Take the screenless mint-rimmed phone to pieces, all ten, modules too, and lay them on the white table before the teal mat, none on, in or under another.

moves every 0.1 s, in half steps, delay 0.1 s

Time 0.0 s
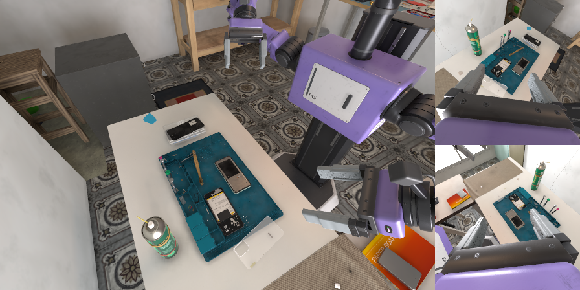C549 R518579394499562422400494497094e523584511 L544592298430557543551497586094e662566300

hold
B505500505
B519500518
B534501533
L495506491 B543502542
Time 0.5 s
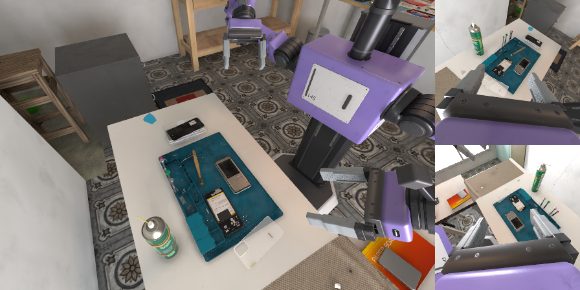C549 R515578387502562422400494493094e514584502 L545591292428557540547498588094e662566298

B540501539
R502500496 B528501526
hold
R507494512 L504492511
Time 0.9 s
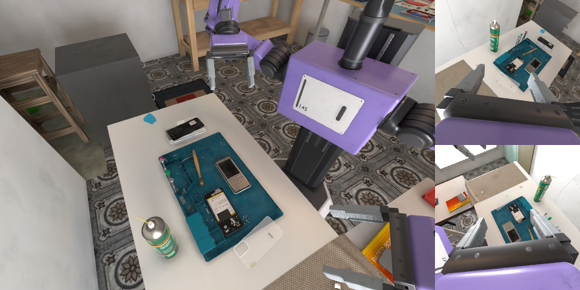C549 R508579368509563423401495485094e498584486 L546592276425557534540497592094e663566294

L502494508
L498500501
hold
hold
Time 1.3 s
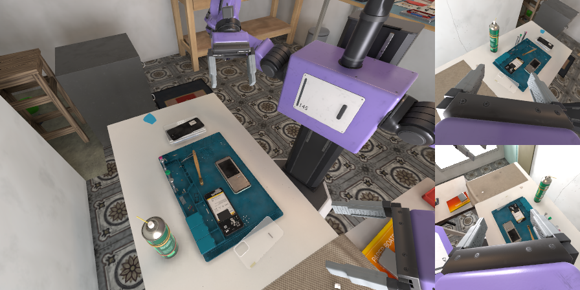C549 R508579370508562422401495485094e499584486 L546592277425557534540497592094e663566294

hold
hold
hold
hold
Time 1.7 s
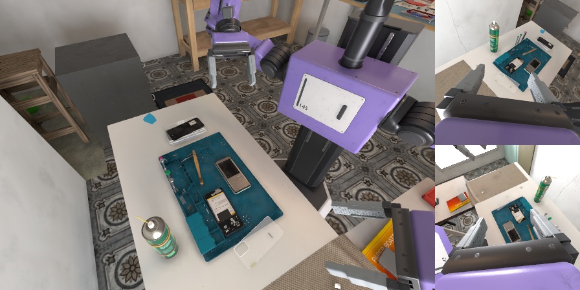C549 R508579370508562422401495485094e499584486 L546592278425557534540497592094e663566294

hold
hold
R500498500 L500496500
R500488500e500488500 L500488500e500488500
R500474500e500474500 L500474500e500474500
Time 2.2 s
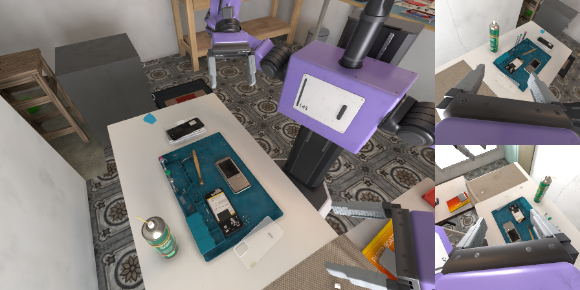C549 R508578370508562422401495485094e499584486 L546591277425557534540497592094e663566294

R500458500e500458500 L500458500e500458500
R501446502e500448500 L501446502e500448500
R500434500e501438497 L500434500e499442503
R500436500e501440497 L500436500e499442503
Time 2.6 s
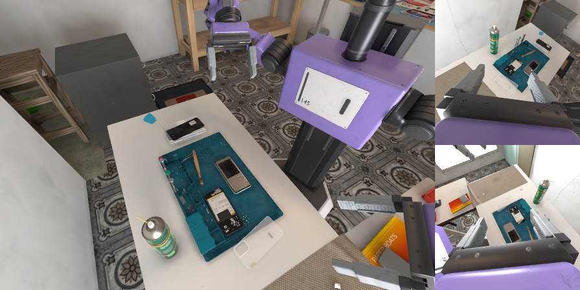C549 R508569370508562422401495485094e499575486 L546583277425557534540497592094e663558295

R500442500e499444498 L500442500e498446501
R500448500e500448500 L500448500e500448500
R500448500e500448500 L500448500e500448500
R500448500e500448500 L500448500e500448500
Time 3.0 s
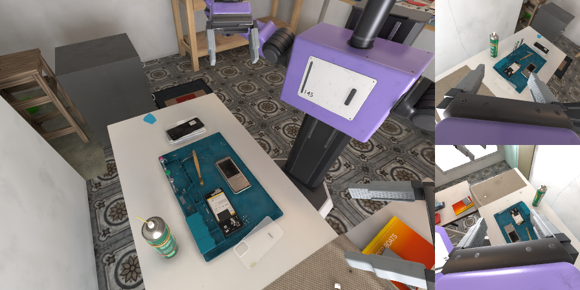C549 R509560370508563422401495485094e499566486 L546573277425557534540497592094e662548295

R500450500e500450500 L500450500e500448500
R500450500e500450500 L500450500e500450500
R500450500e500450500 L500452500e500450500
R500450500e500450500 L500450500e500450500
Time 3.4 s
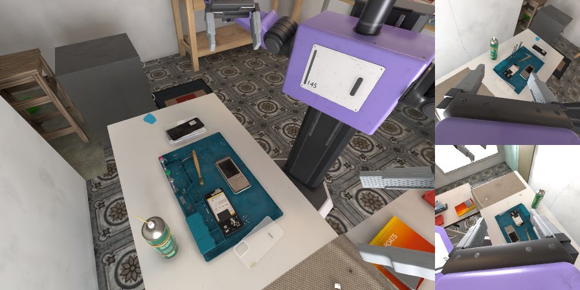C549 R509551370508562422401495485094e499557486 L546564277425557534540497592094e662539295

R500450500e500450500 L500450500e502450499
R500458500e499454503 L500458500e502452499
R500470500e499464503 L500470500e502462496
hold
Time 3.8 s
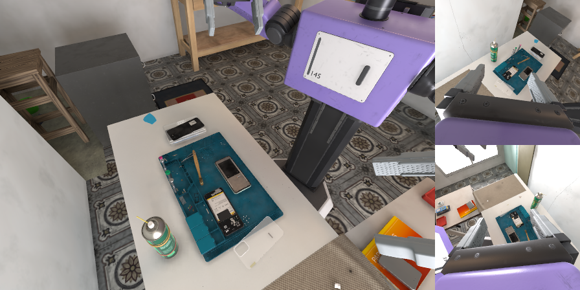C549 R508543370508562422401494485094e499549486 L546556277425557534540497592094e663531295

hold
R500498500
hold
hold
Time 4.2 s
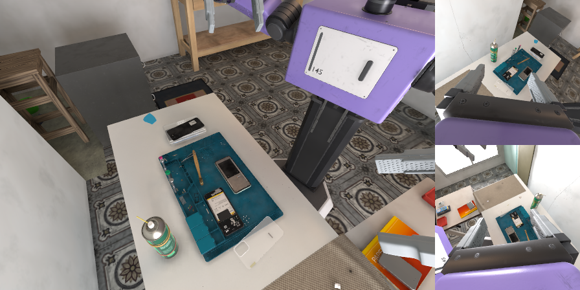C549 R508543370508562422401495485094e499548486 L546556277425557534540497592094e663530294

hold
R500500500
R492504495498502501500
R475510482497508502500
R451518464493516504500
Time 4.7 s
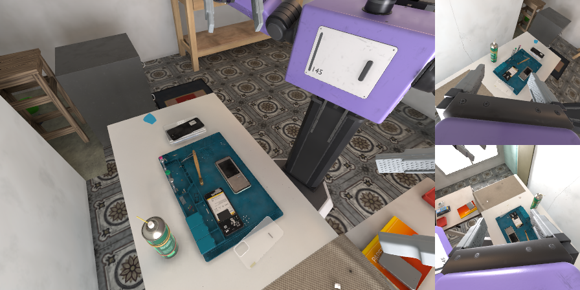C549 R507543369507562422401494486094e498548486 L546556277425557534540497592094e663530294

R424528448490524506500
R402540435485528509500
R387554425481530511500
R383566419477528516500e478504467
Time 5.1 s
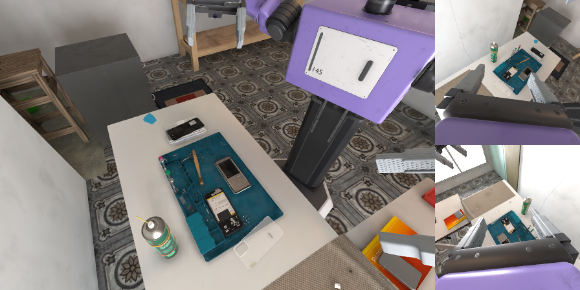C549 R492550359493556417401489502094e497547483 L546556277425557534540497592094e663530294

R391580416475524520500
R410598416473514521500
R438616421473500521500
R474640429476484519500
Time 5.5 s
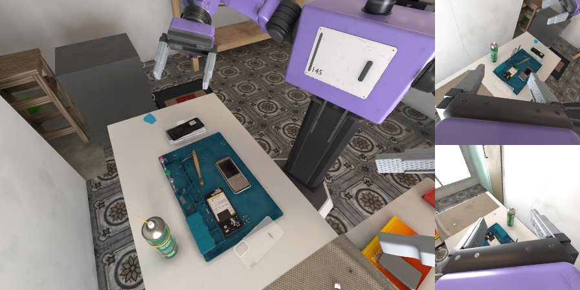C549 R476565344479542412403480514094e492548476 L546556277425557534540497592094e663530294

R509666445482470513500e471532456
R536690471490462506500e475538462
R557708501499458498500e480542470
R568716531509456492500e484552477
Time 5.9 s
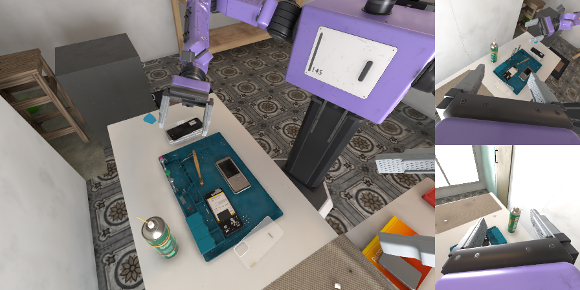C549 R479595337494534406403475497094e488554469 L546556277425557534540497592094e663530294

R581718556521456488500e488552488
R585708575526458485500e491548489
R588692587530460484500e493544492
R589670593532462483500e495534491
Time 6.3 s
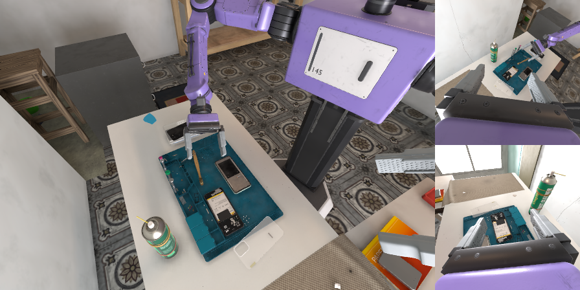C549 R493631348520545413406485470094e486563467 L546556277425557534540497592094e663530294

R581642591531468486500e497530495 Le500500500
R567612581526474489500e499524494
R547578563520480490500e499516494
R528546539513488494500e499508494
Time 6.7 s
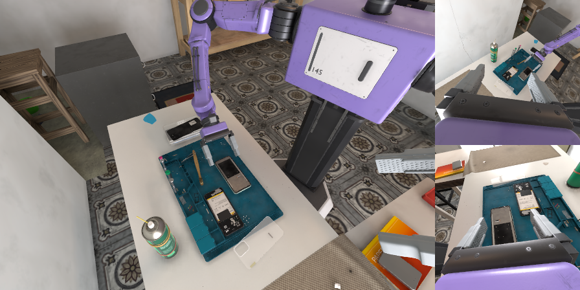C549 R505653362538556426412498453094e486568467 L546556277425557534540497592094e663530294

R513520518
hold
hold
hold
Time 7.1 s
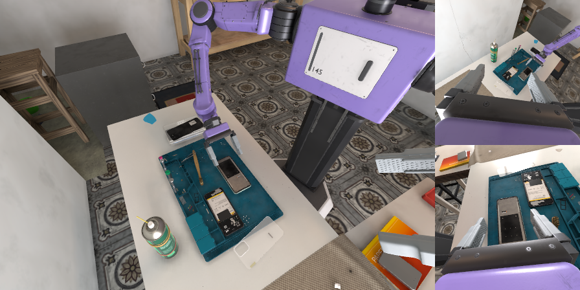C549 R507655364540558429413500451094e486568466 L546556277425557534540497592094e663530294

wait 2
L498500501
L489500504501500502500
L472500512505498504500
L451502520508496509500
L432506527512492512500e463488497
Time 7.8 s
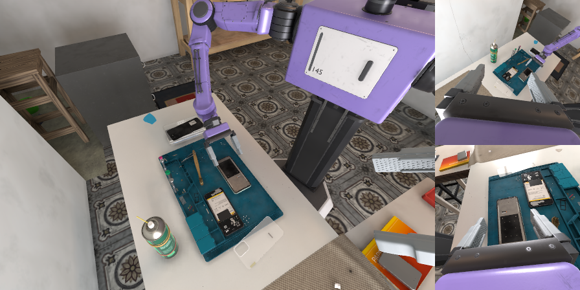C549 R507655364540558429413500451094e486568466 L543556279424555535539496592094e660530294

L415510533514490515500e452486494
L397518539516486516500e439484495
L386530543518482515500e427490491
L376548547522476513500e415496491
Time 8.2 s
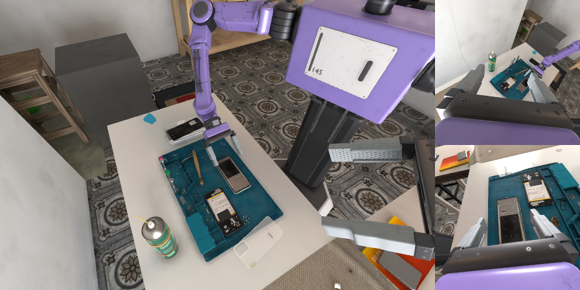C549 R507655364540558429413500451094e486568466 L528558284418546534534492593094e650527293

L373570549522470510500e406502491
L375594552523464503500e397510492
L385622557521458497500e392520495
L401648564520456486500
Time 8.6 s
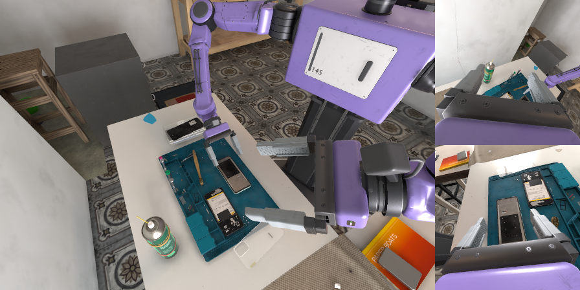C549 R507655364540558429413500451094e486568466 L506570292411539525519480596094e633528291

L425674573516454476500
L452694583514454466500e385554506
L483708596511456456500e388564512
L518716608507460446500e394572517
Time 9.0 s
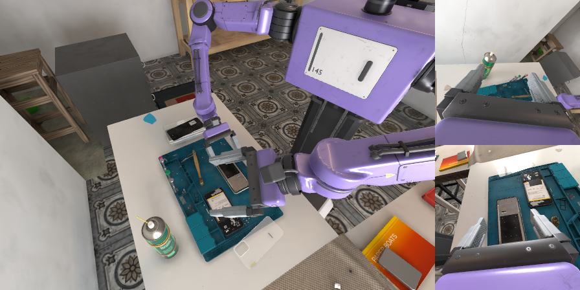C549 R507655364540558429413500451094e486568466 L493600305413550506489470595094e613536292

L551712619503466440500e401574525
L579698627501474436500e407572532
L599676629500480434500e418570535
L614648627500486434500e430570535
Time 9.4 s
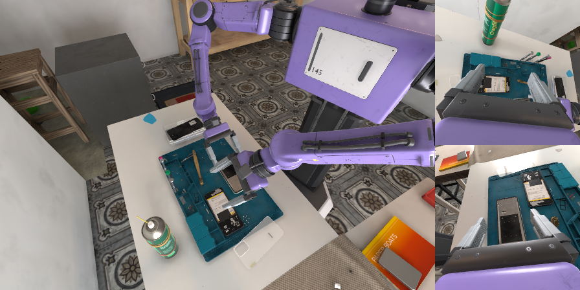C549 R507655364540558429413500451094e486568466 L501635325436576493461476589094e597549297

L619622620500492437500e440564536
L613592607499496444500e452552533
L601568591498500454500e462544530
L583546572499500463500e472536524
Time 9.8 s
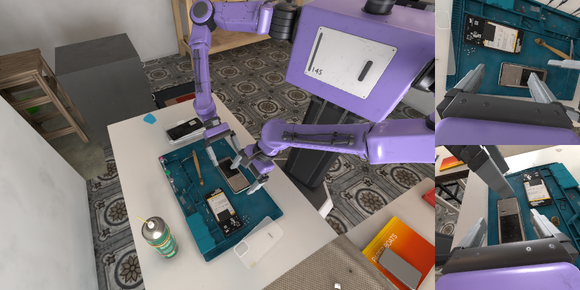C549 R507655364540558429413500451094e486568466 L521656345467594490451492587094e588558303

L560530550500500472500e483524515
L535516528e488514512
Le496504505
hold
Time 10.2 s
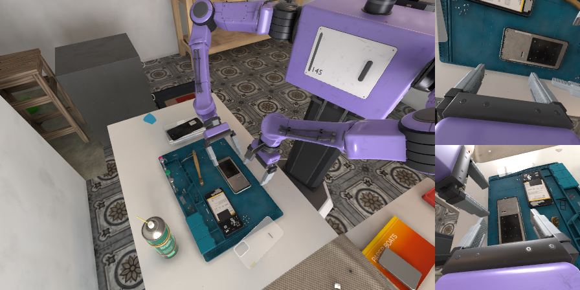C549 R507655364540558429413500451094e486568467 L531661354482598490451500587094e585562305

hold
hold
R507520491500500500497 L500498500500500500460
R511540484500500500493 L500500500500500500460
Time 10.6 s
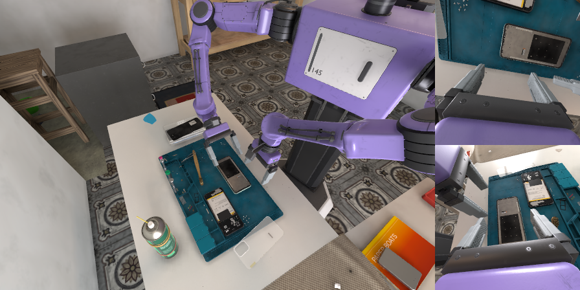C549 R507655364540558429413500451093e486568466 L531661354482598490451500587094e585562305

R514556477 L500500500500500500460
R514556477499500498497 L499500498500500500468
R510548482
R507538489
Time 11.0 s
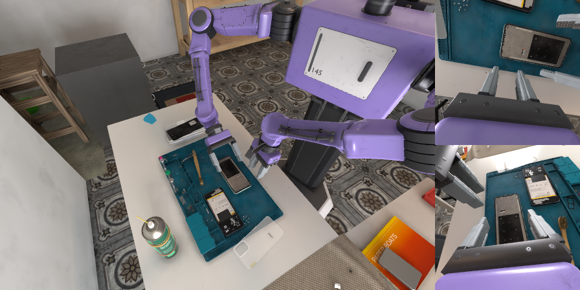C549 R509664361541557429413500451084e484576460 L531661354482598490451500587029e585562305

R502522496
R502510499
hold
R500500500501502502460
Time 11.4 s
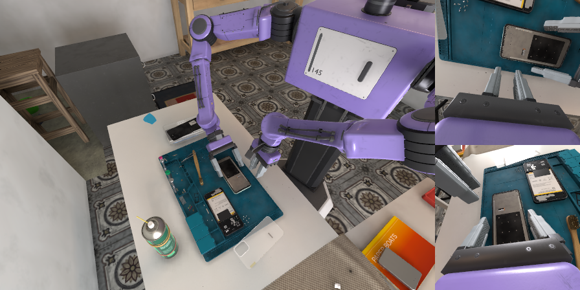C549 R510668360541557428413500451084e485578459 L531661354482598490451500587029e585562305

R500500500501502502460
R500500500500500500460
R500500500500500500490
R500500500500500500490
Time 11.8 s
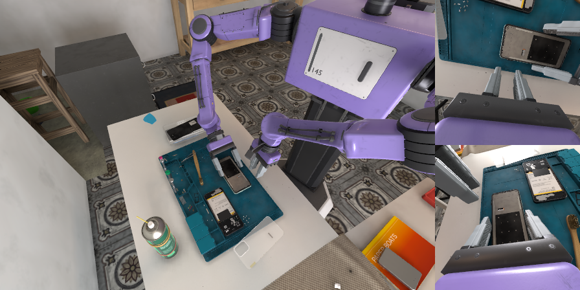C549 R510668360540557428413500451074e485578459 L531661354482598490450500587029e585562305

R500500500500500500490
hold
hold
hold
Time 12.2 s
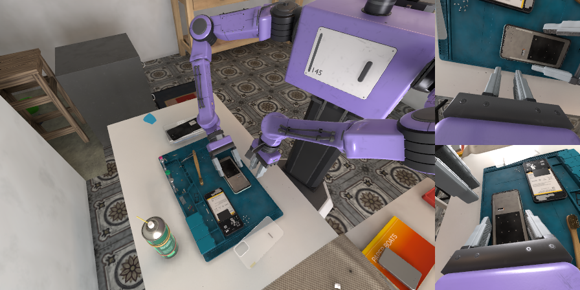C549 R510668360540557428413500451074e485578459 L531661354482598490450500587029e585562305

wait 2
L497518499505502490496
L494536501509502480500
L491550501514502473500
L490550499515502475500
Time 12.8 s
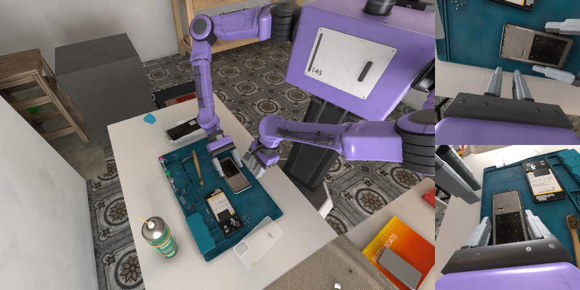C549 R510668360540557428413500451074e485578459 L530665354489599493451500587025e584566306

L488536496512502481500
L486522492
hold
L493504497
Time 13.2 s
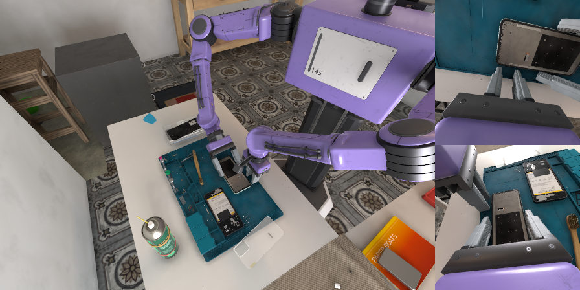C549 R510668360540557428413500451074e485578459 L528671353499600500452500588025e583571308

hold
L499500498498500501495
hold
L500500500500500500495
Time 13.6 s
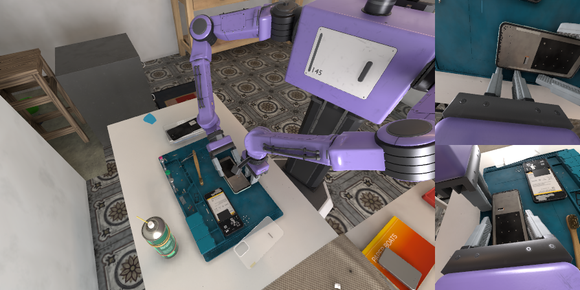C549 R509668360540557428413500451074e485578459 L528671353499600499452500588020e583571308

hold
L500500500500500500495
hold
L500500500500500500495
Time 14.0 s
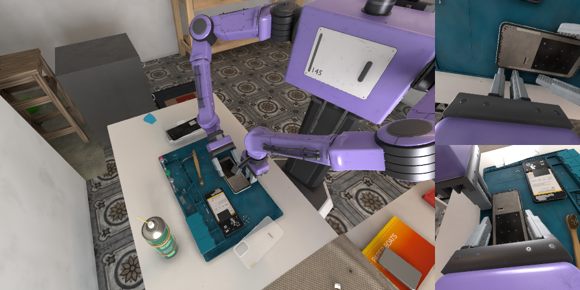C549 R509668360540557428413500451074e485578459 L528671353499600499452500588016e583571308

L500500500500500500504
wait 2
L504500502
L508500505
L515500510
L522500513
L531500516
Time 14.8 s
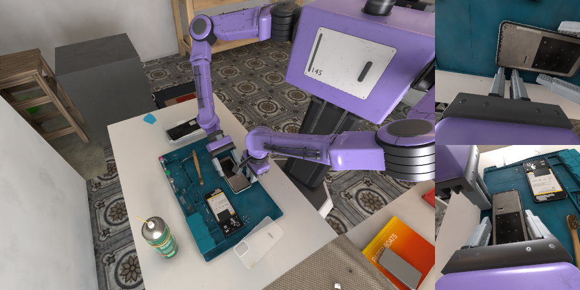C549 R510668360540557428413500451074e485578459 L529671354499600499452500588016e583571308

L534500517
L536500518
L533500515
L523500512
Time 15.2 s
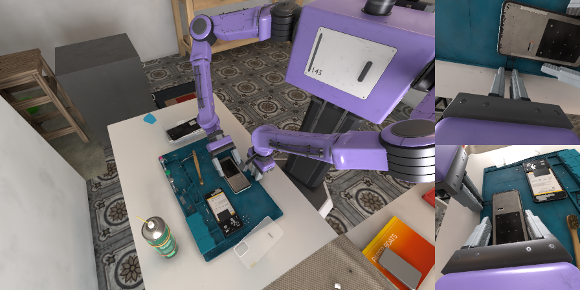C549 R510668360540557428413500451074e485578459 L535671357499600499452500588016e584570306

hold
hold
hold
L523492491
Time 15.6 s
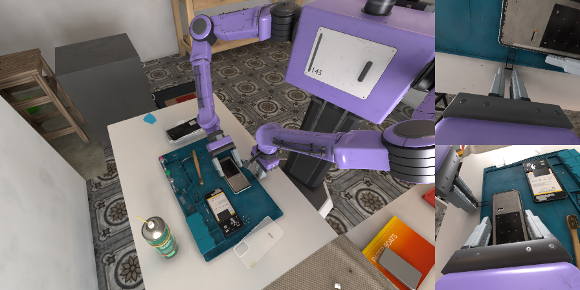C549 R510668360540557428413500451074e485578459 L537671358499600499452500588016e584570306

L550486482
L586488469502502499500
L606496462502502496500
L600506465503502493500
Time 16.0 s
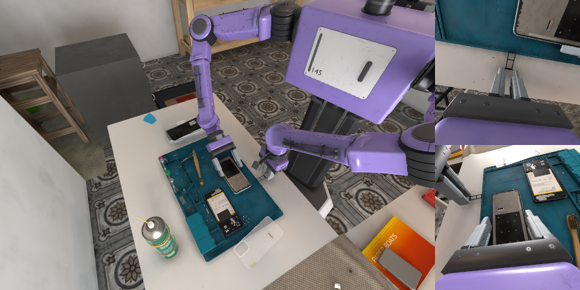C549 R510668360540557428413500451074e485578459 L549669354499600500453500588016e591566299

L580510473
L547516486
L524520493501500497510
L508516498
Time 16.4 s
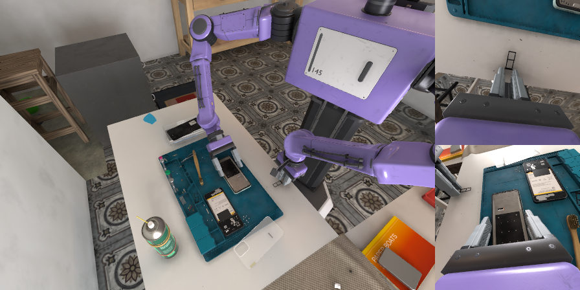C549 R510668360540557428413500451074e485578459 L559672350501600501453500588026e597566295

hold
hold
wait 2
L499478498
R500496500 L497458495500502500503
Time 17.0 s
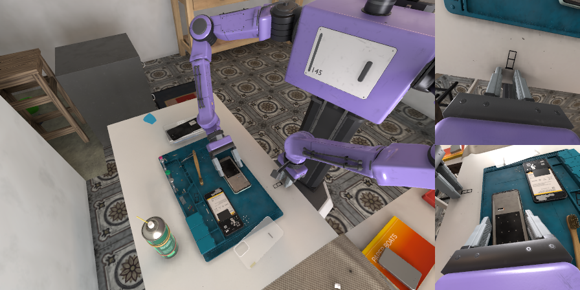C549 R510668360540557428413500451074e485578459 L559672350502600501453500588026e597567295

R500478500 L489446493502506508500
R501454497499500498500 L485454490505510516504
R502434496490500495500 L479466489507516524500
R504422495478500487500 L477474488510522532505
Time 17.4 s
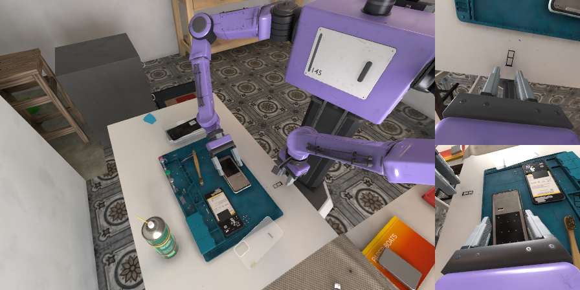C549 R509664360540557428413500451074e484575461 L558664349496600503456496590033e601561292

R502418496468500482500 L474480488512524535500
R501416497463500481500 L473480486511524538504
R501416497460500480500 L472480484511524538500
R500418496460500480500 L471480483511526538504
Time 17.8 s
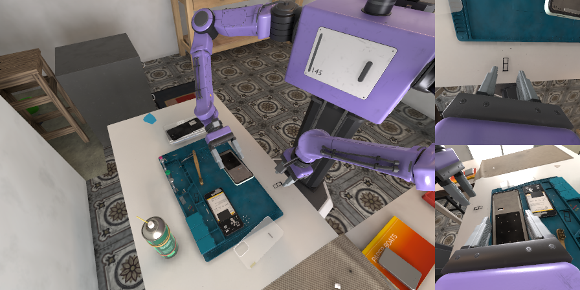C549 R510650359545539420413500451074e488577470 L553661346477597510472483594042e611561287

R500424496465500481500 L471480483511526538500
R501434497466500490500 L471480483511526538505
R501456497460492526500 L472480484511524538500
R502478499450486568500 L472480484511524538504
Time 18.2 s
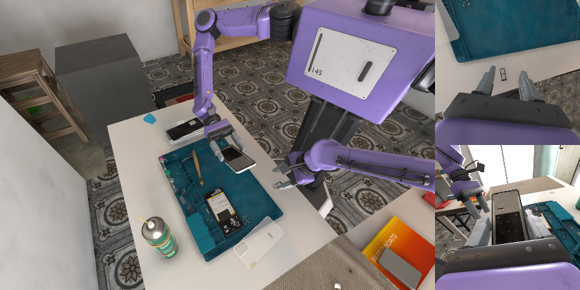C549 R510638358548518414413498451074e489578473 L548657344459588521492473596051e622562283

R502494499440482599500 L472480484513524537500
R500498500438482610500e509514511 L472480484513526537505
R500500500437482613500 L472478484513526537500
R498500501438482614500 L472478484512526539504
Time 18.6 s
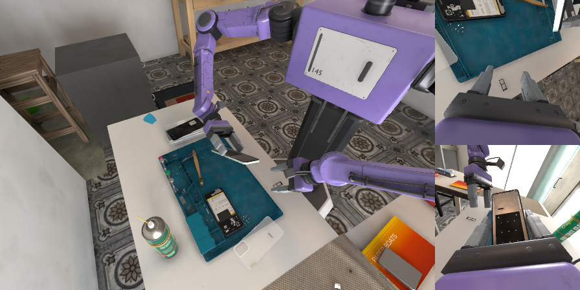C549 R510636358548514413437437455074e491580475 L543654341445576535513467593060e629563282

R501500502438482614500 L475478485512524539500
R500500500438480614500 L475476485512524539505
R502498499438480614500 L476476484511524538500
R500500500437480613500 L476476484511524538504
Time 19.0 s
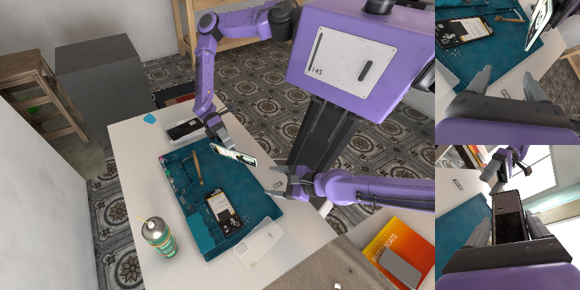C549 R510636358548514413498401483074e492582476 L538650338435559548534466588069e630563281

R500498500437482613500e508512509 L477476486513526537500
R500500500437482613500 L477476486513526537505
R501498502438482614500 L479476485513526537500
R501500502438482614500 L479476485511524538504
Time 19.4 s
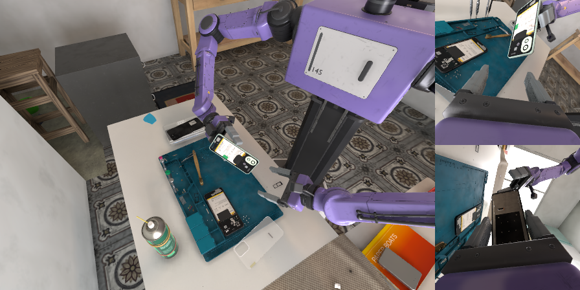C549 R510636358548514413561423521074e493584477 L534646335433541562554470579078e628565282

R500498500438482614500 L482476485511524538500
R500500500441482608500e509516507 L482476485511524538505
R500498500458488574500 L481478488511526538500
R500500500479494538500 L483478491512526539504
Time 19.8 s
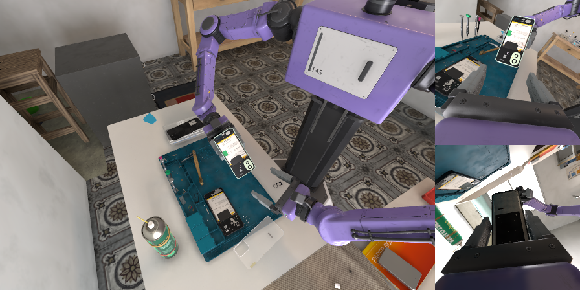C549 R510636358548514413588488547074e494586478 L531642333436521574571479568087e624572283

L484478496512526539500
L485480498513524537503
L482482501511522533500
L480484510509518527500
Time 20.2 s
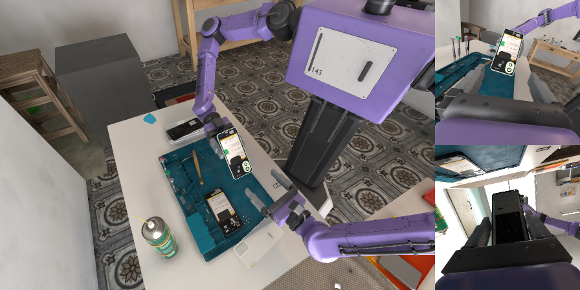C549 R510636358548514413588499548074e494586478 L528638332445502584583493555094e618580285

L466484532506512517500
R501500502498500501500 L452484557
L451488569
L459492564
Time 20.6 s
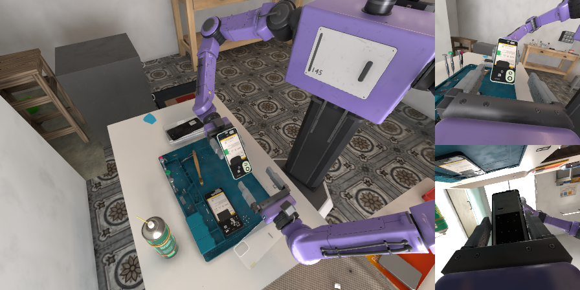C549 R510636358548514413588500548074e494586478 L522636338452494587587499548094e611583289

R500498500 L476496542
L489498521
hold
hold
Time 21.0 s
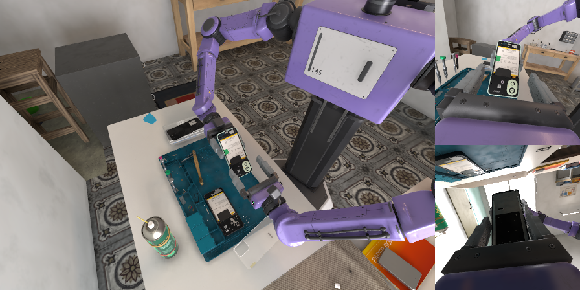C549 R510636358548514413588500548074e494586478 L517635345451495587587499549094e608584290

hold
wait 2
L495498510501500502497
L487498524501498502494
L479498536
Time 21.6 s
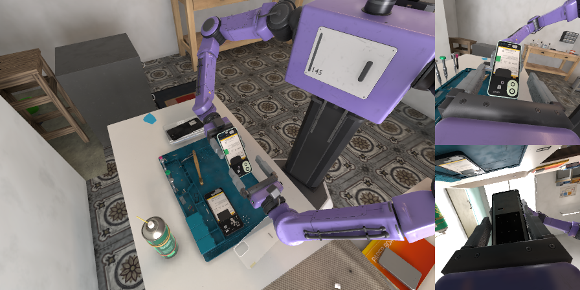C549 R510636358548514413588500548074e494586478 L517635346451494587587500549088e607584291

L478498541501498502500
L479496538
L480496533503498501500
L487498522
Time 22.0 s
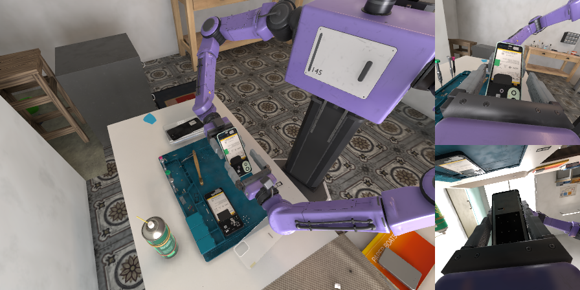C549 R510636358548514413588500548074e494586478 L513634353451493587587500550088e604585293

L495500510501500502497
hold
L501500502500500500460
L500500500500500500460
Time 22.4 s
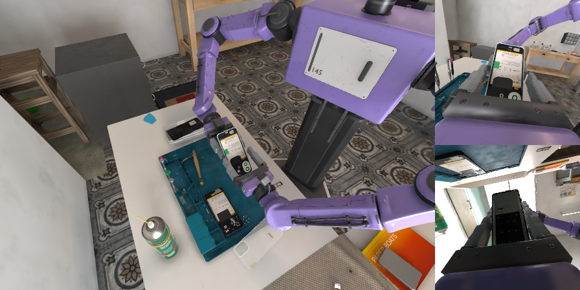C549 R510636358548514413588500548074e494586478 L512634354451492587587500550074e603586294

L500500500500500500490
L500500500500500500490
L500500500500500500490
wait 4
R502500499500498500520
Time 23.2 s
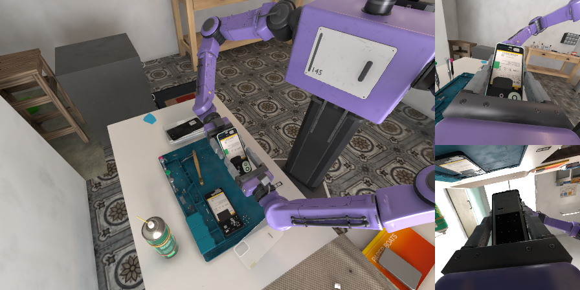C549 R510636358547514413588500548074e494586478 L512634354451492587587500550074e603586294

hold
R500500500
hold
R494496513
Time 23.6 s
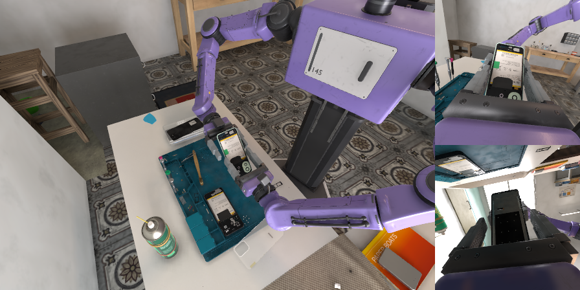C549 R510636358548514414587500549094e494586478 L512635354451492587587500550074e603586294

R482494536
R465488566
R451484593 L501498502
R446484600 L499508503493500497500
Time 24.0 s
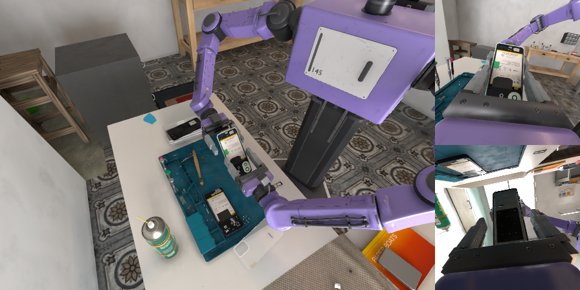C549 R505634367548515413587500548094e496581483 L512634354451492587587500550074e603586294

R453486589 L499524505482500490500
R467490562511504479500 L498542508472500484500
R483494534530510442500 L497552507465500481500
R494498513548514408500 L497556507463500481500
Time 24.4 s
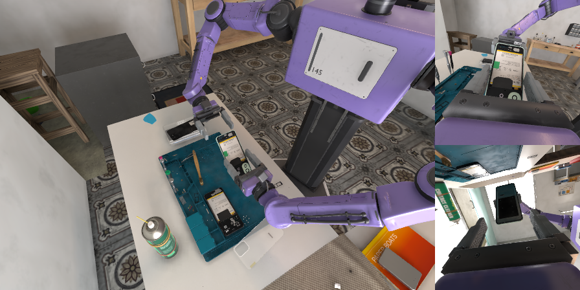C549 R498632380547515413588487546094e499574489 L512640355450508587587500550074e601582294

R499500503558518390500 L497556507462500479500
R502500499560518387500 L497556507462500479500
R502500499562518386500 L496556505462500479500
R502500499562518386500 L499554505462502479500
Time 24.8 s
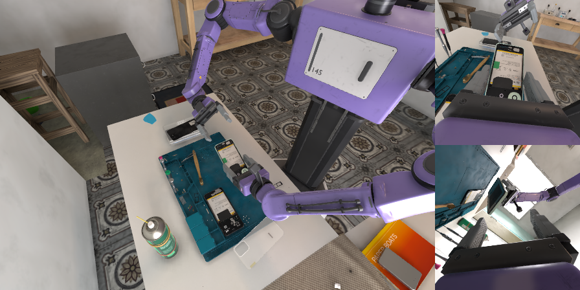C549 R498632380548514413561423521094e499573489 L511650356453533582587501549074e596575296

R500500500562518386500 L499554505462502479500
R500500500562518386500 L499554503463502481500
R500498500562518386500 L499554503463500481500
R500498500562518386500 L500548500469500484500
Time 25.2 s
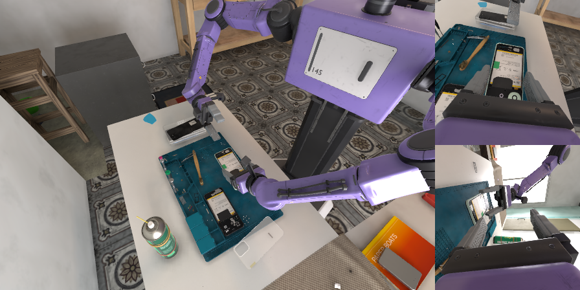C549 R498632380548514413498401483094e498573489 L511660357460556572588501548074e588568302

R500500500563518387500 L500540500479500489500
R500500500563518387500 L500534500
R500500500563520387500 L500530500
R502498499562520386500 L500524500
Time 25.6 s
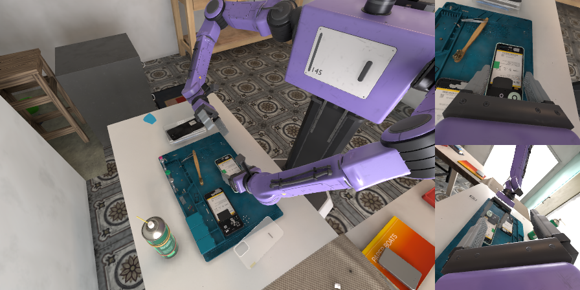C549 R498632380548514414437437454094e498573489 L510667357463564567588501548074e584568306

R502500499562520386500
R504510495555516409482 L501504502
R508528486545512450500
R516548476536506490462e496516489
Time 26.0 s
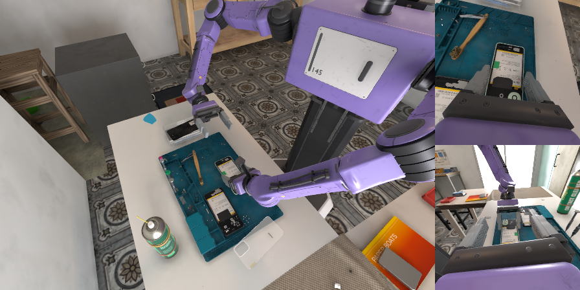C549 R498634379548517414413498451076e498573488 L510668357462564567587501548074e584570306

R521562469533500513500e493524485
R524572467535498519476e490528480
R523574465536500521500e485526472
R523574465536500521474e479518466
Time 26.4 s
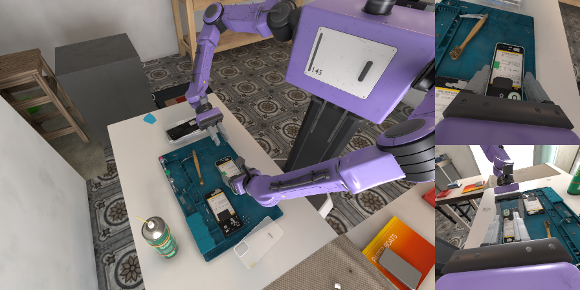C549 R502646374546538420413501451027e496578485 L510668357462564567588501548074e584569306

R523572465536500521500e476520456
R524570462530500519500e476522452
R527570456
R525566457510500505500
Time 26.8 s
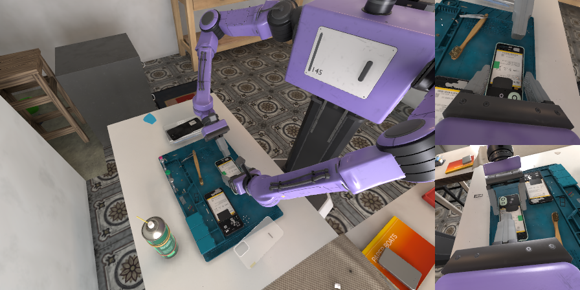C549 R507658367541556428413500451000e492582477 L510668357462564567588501548074e584569306

R522554463504500502500
R513542476
R507530489
R503522498
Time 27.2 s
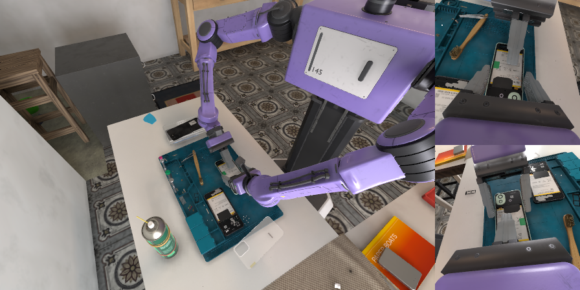C549 R510666361541557429413500451000e490587470 L510668357462564567588501548074e584570306

hold
hold
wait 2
L500494500
L500488500
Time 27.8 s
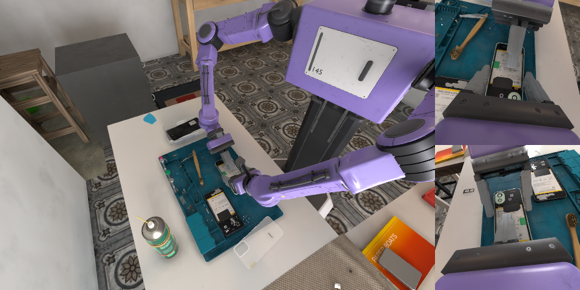C549 R510667361540557428413500451000e491588470 L510668357462564567588501548074e584570306

L500482500
R501506502 L500478500
L502478499
L502484499
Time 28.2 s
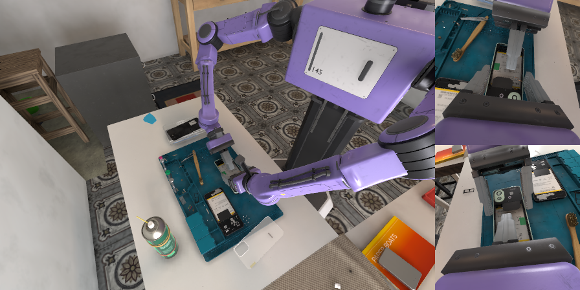C549 R510667362540557428413500451000e491588470 L510666357462564567588501548074e584567306

hold
hold
hold
hold
R498488504
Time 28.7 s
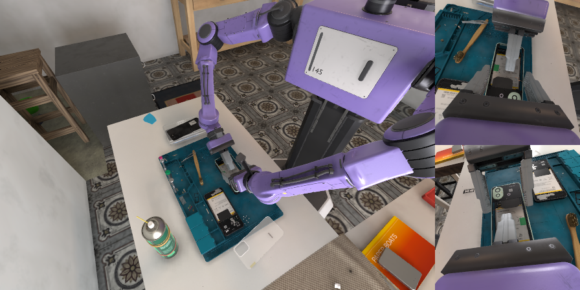C549 R510667361540557428413500451000e491588470 L511664357462564567588501548074e584566306

R495470508503500501516
R490456518505500501500
R481454530510500505538 L503498501
R473464544514500508500 L521498508
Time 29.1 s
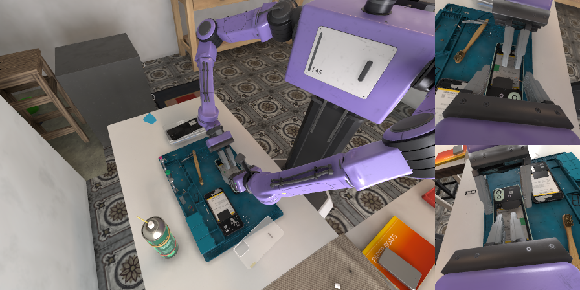C549 R509663363540559429413500451031e490582473 L510664357462564567588501548074e584566306

R466476553519500512518e510462536 L544500518
R468488552521500511500 L574502530
R473492544517500509500 L594500539500502500500
R484496528510500505500 L608500544
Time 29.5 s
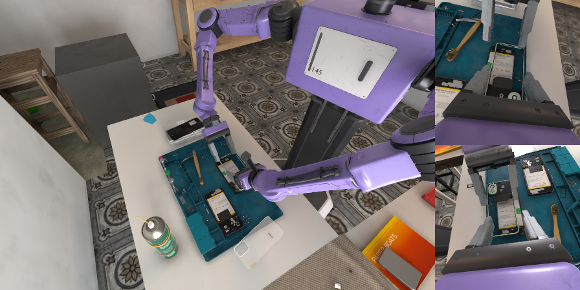C549 R503658372536568436413500451062e492576479 L519664361462564567587501548074e589564301

R492498514 L608502544
L594506539502502499500
L571508529
L546514519
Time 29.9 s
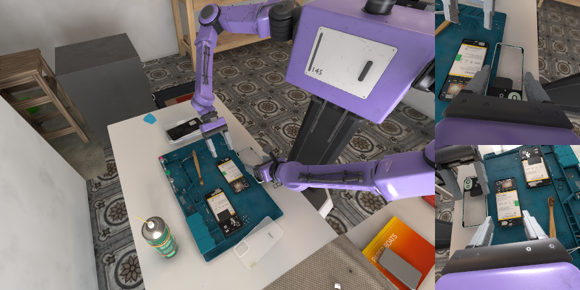C549 R502658374534571438413500451062e492576480 L536665368463564567588501548074e598567294

L525518511
L510522505
L503524501500500500511
L500518500
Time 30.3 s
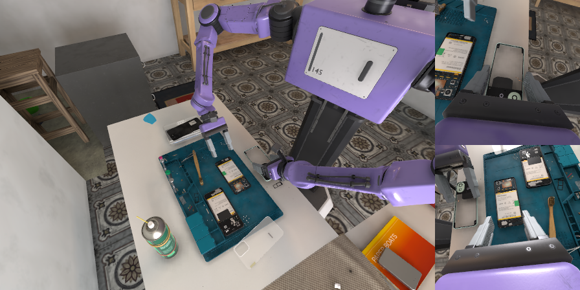C549 R502658374534571438413500451062e492576480 L540668370463564568588500547074e600571293

hold
hold
hold
hold
R503512493502500499495 L502482499
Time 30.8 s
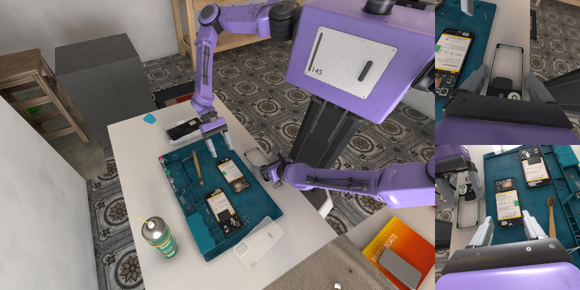C549 R502658374534571438413500451062e492576480 L541670370463564568588501547085e600572293

R507526489 L502466499
R509538483 L499452498
R509542483 L500456500
R506536487 L500468500
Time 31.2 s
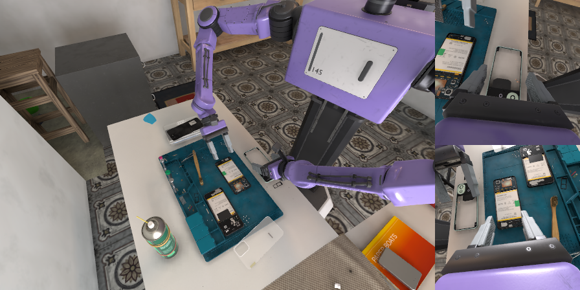C549 R503662372535571439413501451057e491578476 L541664370463564568588501547085e600566292

R505528492
R502520496
R502516499
R500510500
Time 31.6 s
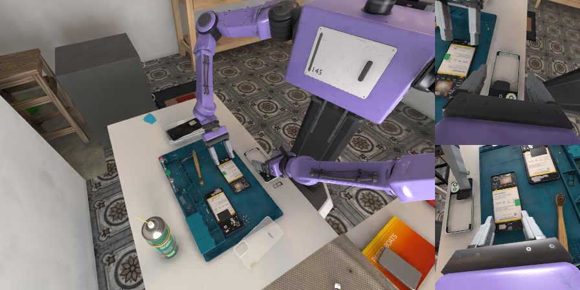C549 R503667371535571439413501451057e490580473 L541661370463564568588501547085e601564292

hold
hold
hold
R500502500500500500497
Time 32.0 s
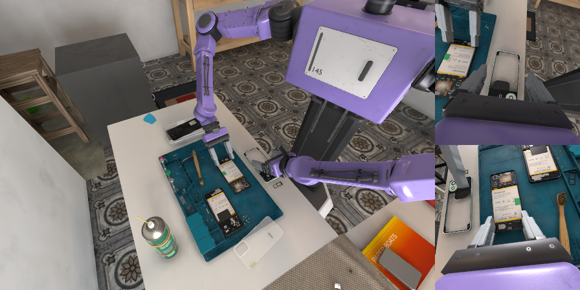C549 R503668371535571438413500451057e490580473 L541661370463564568588501547085e601564292

hold
R501504502500500500497
hold
hold
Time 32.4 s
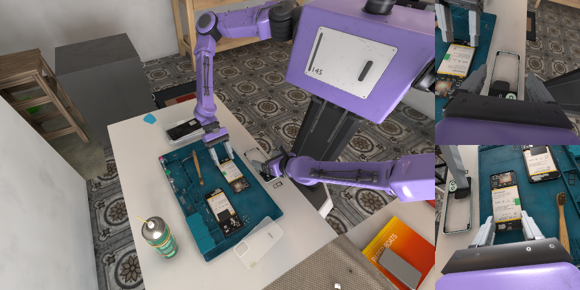C549 R503668371534570438413500451055e490580473 L541661370463564568588501547085e601564292

hold
R500496500
R500490500
R500480500
R500476500
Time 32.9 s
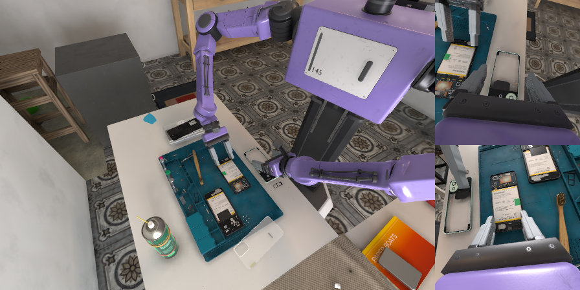C549 R503667371535571438413500451055e490580474 L541661370463564568588501547085e601564292

R501480502
hold
hold
hold
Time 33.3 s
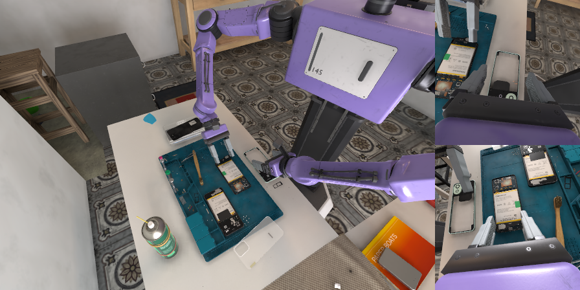C549 R503664371534571438413500451055e490578475 L541661370463564568588501547085e601564292

R492490519 L480498486500494500494
R486482543 L457496467501486502482
R476480580 L428494446502474503500
R473488610500502500500 L408492429502468503488
R477496628 L398492419502462503500
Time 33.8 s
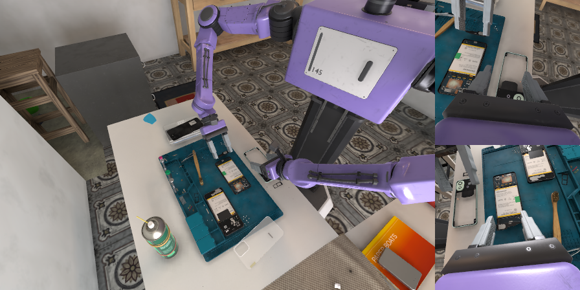C549 R501662380534571438413500452055e495574484 L533661364456563564583501555055e601565292

R488500636502502499500 L392490413502460503487
R506504634 L392490413502460503500
R521508632 L391490412502460503488
R536510630e569454556 L392490411502460503500
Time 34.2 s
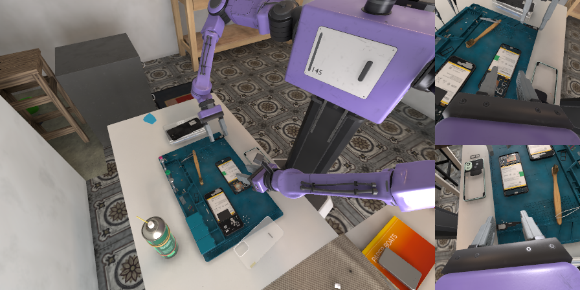C549 R499662403533571438412500453055e506567497 L514659349442561554569501573030e600568292

R541512630e564452548 L394490412502460503488
R541514618 L394490412502460503500
R535516600 L394490412502460503490
R525520569 L395492411502460503500
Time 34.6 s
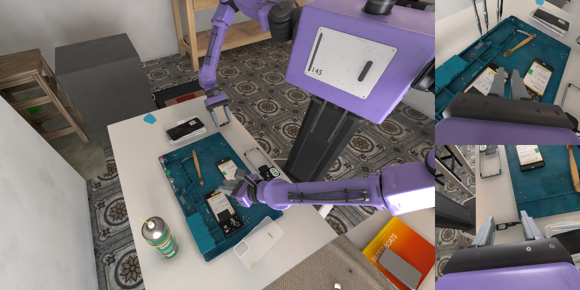C549 R505664424533571438412500453055e517560505 L496657334430559540550501587006e595571296

R513522541 L397492415502460503494
R505526516 L412492427502466503500
R503528505500500500511 L434494444502474503500
R501520502 L460496465501484502500
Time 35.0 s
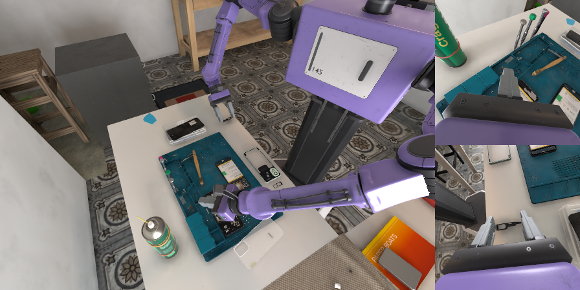C549 R508668431534571438412500453055e517560505 L479656320422558525530500595000e588574302

R500510500
hold
hold
hold
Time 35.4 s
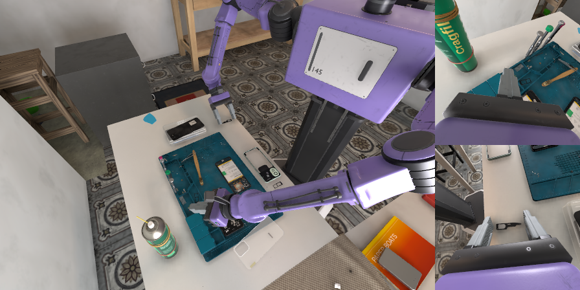C549 R508670431533571438412500453066e516561505 L476656317421557521526500597000e587574304

R499476498
R496452489500502500492
R483440456496516500500
R470446420492532498490
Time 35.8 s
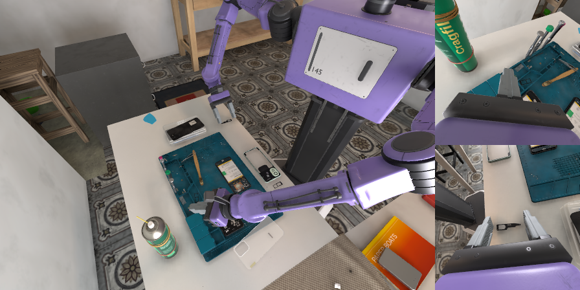C549 R507665430533571438411500454058e519558506 L476656317421557521526500597000e587574304

R456458389489546497500
R448466375487552498491 L497504499
R444468368488554500500 L483514503
R445470370487556501492 L469528507
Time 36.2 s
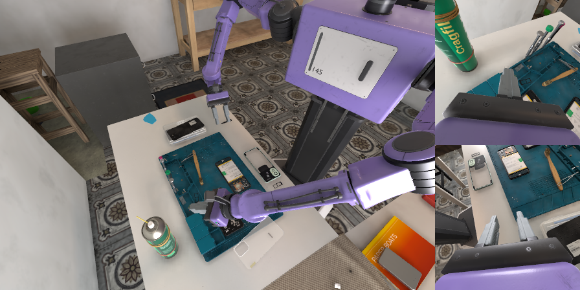C549 R500658412516567427403499478040e515561504 L476656317421557521525500597000e587575304

R447470373487554501500 L453540512
R447472378487552501492 L445546514
R448476379488552500500 L452542513
R450482383490552499500 L467532511498502501500
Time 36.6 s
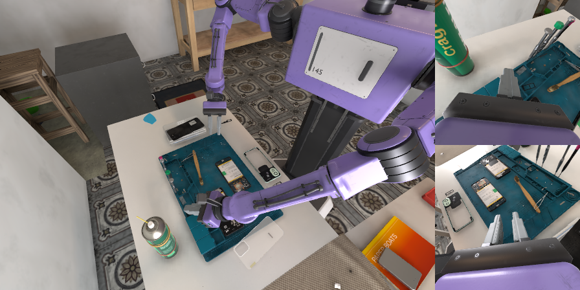C549 R491653390492561421400499509024e505566496 L468663319421557521526500597000e578584318

R453488391498554497500 L481524504
R456494400504554495500e448572426 L492520502
R459502408512556493500e451576415 L496516500
R462510413513556490500
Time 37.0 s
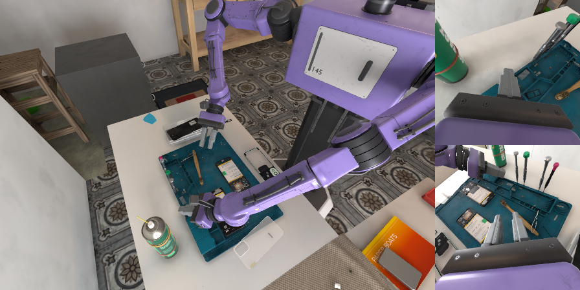C549 R483651372470560426408501539024e495578484 L465667320421557522527500596000e577591326

R462512413514556489500
R460514414514556489500
R462512413515554491500
R463512415514554492500
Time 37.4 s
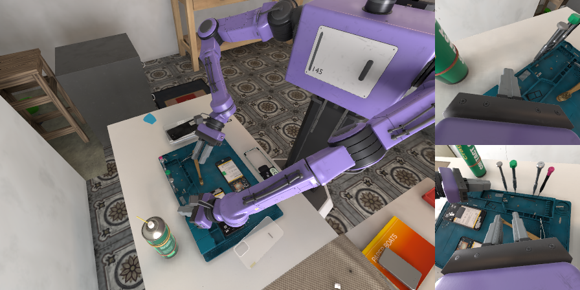C549 R476653357452568444426503567024e489589463 L464667319420556522527501596000e577592327

R470512423514550492500
R474510434512544493500
R484506454509530495500
hold
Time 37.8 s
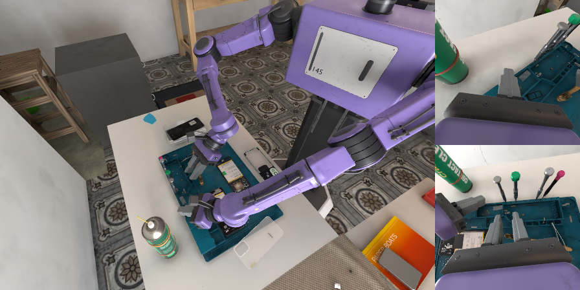C549 R471654345443574464447500585024e488594443 L464667319420556522526501596000e577593327

R496502493
hold
hold
hold
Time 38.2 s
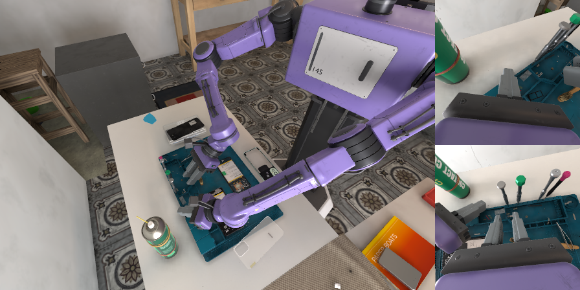C549 R470655343442575468451500587024e488594441 L464667319420556521526501597000e577593327

L504508507501500497500
hold
hold
hold
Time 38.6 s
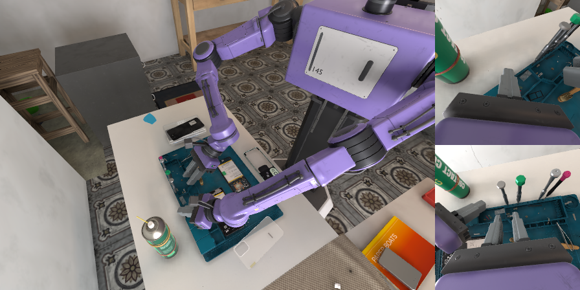C549 R470655343442575468451499587024e488594441 L464667319420556521526501597000e577592327

R495508499506502487493
R491514496512506474500
R489520493518508464500
R490520492518506461500
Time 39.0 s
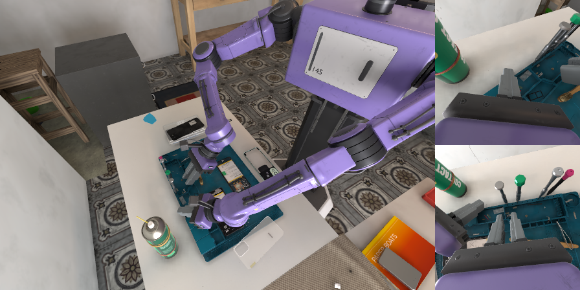C549 R469657342450583474453500588017e487594438 L464667319420557521526501597000e577592326

R489520493518506461500e503502463
R489518493518506461500
R487516494517506466500
R483512491514504473500
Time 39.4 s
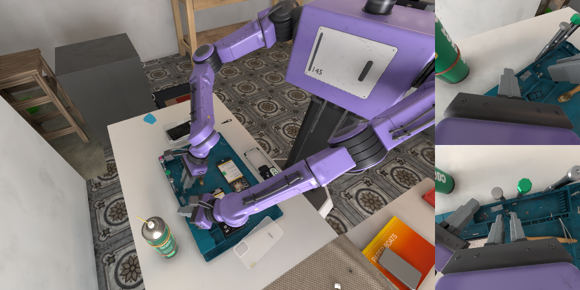C549 R467660341470594485457500590017e488593432 L464667319420557521526501597000e577592326

R477508488
R470504485503502493500
R468502486
R469500488
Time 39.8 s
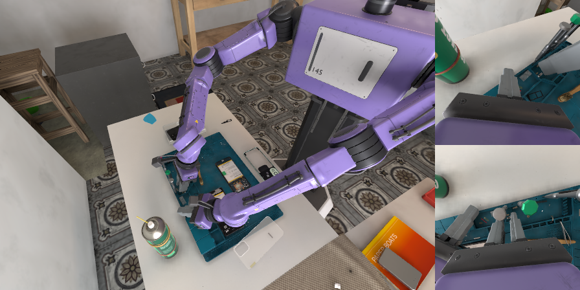C549 R463661339476596489458500591017e489593426 L464667319420557521526501597000e577592326

R479500492
hold
hold
R499500498500500500493
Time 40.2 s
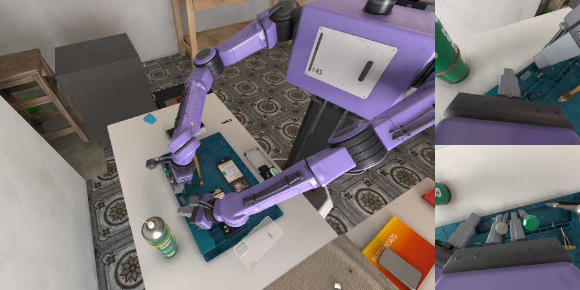C549 R460661338476596489458500591017e489593425 L464667319420556521526501597000e577592326

hold
hold
R498500501500500500496
hold
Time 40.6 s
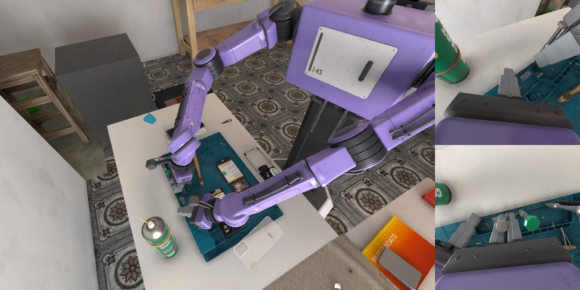C549 R460661338476596489458500591008e489593424 L464667319420556521526501597000e577592326

hold
hold
R500500500500500500497
hold
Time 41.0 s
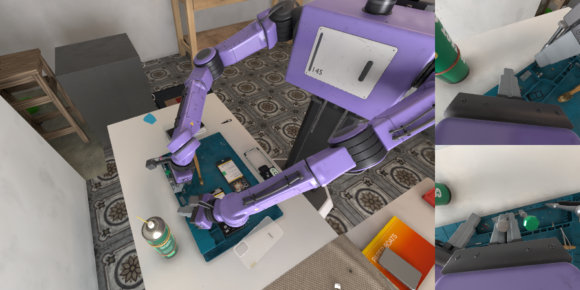C549 R460661338476596489458500591007e489593425 L464667319420556521526501597000e577592326

hold
R500488500
R500476500
R499464498
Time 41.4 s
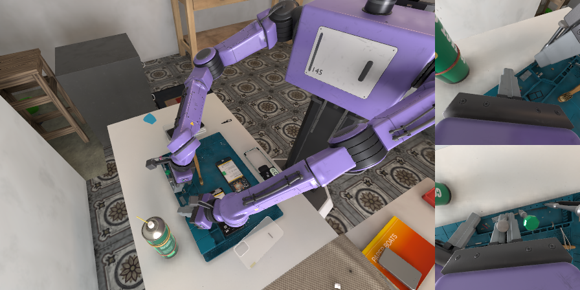C549 R460661338476596489458499591007e489592425 L464667319420557521526501597000e577592326

R500458500
R500472500
hold
R500498500 L505508504
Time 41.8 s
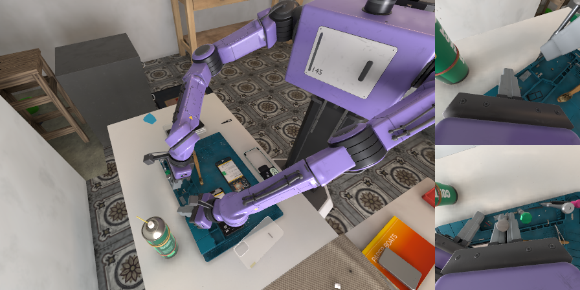C549 R460655338476596489458500591007e488590425 L464667319420556521526501597000e577592326

hold
hold
L517490501
L532472499501502497510
R508500502498500501500 L565460503503512501500
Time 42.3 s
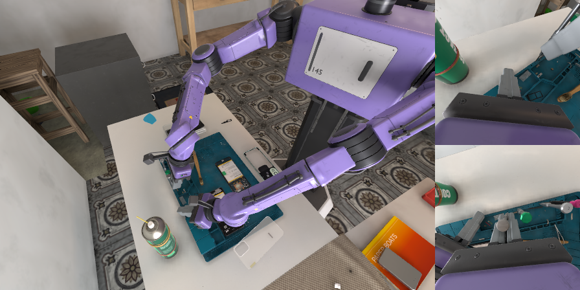C549 R460655338476596489458500591007e488590425 L465667319420557521526501597000e578587321

R521498504 L593454507506522510517
R539496507498502504500 L619462515509534515500
R551494507499506503500 L632470518511538522510
R560494506501526502500 L638478520511540522500
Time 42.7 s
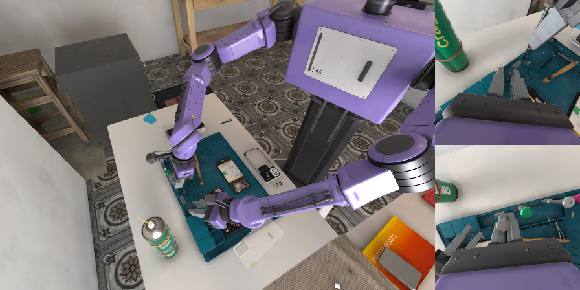C549 R464655338475596488458500591007e488590428 L481660320421552532537499593030e592579300

R561494508500552500500e507508484 L643484521512540521510
R562492507500572500500e511510472 L641488520512540521500
R564492506500582500500 L637492518511540519500
R561492505500584500500 L607514515509532515500
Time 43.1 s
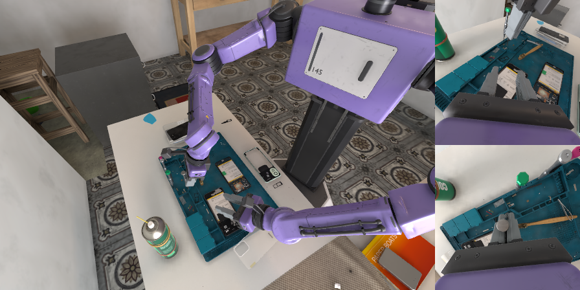C549 R474653340472596496487500599007e489591424 L505658324425540552557500582039e609579289

R561494505502584499500 L569534510
R560496506502584499500 L532536506505510504500
R558498507502584499500
R558500507500584500500 L503506501
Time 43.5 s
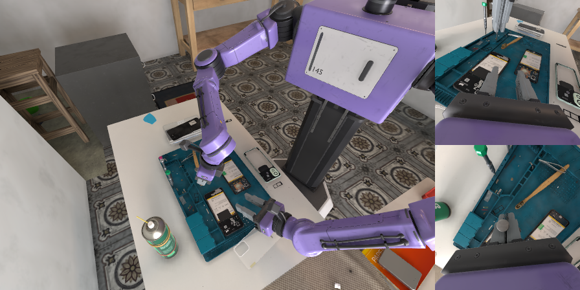C549 R485652341474596510537500593007e492592418 L516662325429534562566500575039e612582288

R558502507500584500500
R560506506500584500500
R558510507502584499500
R556512508502584499500
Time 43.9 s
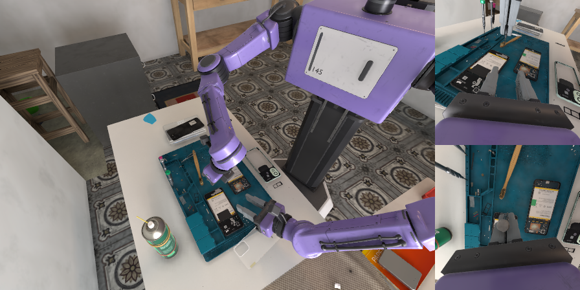C549 R495653342482596521577500563007e495595413 L517663325430534563567500575039e612583288

R556512508500582500500
R553514510500576500500
R547514509500568500500
R536512506500554500500
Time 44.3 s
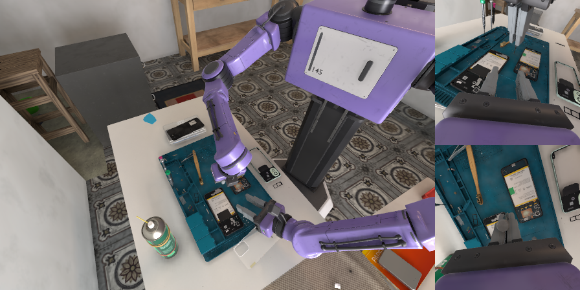C549 R505655343494596527598500520007e498600412 L517663325430534563567500575039e612583288

R526510505500540500500e514526503
R515506502502522499500e510518501
hold
R503500501
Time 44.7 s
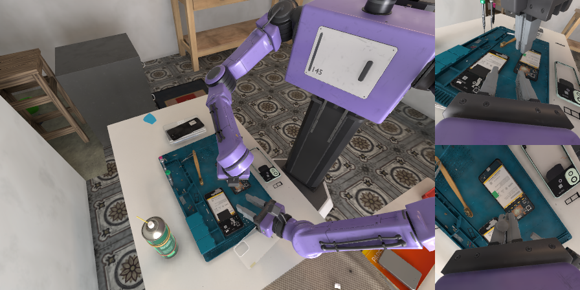C549 R509657344501596528600500498007e500603412 L517663325430534563567500575039e612583288

R500500500500500500500
hold
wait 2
R501508502
R501516502
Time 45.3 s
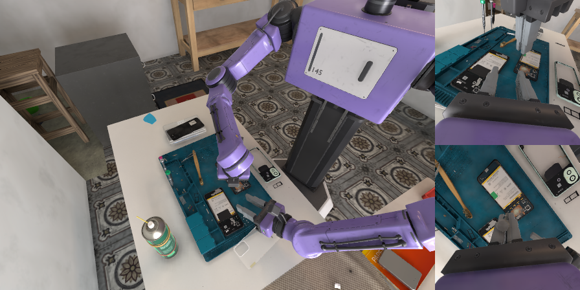C549 R509657344501596528600500497007e500604412 L517663325430534563567500575039e612583288

R501520502
R501516502
R500512500498500501500
R500512500
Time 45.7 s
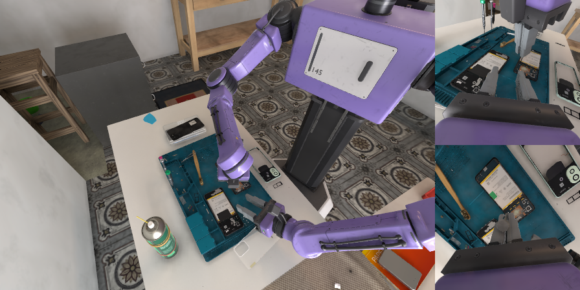C549 R509660344501596529600500497007e501605412 L517663325430534563567500575039e612583288

hold
hold
hold
hold
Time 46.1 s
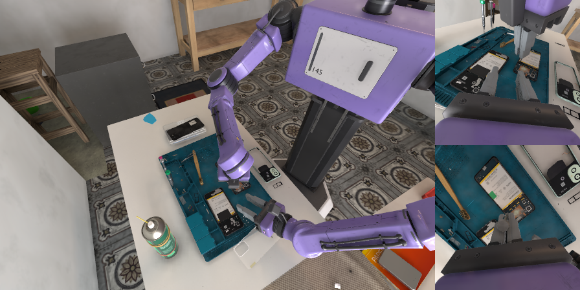C549 R509660344501596528600500497007e502605412 L517663325430534563567500575039e612583288

R500508500500498500500
R501508502500484500500
R501508502500468500500
R503508501500450500500
R503508501500436500500
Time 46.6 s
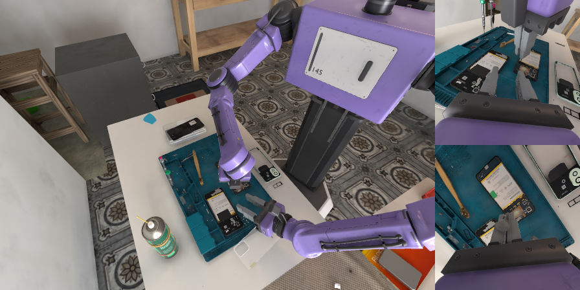C549 R509660344497596528600500508007e501604412 L517663325430534563567500575039e612583288

R504508502500428500500
R504508502499426498500
R502508503499426498500
R502508503499424498500
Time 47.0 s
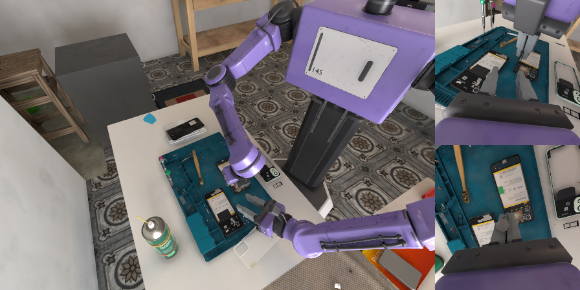C549 R510660344486596525588501547007e499601412 L517663325430534563567500575039e612583288

R502508503500424500500
R502508503500424500500
R500508504502424499500
R500508504501424497500
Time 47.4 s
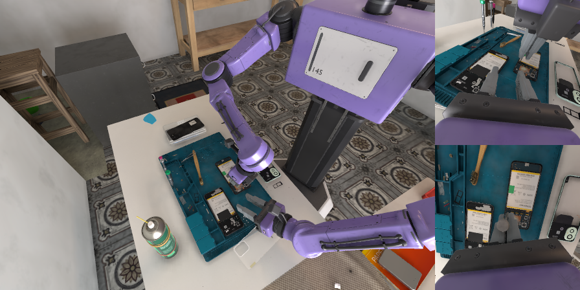C549 R511660345476596517559501581007e496599415 L517663326430534563567500575039e612583288

R500508504501424497500
R500508507500426500500e486498534
R499508505500426500500
R499508505500426500500
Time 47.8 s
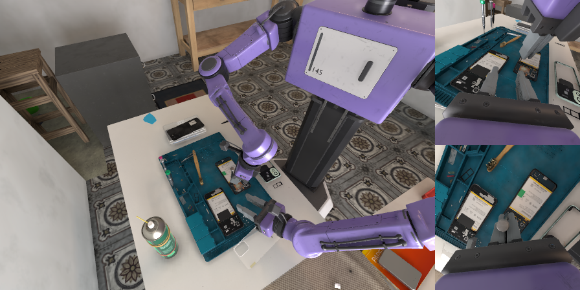C549 R511660346472596505519500598007e493597420 L517663325430534563567500575039e612583288

R499508505502424499500
R497508507502424499500
R497508507502424499500
R496508505502426499500
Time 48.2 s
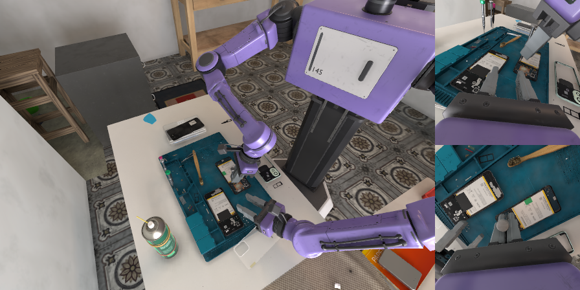C549 R511660346472596492474500597007e490595426 L517663325430534563567500575039e612583288

R496508505502426499500
R496508505503426501500
R494508506501424502500
R494508506501424502500e491490540
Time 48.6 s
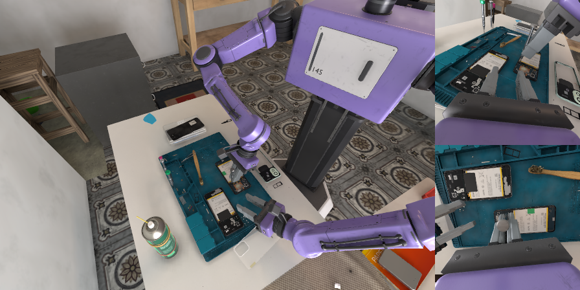C549 R511660347478596481436500576007e487592433 L517663326430534563567500575039e612583288

R493508504502424499500e492490537
R493508504502426499500e494490532
R493508504502426499500e493486527
R495508503501426502500e495486522
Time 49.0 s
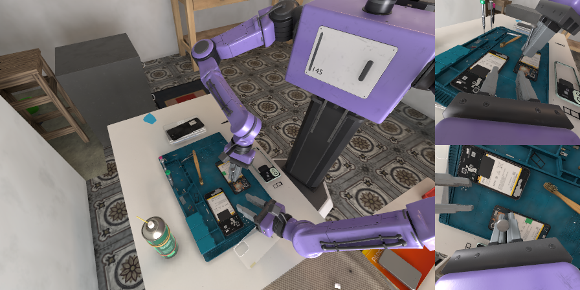C549 R510660347488596473409500541007e486590439 L517663326430534563567500575039e612583288

R494508501503426501500e495486515
R494508501503426501500
R494508501503424501500
R494508501501424502500
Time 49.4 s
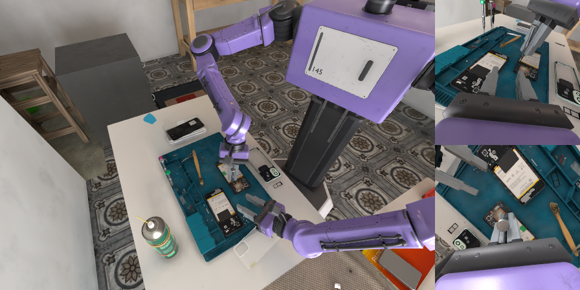C549 R509660348501596471400500498007e485587441 L517663326430534563567500575039e612583288

R493508500501426502500
R493508500501426502500
R493508500501426502500
R495508499501426502500
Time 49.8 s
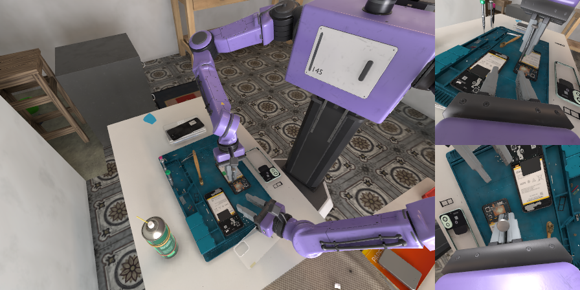C549 R509660347513596474411500455007e484584440 L517663326430534563567500575039e612583288

R493508497501426502500e500494472
R493508497503424501500e501496467
R495508496501424502500
R495508496501424502500
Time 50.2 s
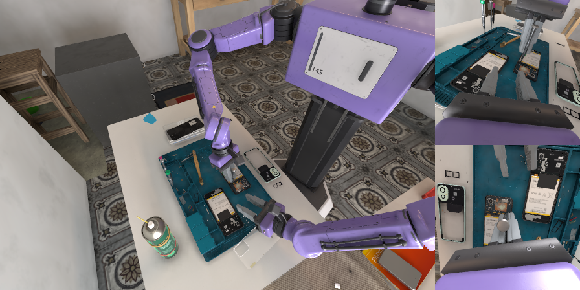C549 R508660347523596482439500421007e484583435 L517663326430534562567500575039e612583288

R496508498501426502500
R496508498501426502500
R498508497501426502500
R497508495501426502500
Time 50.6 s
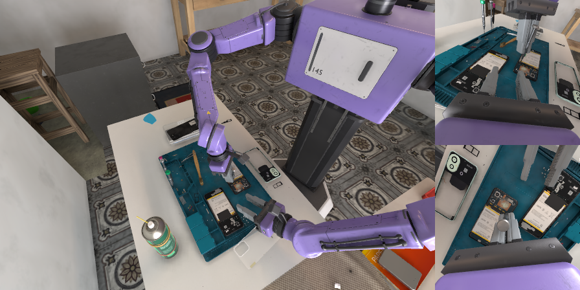C549 R508660346528596494479500402007e485580428 L517663325430534562567500575039e612583288

R498508497499426503500
R498508497499424503500
R500508496498424501500
R500508496501424502500
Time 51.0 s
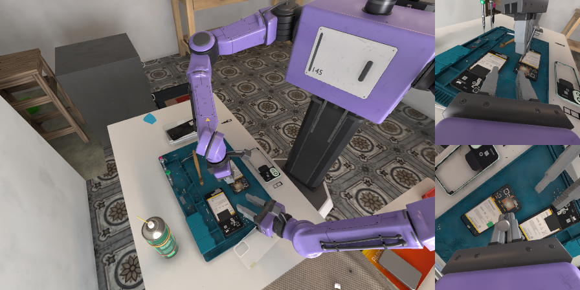C549 R508660346528596506523500403007e487578419 L517663325430534562567500575039e612583288

R500508496501426502500
R500508496499428503500
R500508496498436501500
R501508497498446501500
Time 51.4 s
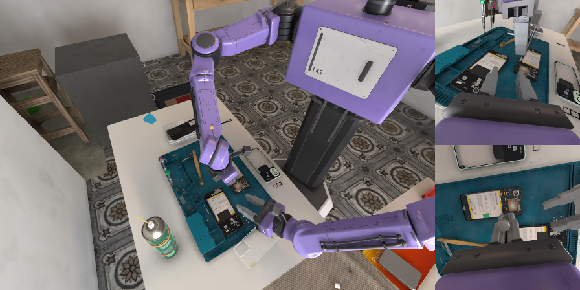C549 R508660345523596518562501421007e489575411 L517663325430534563567500575039e612583288

R499508498498466501500
hold
hold
R497508499498498501500
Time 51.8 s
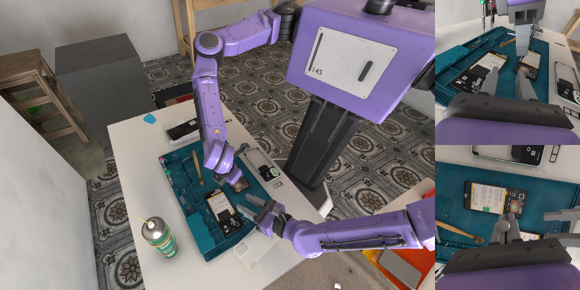C549 R508660345519596522576500435007e490574409 L517663325430534563567500575039e612583288

hold
hold
R499496498
R499486498499504503500
R499480498502522508500
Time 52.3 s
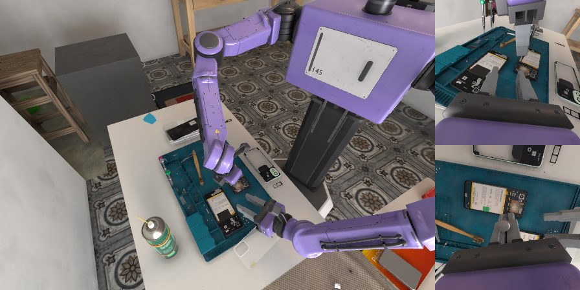C549 R508660345519596522576500435007e490573409 L517663325430534563567500575039e612583288

R501478497508546514500e498496504
R503484498515580521500
R504492495521606527500
R503500493524624532500
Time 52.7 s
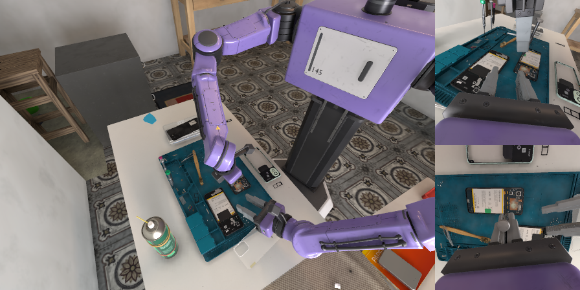C549 R508657344517596522552510415007e490573410 L517663325430534563567500575039e612583288

R502502492525630534500
R503502493524632537500
R500502493524632537500
R500502496522630536500
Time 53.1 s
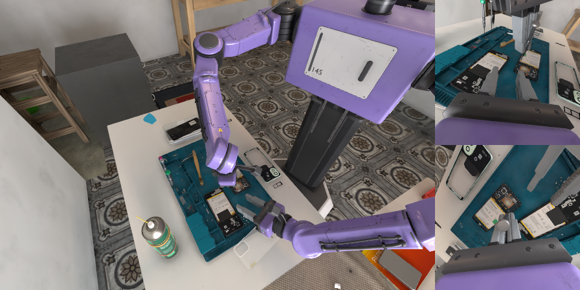C549 R509657343515596524476527407007e491574408 L517663325430534563567500575039e612583288

R497502495520630537500e504516495
R498502497520630537500
R496502498519632540500
R496502498519632540500 L500500500
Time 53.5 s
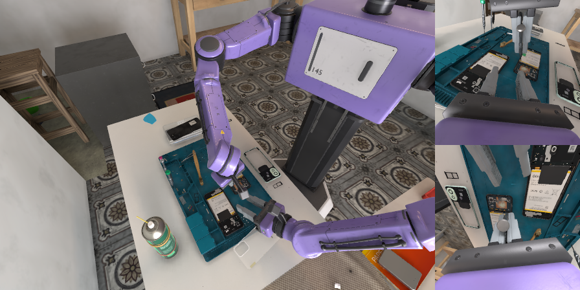C549 R508657342513596525413523456007e492577407 L517663325430534563567500575039e612583288

R496500498518630541500
R496500500518630541500
R497500502516630542500e502518503
R497500502513632541500
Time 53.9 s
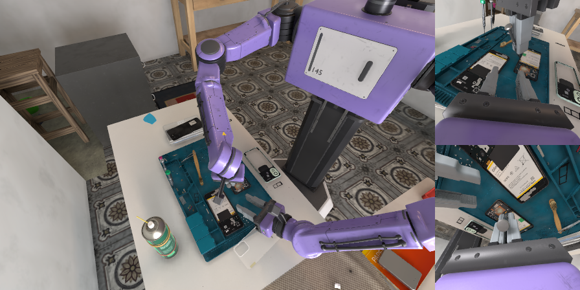C549 R508657342510596527405501533007e493579407 L517663325430534563567500575039e612583288

R498500504513632541500
R499498505513632541500
R499498505511630542500
R501498506511630542500
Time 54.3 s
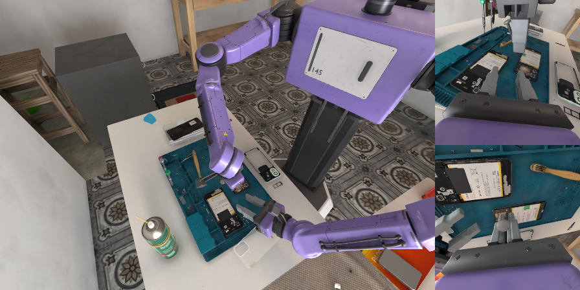C549 R507657343508596527459478589007e493582408 L517663325430534563567500575039e612583288

R501498506510630543500
R503498505510632543500e505528509
R505498504508632544500
R506500506507632543500
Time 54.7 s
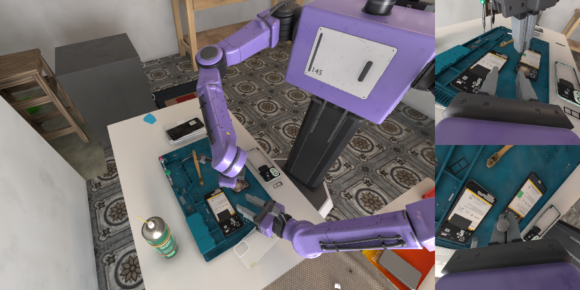C549 R507657344504596528539472588007e493586409 L517663325430534563567500575039e612583288

R508498505505630544500
R507498503503622540500
R507498503504610537500
R505500501501588529500
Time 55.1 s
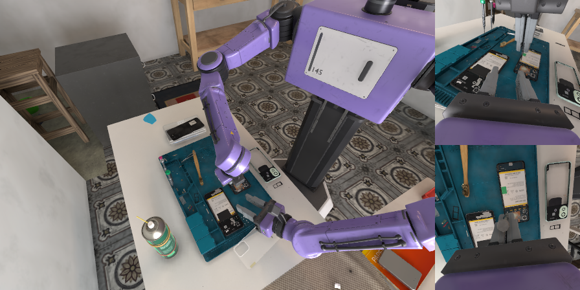C549 R508657344502596528593488534007e494590410 L517663325430534563567500575039e612583288

R504500500501564521500
R503502501500536512500
hold
R500500500501504502500
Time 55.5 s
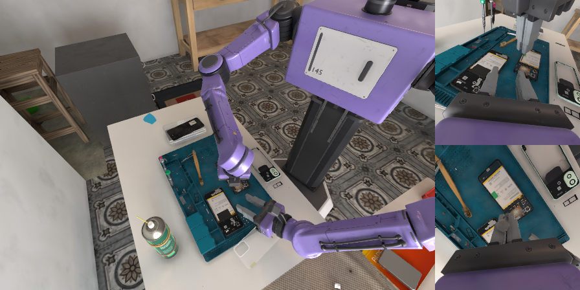C549 R509657344501596528600500499007e495592411 L517663325430534563567500575039e612583288

hold
hold
hold
hold
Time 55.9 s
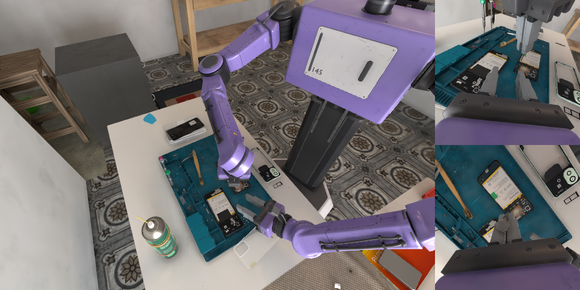C549 R509657344500596529600500498007e495592410 L517663325430534563567500575039e612583288

R500508500
R500516500
R500520500500502500500
R500516500
R501514502
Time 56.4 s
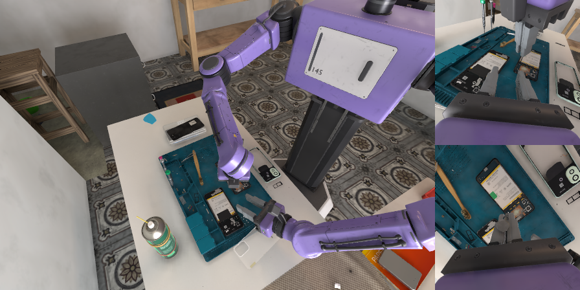C549 R509659344501596529600500497007e496593410 L517663325430534563567500575039e612583288

R501512502500498500500
R501510502500484500500
R503508501500468500500
R503508501499450498500
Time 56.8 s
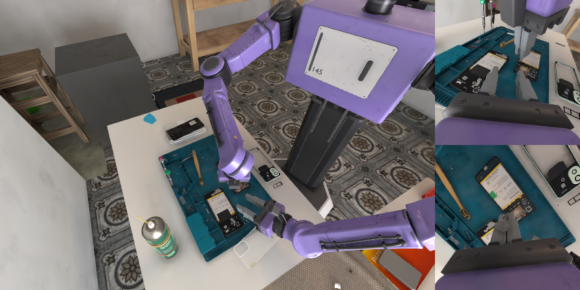C549 R509660344498596529600500504007e496593410 L517663325430534563567500575039e612583288

R504508502499436498500
R504508502499428498500
R504508502500426500500
R504508502500426500500
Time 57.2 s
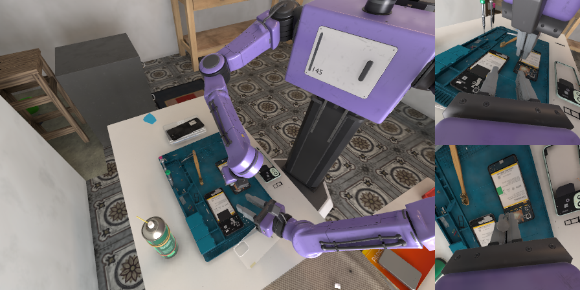C549 R510660344487596526591500542007e495590409 L517663326430534563567500575039e612583288

R504508502499424498500
R502508503499424498500
R502508503501424497500
R503508505502426499500
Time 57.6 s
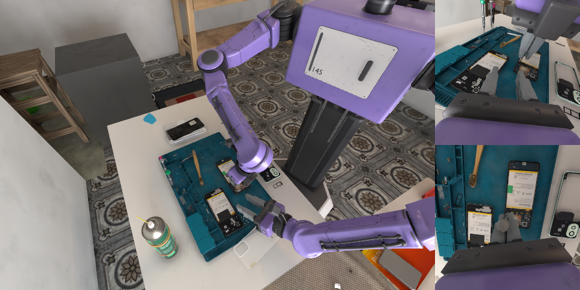C549 R511660345477596518564501577007e493587410 L517663326430534563567500575039e612583288

R501508506502426499500
R501508506499424498500
R500508504499424498500
R499508505499424498500
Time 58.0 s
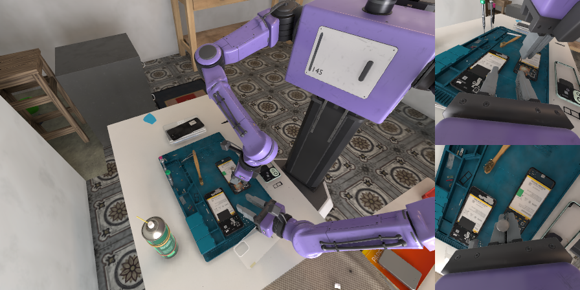C549 R511660346472596506524501597007e490584414 L517663325430534563567500575039e612583288

R499508505502426499500
R499508505502426499500
R499508505502426499500
R497508507502424499500
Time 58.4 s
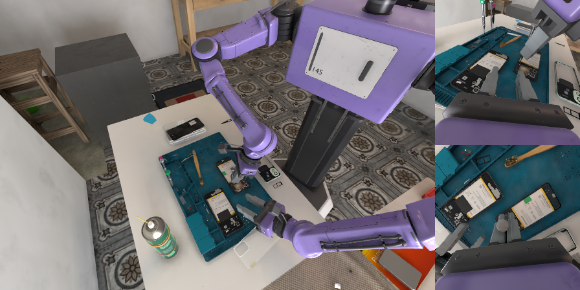C549 R511660346471596494481500598007e487581419 L517663325430534563567500575039e612583288

R496508505502424499500
R496508505502424499500
R496508505500426500500
R496508505500426500500e488492542
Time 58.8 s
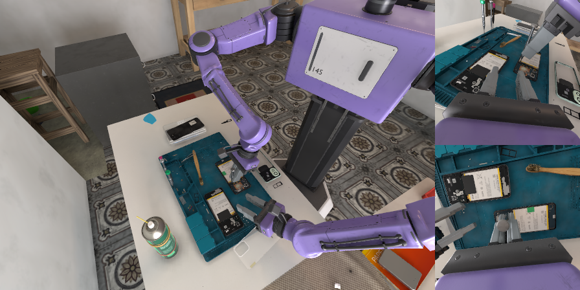C549 R511660347477596482440500580007e485578425 L517663325430534563567500575039e612583288

R495508503500426500500e490494541
R495508503502424499500e492494537
R493508504502424499500
R492508502503424501500
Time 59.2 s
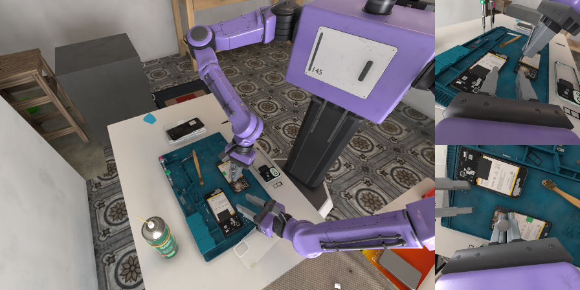C549 R510660347487596474411501546007e483576432 L517663325430534563567500575039e612583288

R494508501501426502500
R494508501501426502500
R494508501500426500500
R493508500500424500500
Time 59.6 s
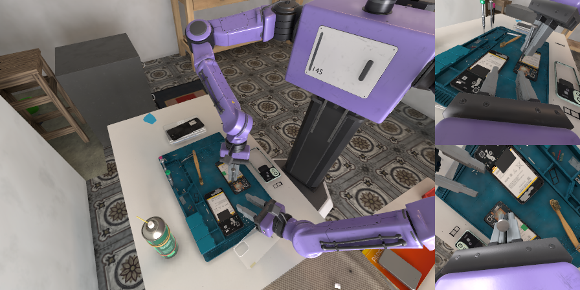C549 R510660348499596471400500504007e482573435 L517663326430534563567500575039e612583288

R493508500500424500500
R493508500501426502500
R493508497501426502500
R493508497501426502500e501500490
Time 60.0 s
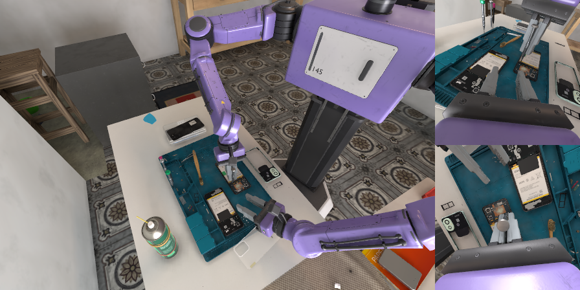C549 R509660348512596474408501460007e482571435 L517663326430534563567500575039e612583288

R493508497499424503500
R493508497498426501500
R495508496498426501500
R495508496500426500500
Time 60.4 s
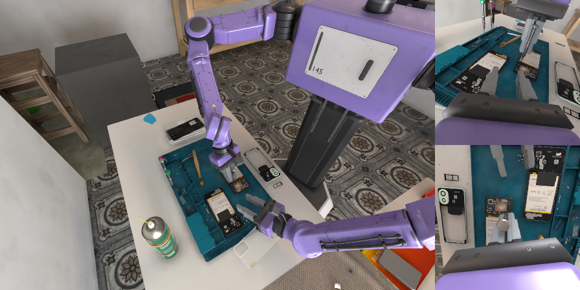C549 R508660347522596481434500425007e483571432 L517663326430534562567500575039e612583288

R497508495501424502500
R497508495499424503500
R497508495499424503500
R499508494498426501500
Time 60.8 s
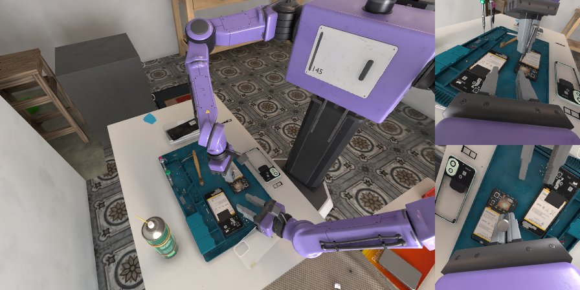C549 R508660347528596492473500404007e484570426 L517663326430534562567500575039e612583288

R499508494498426501500
R499508494498426501500
R500508496499424503500
R501508495499424503500
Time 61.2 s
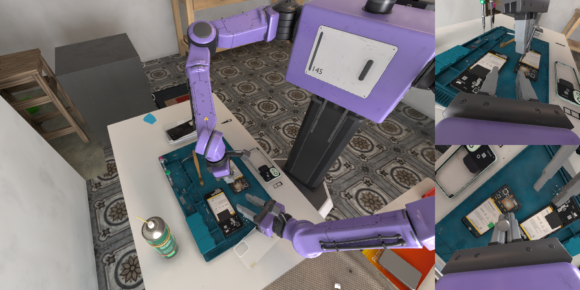C549 R508660346529596505517500401007e486570418 L517663326430534562567500575039e612583288

R501508495498424501500
R501508495498426501500
R501508495498428501500
R502508496498436501500
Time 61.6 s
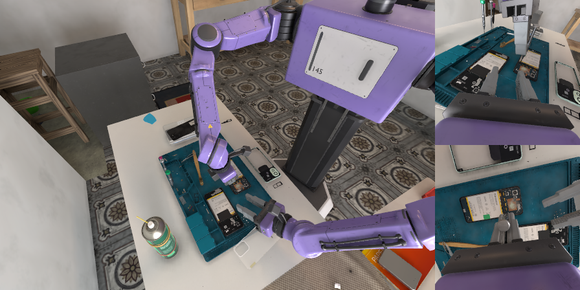C549 R508660345524596517557500418007e490568410 L517663326430534562567500575039e612583288

R501508497498446501500
R501508497498466501500
hold
hold
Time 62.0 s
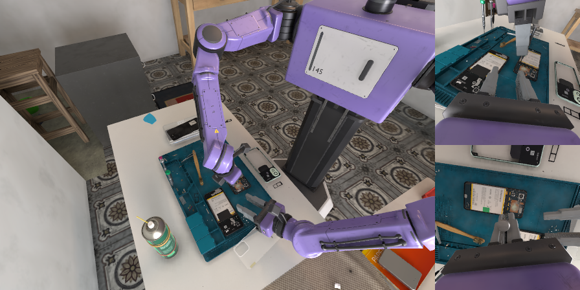C549 R508660345519596522575500434007e492567406 L517663325430534563567500575039e612583288

hold
R499496498
R499486498498502501500
R501480497503520505500
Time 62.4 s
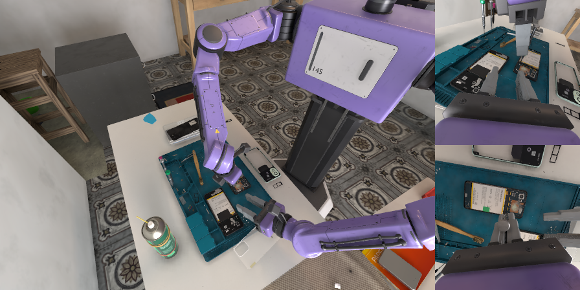C549 R508660345519596522576500434007e492567406 L517663325430534563567500575039e612583288

R502478499509546511500
R503484498517580520500
R504492495522608529500
R503498493525624534500
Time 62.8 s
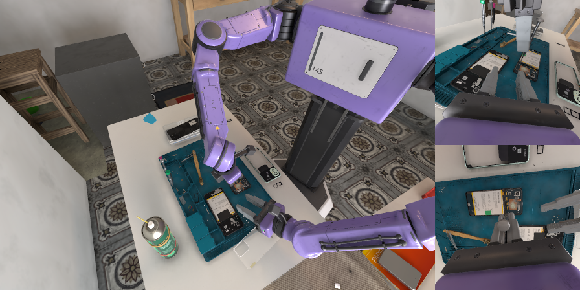C549 R509657344518596522544513411007e492565406 L517663325430534563567500575039e612582288

R502502492526630536500
R502502492526630536500
R500502493524630537500
R499502494523630538500
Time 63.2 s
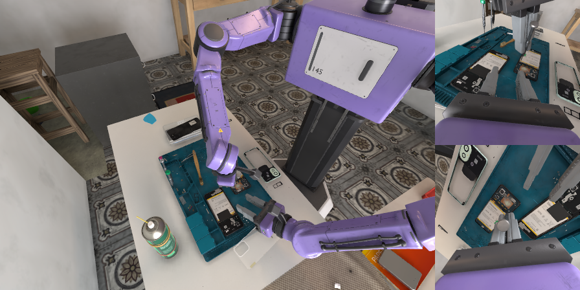C549 R509657343515596525466529410007e493566404 L517663325430534563567500575039e612583288

R497502495521630539500
R497502495521632539500
R496502498519632540500
R496502498519632540500
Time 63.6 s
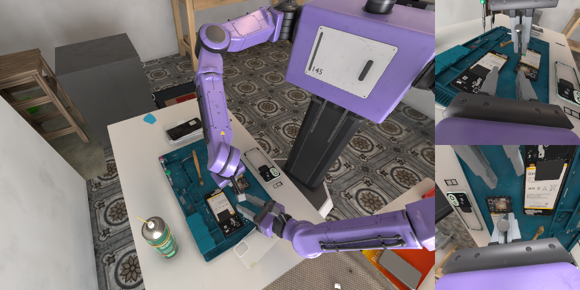C549 R508657342513596526409521466007e494566402 L517663325430534563567500575039e612583288

R497502499518630541500
R496500500518630541500
R497500502516630542500
R497500502515632540500
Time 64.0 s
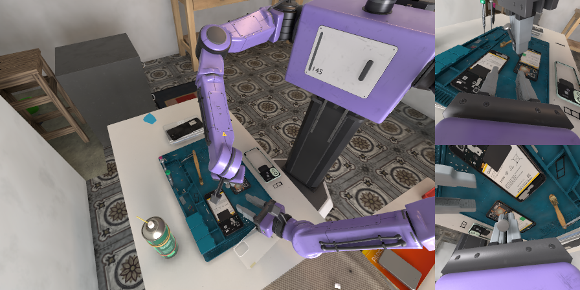C549 R508657342510596527409498542007e494566402 L517663325430534563567500575039e612583288

R498500504513632541500
R496498505513632541500
R499498505514630543500
R501498506512630544500
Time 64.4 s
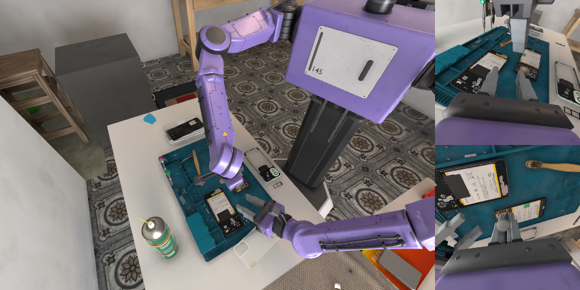C549 R507657343508596528469476592007e494567402 L517663325430534563567500575039e612583288

R503498505511630545500
R504496507510630543500
R504496507507632543500
R506498506507632543500
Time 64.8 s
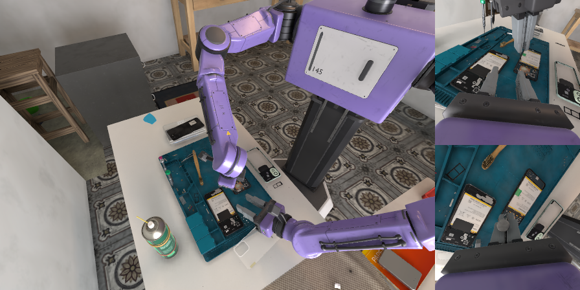C549 R508657344505596529548473583007e494567403 L517663325430534563567500575039e612583288

R505498504505630544500
R507498503506622541500
R507500503504610537500
R507500503503588528500
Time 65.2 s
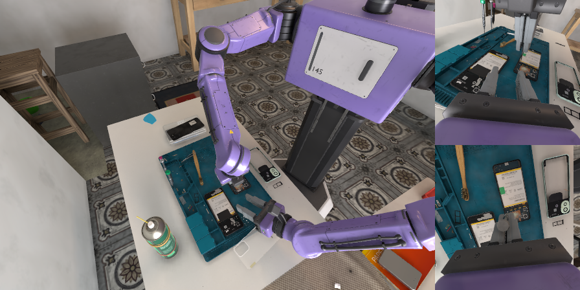C549 R509656344502596529596490527007e494568403 L517663325430534563567500575039e612583288

R505500501502564522500
R502500499501538513500
R502500499
hold
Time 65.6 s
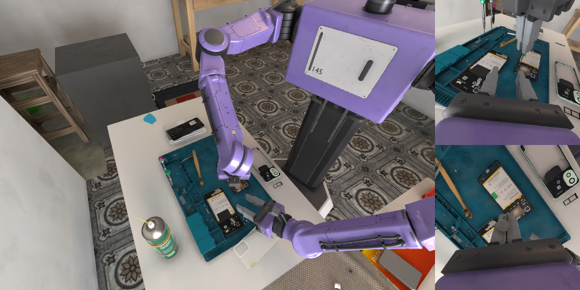C549 R509657344501596529600500497007e494569403 L517663325430534563567500575039e612583288

hold
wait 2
Re494526513
Re492550521
Re493574530
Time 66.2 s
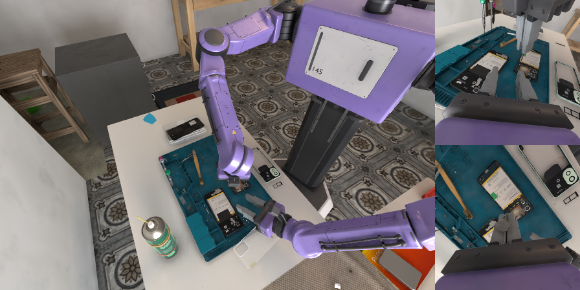C549 R509657344501596529600500497007e493572404 L517663325430534563567500575039e612583288

Re499578529
Re507582526
Re512580523
Re517576520
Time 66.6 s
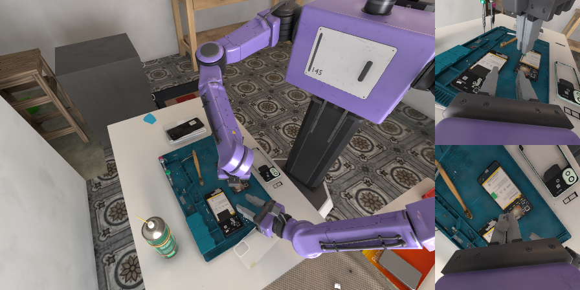C549 R509656344501596529600500497007e493586409 L517663325430534563567500575039e612583288

Re522574517
Re526570512
Re530566510
Re527552507
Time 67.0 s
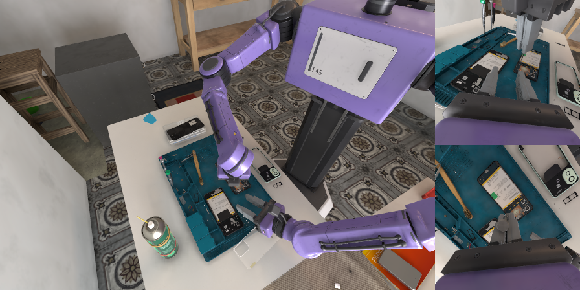C549 R509656344501596529600499497007e497598411 L517663325430534563567500575039e612583288

hold
hold
hold
hold
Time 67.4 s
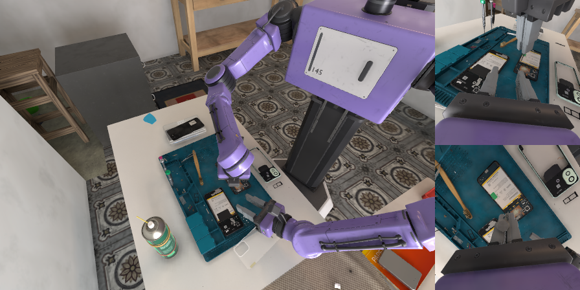C549 R509657344501596529600500497007e500602412 L517663325430534563567500575039e612583288

R498508501
R498516501
R498520501
R500516500
R500514500
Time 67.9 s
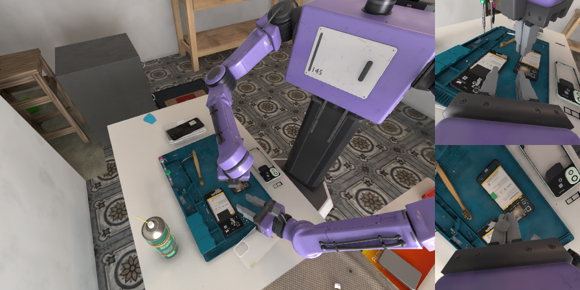C549 R509659344501596529600500497007e500603412 L517663325430534563567500575039e612583288

R501514502500498500500
R501510502500486500500
R503508501500470500500
R503508501500450500500
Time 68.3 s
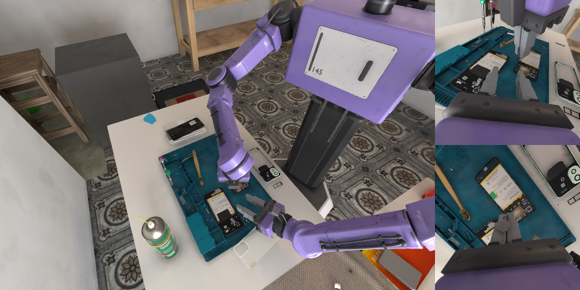C549 R509660344499596529600500501007e500603412 L517663325430534563567500575039e612583288

R504508502500436500500
R504508502500428500500
R504508502500426500500
R502508503502424499500
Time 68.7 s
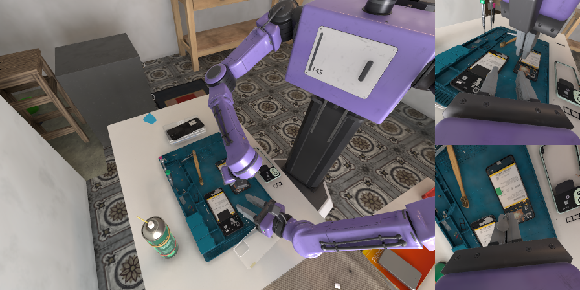C549 R510660344488596527593501537007e499600411 L517663325430534563567500575039e612583288

R502508503501424497500
R503508505501424497500
R503508505499426498500
R501508506500426500500
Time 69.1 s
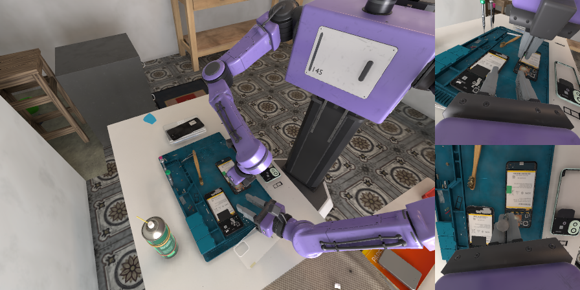C549 R510660345478595520568500574007e496597413 L517663325430534563567500575039e612583288

R501508506500424500500
R500508504502424499500e485496530
R499508505502424499500
R499508505502426499500
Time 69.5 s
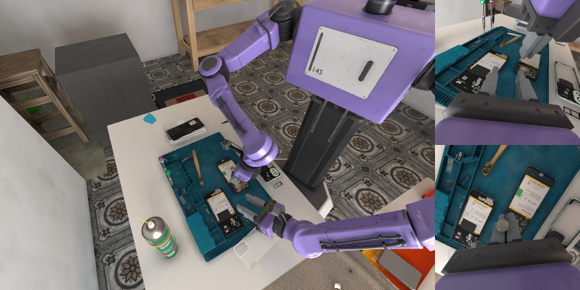C549 R511660345471595508529501596007e493596418 L517663325430534563567500575039e612583288

R499508505502426499500
R497508507502426499500
R497508507502424499500
R497508507502424499500
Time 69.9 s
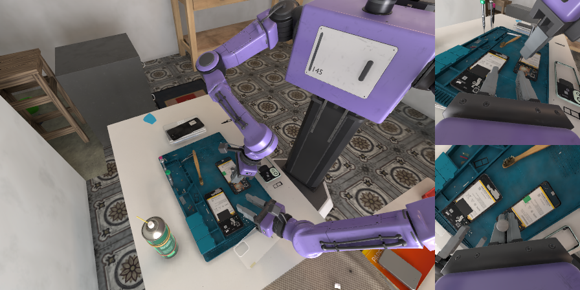C549 R511660346470595495486500599007e490594424 L517663325430534563567500575039e612583288

R497508507502424499500
R496508505502426499500
R494508506500426500500
R494508506501426502500e491494543
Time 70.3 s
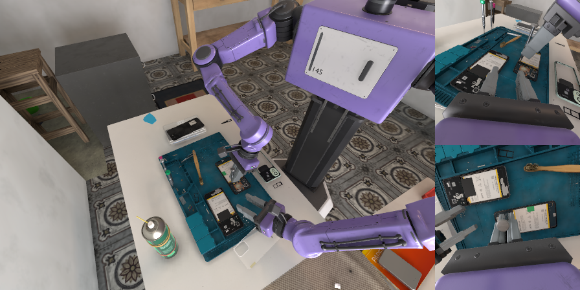C549 R511660347476595483444500583007e487591431 L517663325430534563567500575039e612583288

R494508506501426502500
R495508503503426501500
R493508504503426501500
R493508504503424501500
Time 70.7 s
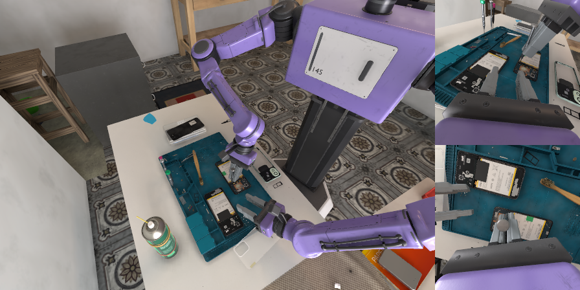C549 R510660347485595474414500551007e486589437 L517663325430534563567500575039e612583288

R493508504503424501500
R494508501502424499500
R494508501502426499500
R494508501501426502500
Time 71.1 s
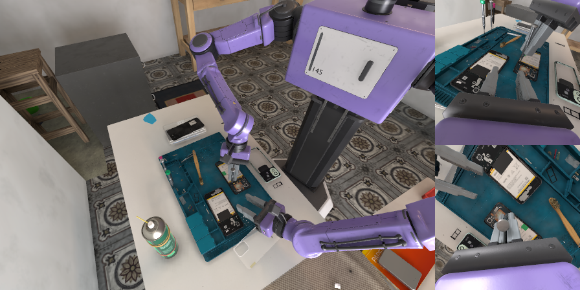C549 R509660347498595470400500509007e484586441 L517663325430534563567500575039e612583288

R494508501501426502500e497490502
R494508501501426502500e498492497
R493508500503426501500e498494489
R493508500501426502500
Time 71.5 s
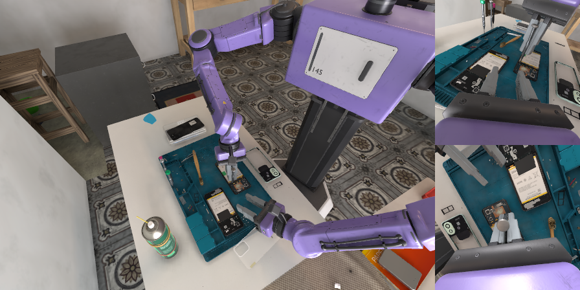C549 R509660347510595472406500465007e484583441 L517663325430534563567500575039e612583288

R495508499501426502500
R495508499501424502500
R495508499501424502500
R495508499501424502500
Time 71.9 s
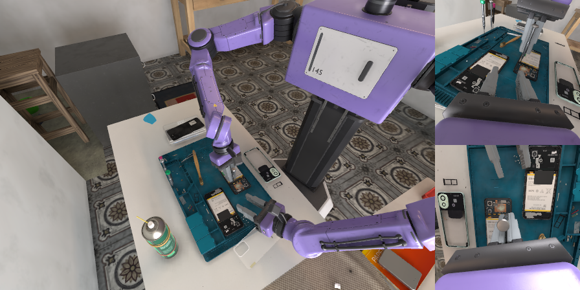C549 R508660347522595479430500428007e484581437 L517663325430534562567500575039e612583288

R495508496501426502500
R495508496501426502500
R495508496501426502500
R496508498499426503500
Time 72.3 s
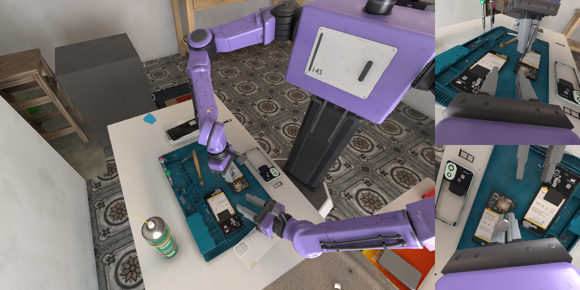C549 R508660347529595491468500405007e484579429 L517663326430534562567500575039e612583288

R498508497499426503500
R498508497499426503500
R498508497499424503500
R498508497499424503500
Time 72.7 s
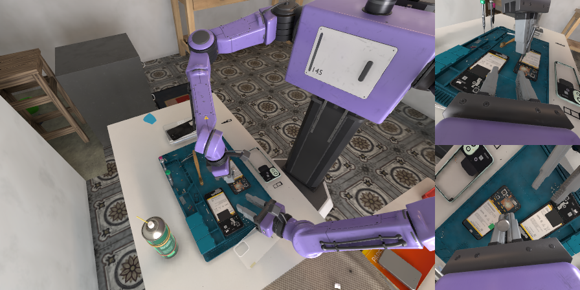C549 R508660346530595503511500401007e486577421 L517663325430534562567500575039e612583288

R500508496499424503500
R500508496499426503500
R500508496499428503500
R500508496498436501500e515496467
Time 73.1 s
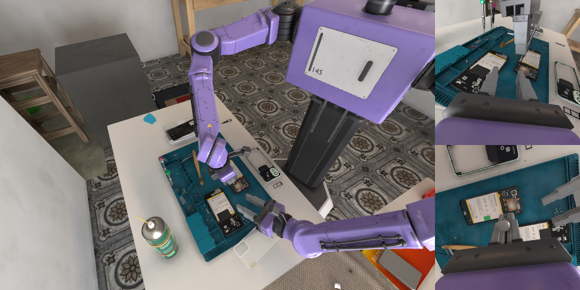C549 R508660345525595516553500415007e489574412 L517663326430534563567500575039e612583288

R500508496498446501500
R499508498498466501500
hold
hold
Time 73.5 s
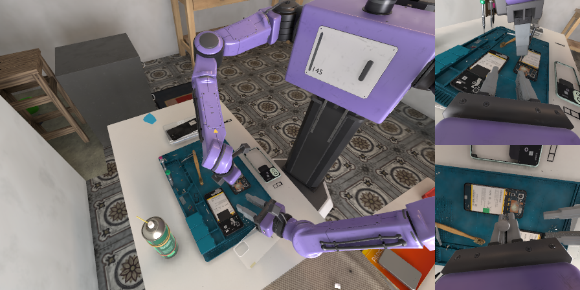C549 R508660345520595523575500434007e491574409 L517663326430534563567500575039e612583288

R497508499
hold
R497506499
R497498499
R497486499499502503500
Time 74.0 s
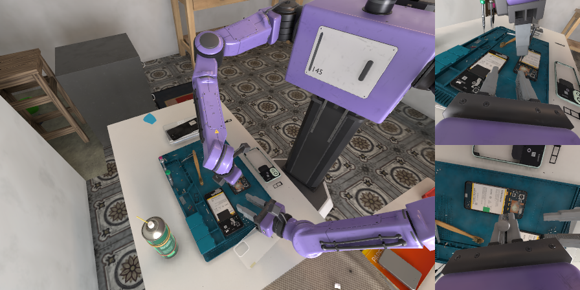C549 R508660345520595523576500435007e491573409 L517663326430534563567500575039e612583288

R499480498504520507500
R502476496510546513500
R505486497518580522500
R506494494522608529500
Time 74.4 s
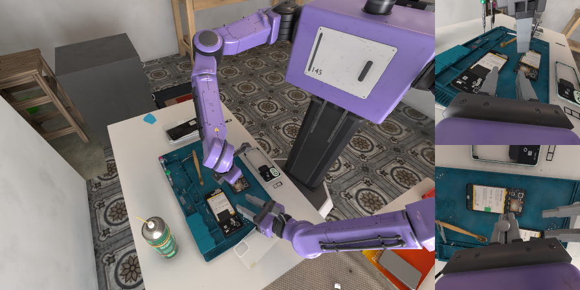C549 R508657344519596523565506424007e490572409 L517663325430534563567500575039e612583288

R503500493525624534500
R502502492526630536500
R502502492524630537500
R502502492525630538500
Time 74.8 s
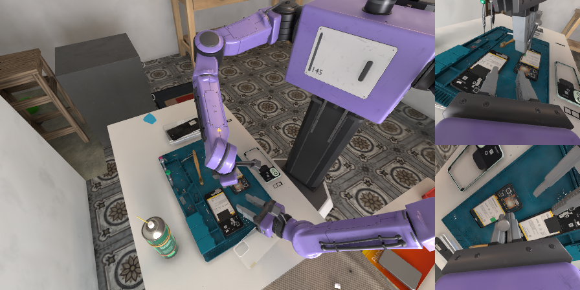C549 R509657343517595525496526403007e491573407 L517663325430534563567500575039e612583288

R498502492524630539500e507516491
R496502493522630540500
R495502496520630541500
R495502496519630540500
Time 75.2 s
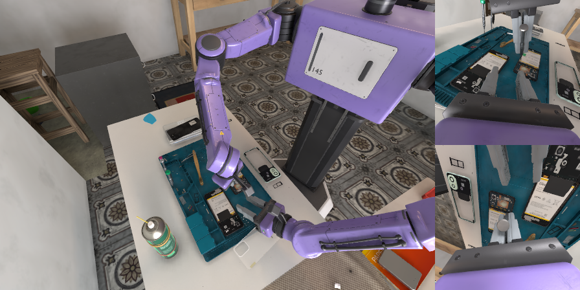C549 R508657342514596526425527440007e493575406 L517663325430534563567500575039e612583288

R496502498519630540500
R495502499518630541500
R496500500519630543500
R495500503517630544500
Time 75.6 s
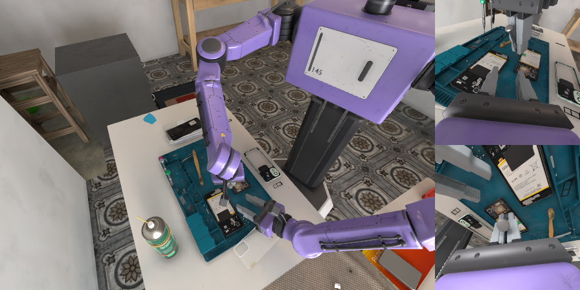C549 R508657342511596527401508514007e493577405 L517663325430534563567500575039e612583288

R496498505514630543500
R496498505514630543500
R499498505512632544500e500520507
R499500505512632544500
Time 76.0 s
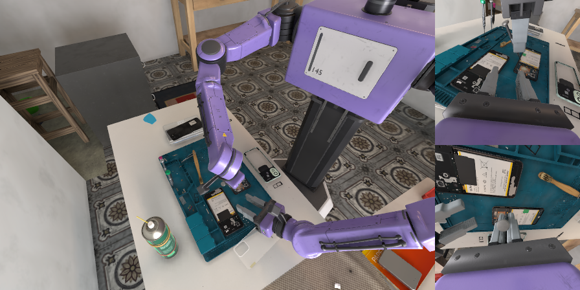C549 R507657342508596528441482579007e493579406 L517663325430534563567500575039e612583288

R501498506512630544500
R501498506511630545500
R504496507509630546500
R504498507508630544500
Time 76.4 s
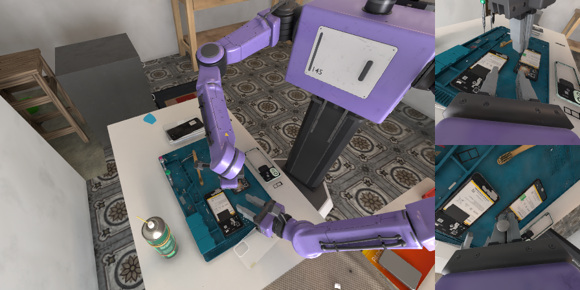C549 R507657343505596529519470594007e493582407 L517663325430534563567500575039e612583288

R506498506506630545500
R506498506505630544500
R509498504504622542500
R508500502504610537500
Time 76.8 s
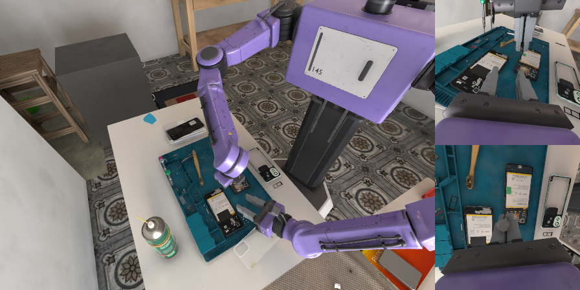C549 R508657344502596529585482550007e493585409 L517663325430534563567500575039e612583288

R507500500502588531500
R505500501502564522500
R503500501501536513500
hold
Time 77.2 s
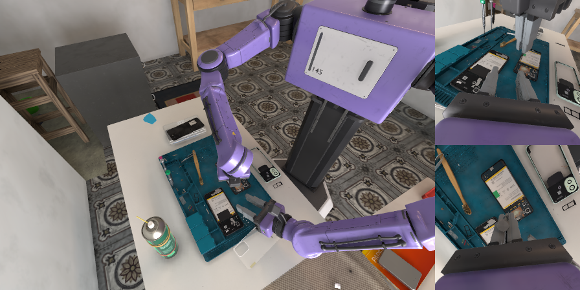C549 R509657344501595530600499502007e494588409 L517663325430534563567500575039e612583288

hold
R500500500500502500500
hold
hold
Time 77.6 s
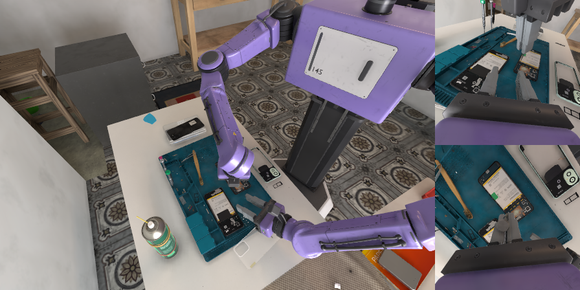C549 R509657344501595530600500498007e494588409 L517663325430534563567500575039e612583288

hold
R500508500
R500516500
R503518501
R500516500
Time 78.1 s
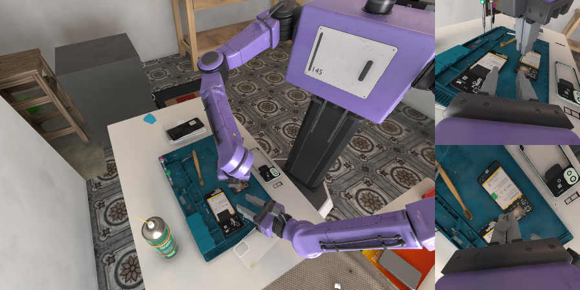C549 R509658344501595530600500497007e494589409 L517663325430534563567500575039e612583288

R500514500
R500514500500498500500
R501510502500484500500
R503508501500468500500
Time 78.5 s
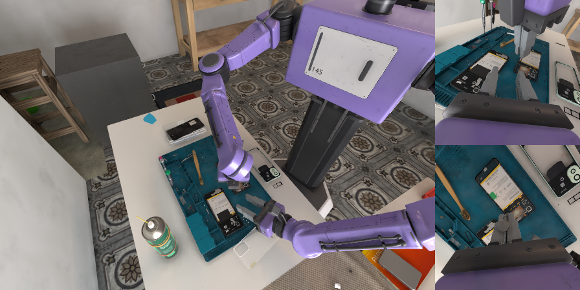C549 R509660344500595530600500498007e495589408 L517663325430534563567500575039e612583288

R503508501499450498500
R504508502499436498500
R504508502499428498500
R504508502500424500500
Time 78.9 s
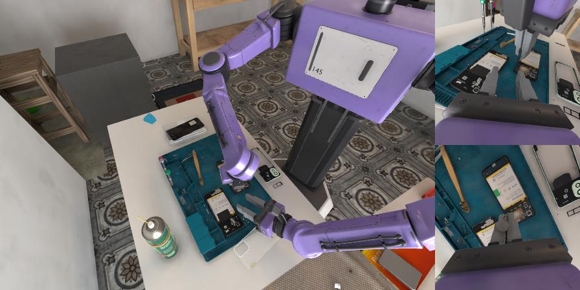C549 R510660344492595529596500527007e494587407 L517663325430534563567500575039e612583288

R504508502500424500500
R505508504500424500500
R503508505499426498500
R503508505501426497500e489494516
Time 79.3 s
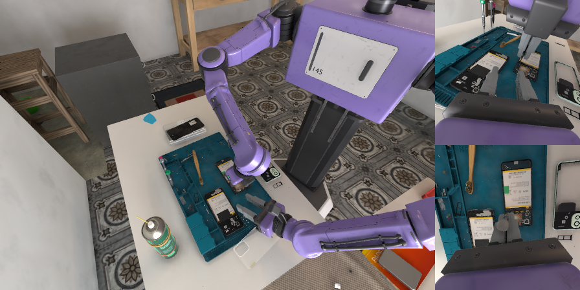C549 R510660345479595522575501566007e493583408 L517663325430534563567500575039e612583288

R500508504501426497500
R501508506502424499500
R501508506500424500500
R501508506500424500500
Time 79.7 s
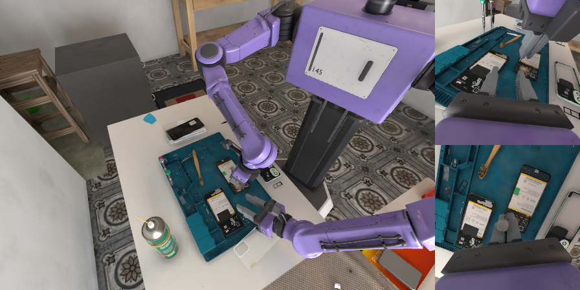C549 R511660345472595512540501592007e491581411 L517663325430534563567500575039e612583288

R499508505501424497500
R499508505501424497500
R499508505502426499500
R499508505502426499500
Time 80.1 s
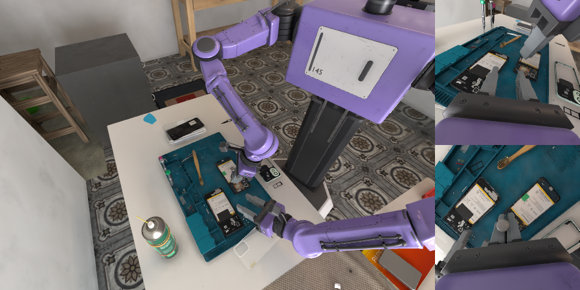C549 R511660346470595498496501600007e488578416 L517663325430534563567500575039e612583288

R499508505502426499500
R496508505502424499500
R496508505502424499500
R496508505502424499500
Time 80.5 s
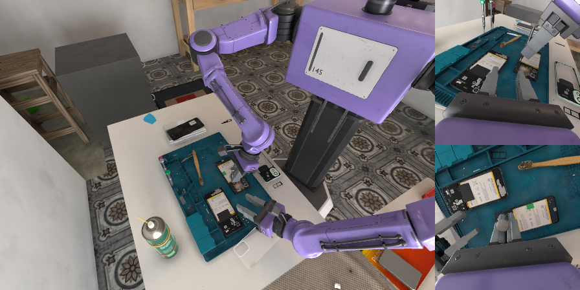C549 R511660347473595485454501589007e485575422 L517663325430534563567500575039e612583288

R496508505500426500500
R496508505500426500500
R495508503501426502500
R495508503503424501500
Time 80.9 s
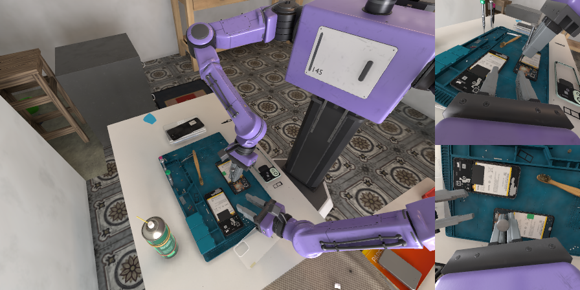C549 R510660347482595475420501560007e483573429 L517663325430534563567500575039e612583288

R494508501503424501500
R494508501500424500500
R494508501500426500500
R494508501500426500500
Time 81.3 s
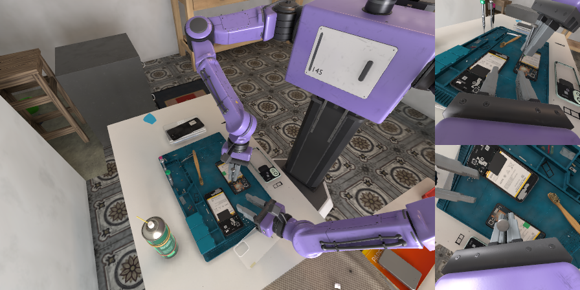C549 R510660347494595470402501520007e482570433 L517663325430534563567500575039e612583288

R494508501501426502500
R493508500501424502500e499494503
R493508500501424502500e501500497
R493508500501426502500
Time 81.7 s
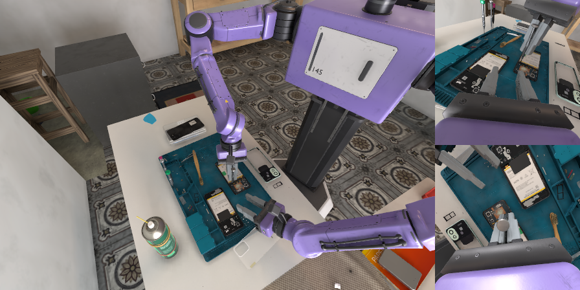C549 R509660348508595470403500476007e482568434 L517663325430534563567500575039e612583288

R495508499501426502500
R493508497501426502500
R493508497501424502500
R495508496499424503500
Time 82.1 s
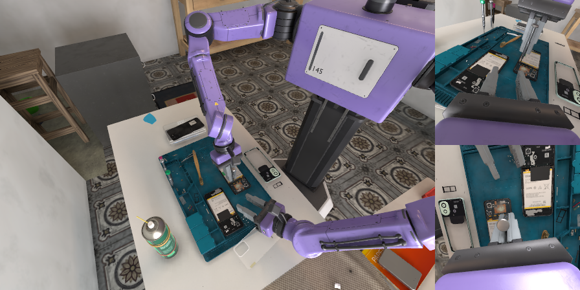C549 R508660347520595477423501436007e483568432 L517663326430534563567500575039e612583288

R495508496499426503500
R495508496499426503500
R495508496501426502500
R497508495498424501500
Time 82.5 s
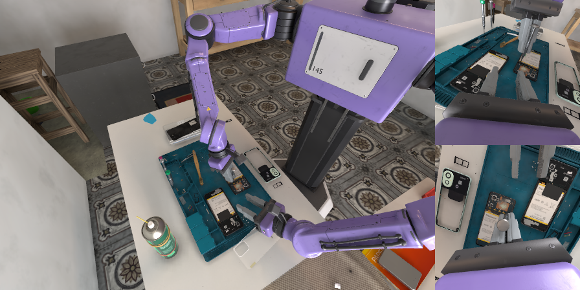C549 R508660347528595487458500409007e484568426 L517663326430534562567500575039e612582288

R498508497498424501500
R498508497498426501500
R500508496499426503500
R500508496499426503500
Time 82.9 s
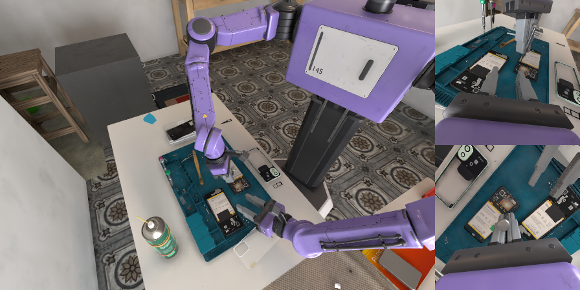C549 R508660346531595500501500400007e486568419 L517663325430534562567500575039e612582288

R500508496499424503500
R500508496498424501500
R501508497498424501500
R501508497498426501500
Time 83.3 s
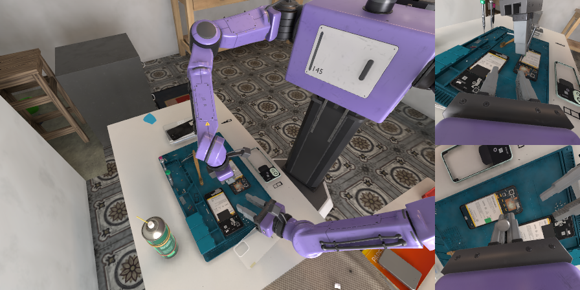C549 R508660345528595514544500410007e489567410 L517663325430534562567500575039e612582288

R501508497498434501500
R501508497500446500500
R501508497498466501500
hold
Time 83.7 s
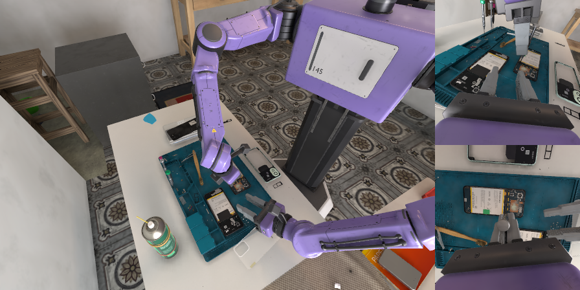C549 R508660345521595523573500432007e492566405 L517663325430534563567500575039e612582288

hold
hold
hold
R500496500
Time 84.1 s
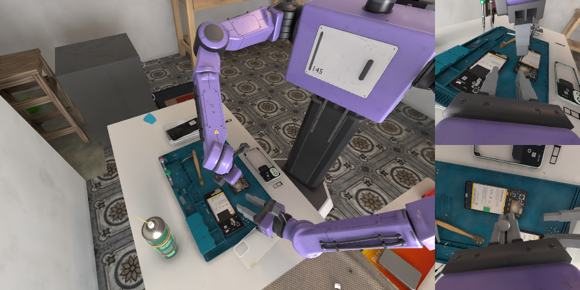C549 R508660345520595523576500435007e492566405 L517663326430534563567500575039e612582288

R500486500500504500500
R499480498504522507500
R501476497510546513500
R504484495518580522500
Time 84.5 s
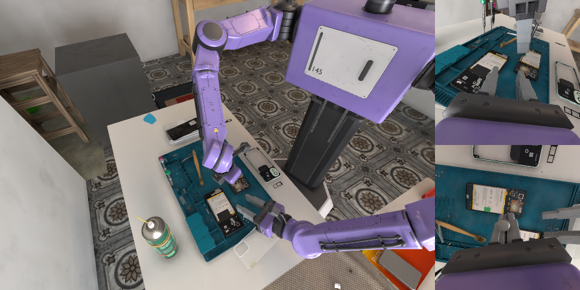C549 R508657345519595523568504427007e492564405 L517663325430534563567500575039e612582288

R506492494524606528500
R505500492527622533500
R502502492527628537500
R502504492525630538500
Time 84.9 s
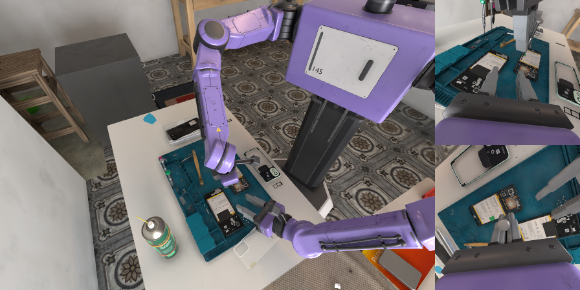C549 R509657344518595525507524403007e493564403 L517663325430534563567500575039e612582288

R501502490525630538500
R499502491524630539500
R499502494524630539500
R495504496522630540500
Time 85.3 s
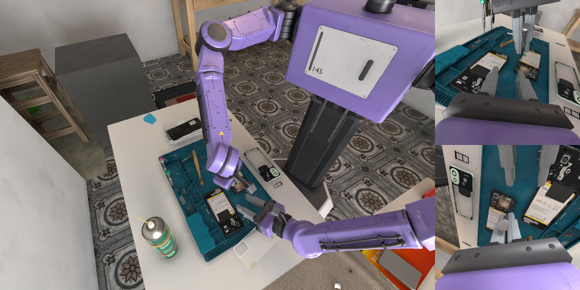C549 R509657342515595526432529433007e495564401 L517663325430534563567500575039e612582288

R493502497520630541500
R493502497520630541500
R495500499519630543500
R496500500519630543500
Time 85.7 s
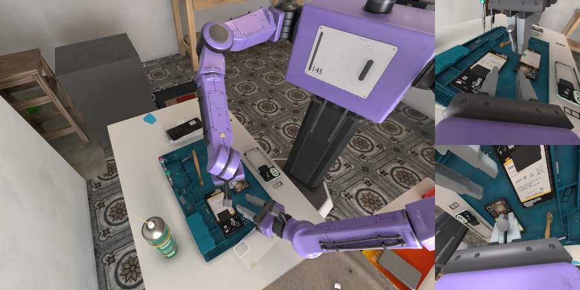C549 R508657341512595528401512504007e496564400 L517663325430534563567500575039e612582288

R495500503517630544500e504492495
R495500503517630544500
R496500505515630545500
R496496505515630545500
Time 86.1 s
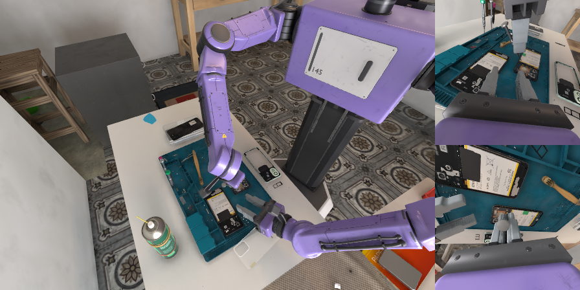C549 R507657342509595529433485573007e496563399 L517663325430534563567500575039e612583288

R498496508513630546500
R500496507511630545500
R502498508511630545500
R504498507509632546500
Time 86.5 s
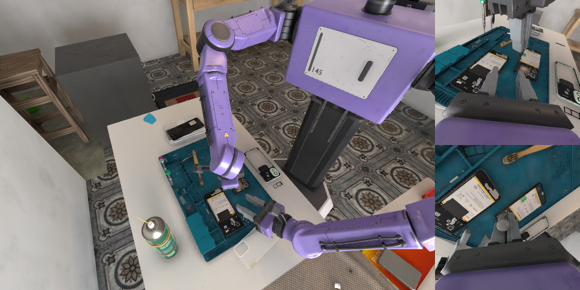C549 R507657343506595529508470595007e496562399 L517663325430534563567500575039e612583288

R505498509509632546500
R507498508506630545500
R508498505506628545500e502494499
R509498504504622542500e502494496
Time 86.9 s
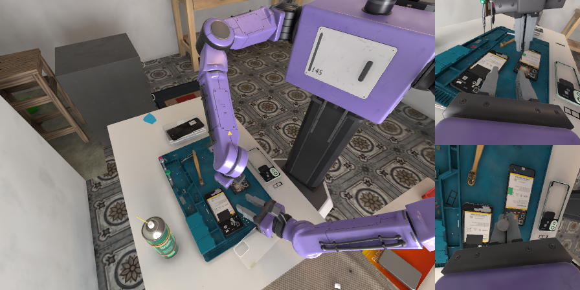C549 R508657344503595530579479558007e496562400 L517663325430534563567500575039e612583288

R508498502505610539500e505490497
R505498501502588531500
R505498501502564522500
R503500501500538512500
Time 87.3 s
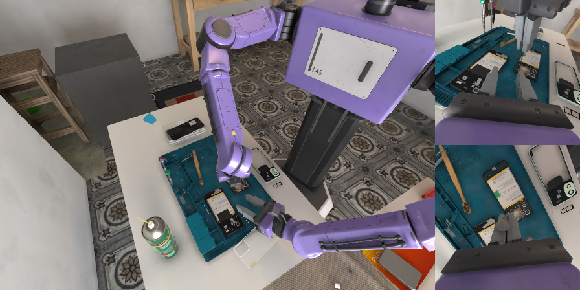C549 R509656345501595530600497505007e497561399 L517663325430534563567500575039e612583288

hold
hold
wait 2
R500500500501500502500
hold
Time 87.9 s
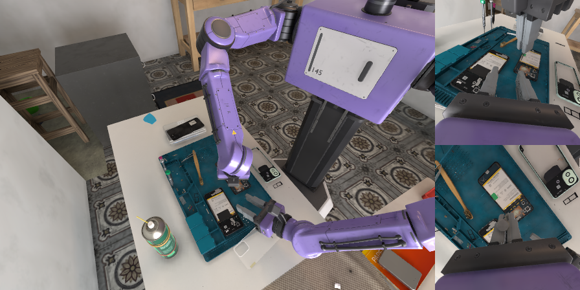C549 R509656345501595530600499498007e496561399 L517663325430534563567500575039e612583288

hold
hold
Re493512509
R503500501e482538520
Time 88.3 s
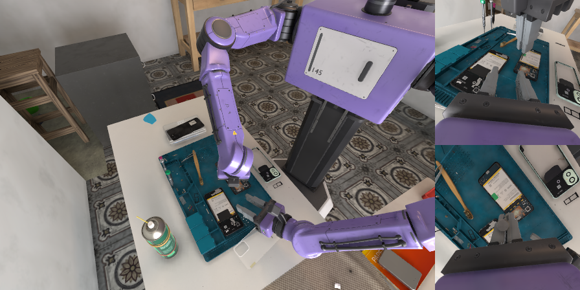C549 R509656345501595531600500497007e496561399 L517663325430534563567500575039e612583288

Re479564531
Re479580536
Re486580534
Re494582532
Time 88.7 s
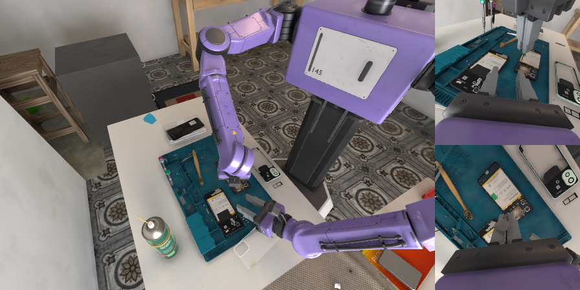C549 R509656345501595530600500498007e493573404 L517663325430534563567500575039e612583288

R500500500e500580528
Re507580524
Re513578522
Re519574519
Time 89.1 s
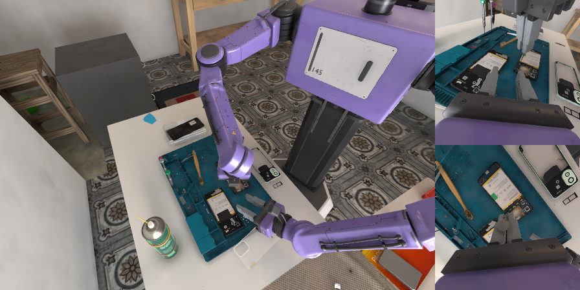C549 R509656344501595530600500497007e494587409 L517663325430534563567500575039e612583288

Re521568515
hold
hold
hold
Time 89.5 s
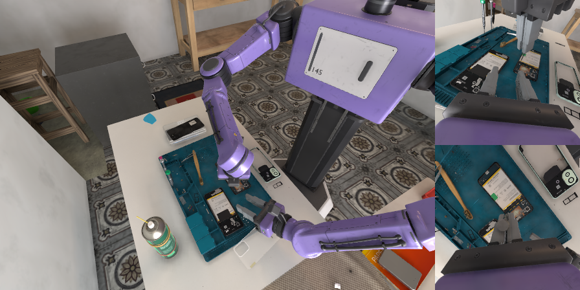C549 R509656345501595530600500497007e496595411 L517663325430534563567500575039e612583288

hold
R498508501
R498518501
R498520501
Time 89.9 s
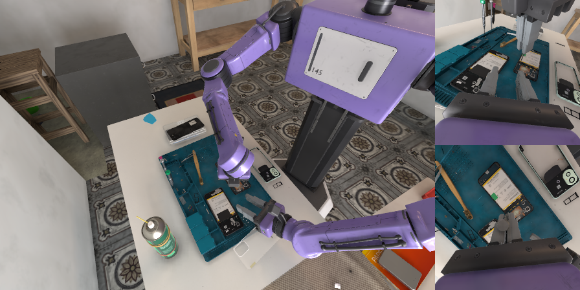C549 R509658345501595531600500497007e497596411 L517663325430534563567500575039e612583288

R500518500
R500514500
R500514500500498500500
R502508499500486500500
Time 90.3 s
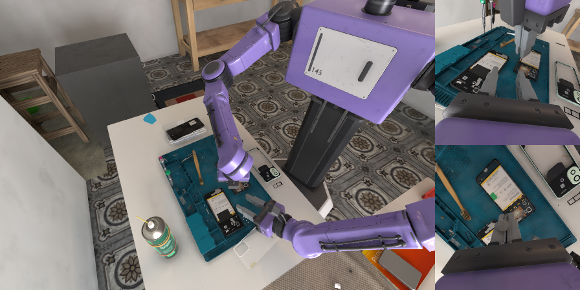C549 R509660345501595531600500498007e497597410 L517663325430534563567500575039e612583288

R503508501500470500500
R503508501500450500500
R503508501499436498500
R504508502499428498500
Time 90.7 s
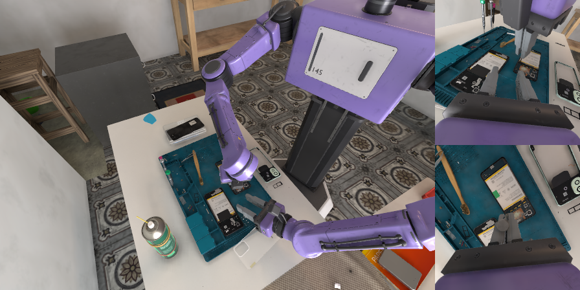C549 R509660345493595530598500521007e497595409 L517663325430534563567500575039e612583288

R504508502499424498500
R504508502500424500500e492492510
R504508502502424499500
R502508503502424499500
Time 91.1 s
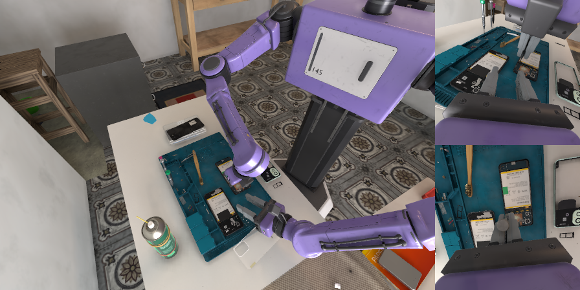C549 R510660345480595524579501562007e495592410 L517663325430534563567500575039e612583288

R502508503501424497500
R500508504499424498500
R501508506499426498500
R500508504499426498500
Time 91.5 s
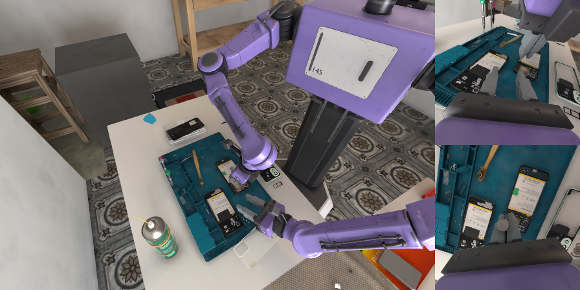C549 R510660345472595513544501590007e493590413 L517663325430534563567500575039e612583288

R500508504502426499500
R500508504502424499500
R499508505502424499500
R499508505502424499500
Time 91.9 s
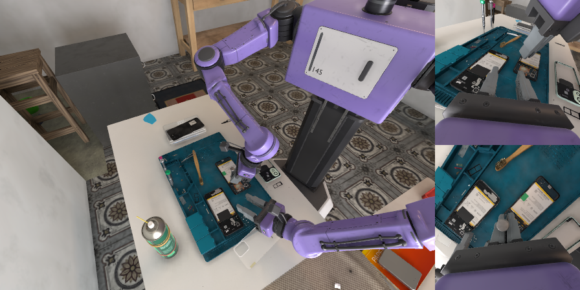C549 R511660346469595500502501600007e490587418 L517663325430534563567500575039e612583288

R499508505502424499500
R497508507502424499500
R496508505502426499500
R496508505502426499500
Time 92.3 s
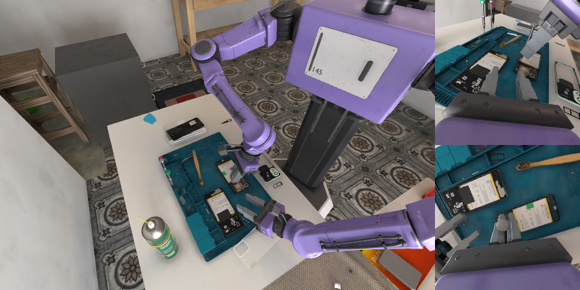C549 R511660346472595486458501591007e487584424 L517663325430534563567500575039e612583288

R496508505503426501500e488492542
R496508505501424502500e489492544
R496508505501424502500e491492543
R495508503500424500500
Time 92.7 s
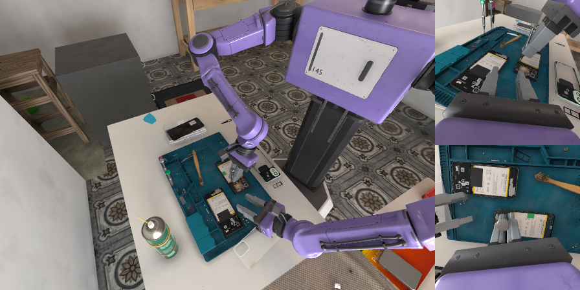C549 R510660347480595475423500564007e485582432 L517663325430534563567500575039e612583288

R493508504502426499500
R494508501503426501500
R494508501501426502500
R494508501501426502500
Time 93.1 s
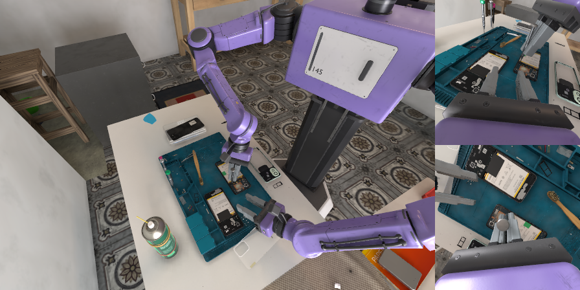C549 R510660347493595469403500525007e483580437 L517663326430534563567500575039e612583288

R494508501501426502500
R494508501501426502500
R495504499500424500500e498490504
R495502499500424500500
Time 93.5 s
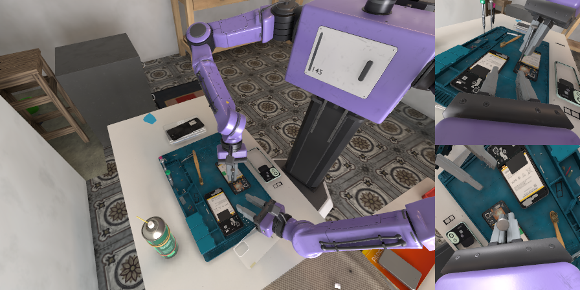C549 R509661347507595469402501481007e483577439 L517663325430534563567500575039e612583288

R495502499501424502500
R495502499499426503500
R496502498499426503500
R496502498498426501500
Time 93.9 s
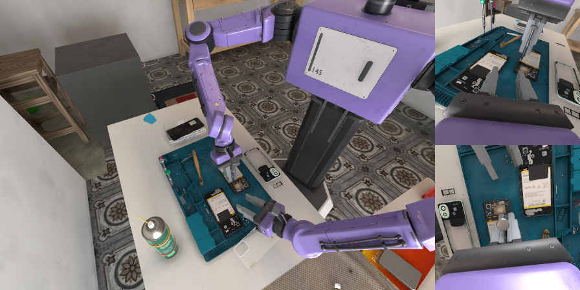C549 R508661347519595475420500440007e483575437 L517663325430534563567500575039e612583288

R496502498501428502500
R496502498501436502500
R496502498501448502500
R497502499498468501500
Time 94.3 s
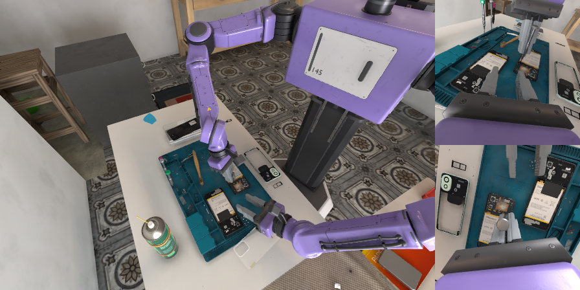C549 R508661347527595485450501414007e483574431 L517663325430534563567500575039e612583288

R497502499498484501500
hold
hold
hold
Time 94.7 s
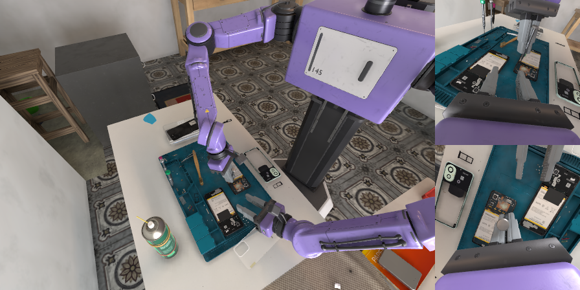C549 R508661347529595486456500410007e483574431 L517663325430534563567500575039e612583288

R498498501
R498492501
R498488501
R500484500
R502480499
R502478499
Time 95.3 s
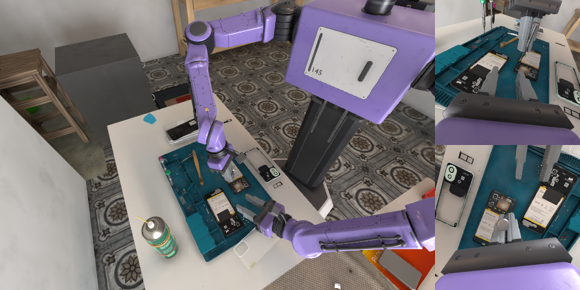C549 R508659347528595486456500410007e483573431 L517663325430534563567500575039e612583288

R500482500
hold
hold
hold
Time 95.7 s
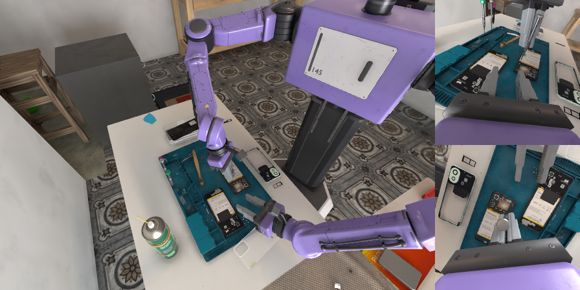C549 R508656347528595486456500410007e483572432 L517663325430534563567500575039e612583288

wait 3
R492496498500514500500
R482492497500530500500e498504520
R466490495500554500500
R456492496500570500500
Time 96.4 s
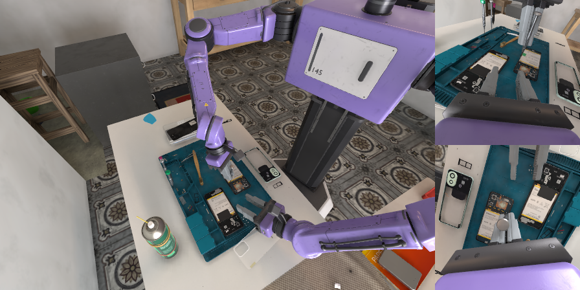C549 R505655346526595482443500418007e482572434 L517663325430534563567500575039e612583288

R449492493500580500500
R448492494500582500500
R448490492500584500500
R448490492500584500500
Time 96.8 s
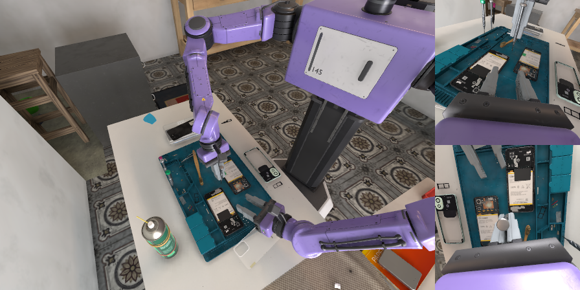C549 R496654345515595472411500454007e482572439 L517663325430534563567500575039e612583288

R450490490500584500500
R450490490500584500500
R450492490500584500500e501504497
R449494489500584500500e501506490
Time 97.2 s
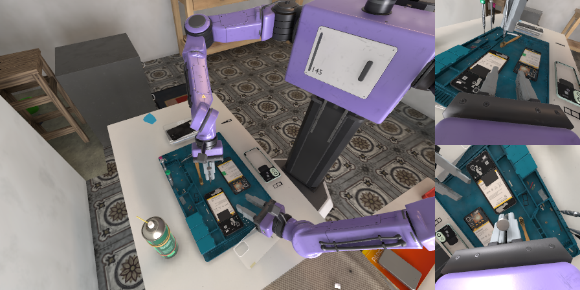C549 R487652343500595469400501502007e482571439 L517663325430534563567500575039e612583288

R449498489500584500500e501506483
R447500490501584502500e502506473
R449502489501584502500
R449504489499584503500
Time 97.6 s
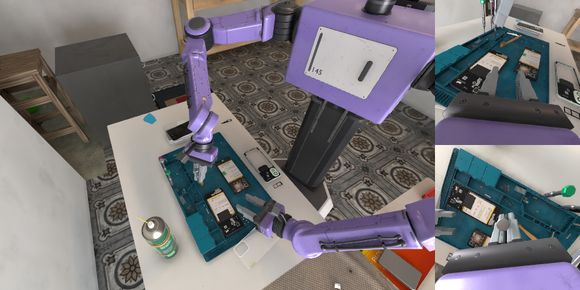C549 R478652341485595473413500550007e482573436 L517663325430534563567500575039e612583288

R449508489498584501500
R449512489500582500500
R448514487500568500500
R449516489501550502500
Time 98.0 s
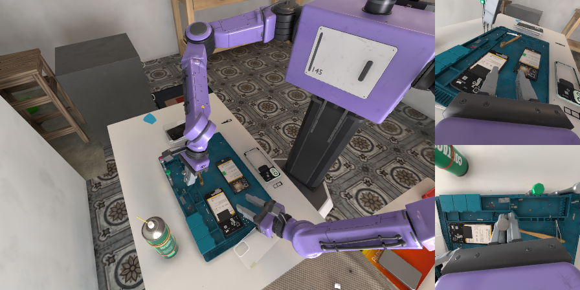C549 R469654339474595483447500585007e484574428 L517663325430534563567500575039e612583288

R452516489501528502500
R458514493
R466510495
R477508497498500501500
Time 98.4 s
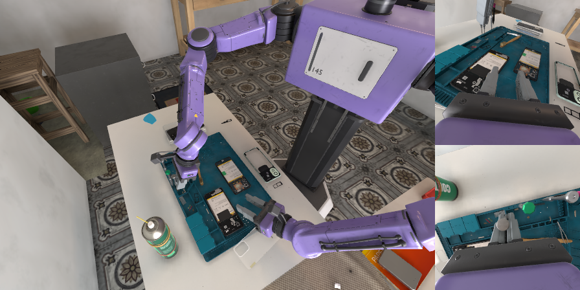C549 R462656338472595487458500591007e485576424 L517663325430534563567500575039e612583288

R487504498
hold
hold
hold
hold
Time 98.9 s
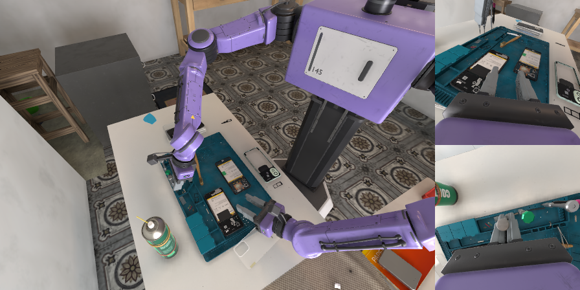C549 R460657337472595487457500591007e485577424 L517663325430534563567500575039e612583288

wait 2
R497504499
R495506499
R496508500502500499500
R497506499
hold
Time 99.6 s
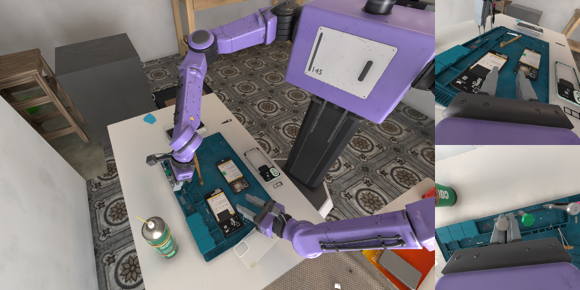C549 R459658337472595487458500591007e485577423 L517663325430534563567500575039e612583288

hold
hold
R502500499498500501500
R503502501
R503504501
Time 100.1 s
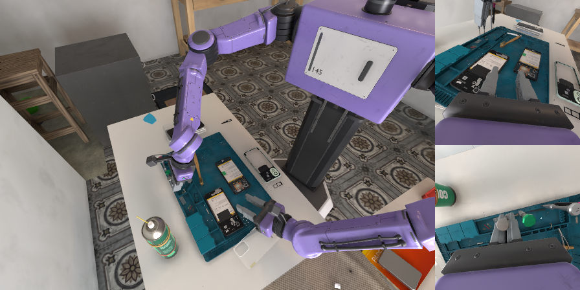C549 R460658337472595487458500591007e485578423 L517663325430534563567500575039e612583288

R501504502
R500506500
R500506500
R500510500
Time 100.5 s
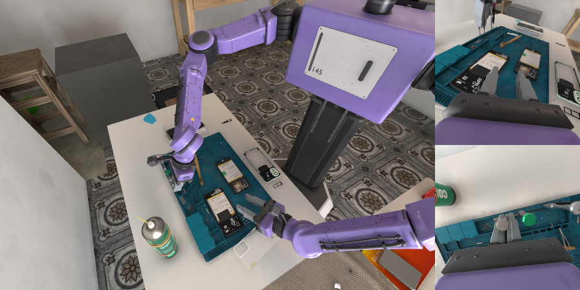C549 R460659337471595487458500591007e486578423 L517663325430534563567500575039e612583288

R500512500
hold
R500514500
hold
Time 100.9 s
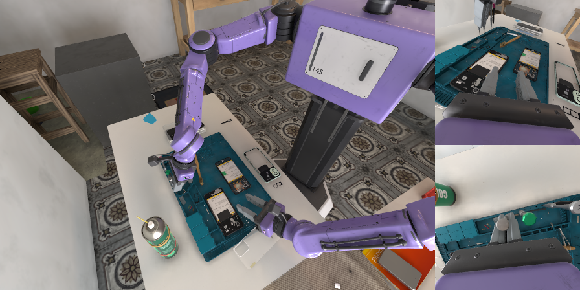C549 R460659337471595486458500591007e486578423 L517663326430534563567500575039e612583288

hold
hold
hold
R502500499
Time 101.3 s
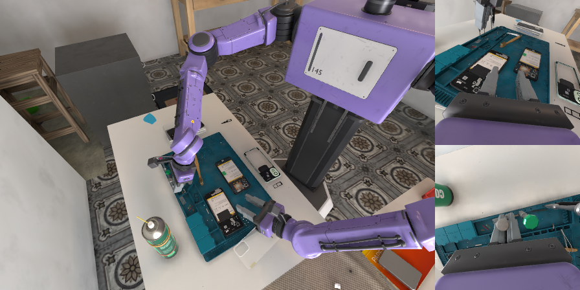C549 R460661337471595487458500591007e486579423 L517663325430534563567500575039e612583288

R502502499500500500510
R502502499500500500509
hold
hold
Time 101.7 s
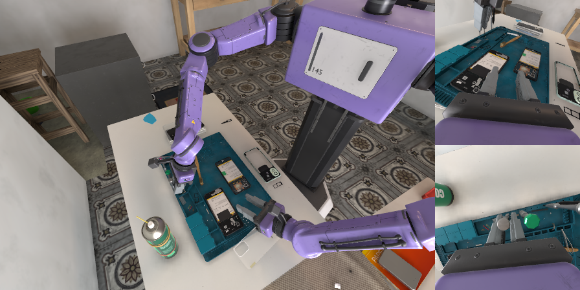C549 R460661337471595487458500591016e486579422 L517663325430534563567500575039e612583288

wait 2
R518498510
R539498518
R559496528
R564496532500498500497
R560498529495488503497
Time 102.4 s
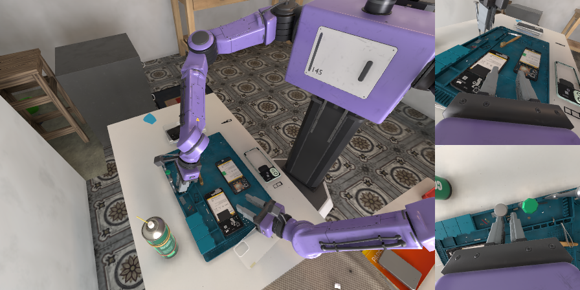C549 R467661340471595486458500591016e484578427 L517663325430534563567500575039e612583288

R549498524490476506500
R545498520484466508500
R542496519482462509500 L499500503497502499500
R543496521480462510500 L499498514491506493500
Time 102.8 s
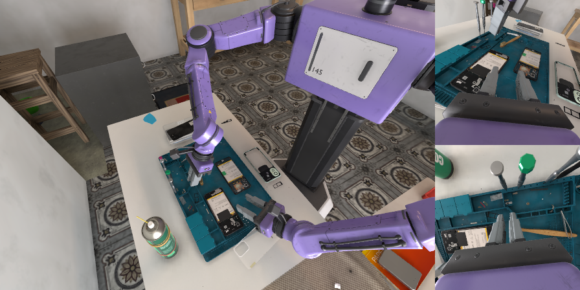C549 R475660345470592476445504584013e483577436 L517663325430534563567500575039e612583288

R542496519481462511497 L499496529486514488500
R542496519480462510500e503512566 L497494542481520484500
R543496521480460510500 L497492546477522481500
R543496521480460510500 L498492548474522480500
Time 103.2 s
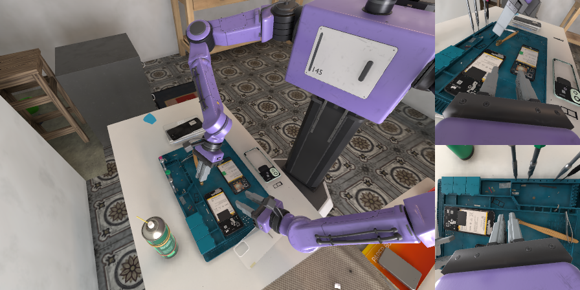C549 R483659348472587459427509568010e483578447 L516662330438544565573501569039e606575290

R543494521481460511500 L500492547474524480500
R545494520481462511500 L502492546474524480500
R545494520481462511497 L501492544476524479503
R546494522480462510500 L499492540477522481500
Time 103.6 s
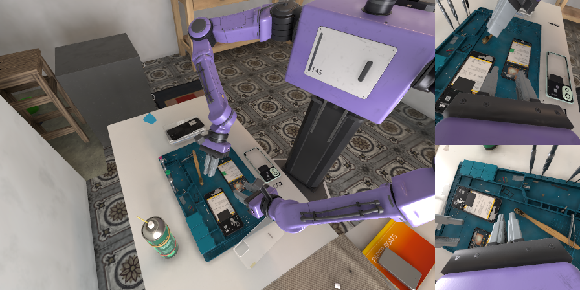C549 R490658351478580444413510548010e484579457 L516661338453560565581502558039e595563296

R546494522480460510500 L500492535478518483500
R547494523480460510500 L500494523485512490500
R548494522480460510500 L500496512492506495500
R548494522480462510500 L502500503
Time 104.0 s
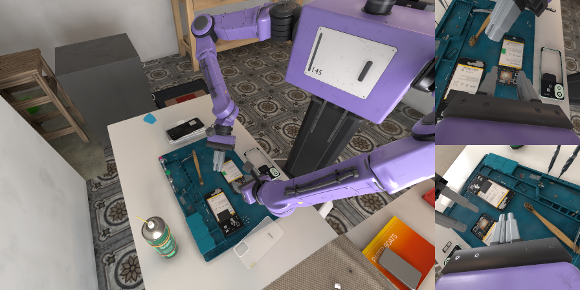C549 R498657355488571431404508525005e487579466 L516660344464571561587501550042e588556303

R546494522481462511497
R544496518481462511500
R540500516483462510500
R537512508485468507500
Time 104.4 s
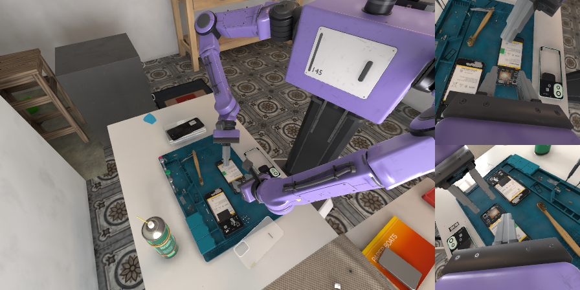C549 R506656359501562422400503502000e489579473 L516660344465571561587501549042e588556303

R532524499489476504500
R524538486492486502500
R514542477
R506532480
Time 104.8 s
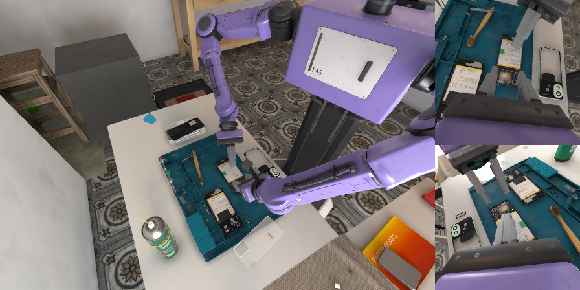C549 R511661358510557419401500488000e490585471 L516660344465571561587501549042e588556303

hold
R501504497
R500500500 L500500500
hold
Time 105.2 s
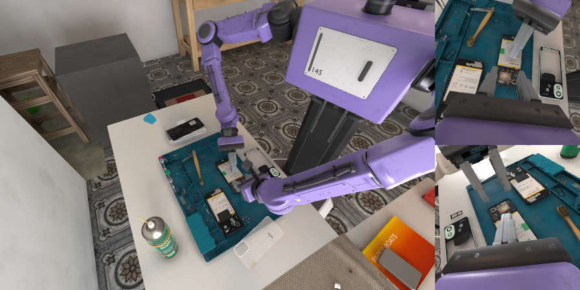C549 R511664356510557418401500488000e490587470 L516660344465571561587501549042e588556303

hold
hold
R498508497 L497512507500500500492
R497516495503500501500 L493524511
R497520495 L489534516502502499500
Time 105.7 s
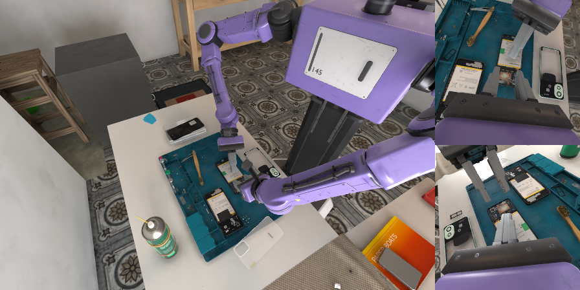C549 R511665356510557419401500488000e490588469 L516661345465571561587500549034e587557303

R496520498 L489536516
L493530511
L497522507
R501504502500500500500 L498516501
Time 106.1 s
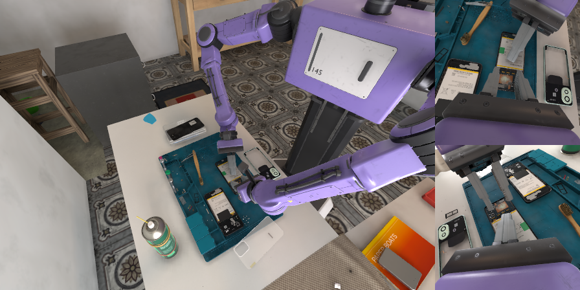C549 R511667356510558419401500488000e490589468 L514667347466570562588500548034e585563305

L500514500
L499510498
L500506500
hold
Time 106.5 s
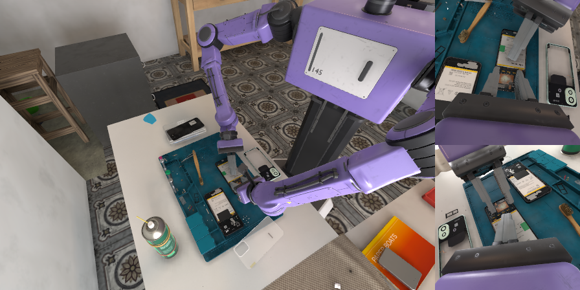C549 R511667355510557419401500487000e490589468 L514668347466570562588500548034e585564305

L500502500499500498465
hold
hold
L501502502500500500500
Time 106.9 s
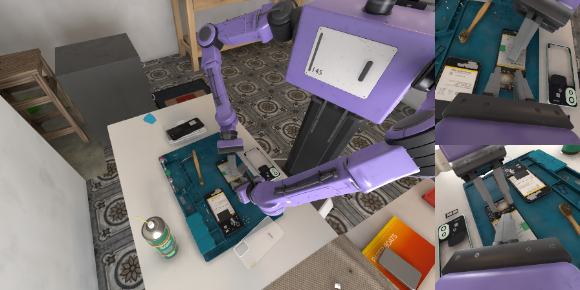C549 R511667356510557419401500487000e490589468 L514668347466571562588500548030e585564306

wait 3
L501498502
L500494500
L500490500
L500486500
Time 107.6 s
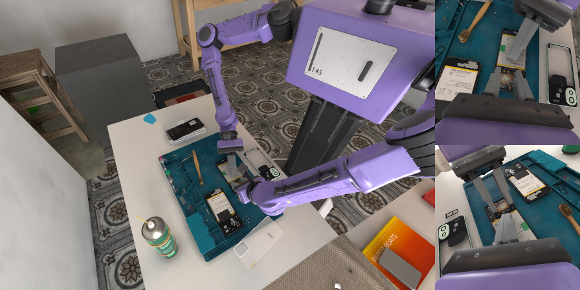C549 R511667355510557419401500487000e490589469 L514668347466571562587500548030e585564305

L500484500
L500482500
hold
hold
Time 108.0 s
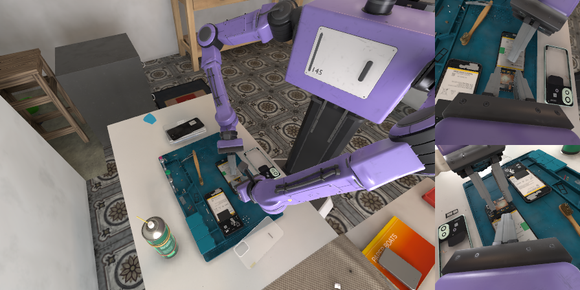C549 R511667356510557419401500487000e490589469 L514665347466571562588500548030e585561305

hold
hold
L507494496501500502500
L514490496500500504500
L520488495501500506500
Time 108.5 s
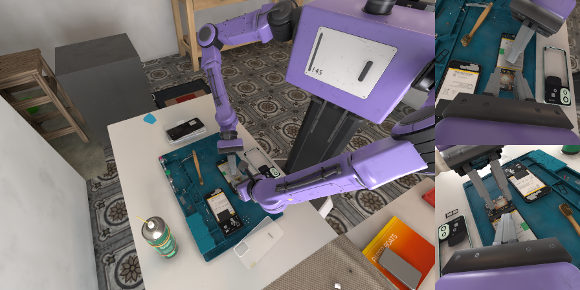C549 R511667356510557419401500487000e490589469 L515665347466571562587500548030e586560304

L523490496501500506500
L529494494
R500500500 L537496492
R503480501 L548500490501502502500
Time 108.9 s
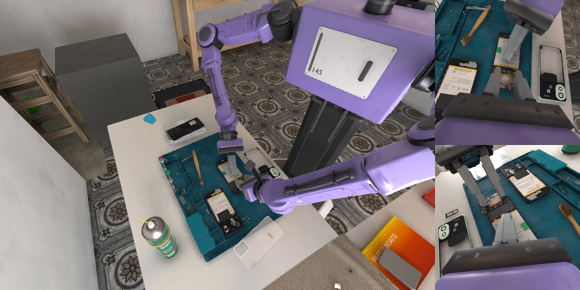C549 R511667356510557419401500487000e490589468 L519663346463569562587503549030e591559300

R509460499500498500500 L557502487
R529450494497488499500 L565504484
R556462492496476498500 L572506484
R582480488493466497500 L574506483
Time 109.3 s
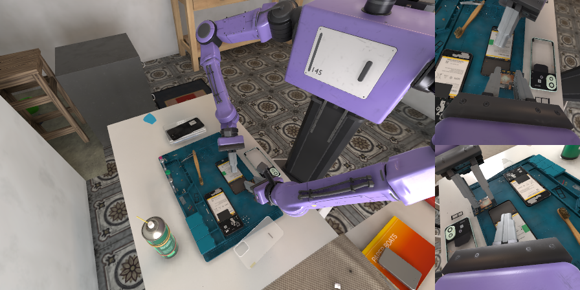C549 R514661355513557419401500484000e489584468 L529663344463569563588503548030e598558294

R598496488493460497500 L574506483
R607506487493456497500 L574506483500502500500
R607508487493456497500 L574506483
R594508490493460497500 L571506485
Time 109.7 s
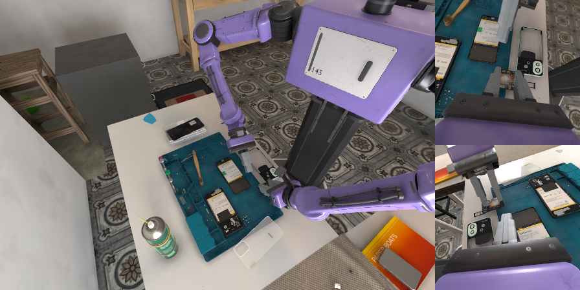C549 R530660353533554422408500462000e486585460 L542664341463569563588504548030e607557289

R578506493493468497500 L564504487
R547504497496480498500 L554506489501502497500
R523502500 L543508490
L529514494500502496500
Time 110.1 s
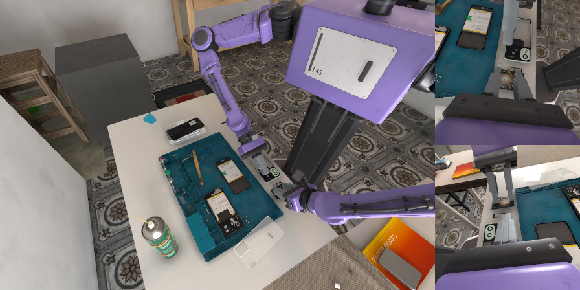C549 R543661352547551427416500446000e486586454 L552665339464569563588503547030e613556286

R500500500 L517518497499500494500
L509520499499500494500
L502518499499500494500
L500516500
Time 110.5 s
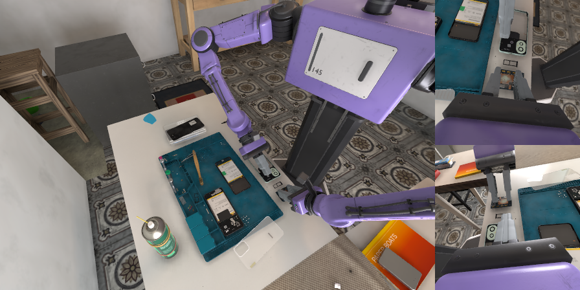C549 R543661352547551428416500446000e486586454 L555668338466570563588501547030e612557286

L500512500499500498510
hold
hold
L500502500
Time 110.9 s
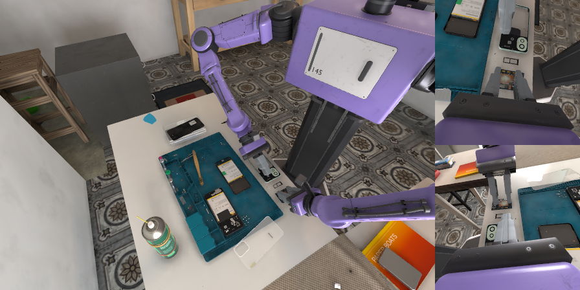C549 R543661352547550428416500446000e486586454 L555670338467571563588500547030e612558287

hold
hold
hold
hold
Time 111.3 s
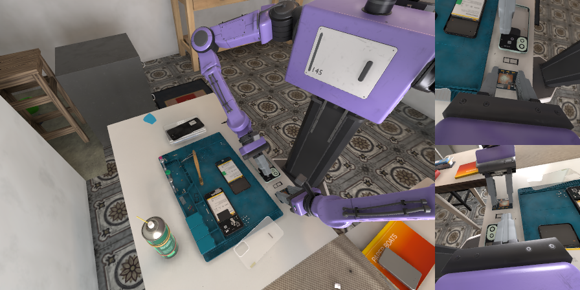C549 R543661352547550428416500446000e486586454 L555670338467571563588500547039e612558287

hold
hold
L498488501500498500500
L496476500503494501497
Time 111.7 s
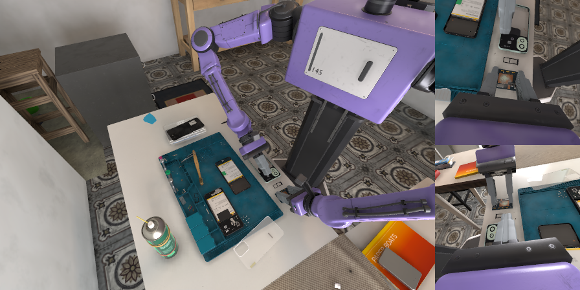C549 R543661352547551428416500446000e486586454 L555670338467571562588500547039e612558287

L491472501504478502500
L487478501508462505496
L480488502509450507500
L478492502509448507500
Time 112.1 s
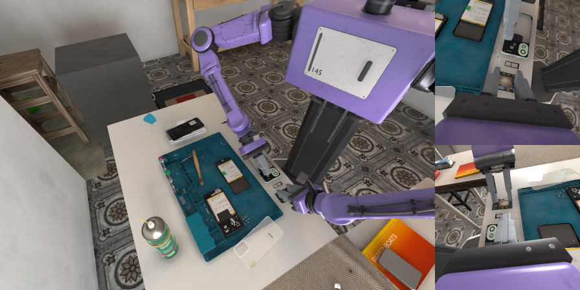C549 R543661352547550428416500446000e486586454 L554666338457568559581500559032e621560283

L480498498501450497500
L484502496495456484497
L488504496489460474500
L489506497485464467500
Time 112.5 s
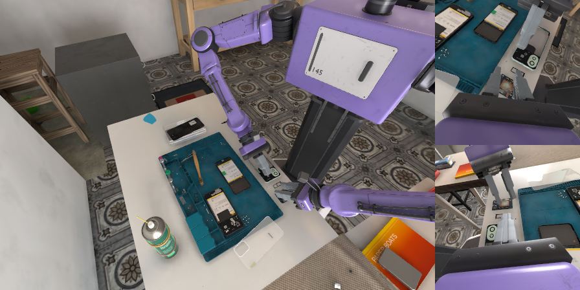C549 R543661352547551428416500446000e486586454 L550666338444570545561497579029e630567281

L490508499485464463500
L492508498483464461497
L491508496483464461500e418466523
L492508498483464461500
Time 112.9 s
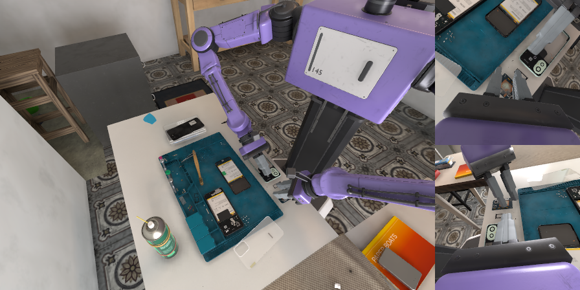C549 R543661352547551428416500446000e486586454 L549667338454584527541494591026e620563283

L490506499482466459500
L491506501482464459497
L493506500482464459500
L494506501483466464500
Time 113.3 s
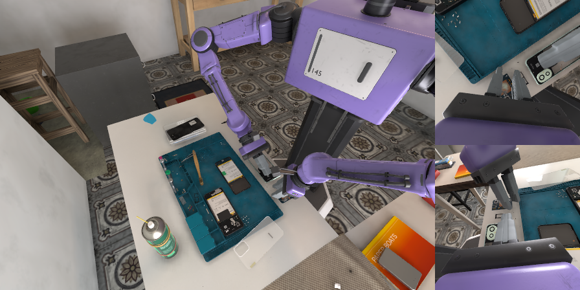C549 R543661352547551428416500446000e485587454 L547668337472595510519495598023e604557290

L496502500489478474500
hold
hold
hold
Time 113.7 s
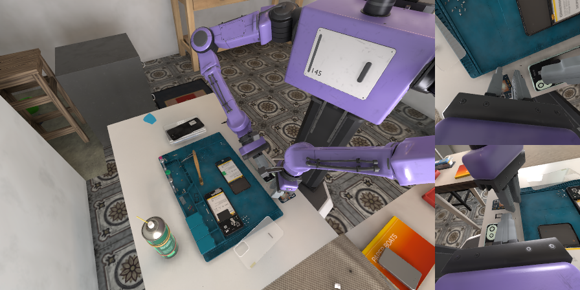C549 R543661352547550428416500446000e485587454 L547669337485599501506500600023e598556294

hold
hold
hold
L499502498498484501484
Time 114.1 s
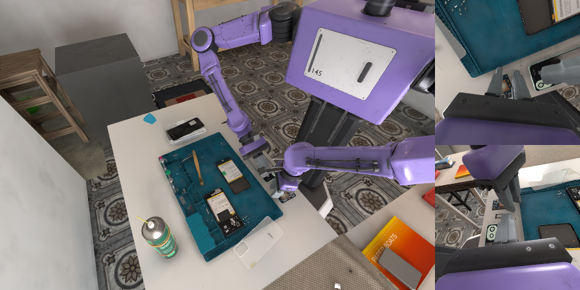C549 R543661352547550428416500446000e485587454 L547669337485599501506500600023e598556294

L501506497498472501500
L502510499498472501500
L502512499
L502510499500494500500
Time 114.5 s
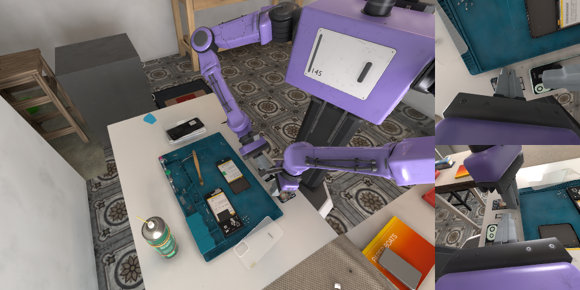C549 R543661352547551428416500446000e485587454 L547670337484599499493500600005e598558294

hold
hold
hold
hold
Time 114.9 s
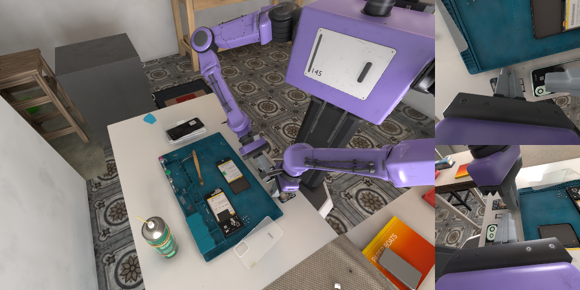C549 R543661352547551428416500446000e485587454 L547671337485599498492500600005e598559294

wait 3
L499502503501500502500
hold
L501504502
L500506500
hold
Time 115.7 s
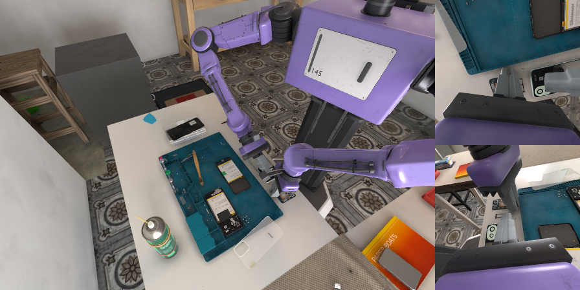C549 R543661352547551428416500446000e485587454 L547672337484599499492500600005e598559294

L500504500
hold
hold
hold
L500500500
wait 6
L500498500
hold
hold
hold
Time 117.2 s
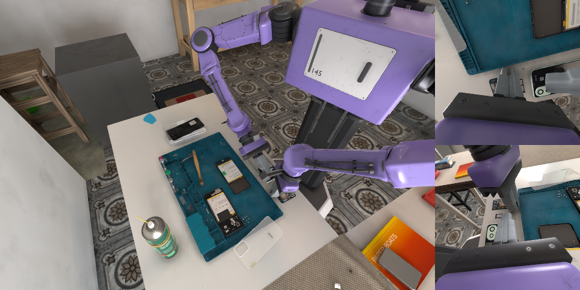C549 R543661352547551428416500446000e485587454 L547672337484599499492500600005e598559294

L499500498500500500497
hold
hold
hold
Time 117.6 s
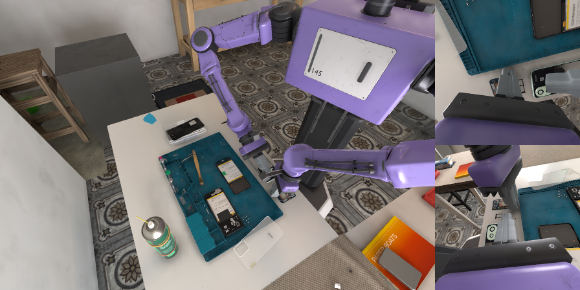C549 R543661352547551428416500446000e485587454 L546672337484599499492500600001e598559294

L503498501
L501494502500500500509
L500490500
L500486500
L500484500
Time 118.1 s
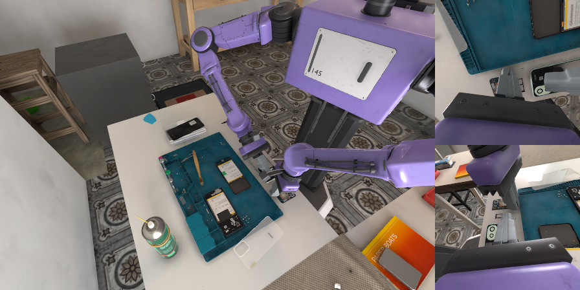C549 R543661352547550428416500446000e485587454 L547670337484599499492500600002e598558294

L500482500
hold
hold
L500498500
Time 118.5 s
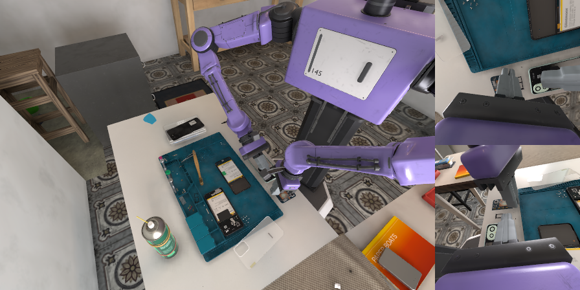C549 R543661352547551428416500446000e485587454 L547668337484599499492500600002e599557294

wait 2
L513500487499506503500
L527502472500514504500
L540502457501520509500
L545502454502524511500
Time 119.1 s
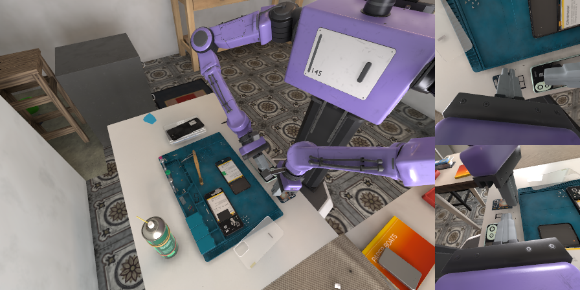C549 R543661352547550428416500446000e485587454 L549668334482598500497500600002e603555291

L543504455502524511500
L539506460501522509500
L528512474499516505500
L517516485
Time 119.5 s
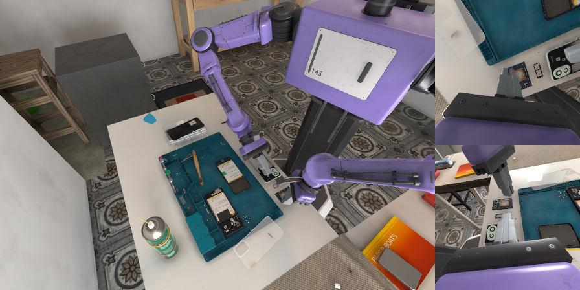C549 R543661352547550428416500446000e485587454 L556669327476597503511499599002e613554287

L506516494
L502514496500500500510
L500510500500500500509
hold
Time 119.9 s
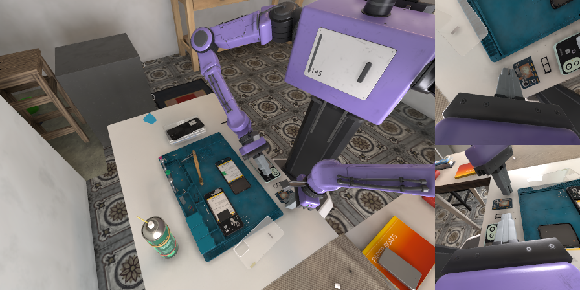C549 R543661352547551428416500446000e485587454 L558671326476597503513500599012e613556286

hold
L500500500
hold
hold
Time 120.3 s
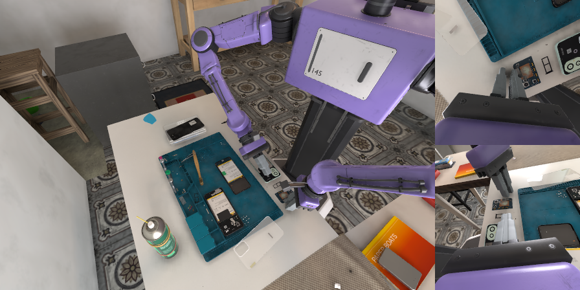C549 R543661352547551428416500446000e485587454 L558672326476597503513500599011e613556286

hold
hold
L501486502502502503500
L503474505504506511503
L502470511511516526500
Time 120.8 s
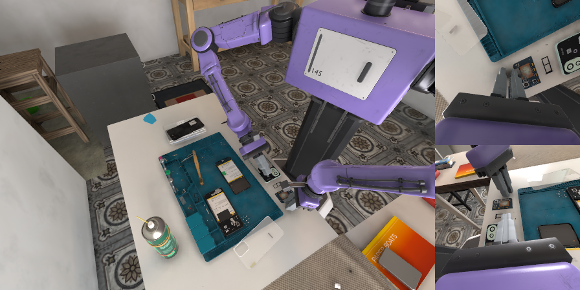C549 R543661352547550428416500446000e485587454 L558671326475597504514500599011e615555286

L503476517517526544500
L503482521521534555500
R502500496 L504482523522536559503
R514506480 L506482525523536561500
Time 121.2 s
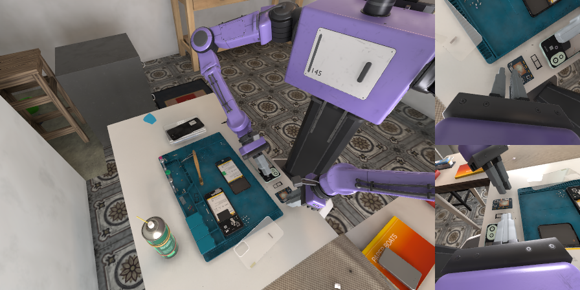C549 R543661352547550428416500446000e485587454 L558667329454587518529496596017e634563281

R525514459 L507482526522538559500
R542524435 L509484527520542553500
R549530419498502501500 L509486527519548543503
R546528425 L510488532514558527500
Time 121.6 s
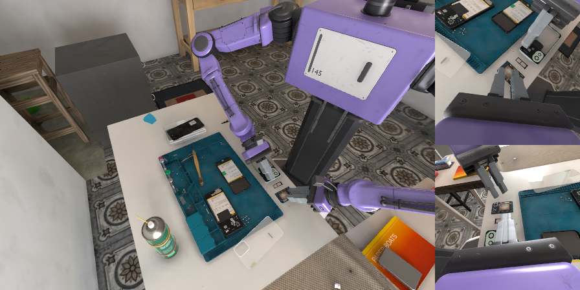C549 R548664345547550428416500445000e487593444 L559663333435564540552498586020e651573282

R534524444 L509492534508566514500
R519520470 L509494534502572503500
R510518485 L510496532500568500500
L507498519499548498500
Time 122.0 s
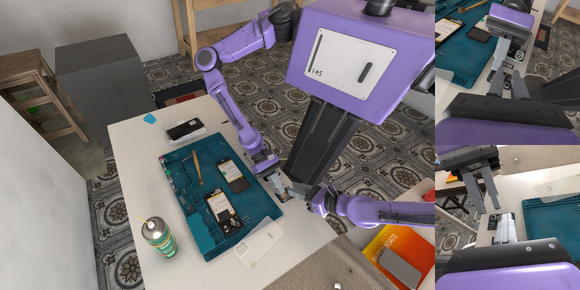C549 R553668335547550427416500446000e489599437 L561662339450557566580500560020e635566281

R501506497 L503498510499526498503
hold
L500500500500502500500
R498506501
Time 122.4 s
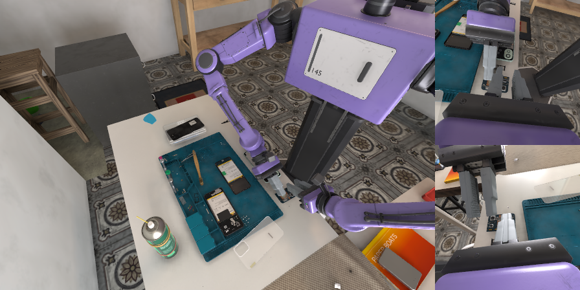C549 R554669335547550427416499446000e490599437 L562662341462557573589500546023e630564282

hold
hold
hold
L498506501500500500489
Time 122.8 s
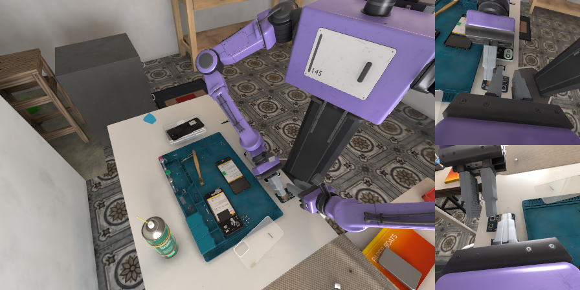C549 R554669335547549427416499446000e490599437 L562662341462557573589500546023e630564281

L497512502
L494518506
L494520506
L495520508500498500500
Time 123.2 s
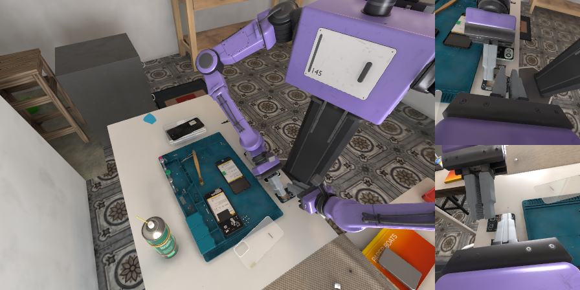C549 R554669335547549427416499446000e490599437 L561664342462557573589500546012e628566282

L496520505
L498518504
L498518501
L498516501
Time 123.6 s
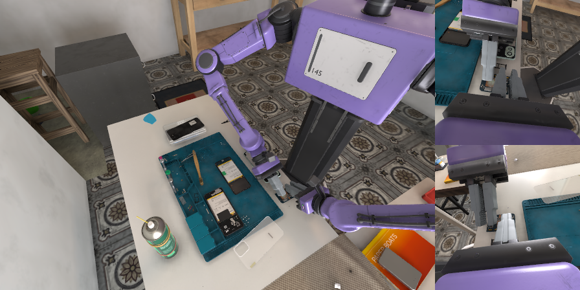C549 R554669335547549427416499446000e490599437 L560667343461557572588500547012e627569282

L500516500
hold
L500506500
hold
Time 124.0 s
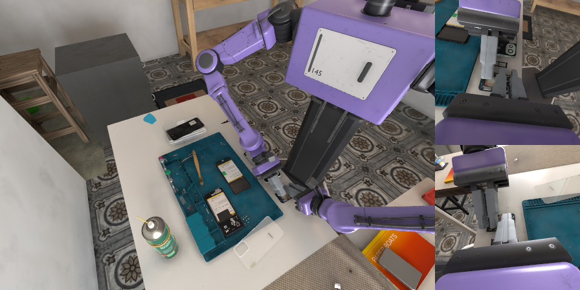C549 R554669335547549427416499446000e490599437 L560669343461557572588500547012e627571282

hold
L500502500499500498497
hold
L501504502499500498497
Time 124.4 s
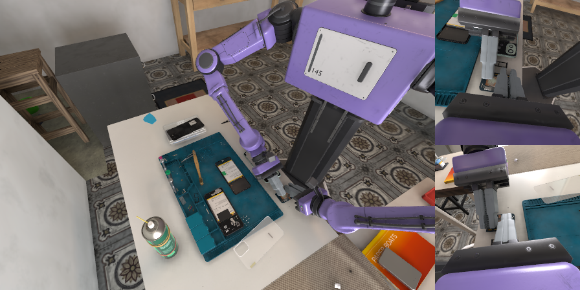C549 R554669335547549427416499446000e490599437 L560669343461557572588500547008e627571282

hold
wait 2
L501500502
L501496502
L501492502
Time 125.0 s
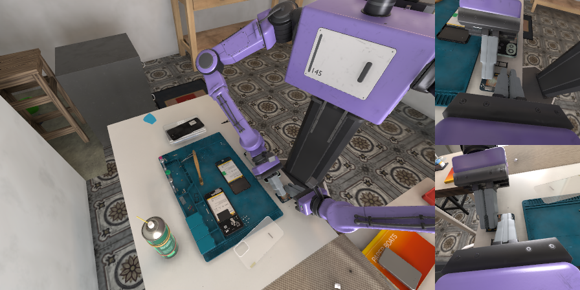C549 R554669335547549427416499446000e490599437 L560669343461557572588500547007e627570282

L500490500
L500486500
L499484498
hold
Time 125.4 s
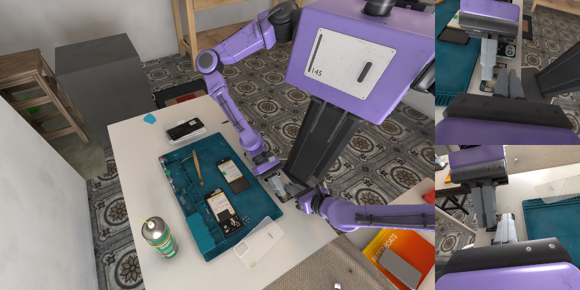C549 R554669335547549427416499446000e490599437 L560667343461558572588500547007e627568282

L500494500
hold
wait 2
L505498478
L510498454e522496498
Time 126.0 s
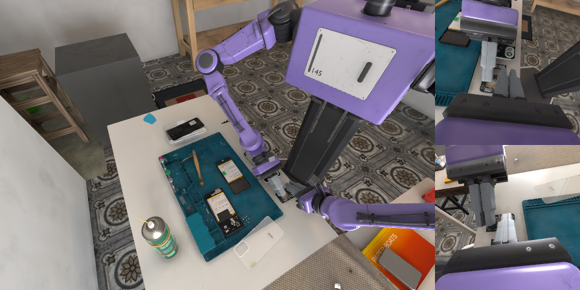C549 R554669335547549427416499446000e490599437 L560666343462558572588500547007e628568282

L514498422
L517502404
L515504400
L513506413
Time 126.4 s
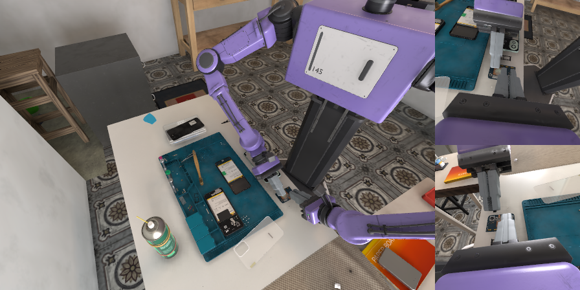C549 R554669335547549427416499446000e490599437 L563666330461558572588500547007e633566281

L509510441
L505514466
L502518487
L497518495500500500507
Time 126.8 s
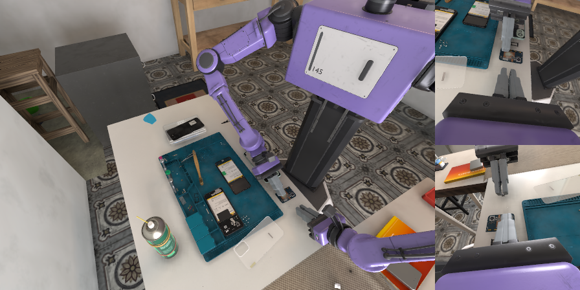C549 R554669335547549427416499446000e490599437 L565668320462557572588500547007e633567281

L499514498
hold
L500502500
hold
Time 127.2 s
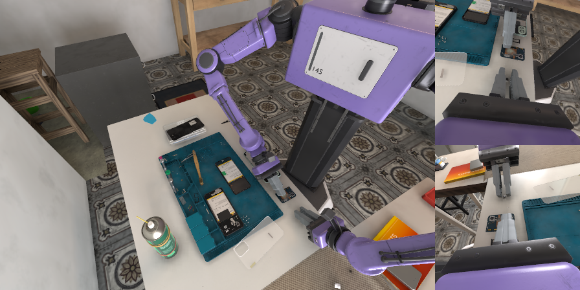C549 R554669335547549427416499446000e490599437 L564670319461557572588500547014e633569281

hold
L499486503499494498500
L497474507498484497500
L495470515494464494500
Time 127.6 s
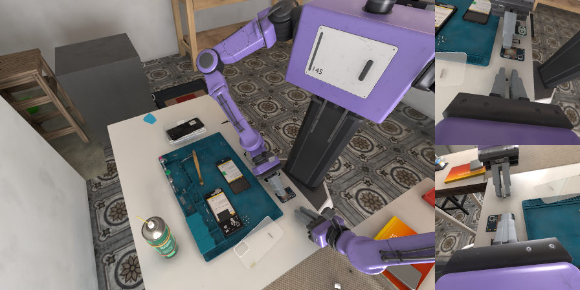C549 R554669335547549427416499446000e490599437 L564668320460558571587500550014e634567281

L493476523492446491500
L493484527491432489500
L493486527490428487500
L494490529490426487500
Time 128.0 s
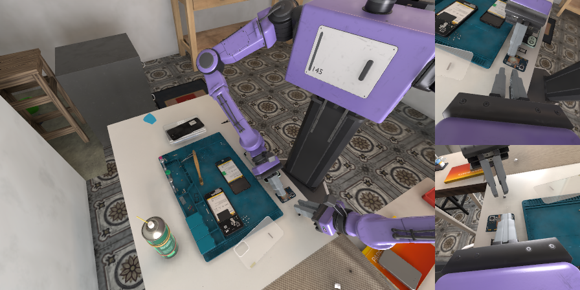C549 R554669335547549427416499446000e490599437 L563664324442564550564498577014e646564281

L497492530490428487503
L499494529493428492500e585586526
L499494522495428499503e566588528
L497494518496426509500e539586526
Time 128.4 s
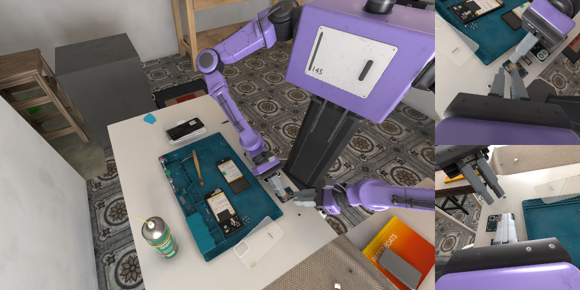C549 R554669335547549427416499446000e490599437 L562663330431570519527500596020e659576285

L495492515497424514504
L497492518497424518500
L498492520498426520504
L500496523498428520500
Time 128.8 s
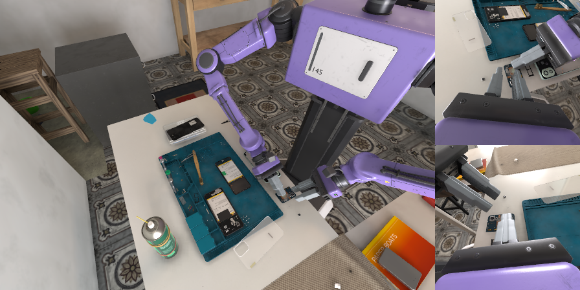C549 R554669335547549427416499446000e490599437 L562662332424564486483502599028e658590288

L502498522499432517500
L500500516500452512500
hold
L499500503499492503500
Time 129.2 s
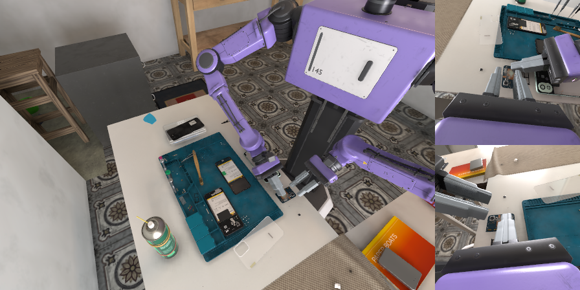C549 R554669335547549427416499446000e490599437 L563662335428558462454500589028e649603292

L498500501
hold
hold
hold
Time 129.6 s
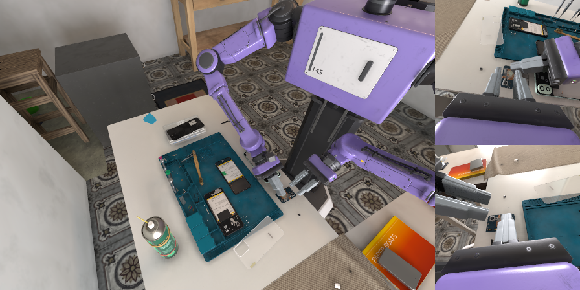C549 R554669335547549427416499446000e490599437 L562662336428557461453500588028e649603292

hold
L500510500500500500489
L497518499
L497526499
L497526499
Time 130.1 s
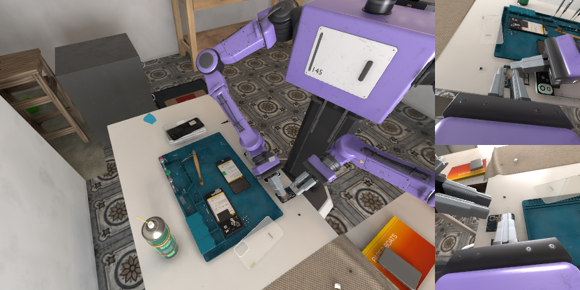C549 R554669335547549427416499446000e490599437 L562663335428557461453500588017e648604293

L498526501500502500500e502510508
L498524501
L500522500
L500520500
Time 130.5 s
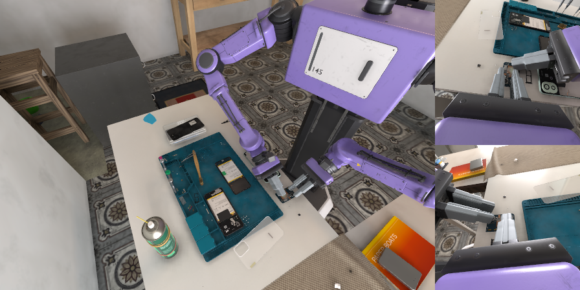C549 R554669335547549427416499446000e490599437 L562668335427557462453500589017e648606294

L500514500
hold
hold
L502504499502500499496
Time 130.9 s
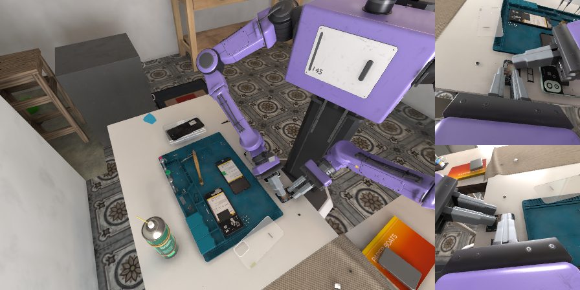C549 R554669335547549427416499446000e490599437 L562670336427557462454500589017e648606294

hold
L501502497502500499496
L500502500499500498497
L500502500499500498497
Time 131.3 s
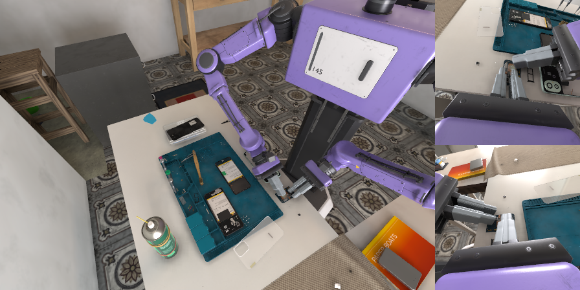C549 R554669335547549427416499446000e490599437 L562670336427557462454500589012e648606294

hold
L500504500502500499497
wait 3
L499500498
L499496498
L499492498
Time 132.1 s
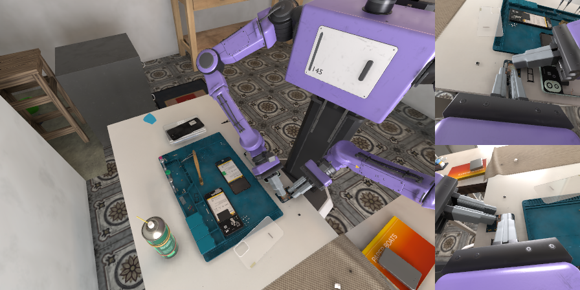C549 R554669335547549427416499446000e490599437 L562670336427557462454500589012e648606294

L500488500
L500486500
L500484500
hold
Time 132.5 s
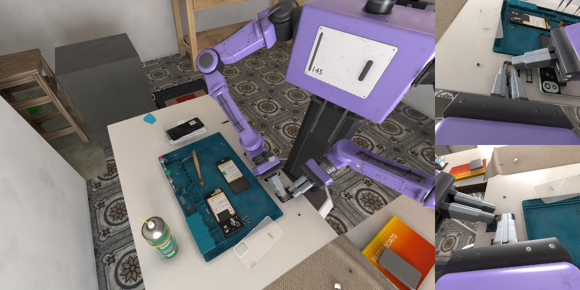C549 R554669335547549427416499446000e490599437 L562667336427558462454500589012e648605293

hold
hold
hold
L511498491
L524498481
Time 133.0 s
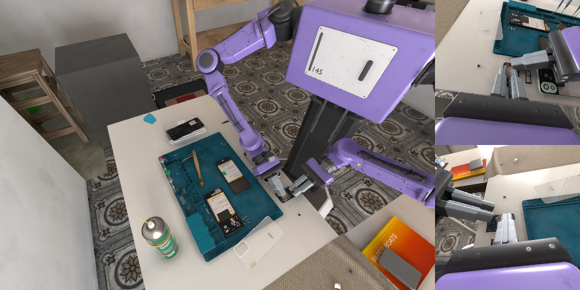C549 R554669335547549427416499446000e490599437 L562666335427558462454500589012e649605293

L530502468
L527506460
L519510465
L510514478
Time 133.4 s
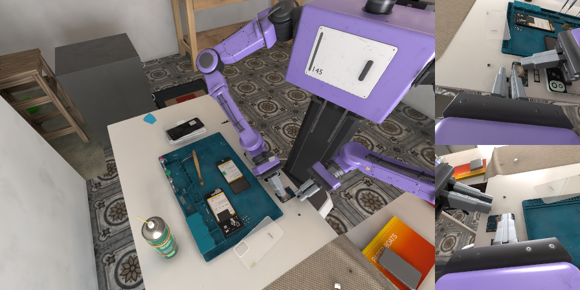C549 R554669335547549427416499446000e490599437 L567667330427558462454500589012e655600292

L503516489
L501518497500498500507
hold
L500508500
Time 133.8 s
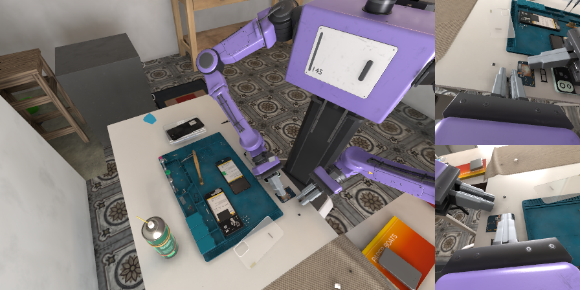C549 R554669335547549427416499446000e490599437 L567670328428557462453500588019e655600292

hold
hold
hold
L493482509500500500503
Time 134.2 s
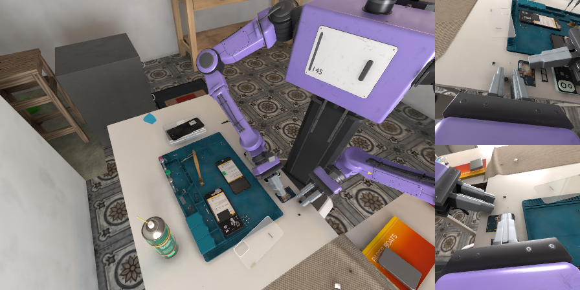C549 R554669335547549427416499446000e490599437 L567670328428557462453500588019e655600292

L487464522500500500509
L476452538e480514502
L472460543
L478476534
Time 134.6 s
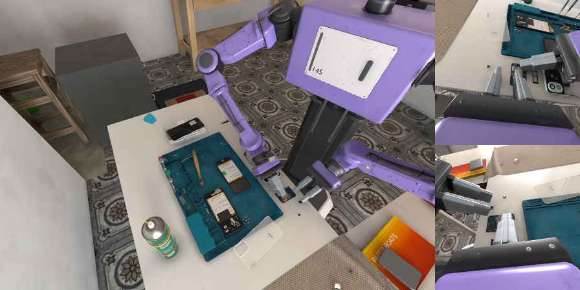C549 R554669335547549427416499446000e490599437 L564663333428557462453500588028e652602292

hold
L498498504
hold
hold
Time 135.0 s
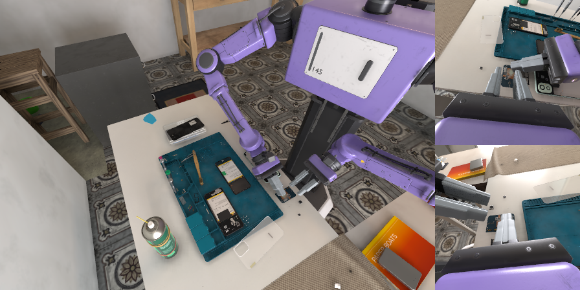C549 R554669335547549427416499446000e490599437 L563662336428557462453500588028e650604293

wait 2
L496506498500500500484
L492512498
L488518496
L488518496
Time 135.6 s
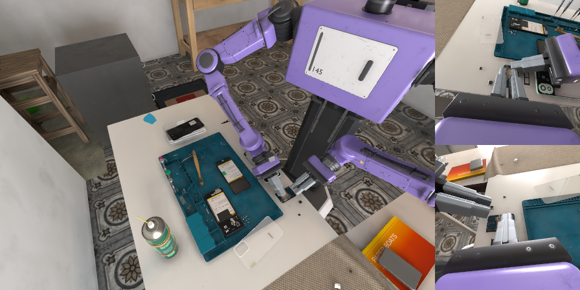C549 R554669335547549427416499446000e490599437 L562664335427557462453500588012e649604293

L488520496
L489518497
L492518498
L495518499
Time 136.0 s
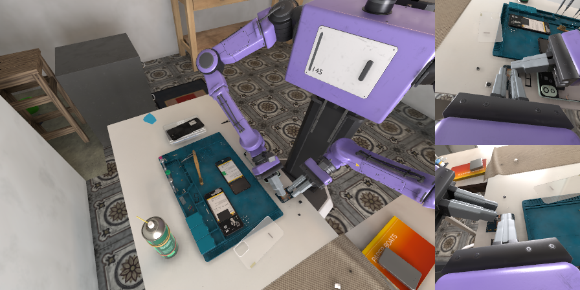C549 R554669335547549427416499446000e490599437 L560667335427557462453500588012e647605293

L497518499
L500516500
L500510500
hold
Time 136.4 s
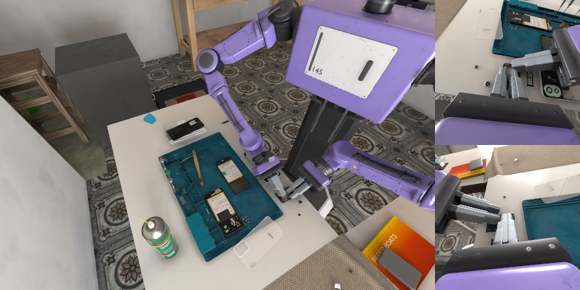C549 R554669335547549427416499446000e490599437 L560670335428557462453500588012e646606294

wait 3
L499502498
hold
hold
L499502498502500499497
hold
L499502498499500498497
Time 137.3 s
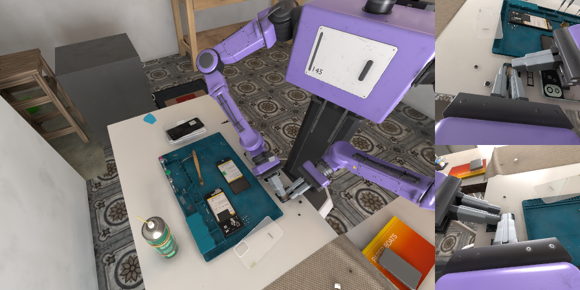C549 R554669335547549427416499446000e490599437 L560670335427557462453500588008e646606294

hold
hold
hold
L499498498
L499496498
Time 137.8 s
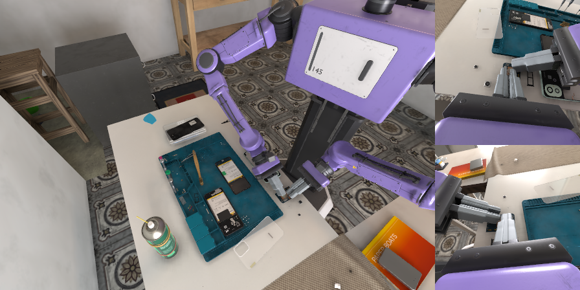C549 R554669335547549427416499446000e490599437 L560670335428557462453501588007e646606294

L499492498
L499488498
L500484500
L500484500
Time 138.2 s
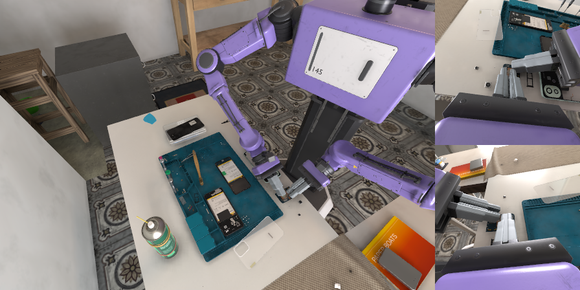C549 R554669335547549427416499446000e490599437 L560668334428557461453501588007e646605293

L500488500
hold
hold
hold
R493486509 L515498493
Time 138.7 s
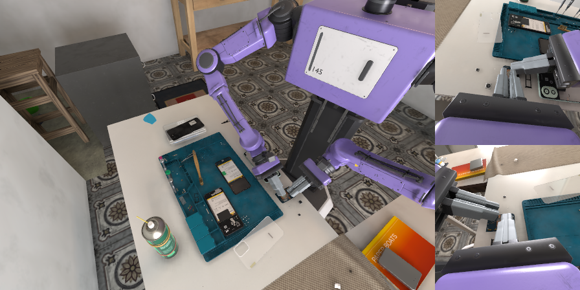C549 R554669335547549427416499446000e490599437 L560666334428557461453501588007e646605293

R487470517503502501500 L529498482
R479460520507508500500 L546500456
R476468519513518502500 L550502435e576448487
R472480515520526502500 L548504429e578446490
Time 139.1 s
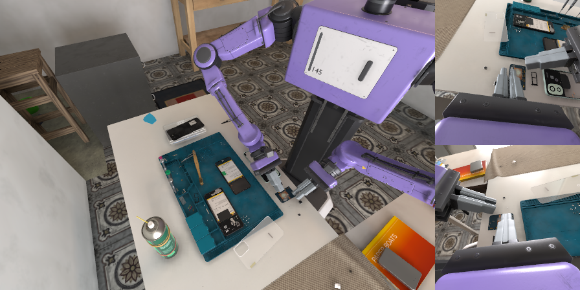C549 R551664338543552426414501450000e487593439 L566666329428558461453501588007e654599291

R466488513525534503500 L540506439
R463492513526536505500 L526510458
R463494515526538505500 L514512477
R464494517526536505500 L507516491
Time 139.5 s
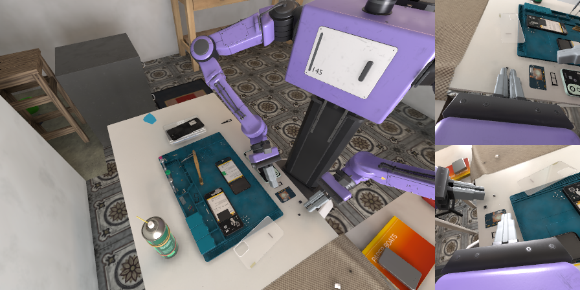C549 R545662340527564428405505469000e485587439 L571668320428558462453500588007e663593291

R464494517528536504500 L501516497500500500507
R464494517528536504500 L500514500
R465494516526538505500
R465494519526538505500
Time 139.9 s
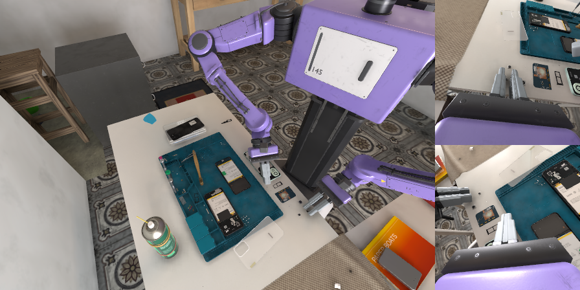C549 R538661343510575435401506491000e484582436 L572670320428557462453500588014e662594291

R466494521526538505500
R466496521526538505500
R466496521526538505509
R466496521519538505500
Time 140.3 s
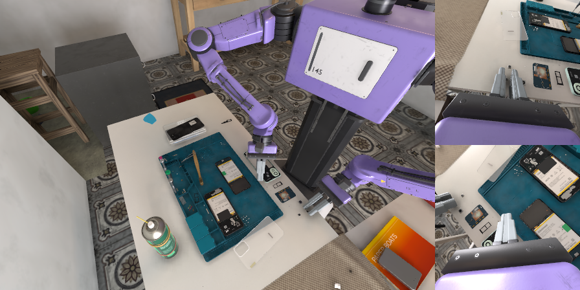C549 R532660347494585447401502515006e484579432 L572670320428557461453500588014e662594291

R463494520509538507517
R463496520498540508500
R460496519490540511514
R461496521487542513500
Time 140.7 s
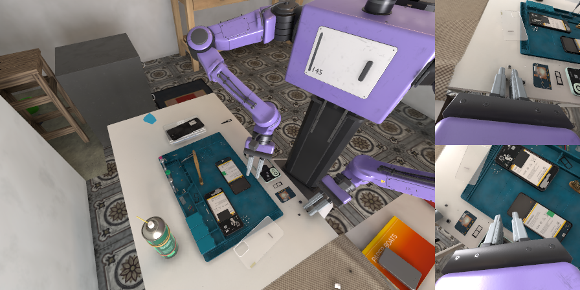C549 R526659350479585452407498537037e484578432 L572670320428557462453500588014e662594291

R461496521485542514515
R462496523485542514500
R461498524484540512514
R461498524484540512500
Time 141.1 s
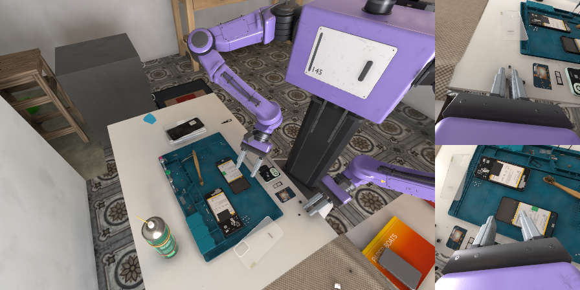C549 R519658354461578452419496559066e484580432 L572670320428557462453500588014e662594291

R462500525485542514515
R462500525485542514500
R462498525483542515513
R463498527485540514500
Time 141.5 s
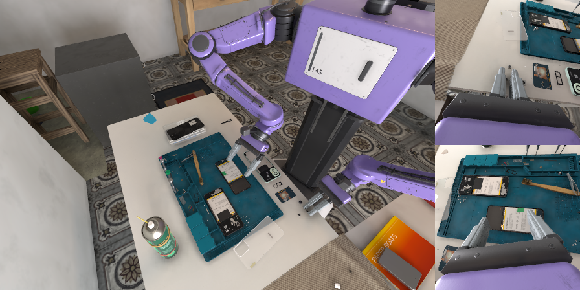C549 R512658359444570456437498577094e485582430 L572670320428557462453500588014e662594291

R466498525486536511500
R478500518491526508500
R489500509
hold
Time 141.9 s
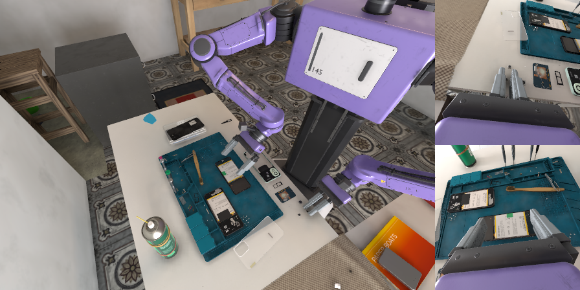C549 R508658362433564462451500587094e486583427 L572670320428557462453500588014e662594291

hold
hold
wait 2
R496514498 L500486500
R492528495 L496470498
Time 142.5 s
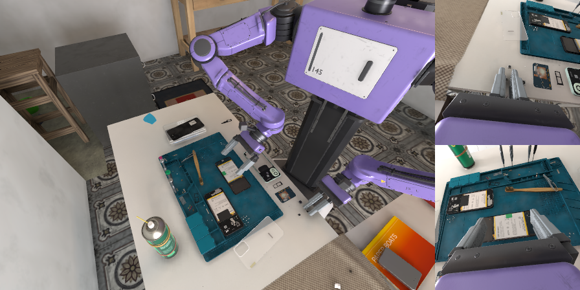C549 R508658362433564463451500587094e486583427 L572670320428557462453500588014e662594291

R490540495 L480454491
R490540495 L466450483
R493534497 L457454479
R496524498 L462462479
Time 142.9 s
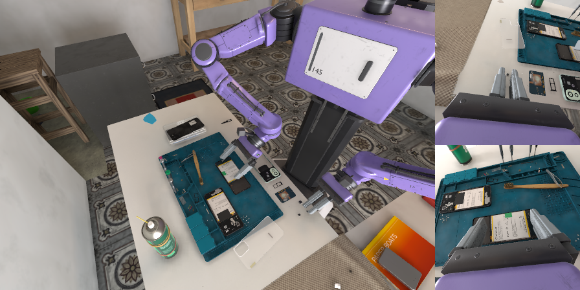C549 R506665361433564463451500587094e487587427 L567662317428558462453500588014e662591289

R500518500 L474476488
R500516500 L487488494
hold
hold
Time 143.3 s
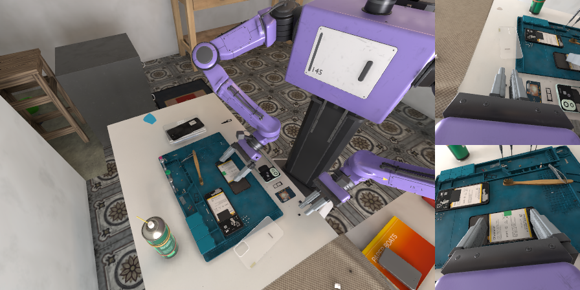C549 R506668361433564463451500587094e487588426 L564659316428558462453500588014e661590289

hold
hold
R501502502503502501493
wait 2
R500502500500500500500
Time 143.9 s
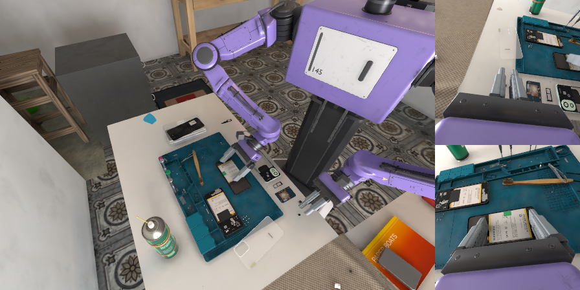C549 R506668361433564463452500588089e488589426 L564659316428558462453500588014e661590289

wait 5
R500500500
hold
R500498500
R500496500
R500494500
R500492500
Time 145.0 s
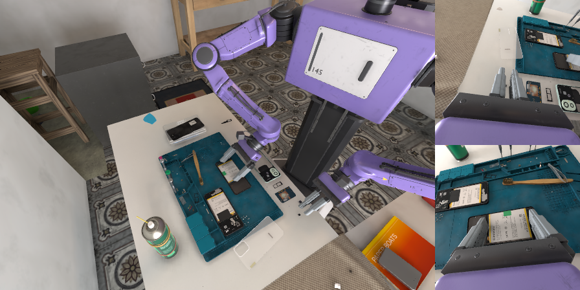C549 R506668361433564463452500588089e487588426 L564659316428558462453500588014e661590289

hold
hold
R500502500
R500504500
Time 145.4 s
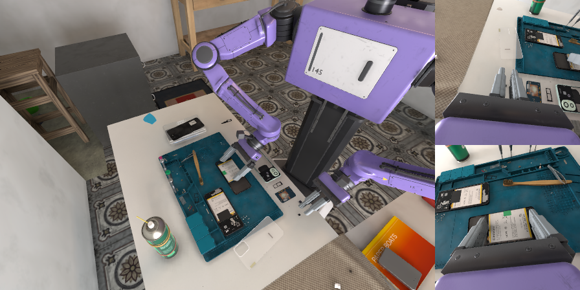C549 R506667361433564463452500588089e487588426 L564659316428558462453500588014e661590289

R500504500
R500502500
hold
hold
R500500500500500500504
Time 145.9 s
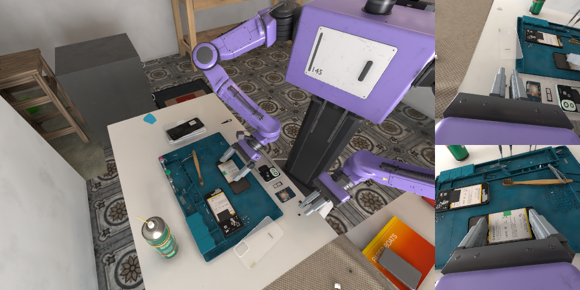C549 R506668361433564463452500588089e487588426 L564659316428558462453500588014e661590289

hold
hold
hold
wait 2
R500500500500500500495
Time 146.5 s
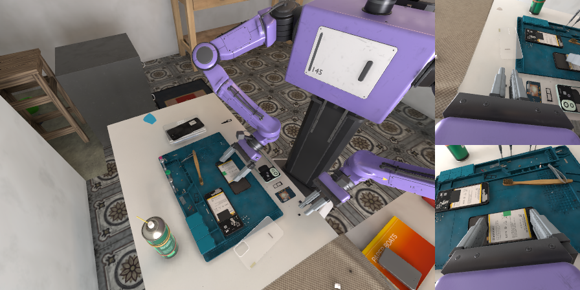C549 R506668361433564463452500588093e487588426 L564659316428558462453500588014e661590289

hold
R500500500500500500495
hold
R500500500500500500495
hold
R500500500500500500504
hold
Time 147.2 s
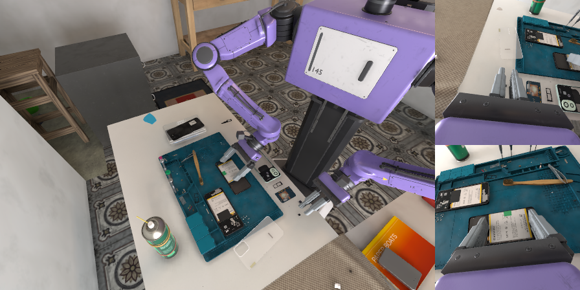C549 R506668361433564463452500588087e487588426 L564659316428558462453500588014e661590289

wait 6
R500498500
R500494500
R500492500
R498490501
R498486501
R500484500
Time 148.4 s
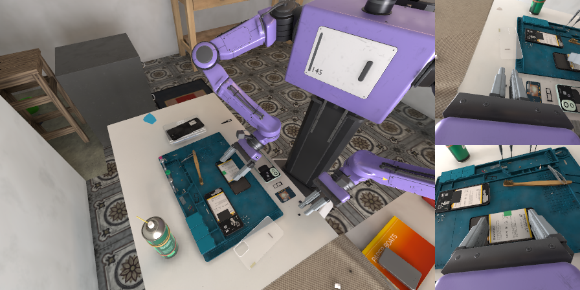C549 R506666361433564463452500588087e487587426 L564659316428558462453500588014e661590289

R501486502
hold
R500498500
hold
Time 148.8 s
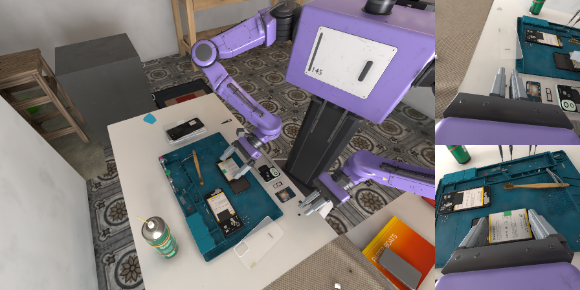C549 R506664361433564463452500588087e487586427 L564659316428558462453500588014e661590289

hold
R497486507500494500500 L485500509502510492500
R492474514500488500500 L470498520503522482500
R483472526500474500500 L456496531503532475500
R476484538500464500500 L452496536503536470500
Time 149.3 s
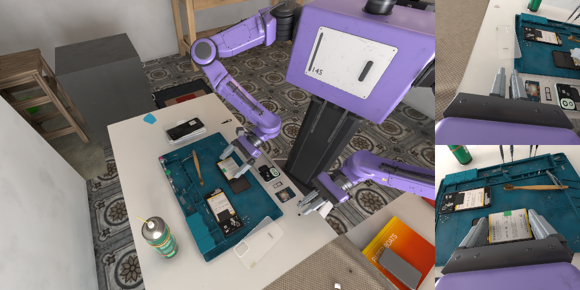C549 R505662362434564460448500585087e485583432 L561659317429562467460502592014e657588287

R472492547500456500500e488468631 L452498536503536470500e445484482
R474494550500454500500 L452496536503538470500e439480483
R475494552500454500500 L453496535503538470500e432476485
R478496553500454500500 L453496535503536470500e422472486
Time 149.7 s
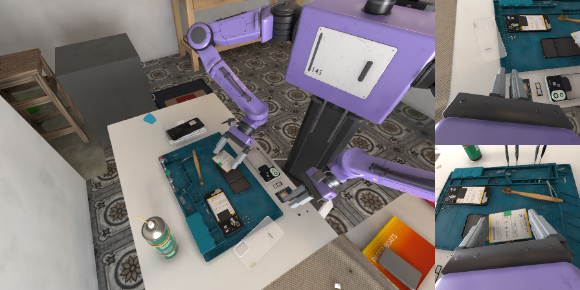C549 R501660370446564445428499570087e484577455 L552658324436575483481506598014e647585284

R482498555500454500500 L453496535503536470500e418468488
R485498560500454500500 L454496537505536469500e417470494
R487500568500454500500 L455496534505536469500
R492502580501456497500 L457498533502536468500
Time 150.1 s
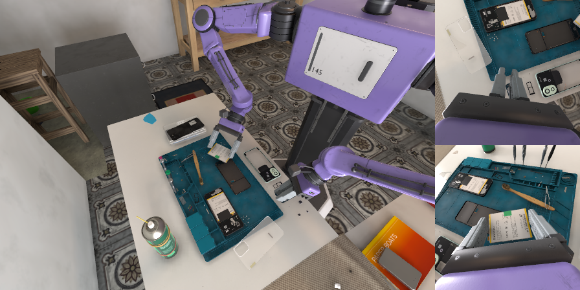C549 R497660379463564433412499547087e492572479 L544658330448585498504505600014e633580283

R498504590501456497500 L459498532502536468500
R502504597499454498500 L459498532504538472511
R505502605497454499500 L457496533509538488500
R504502607498454501500 L457496533513536506517
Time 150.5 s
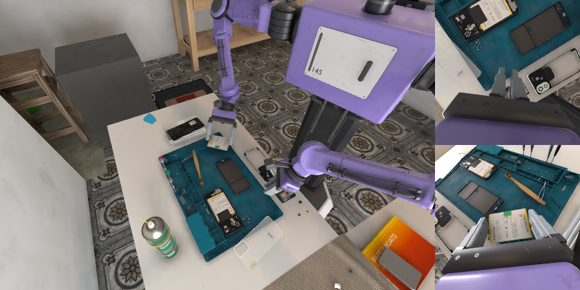C549 R497660394483565426403500522087e512570501 L537658335465593509526501596025e618575285

R505502609500454500500 L459498532519536519500
R507504608500454500500 L459500532521536523511
R508506610502454499500e534468517 L458500530522536524500
R508508610500454500500 L458500530520536525511
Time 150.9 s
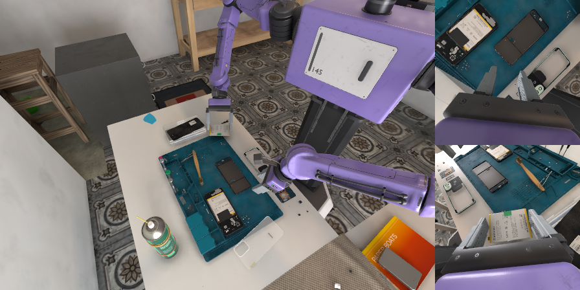C549 R498660413503564424400500495087e519562507 L529657341460588526547495588047e617579286

R507508612502452499500 L458498530520536525500
R508508610502452499500 L460500531520536525511
R507508605502454499500 L460500531520536525500
R505510593500460500500 L460500531520536525511
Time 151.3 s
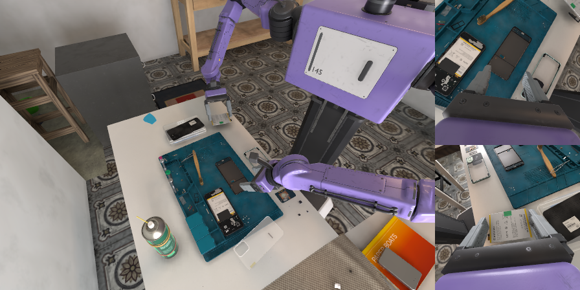C549 R500662432524565428405500468087e523559508 L522657346456578545566494575069e616585288

R503514566500472500500 L460498531520536525500
R500518539500484500500 L463498532519536524510
R500522516 L465500531519534524500
R500524507 L467500527518532522500
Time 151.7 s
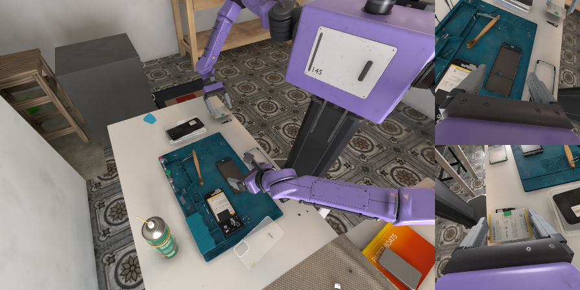C549 R500664443536564432412500453087e521560508 L515657352458565563581496558090e613595293

R498526501 L478500518512522516500
R498526501502500499510 L489498509
R500518500
hold
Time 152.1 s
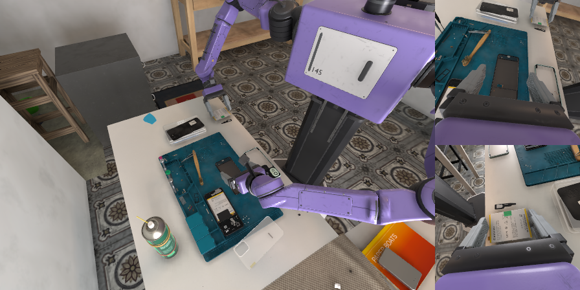C549 R500668444536565433412500453094e518563506 L511657355461557572588500548090e610599296

L500500500500500500500
hold
L500500500
hold
hold
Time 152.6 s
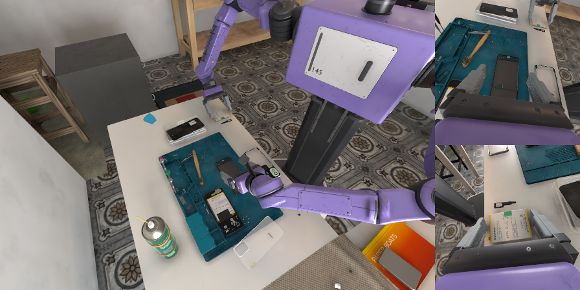C549 R500669444536565433412500453094e518563506 L511657355461557572588500548090e610599296

hold
hold
L503498501
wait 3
R500500500
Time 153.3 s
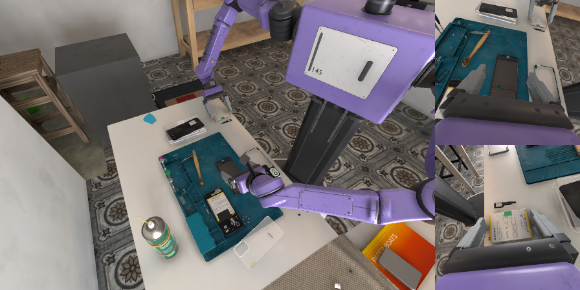C549 R500669444536565433412500453094e518563506 L512657355461557572588500548090e610599296

hold
R500498500 L499504503
R499482503 L495518510
R497462507 L491536520500500500497
R488440523 L489548525
R479426538 L491550524500498500500
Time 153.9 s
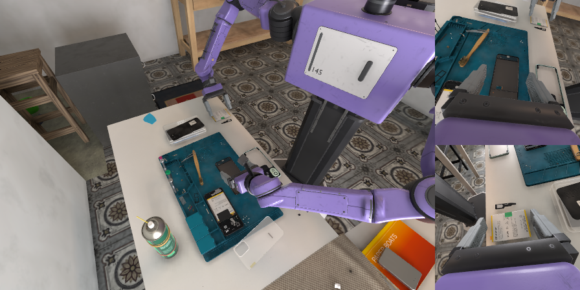C549 R500664445536565433412500453094e522560508 L510662357461557572588500548087e608602299

R474428546 L494544518500498500497
R478440541 L496534512
R488464526 L497522507
R494482513
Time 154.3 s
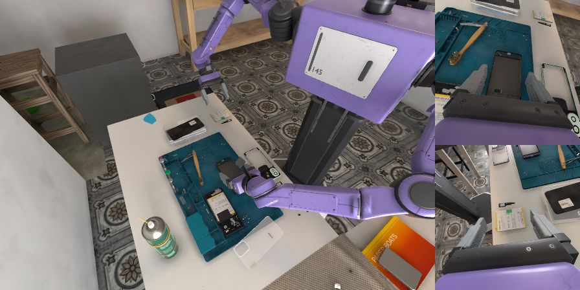C549 R496653452536565433412500453094e528555510 L509668360461557572588500548084e607605302

hold
L502500499500500500460
L502500499500500500460
L502500499500500500490
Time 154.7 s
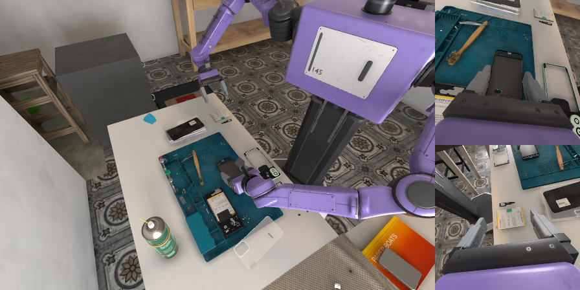C549 R496652453536565433412500453094e529555510 L509668360461557572588500548069e606605302

L500500500500500500490
L500500500500500500490
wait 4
L500494500
L500486500
L499480498
L500480500
L500486500
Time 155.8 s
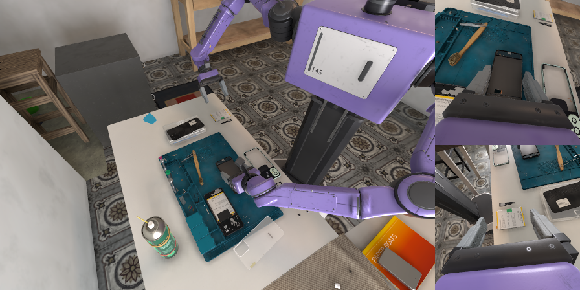C549 R496652453536565433412500453094e529555510 L509666360461557572588500548069e607604301

hold
hold
hold
L502488511
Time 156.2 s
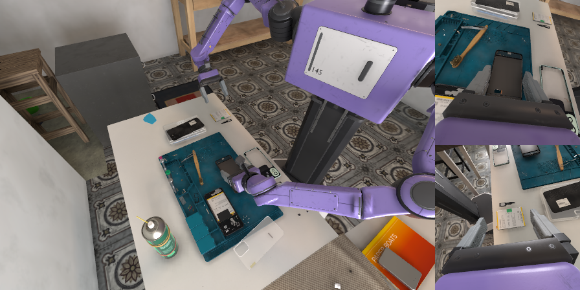C549 R496652453536565433412500453094e529555510 L509665360461557572588500548069e607604301

L505478527
L511480561
R500500500 L517490595
L522500622
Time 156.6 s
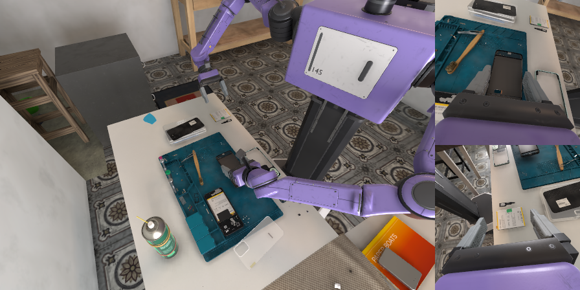C549 R496652453536565433412500453094e529555510 L511663368461557572588500548069e606603301

L524502633
L525504634500502500500
L525504634
L524504633
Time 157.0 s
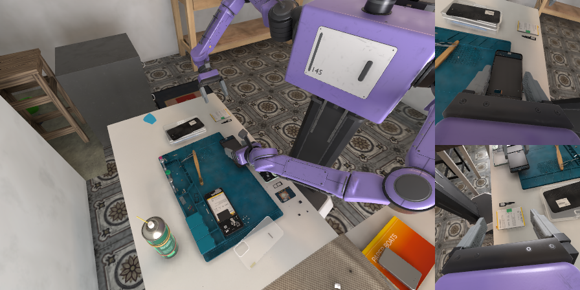C549 R496653453536565433412500453094e529555510 L514663392461557572588500548069e600603306

L523504624
L519506598
L512510567
L507516535
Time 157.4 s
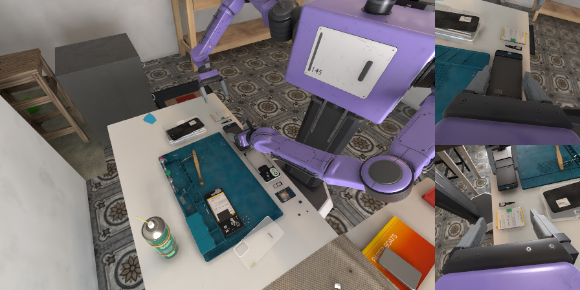C549 R495653453536565433412500453094e529555510 L517665410461557572588500547069e592603313

L503520517
L503524505
L501524502500500500517
L500518500
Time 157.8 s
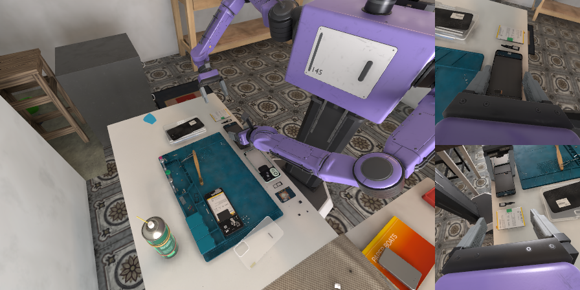C549 R496653453536565433412500453094e529555510 L518668412461557572588500547077e592605315

hold
hold
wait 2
L502480499
L504458495
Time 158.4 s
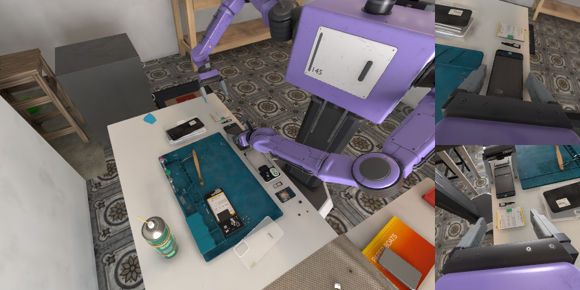C549 R496653453536565433412500453094e529555510 L518670412461557572588500547086e592606316

L513436476
L524428455
L536428432
L543432420
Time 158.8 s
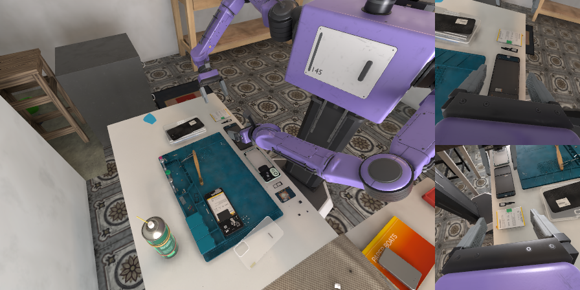C549 R495653453536565433412500453094e529555510 L520659407461558572588500548086e595598306

L546436414
L545440417
L538450431
L527462449
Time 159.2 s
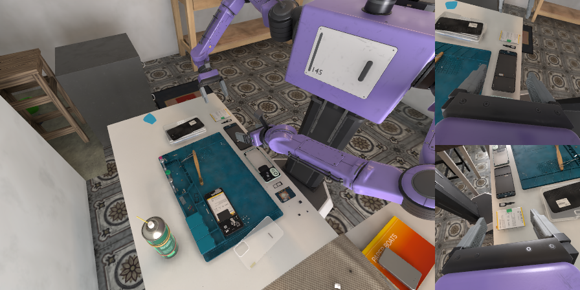C549 R496653453536565433412500453094e529555510 L528648393461558572588500548086e605590294

L516478469
L508490486500502500500
hold
hold
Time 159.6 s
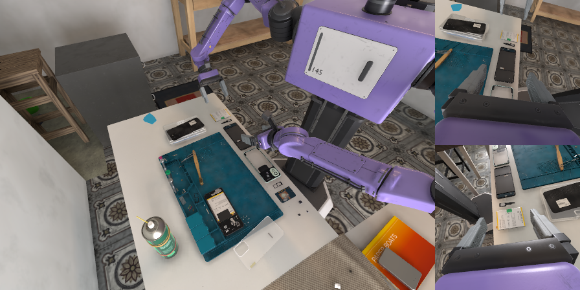C549 R496653453536565433412500453094e529555510 L531644388461557572588500547086e609588291

hold
hold
hold
hold
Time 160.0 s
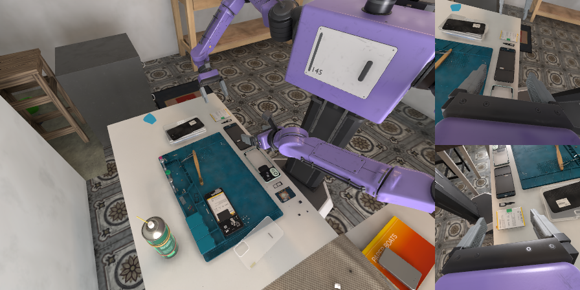C549 R496653453536565433412500453094e529555510 L531644388461557572588500547086e609588292

hold
hold
hold
hold
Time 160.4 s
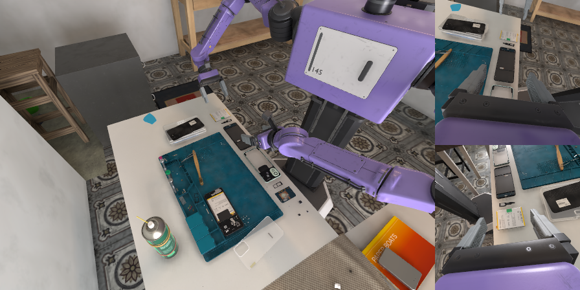C549 R496653453536565433412500453094e529555510 L531644388462557572588500547086e609588292

done
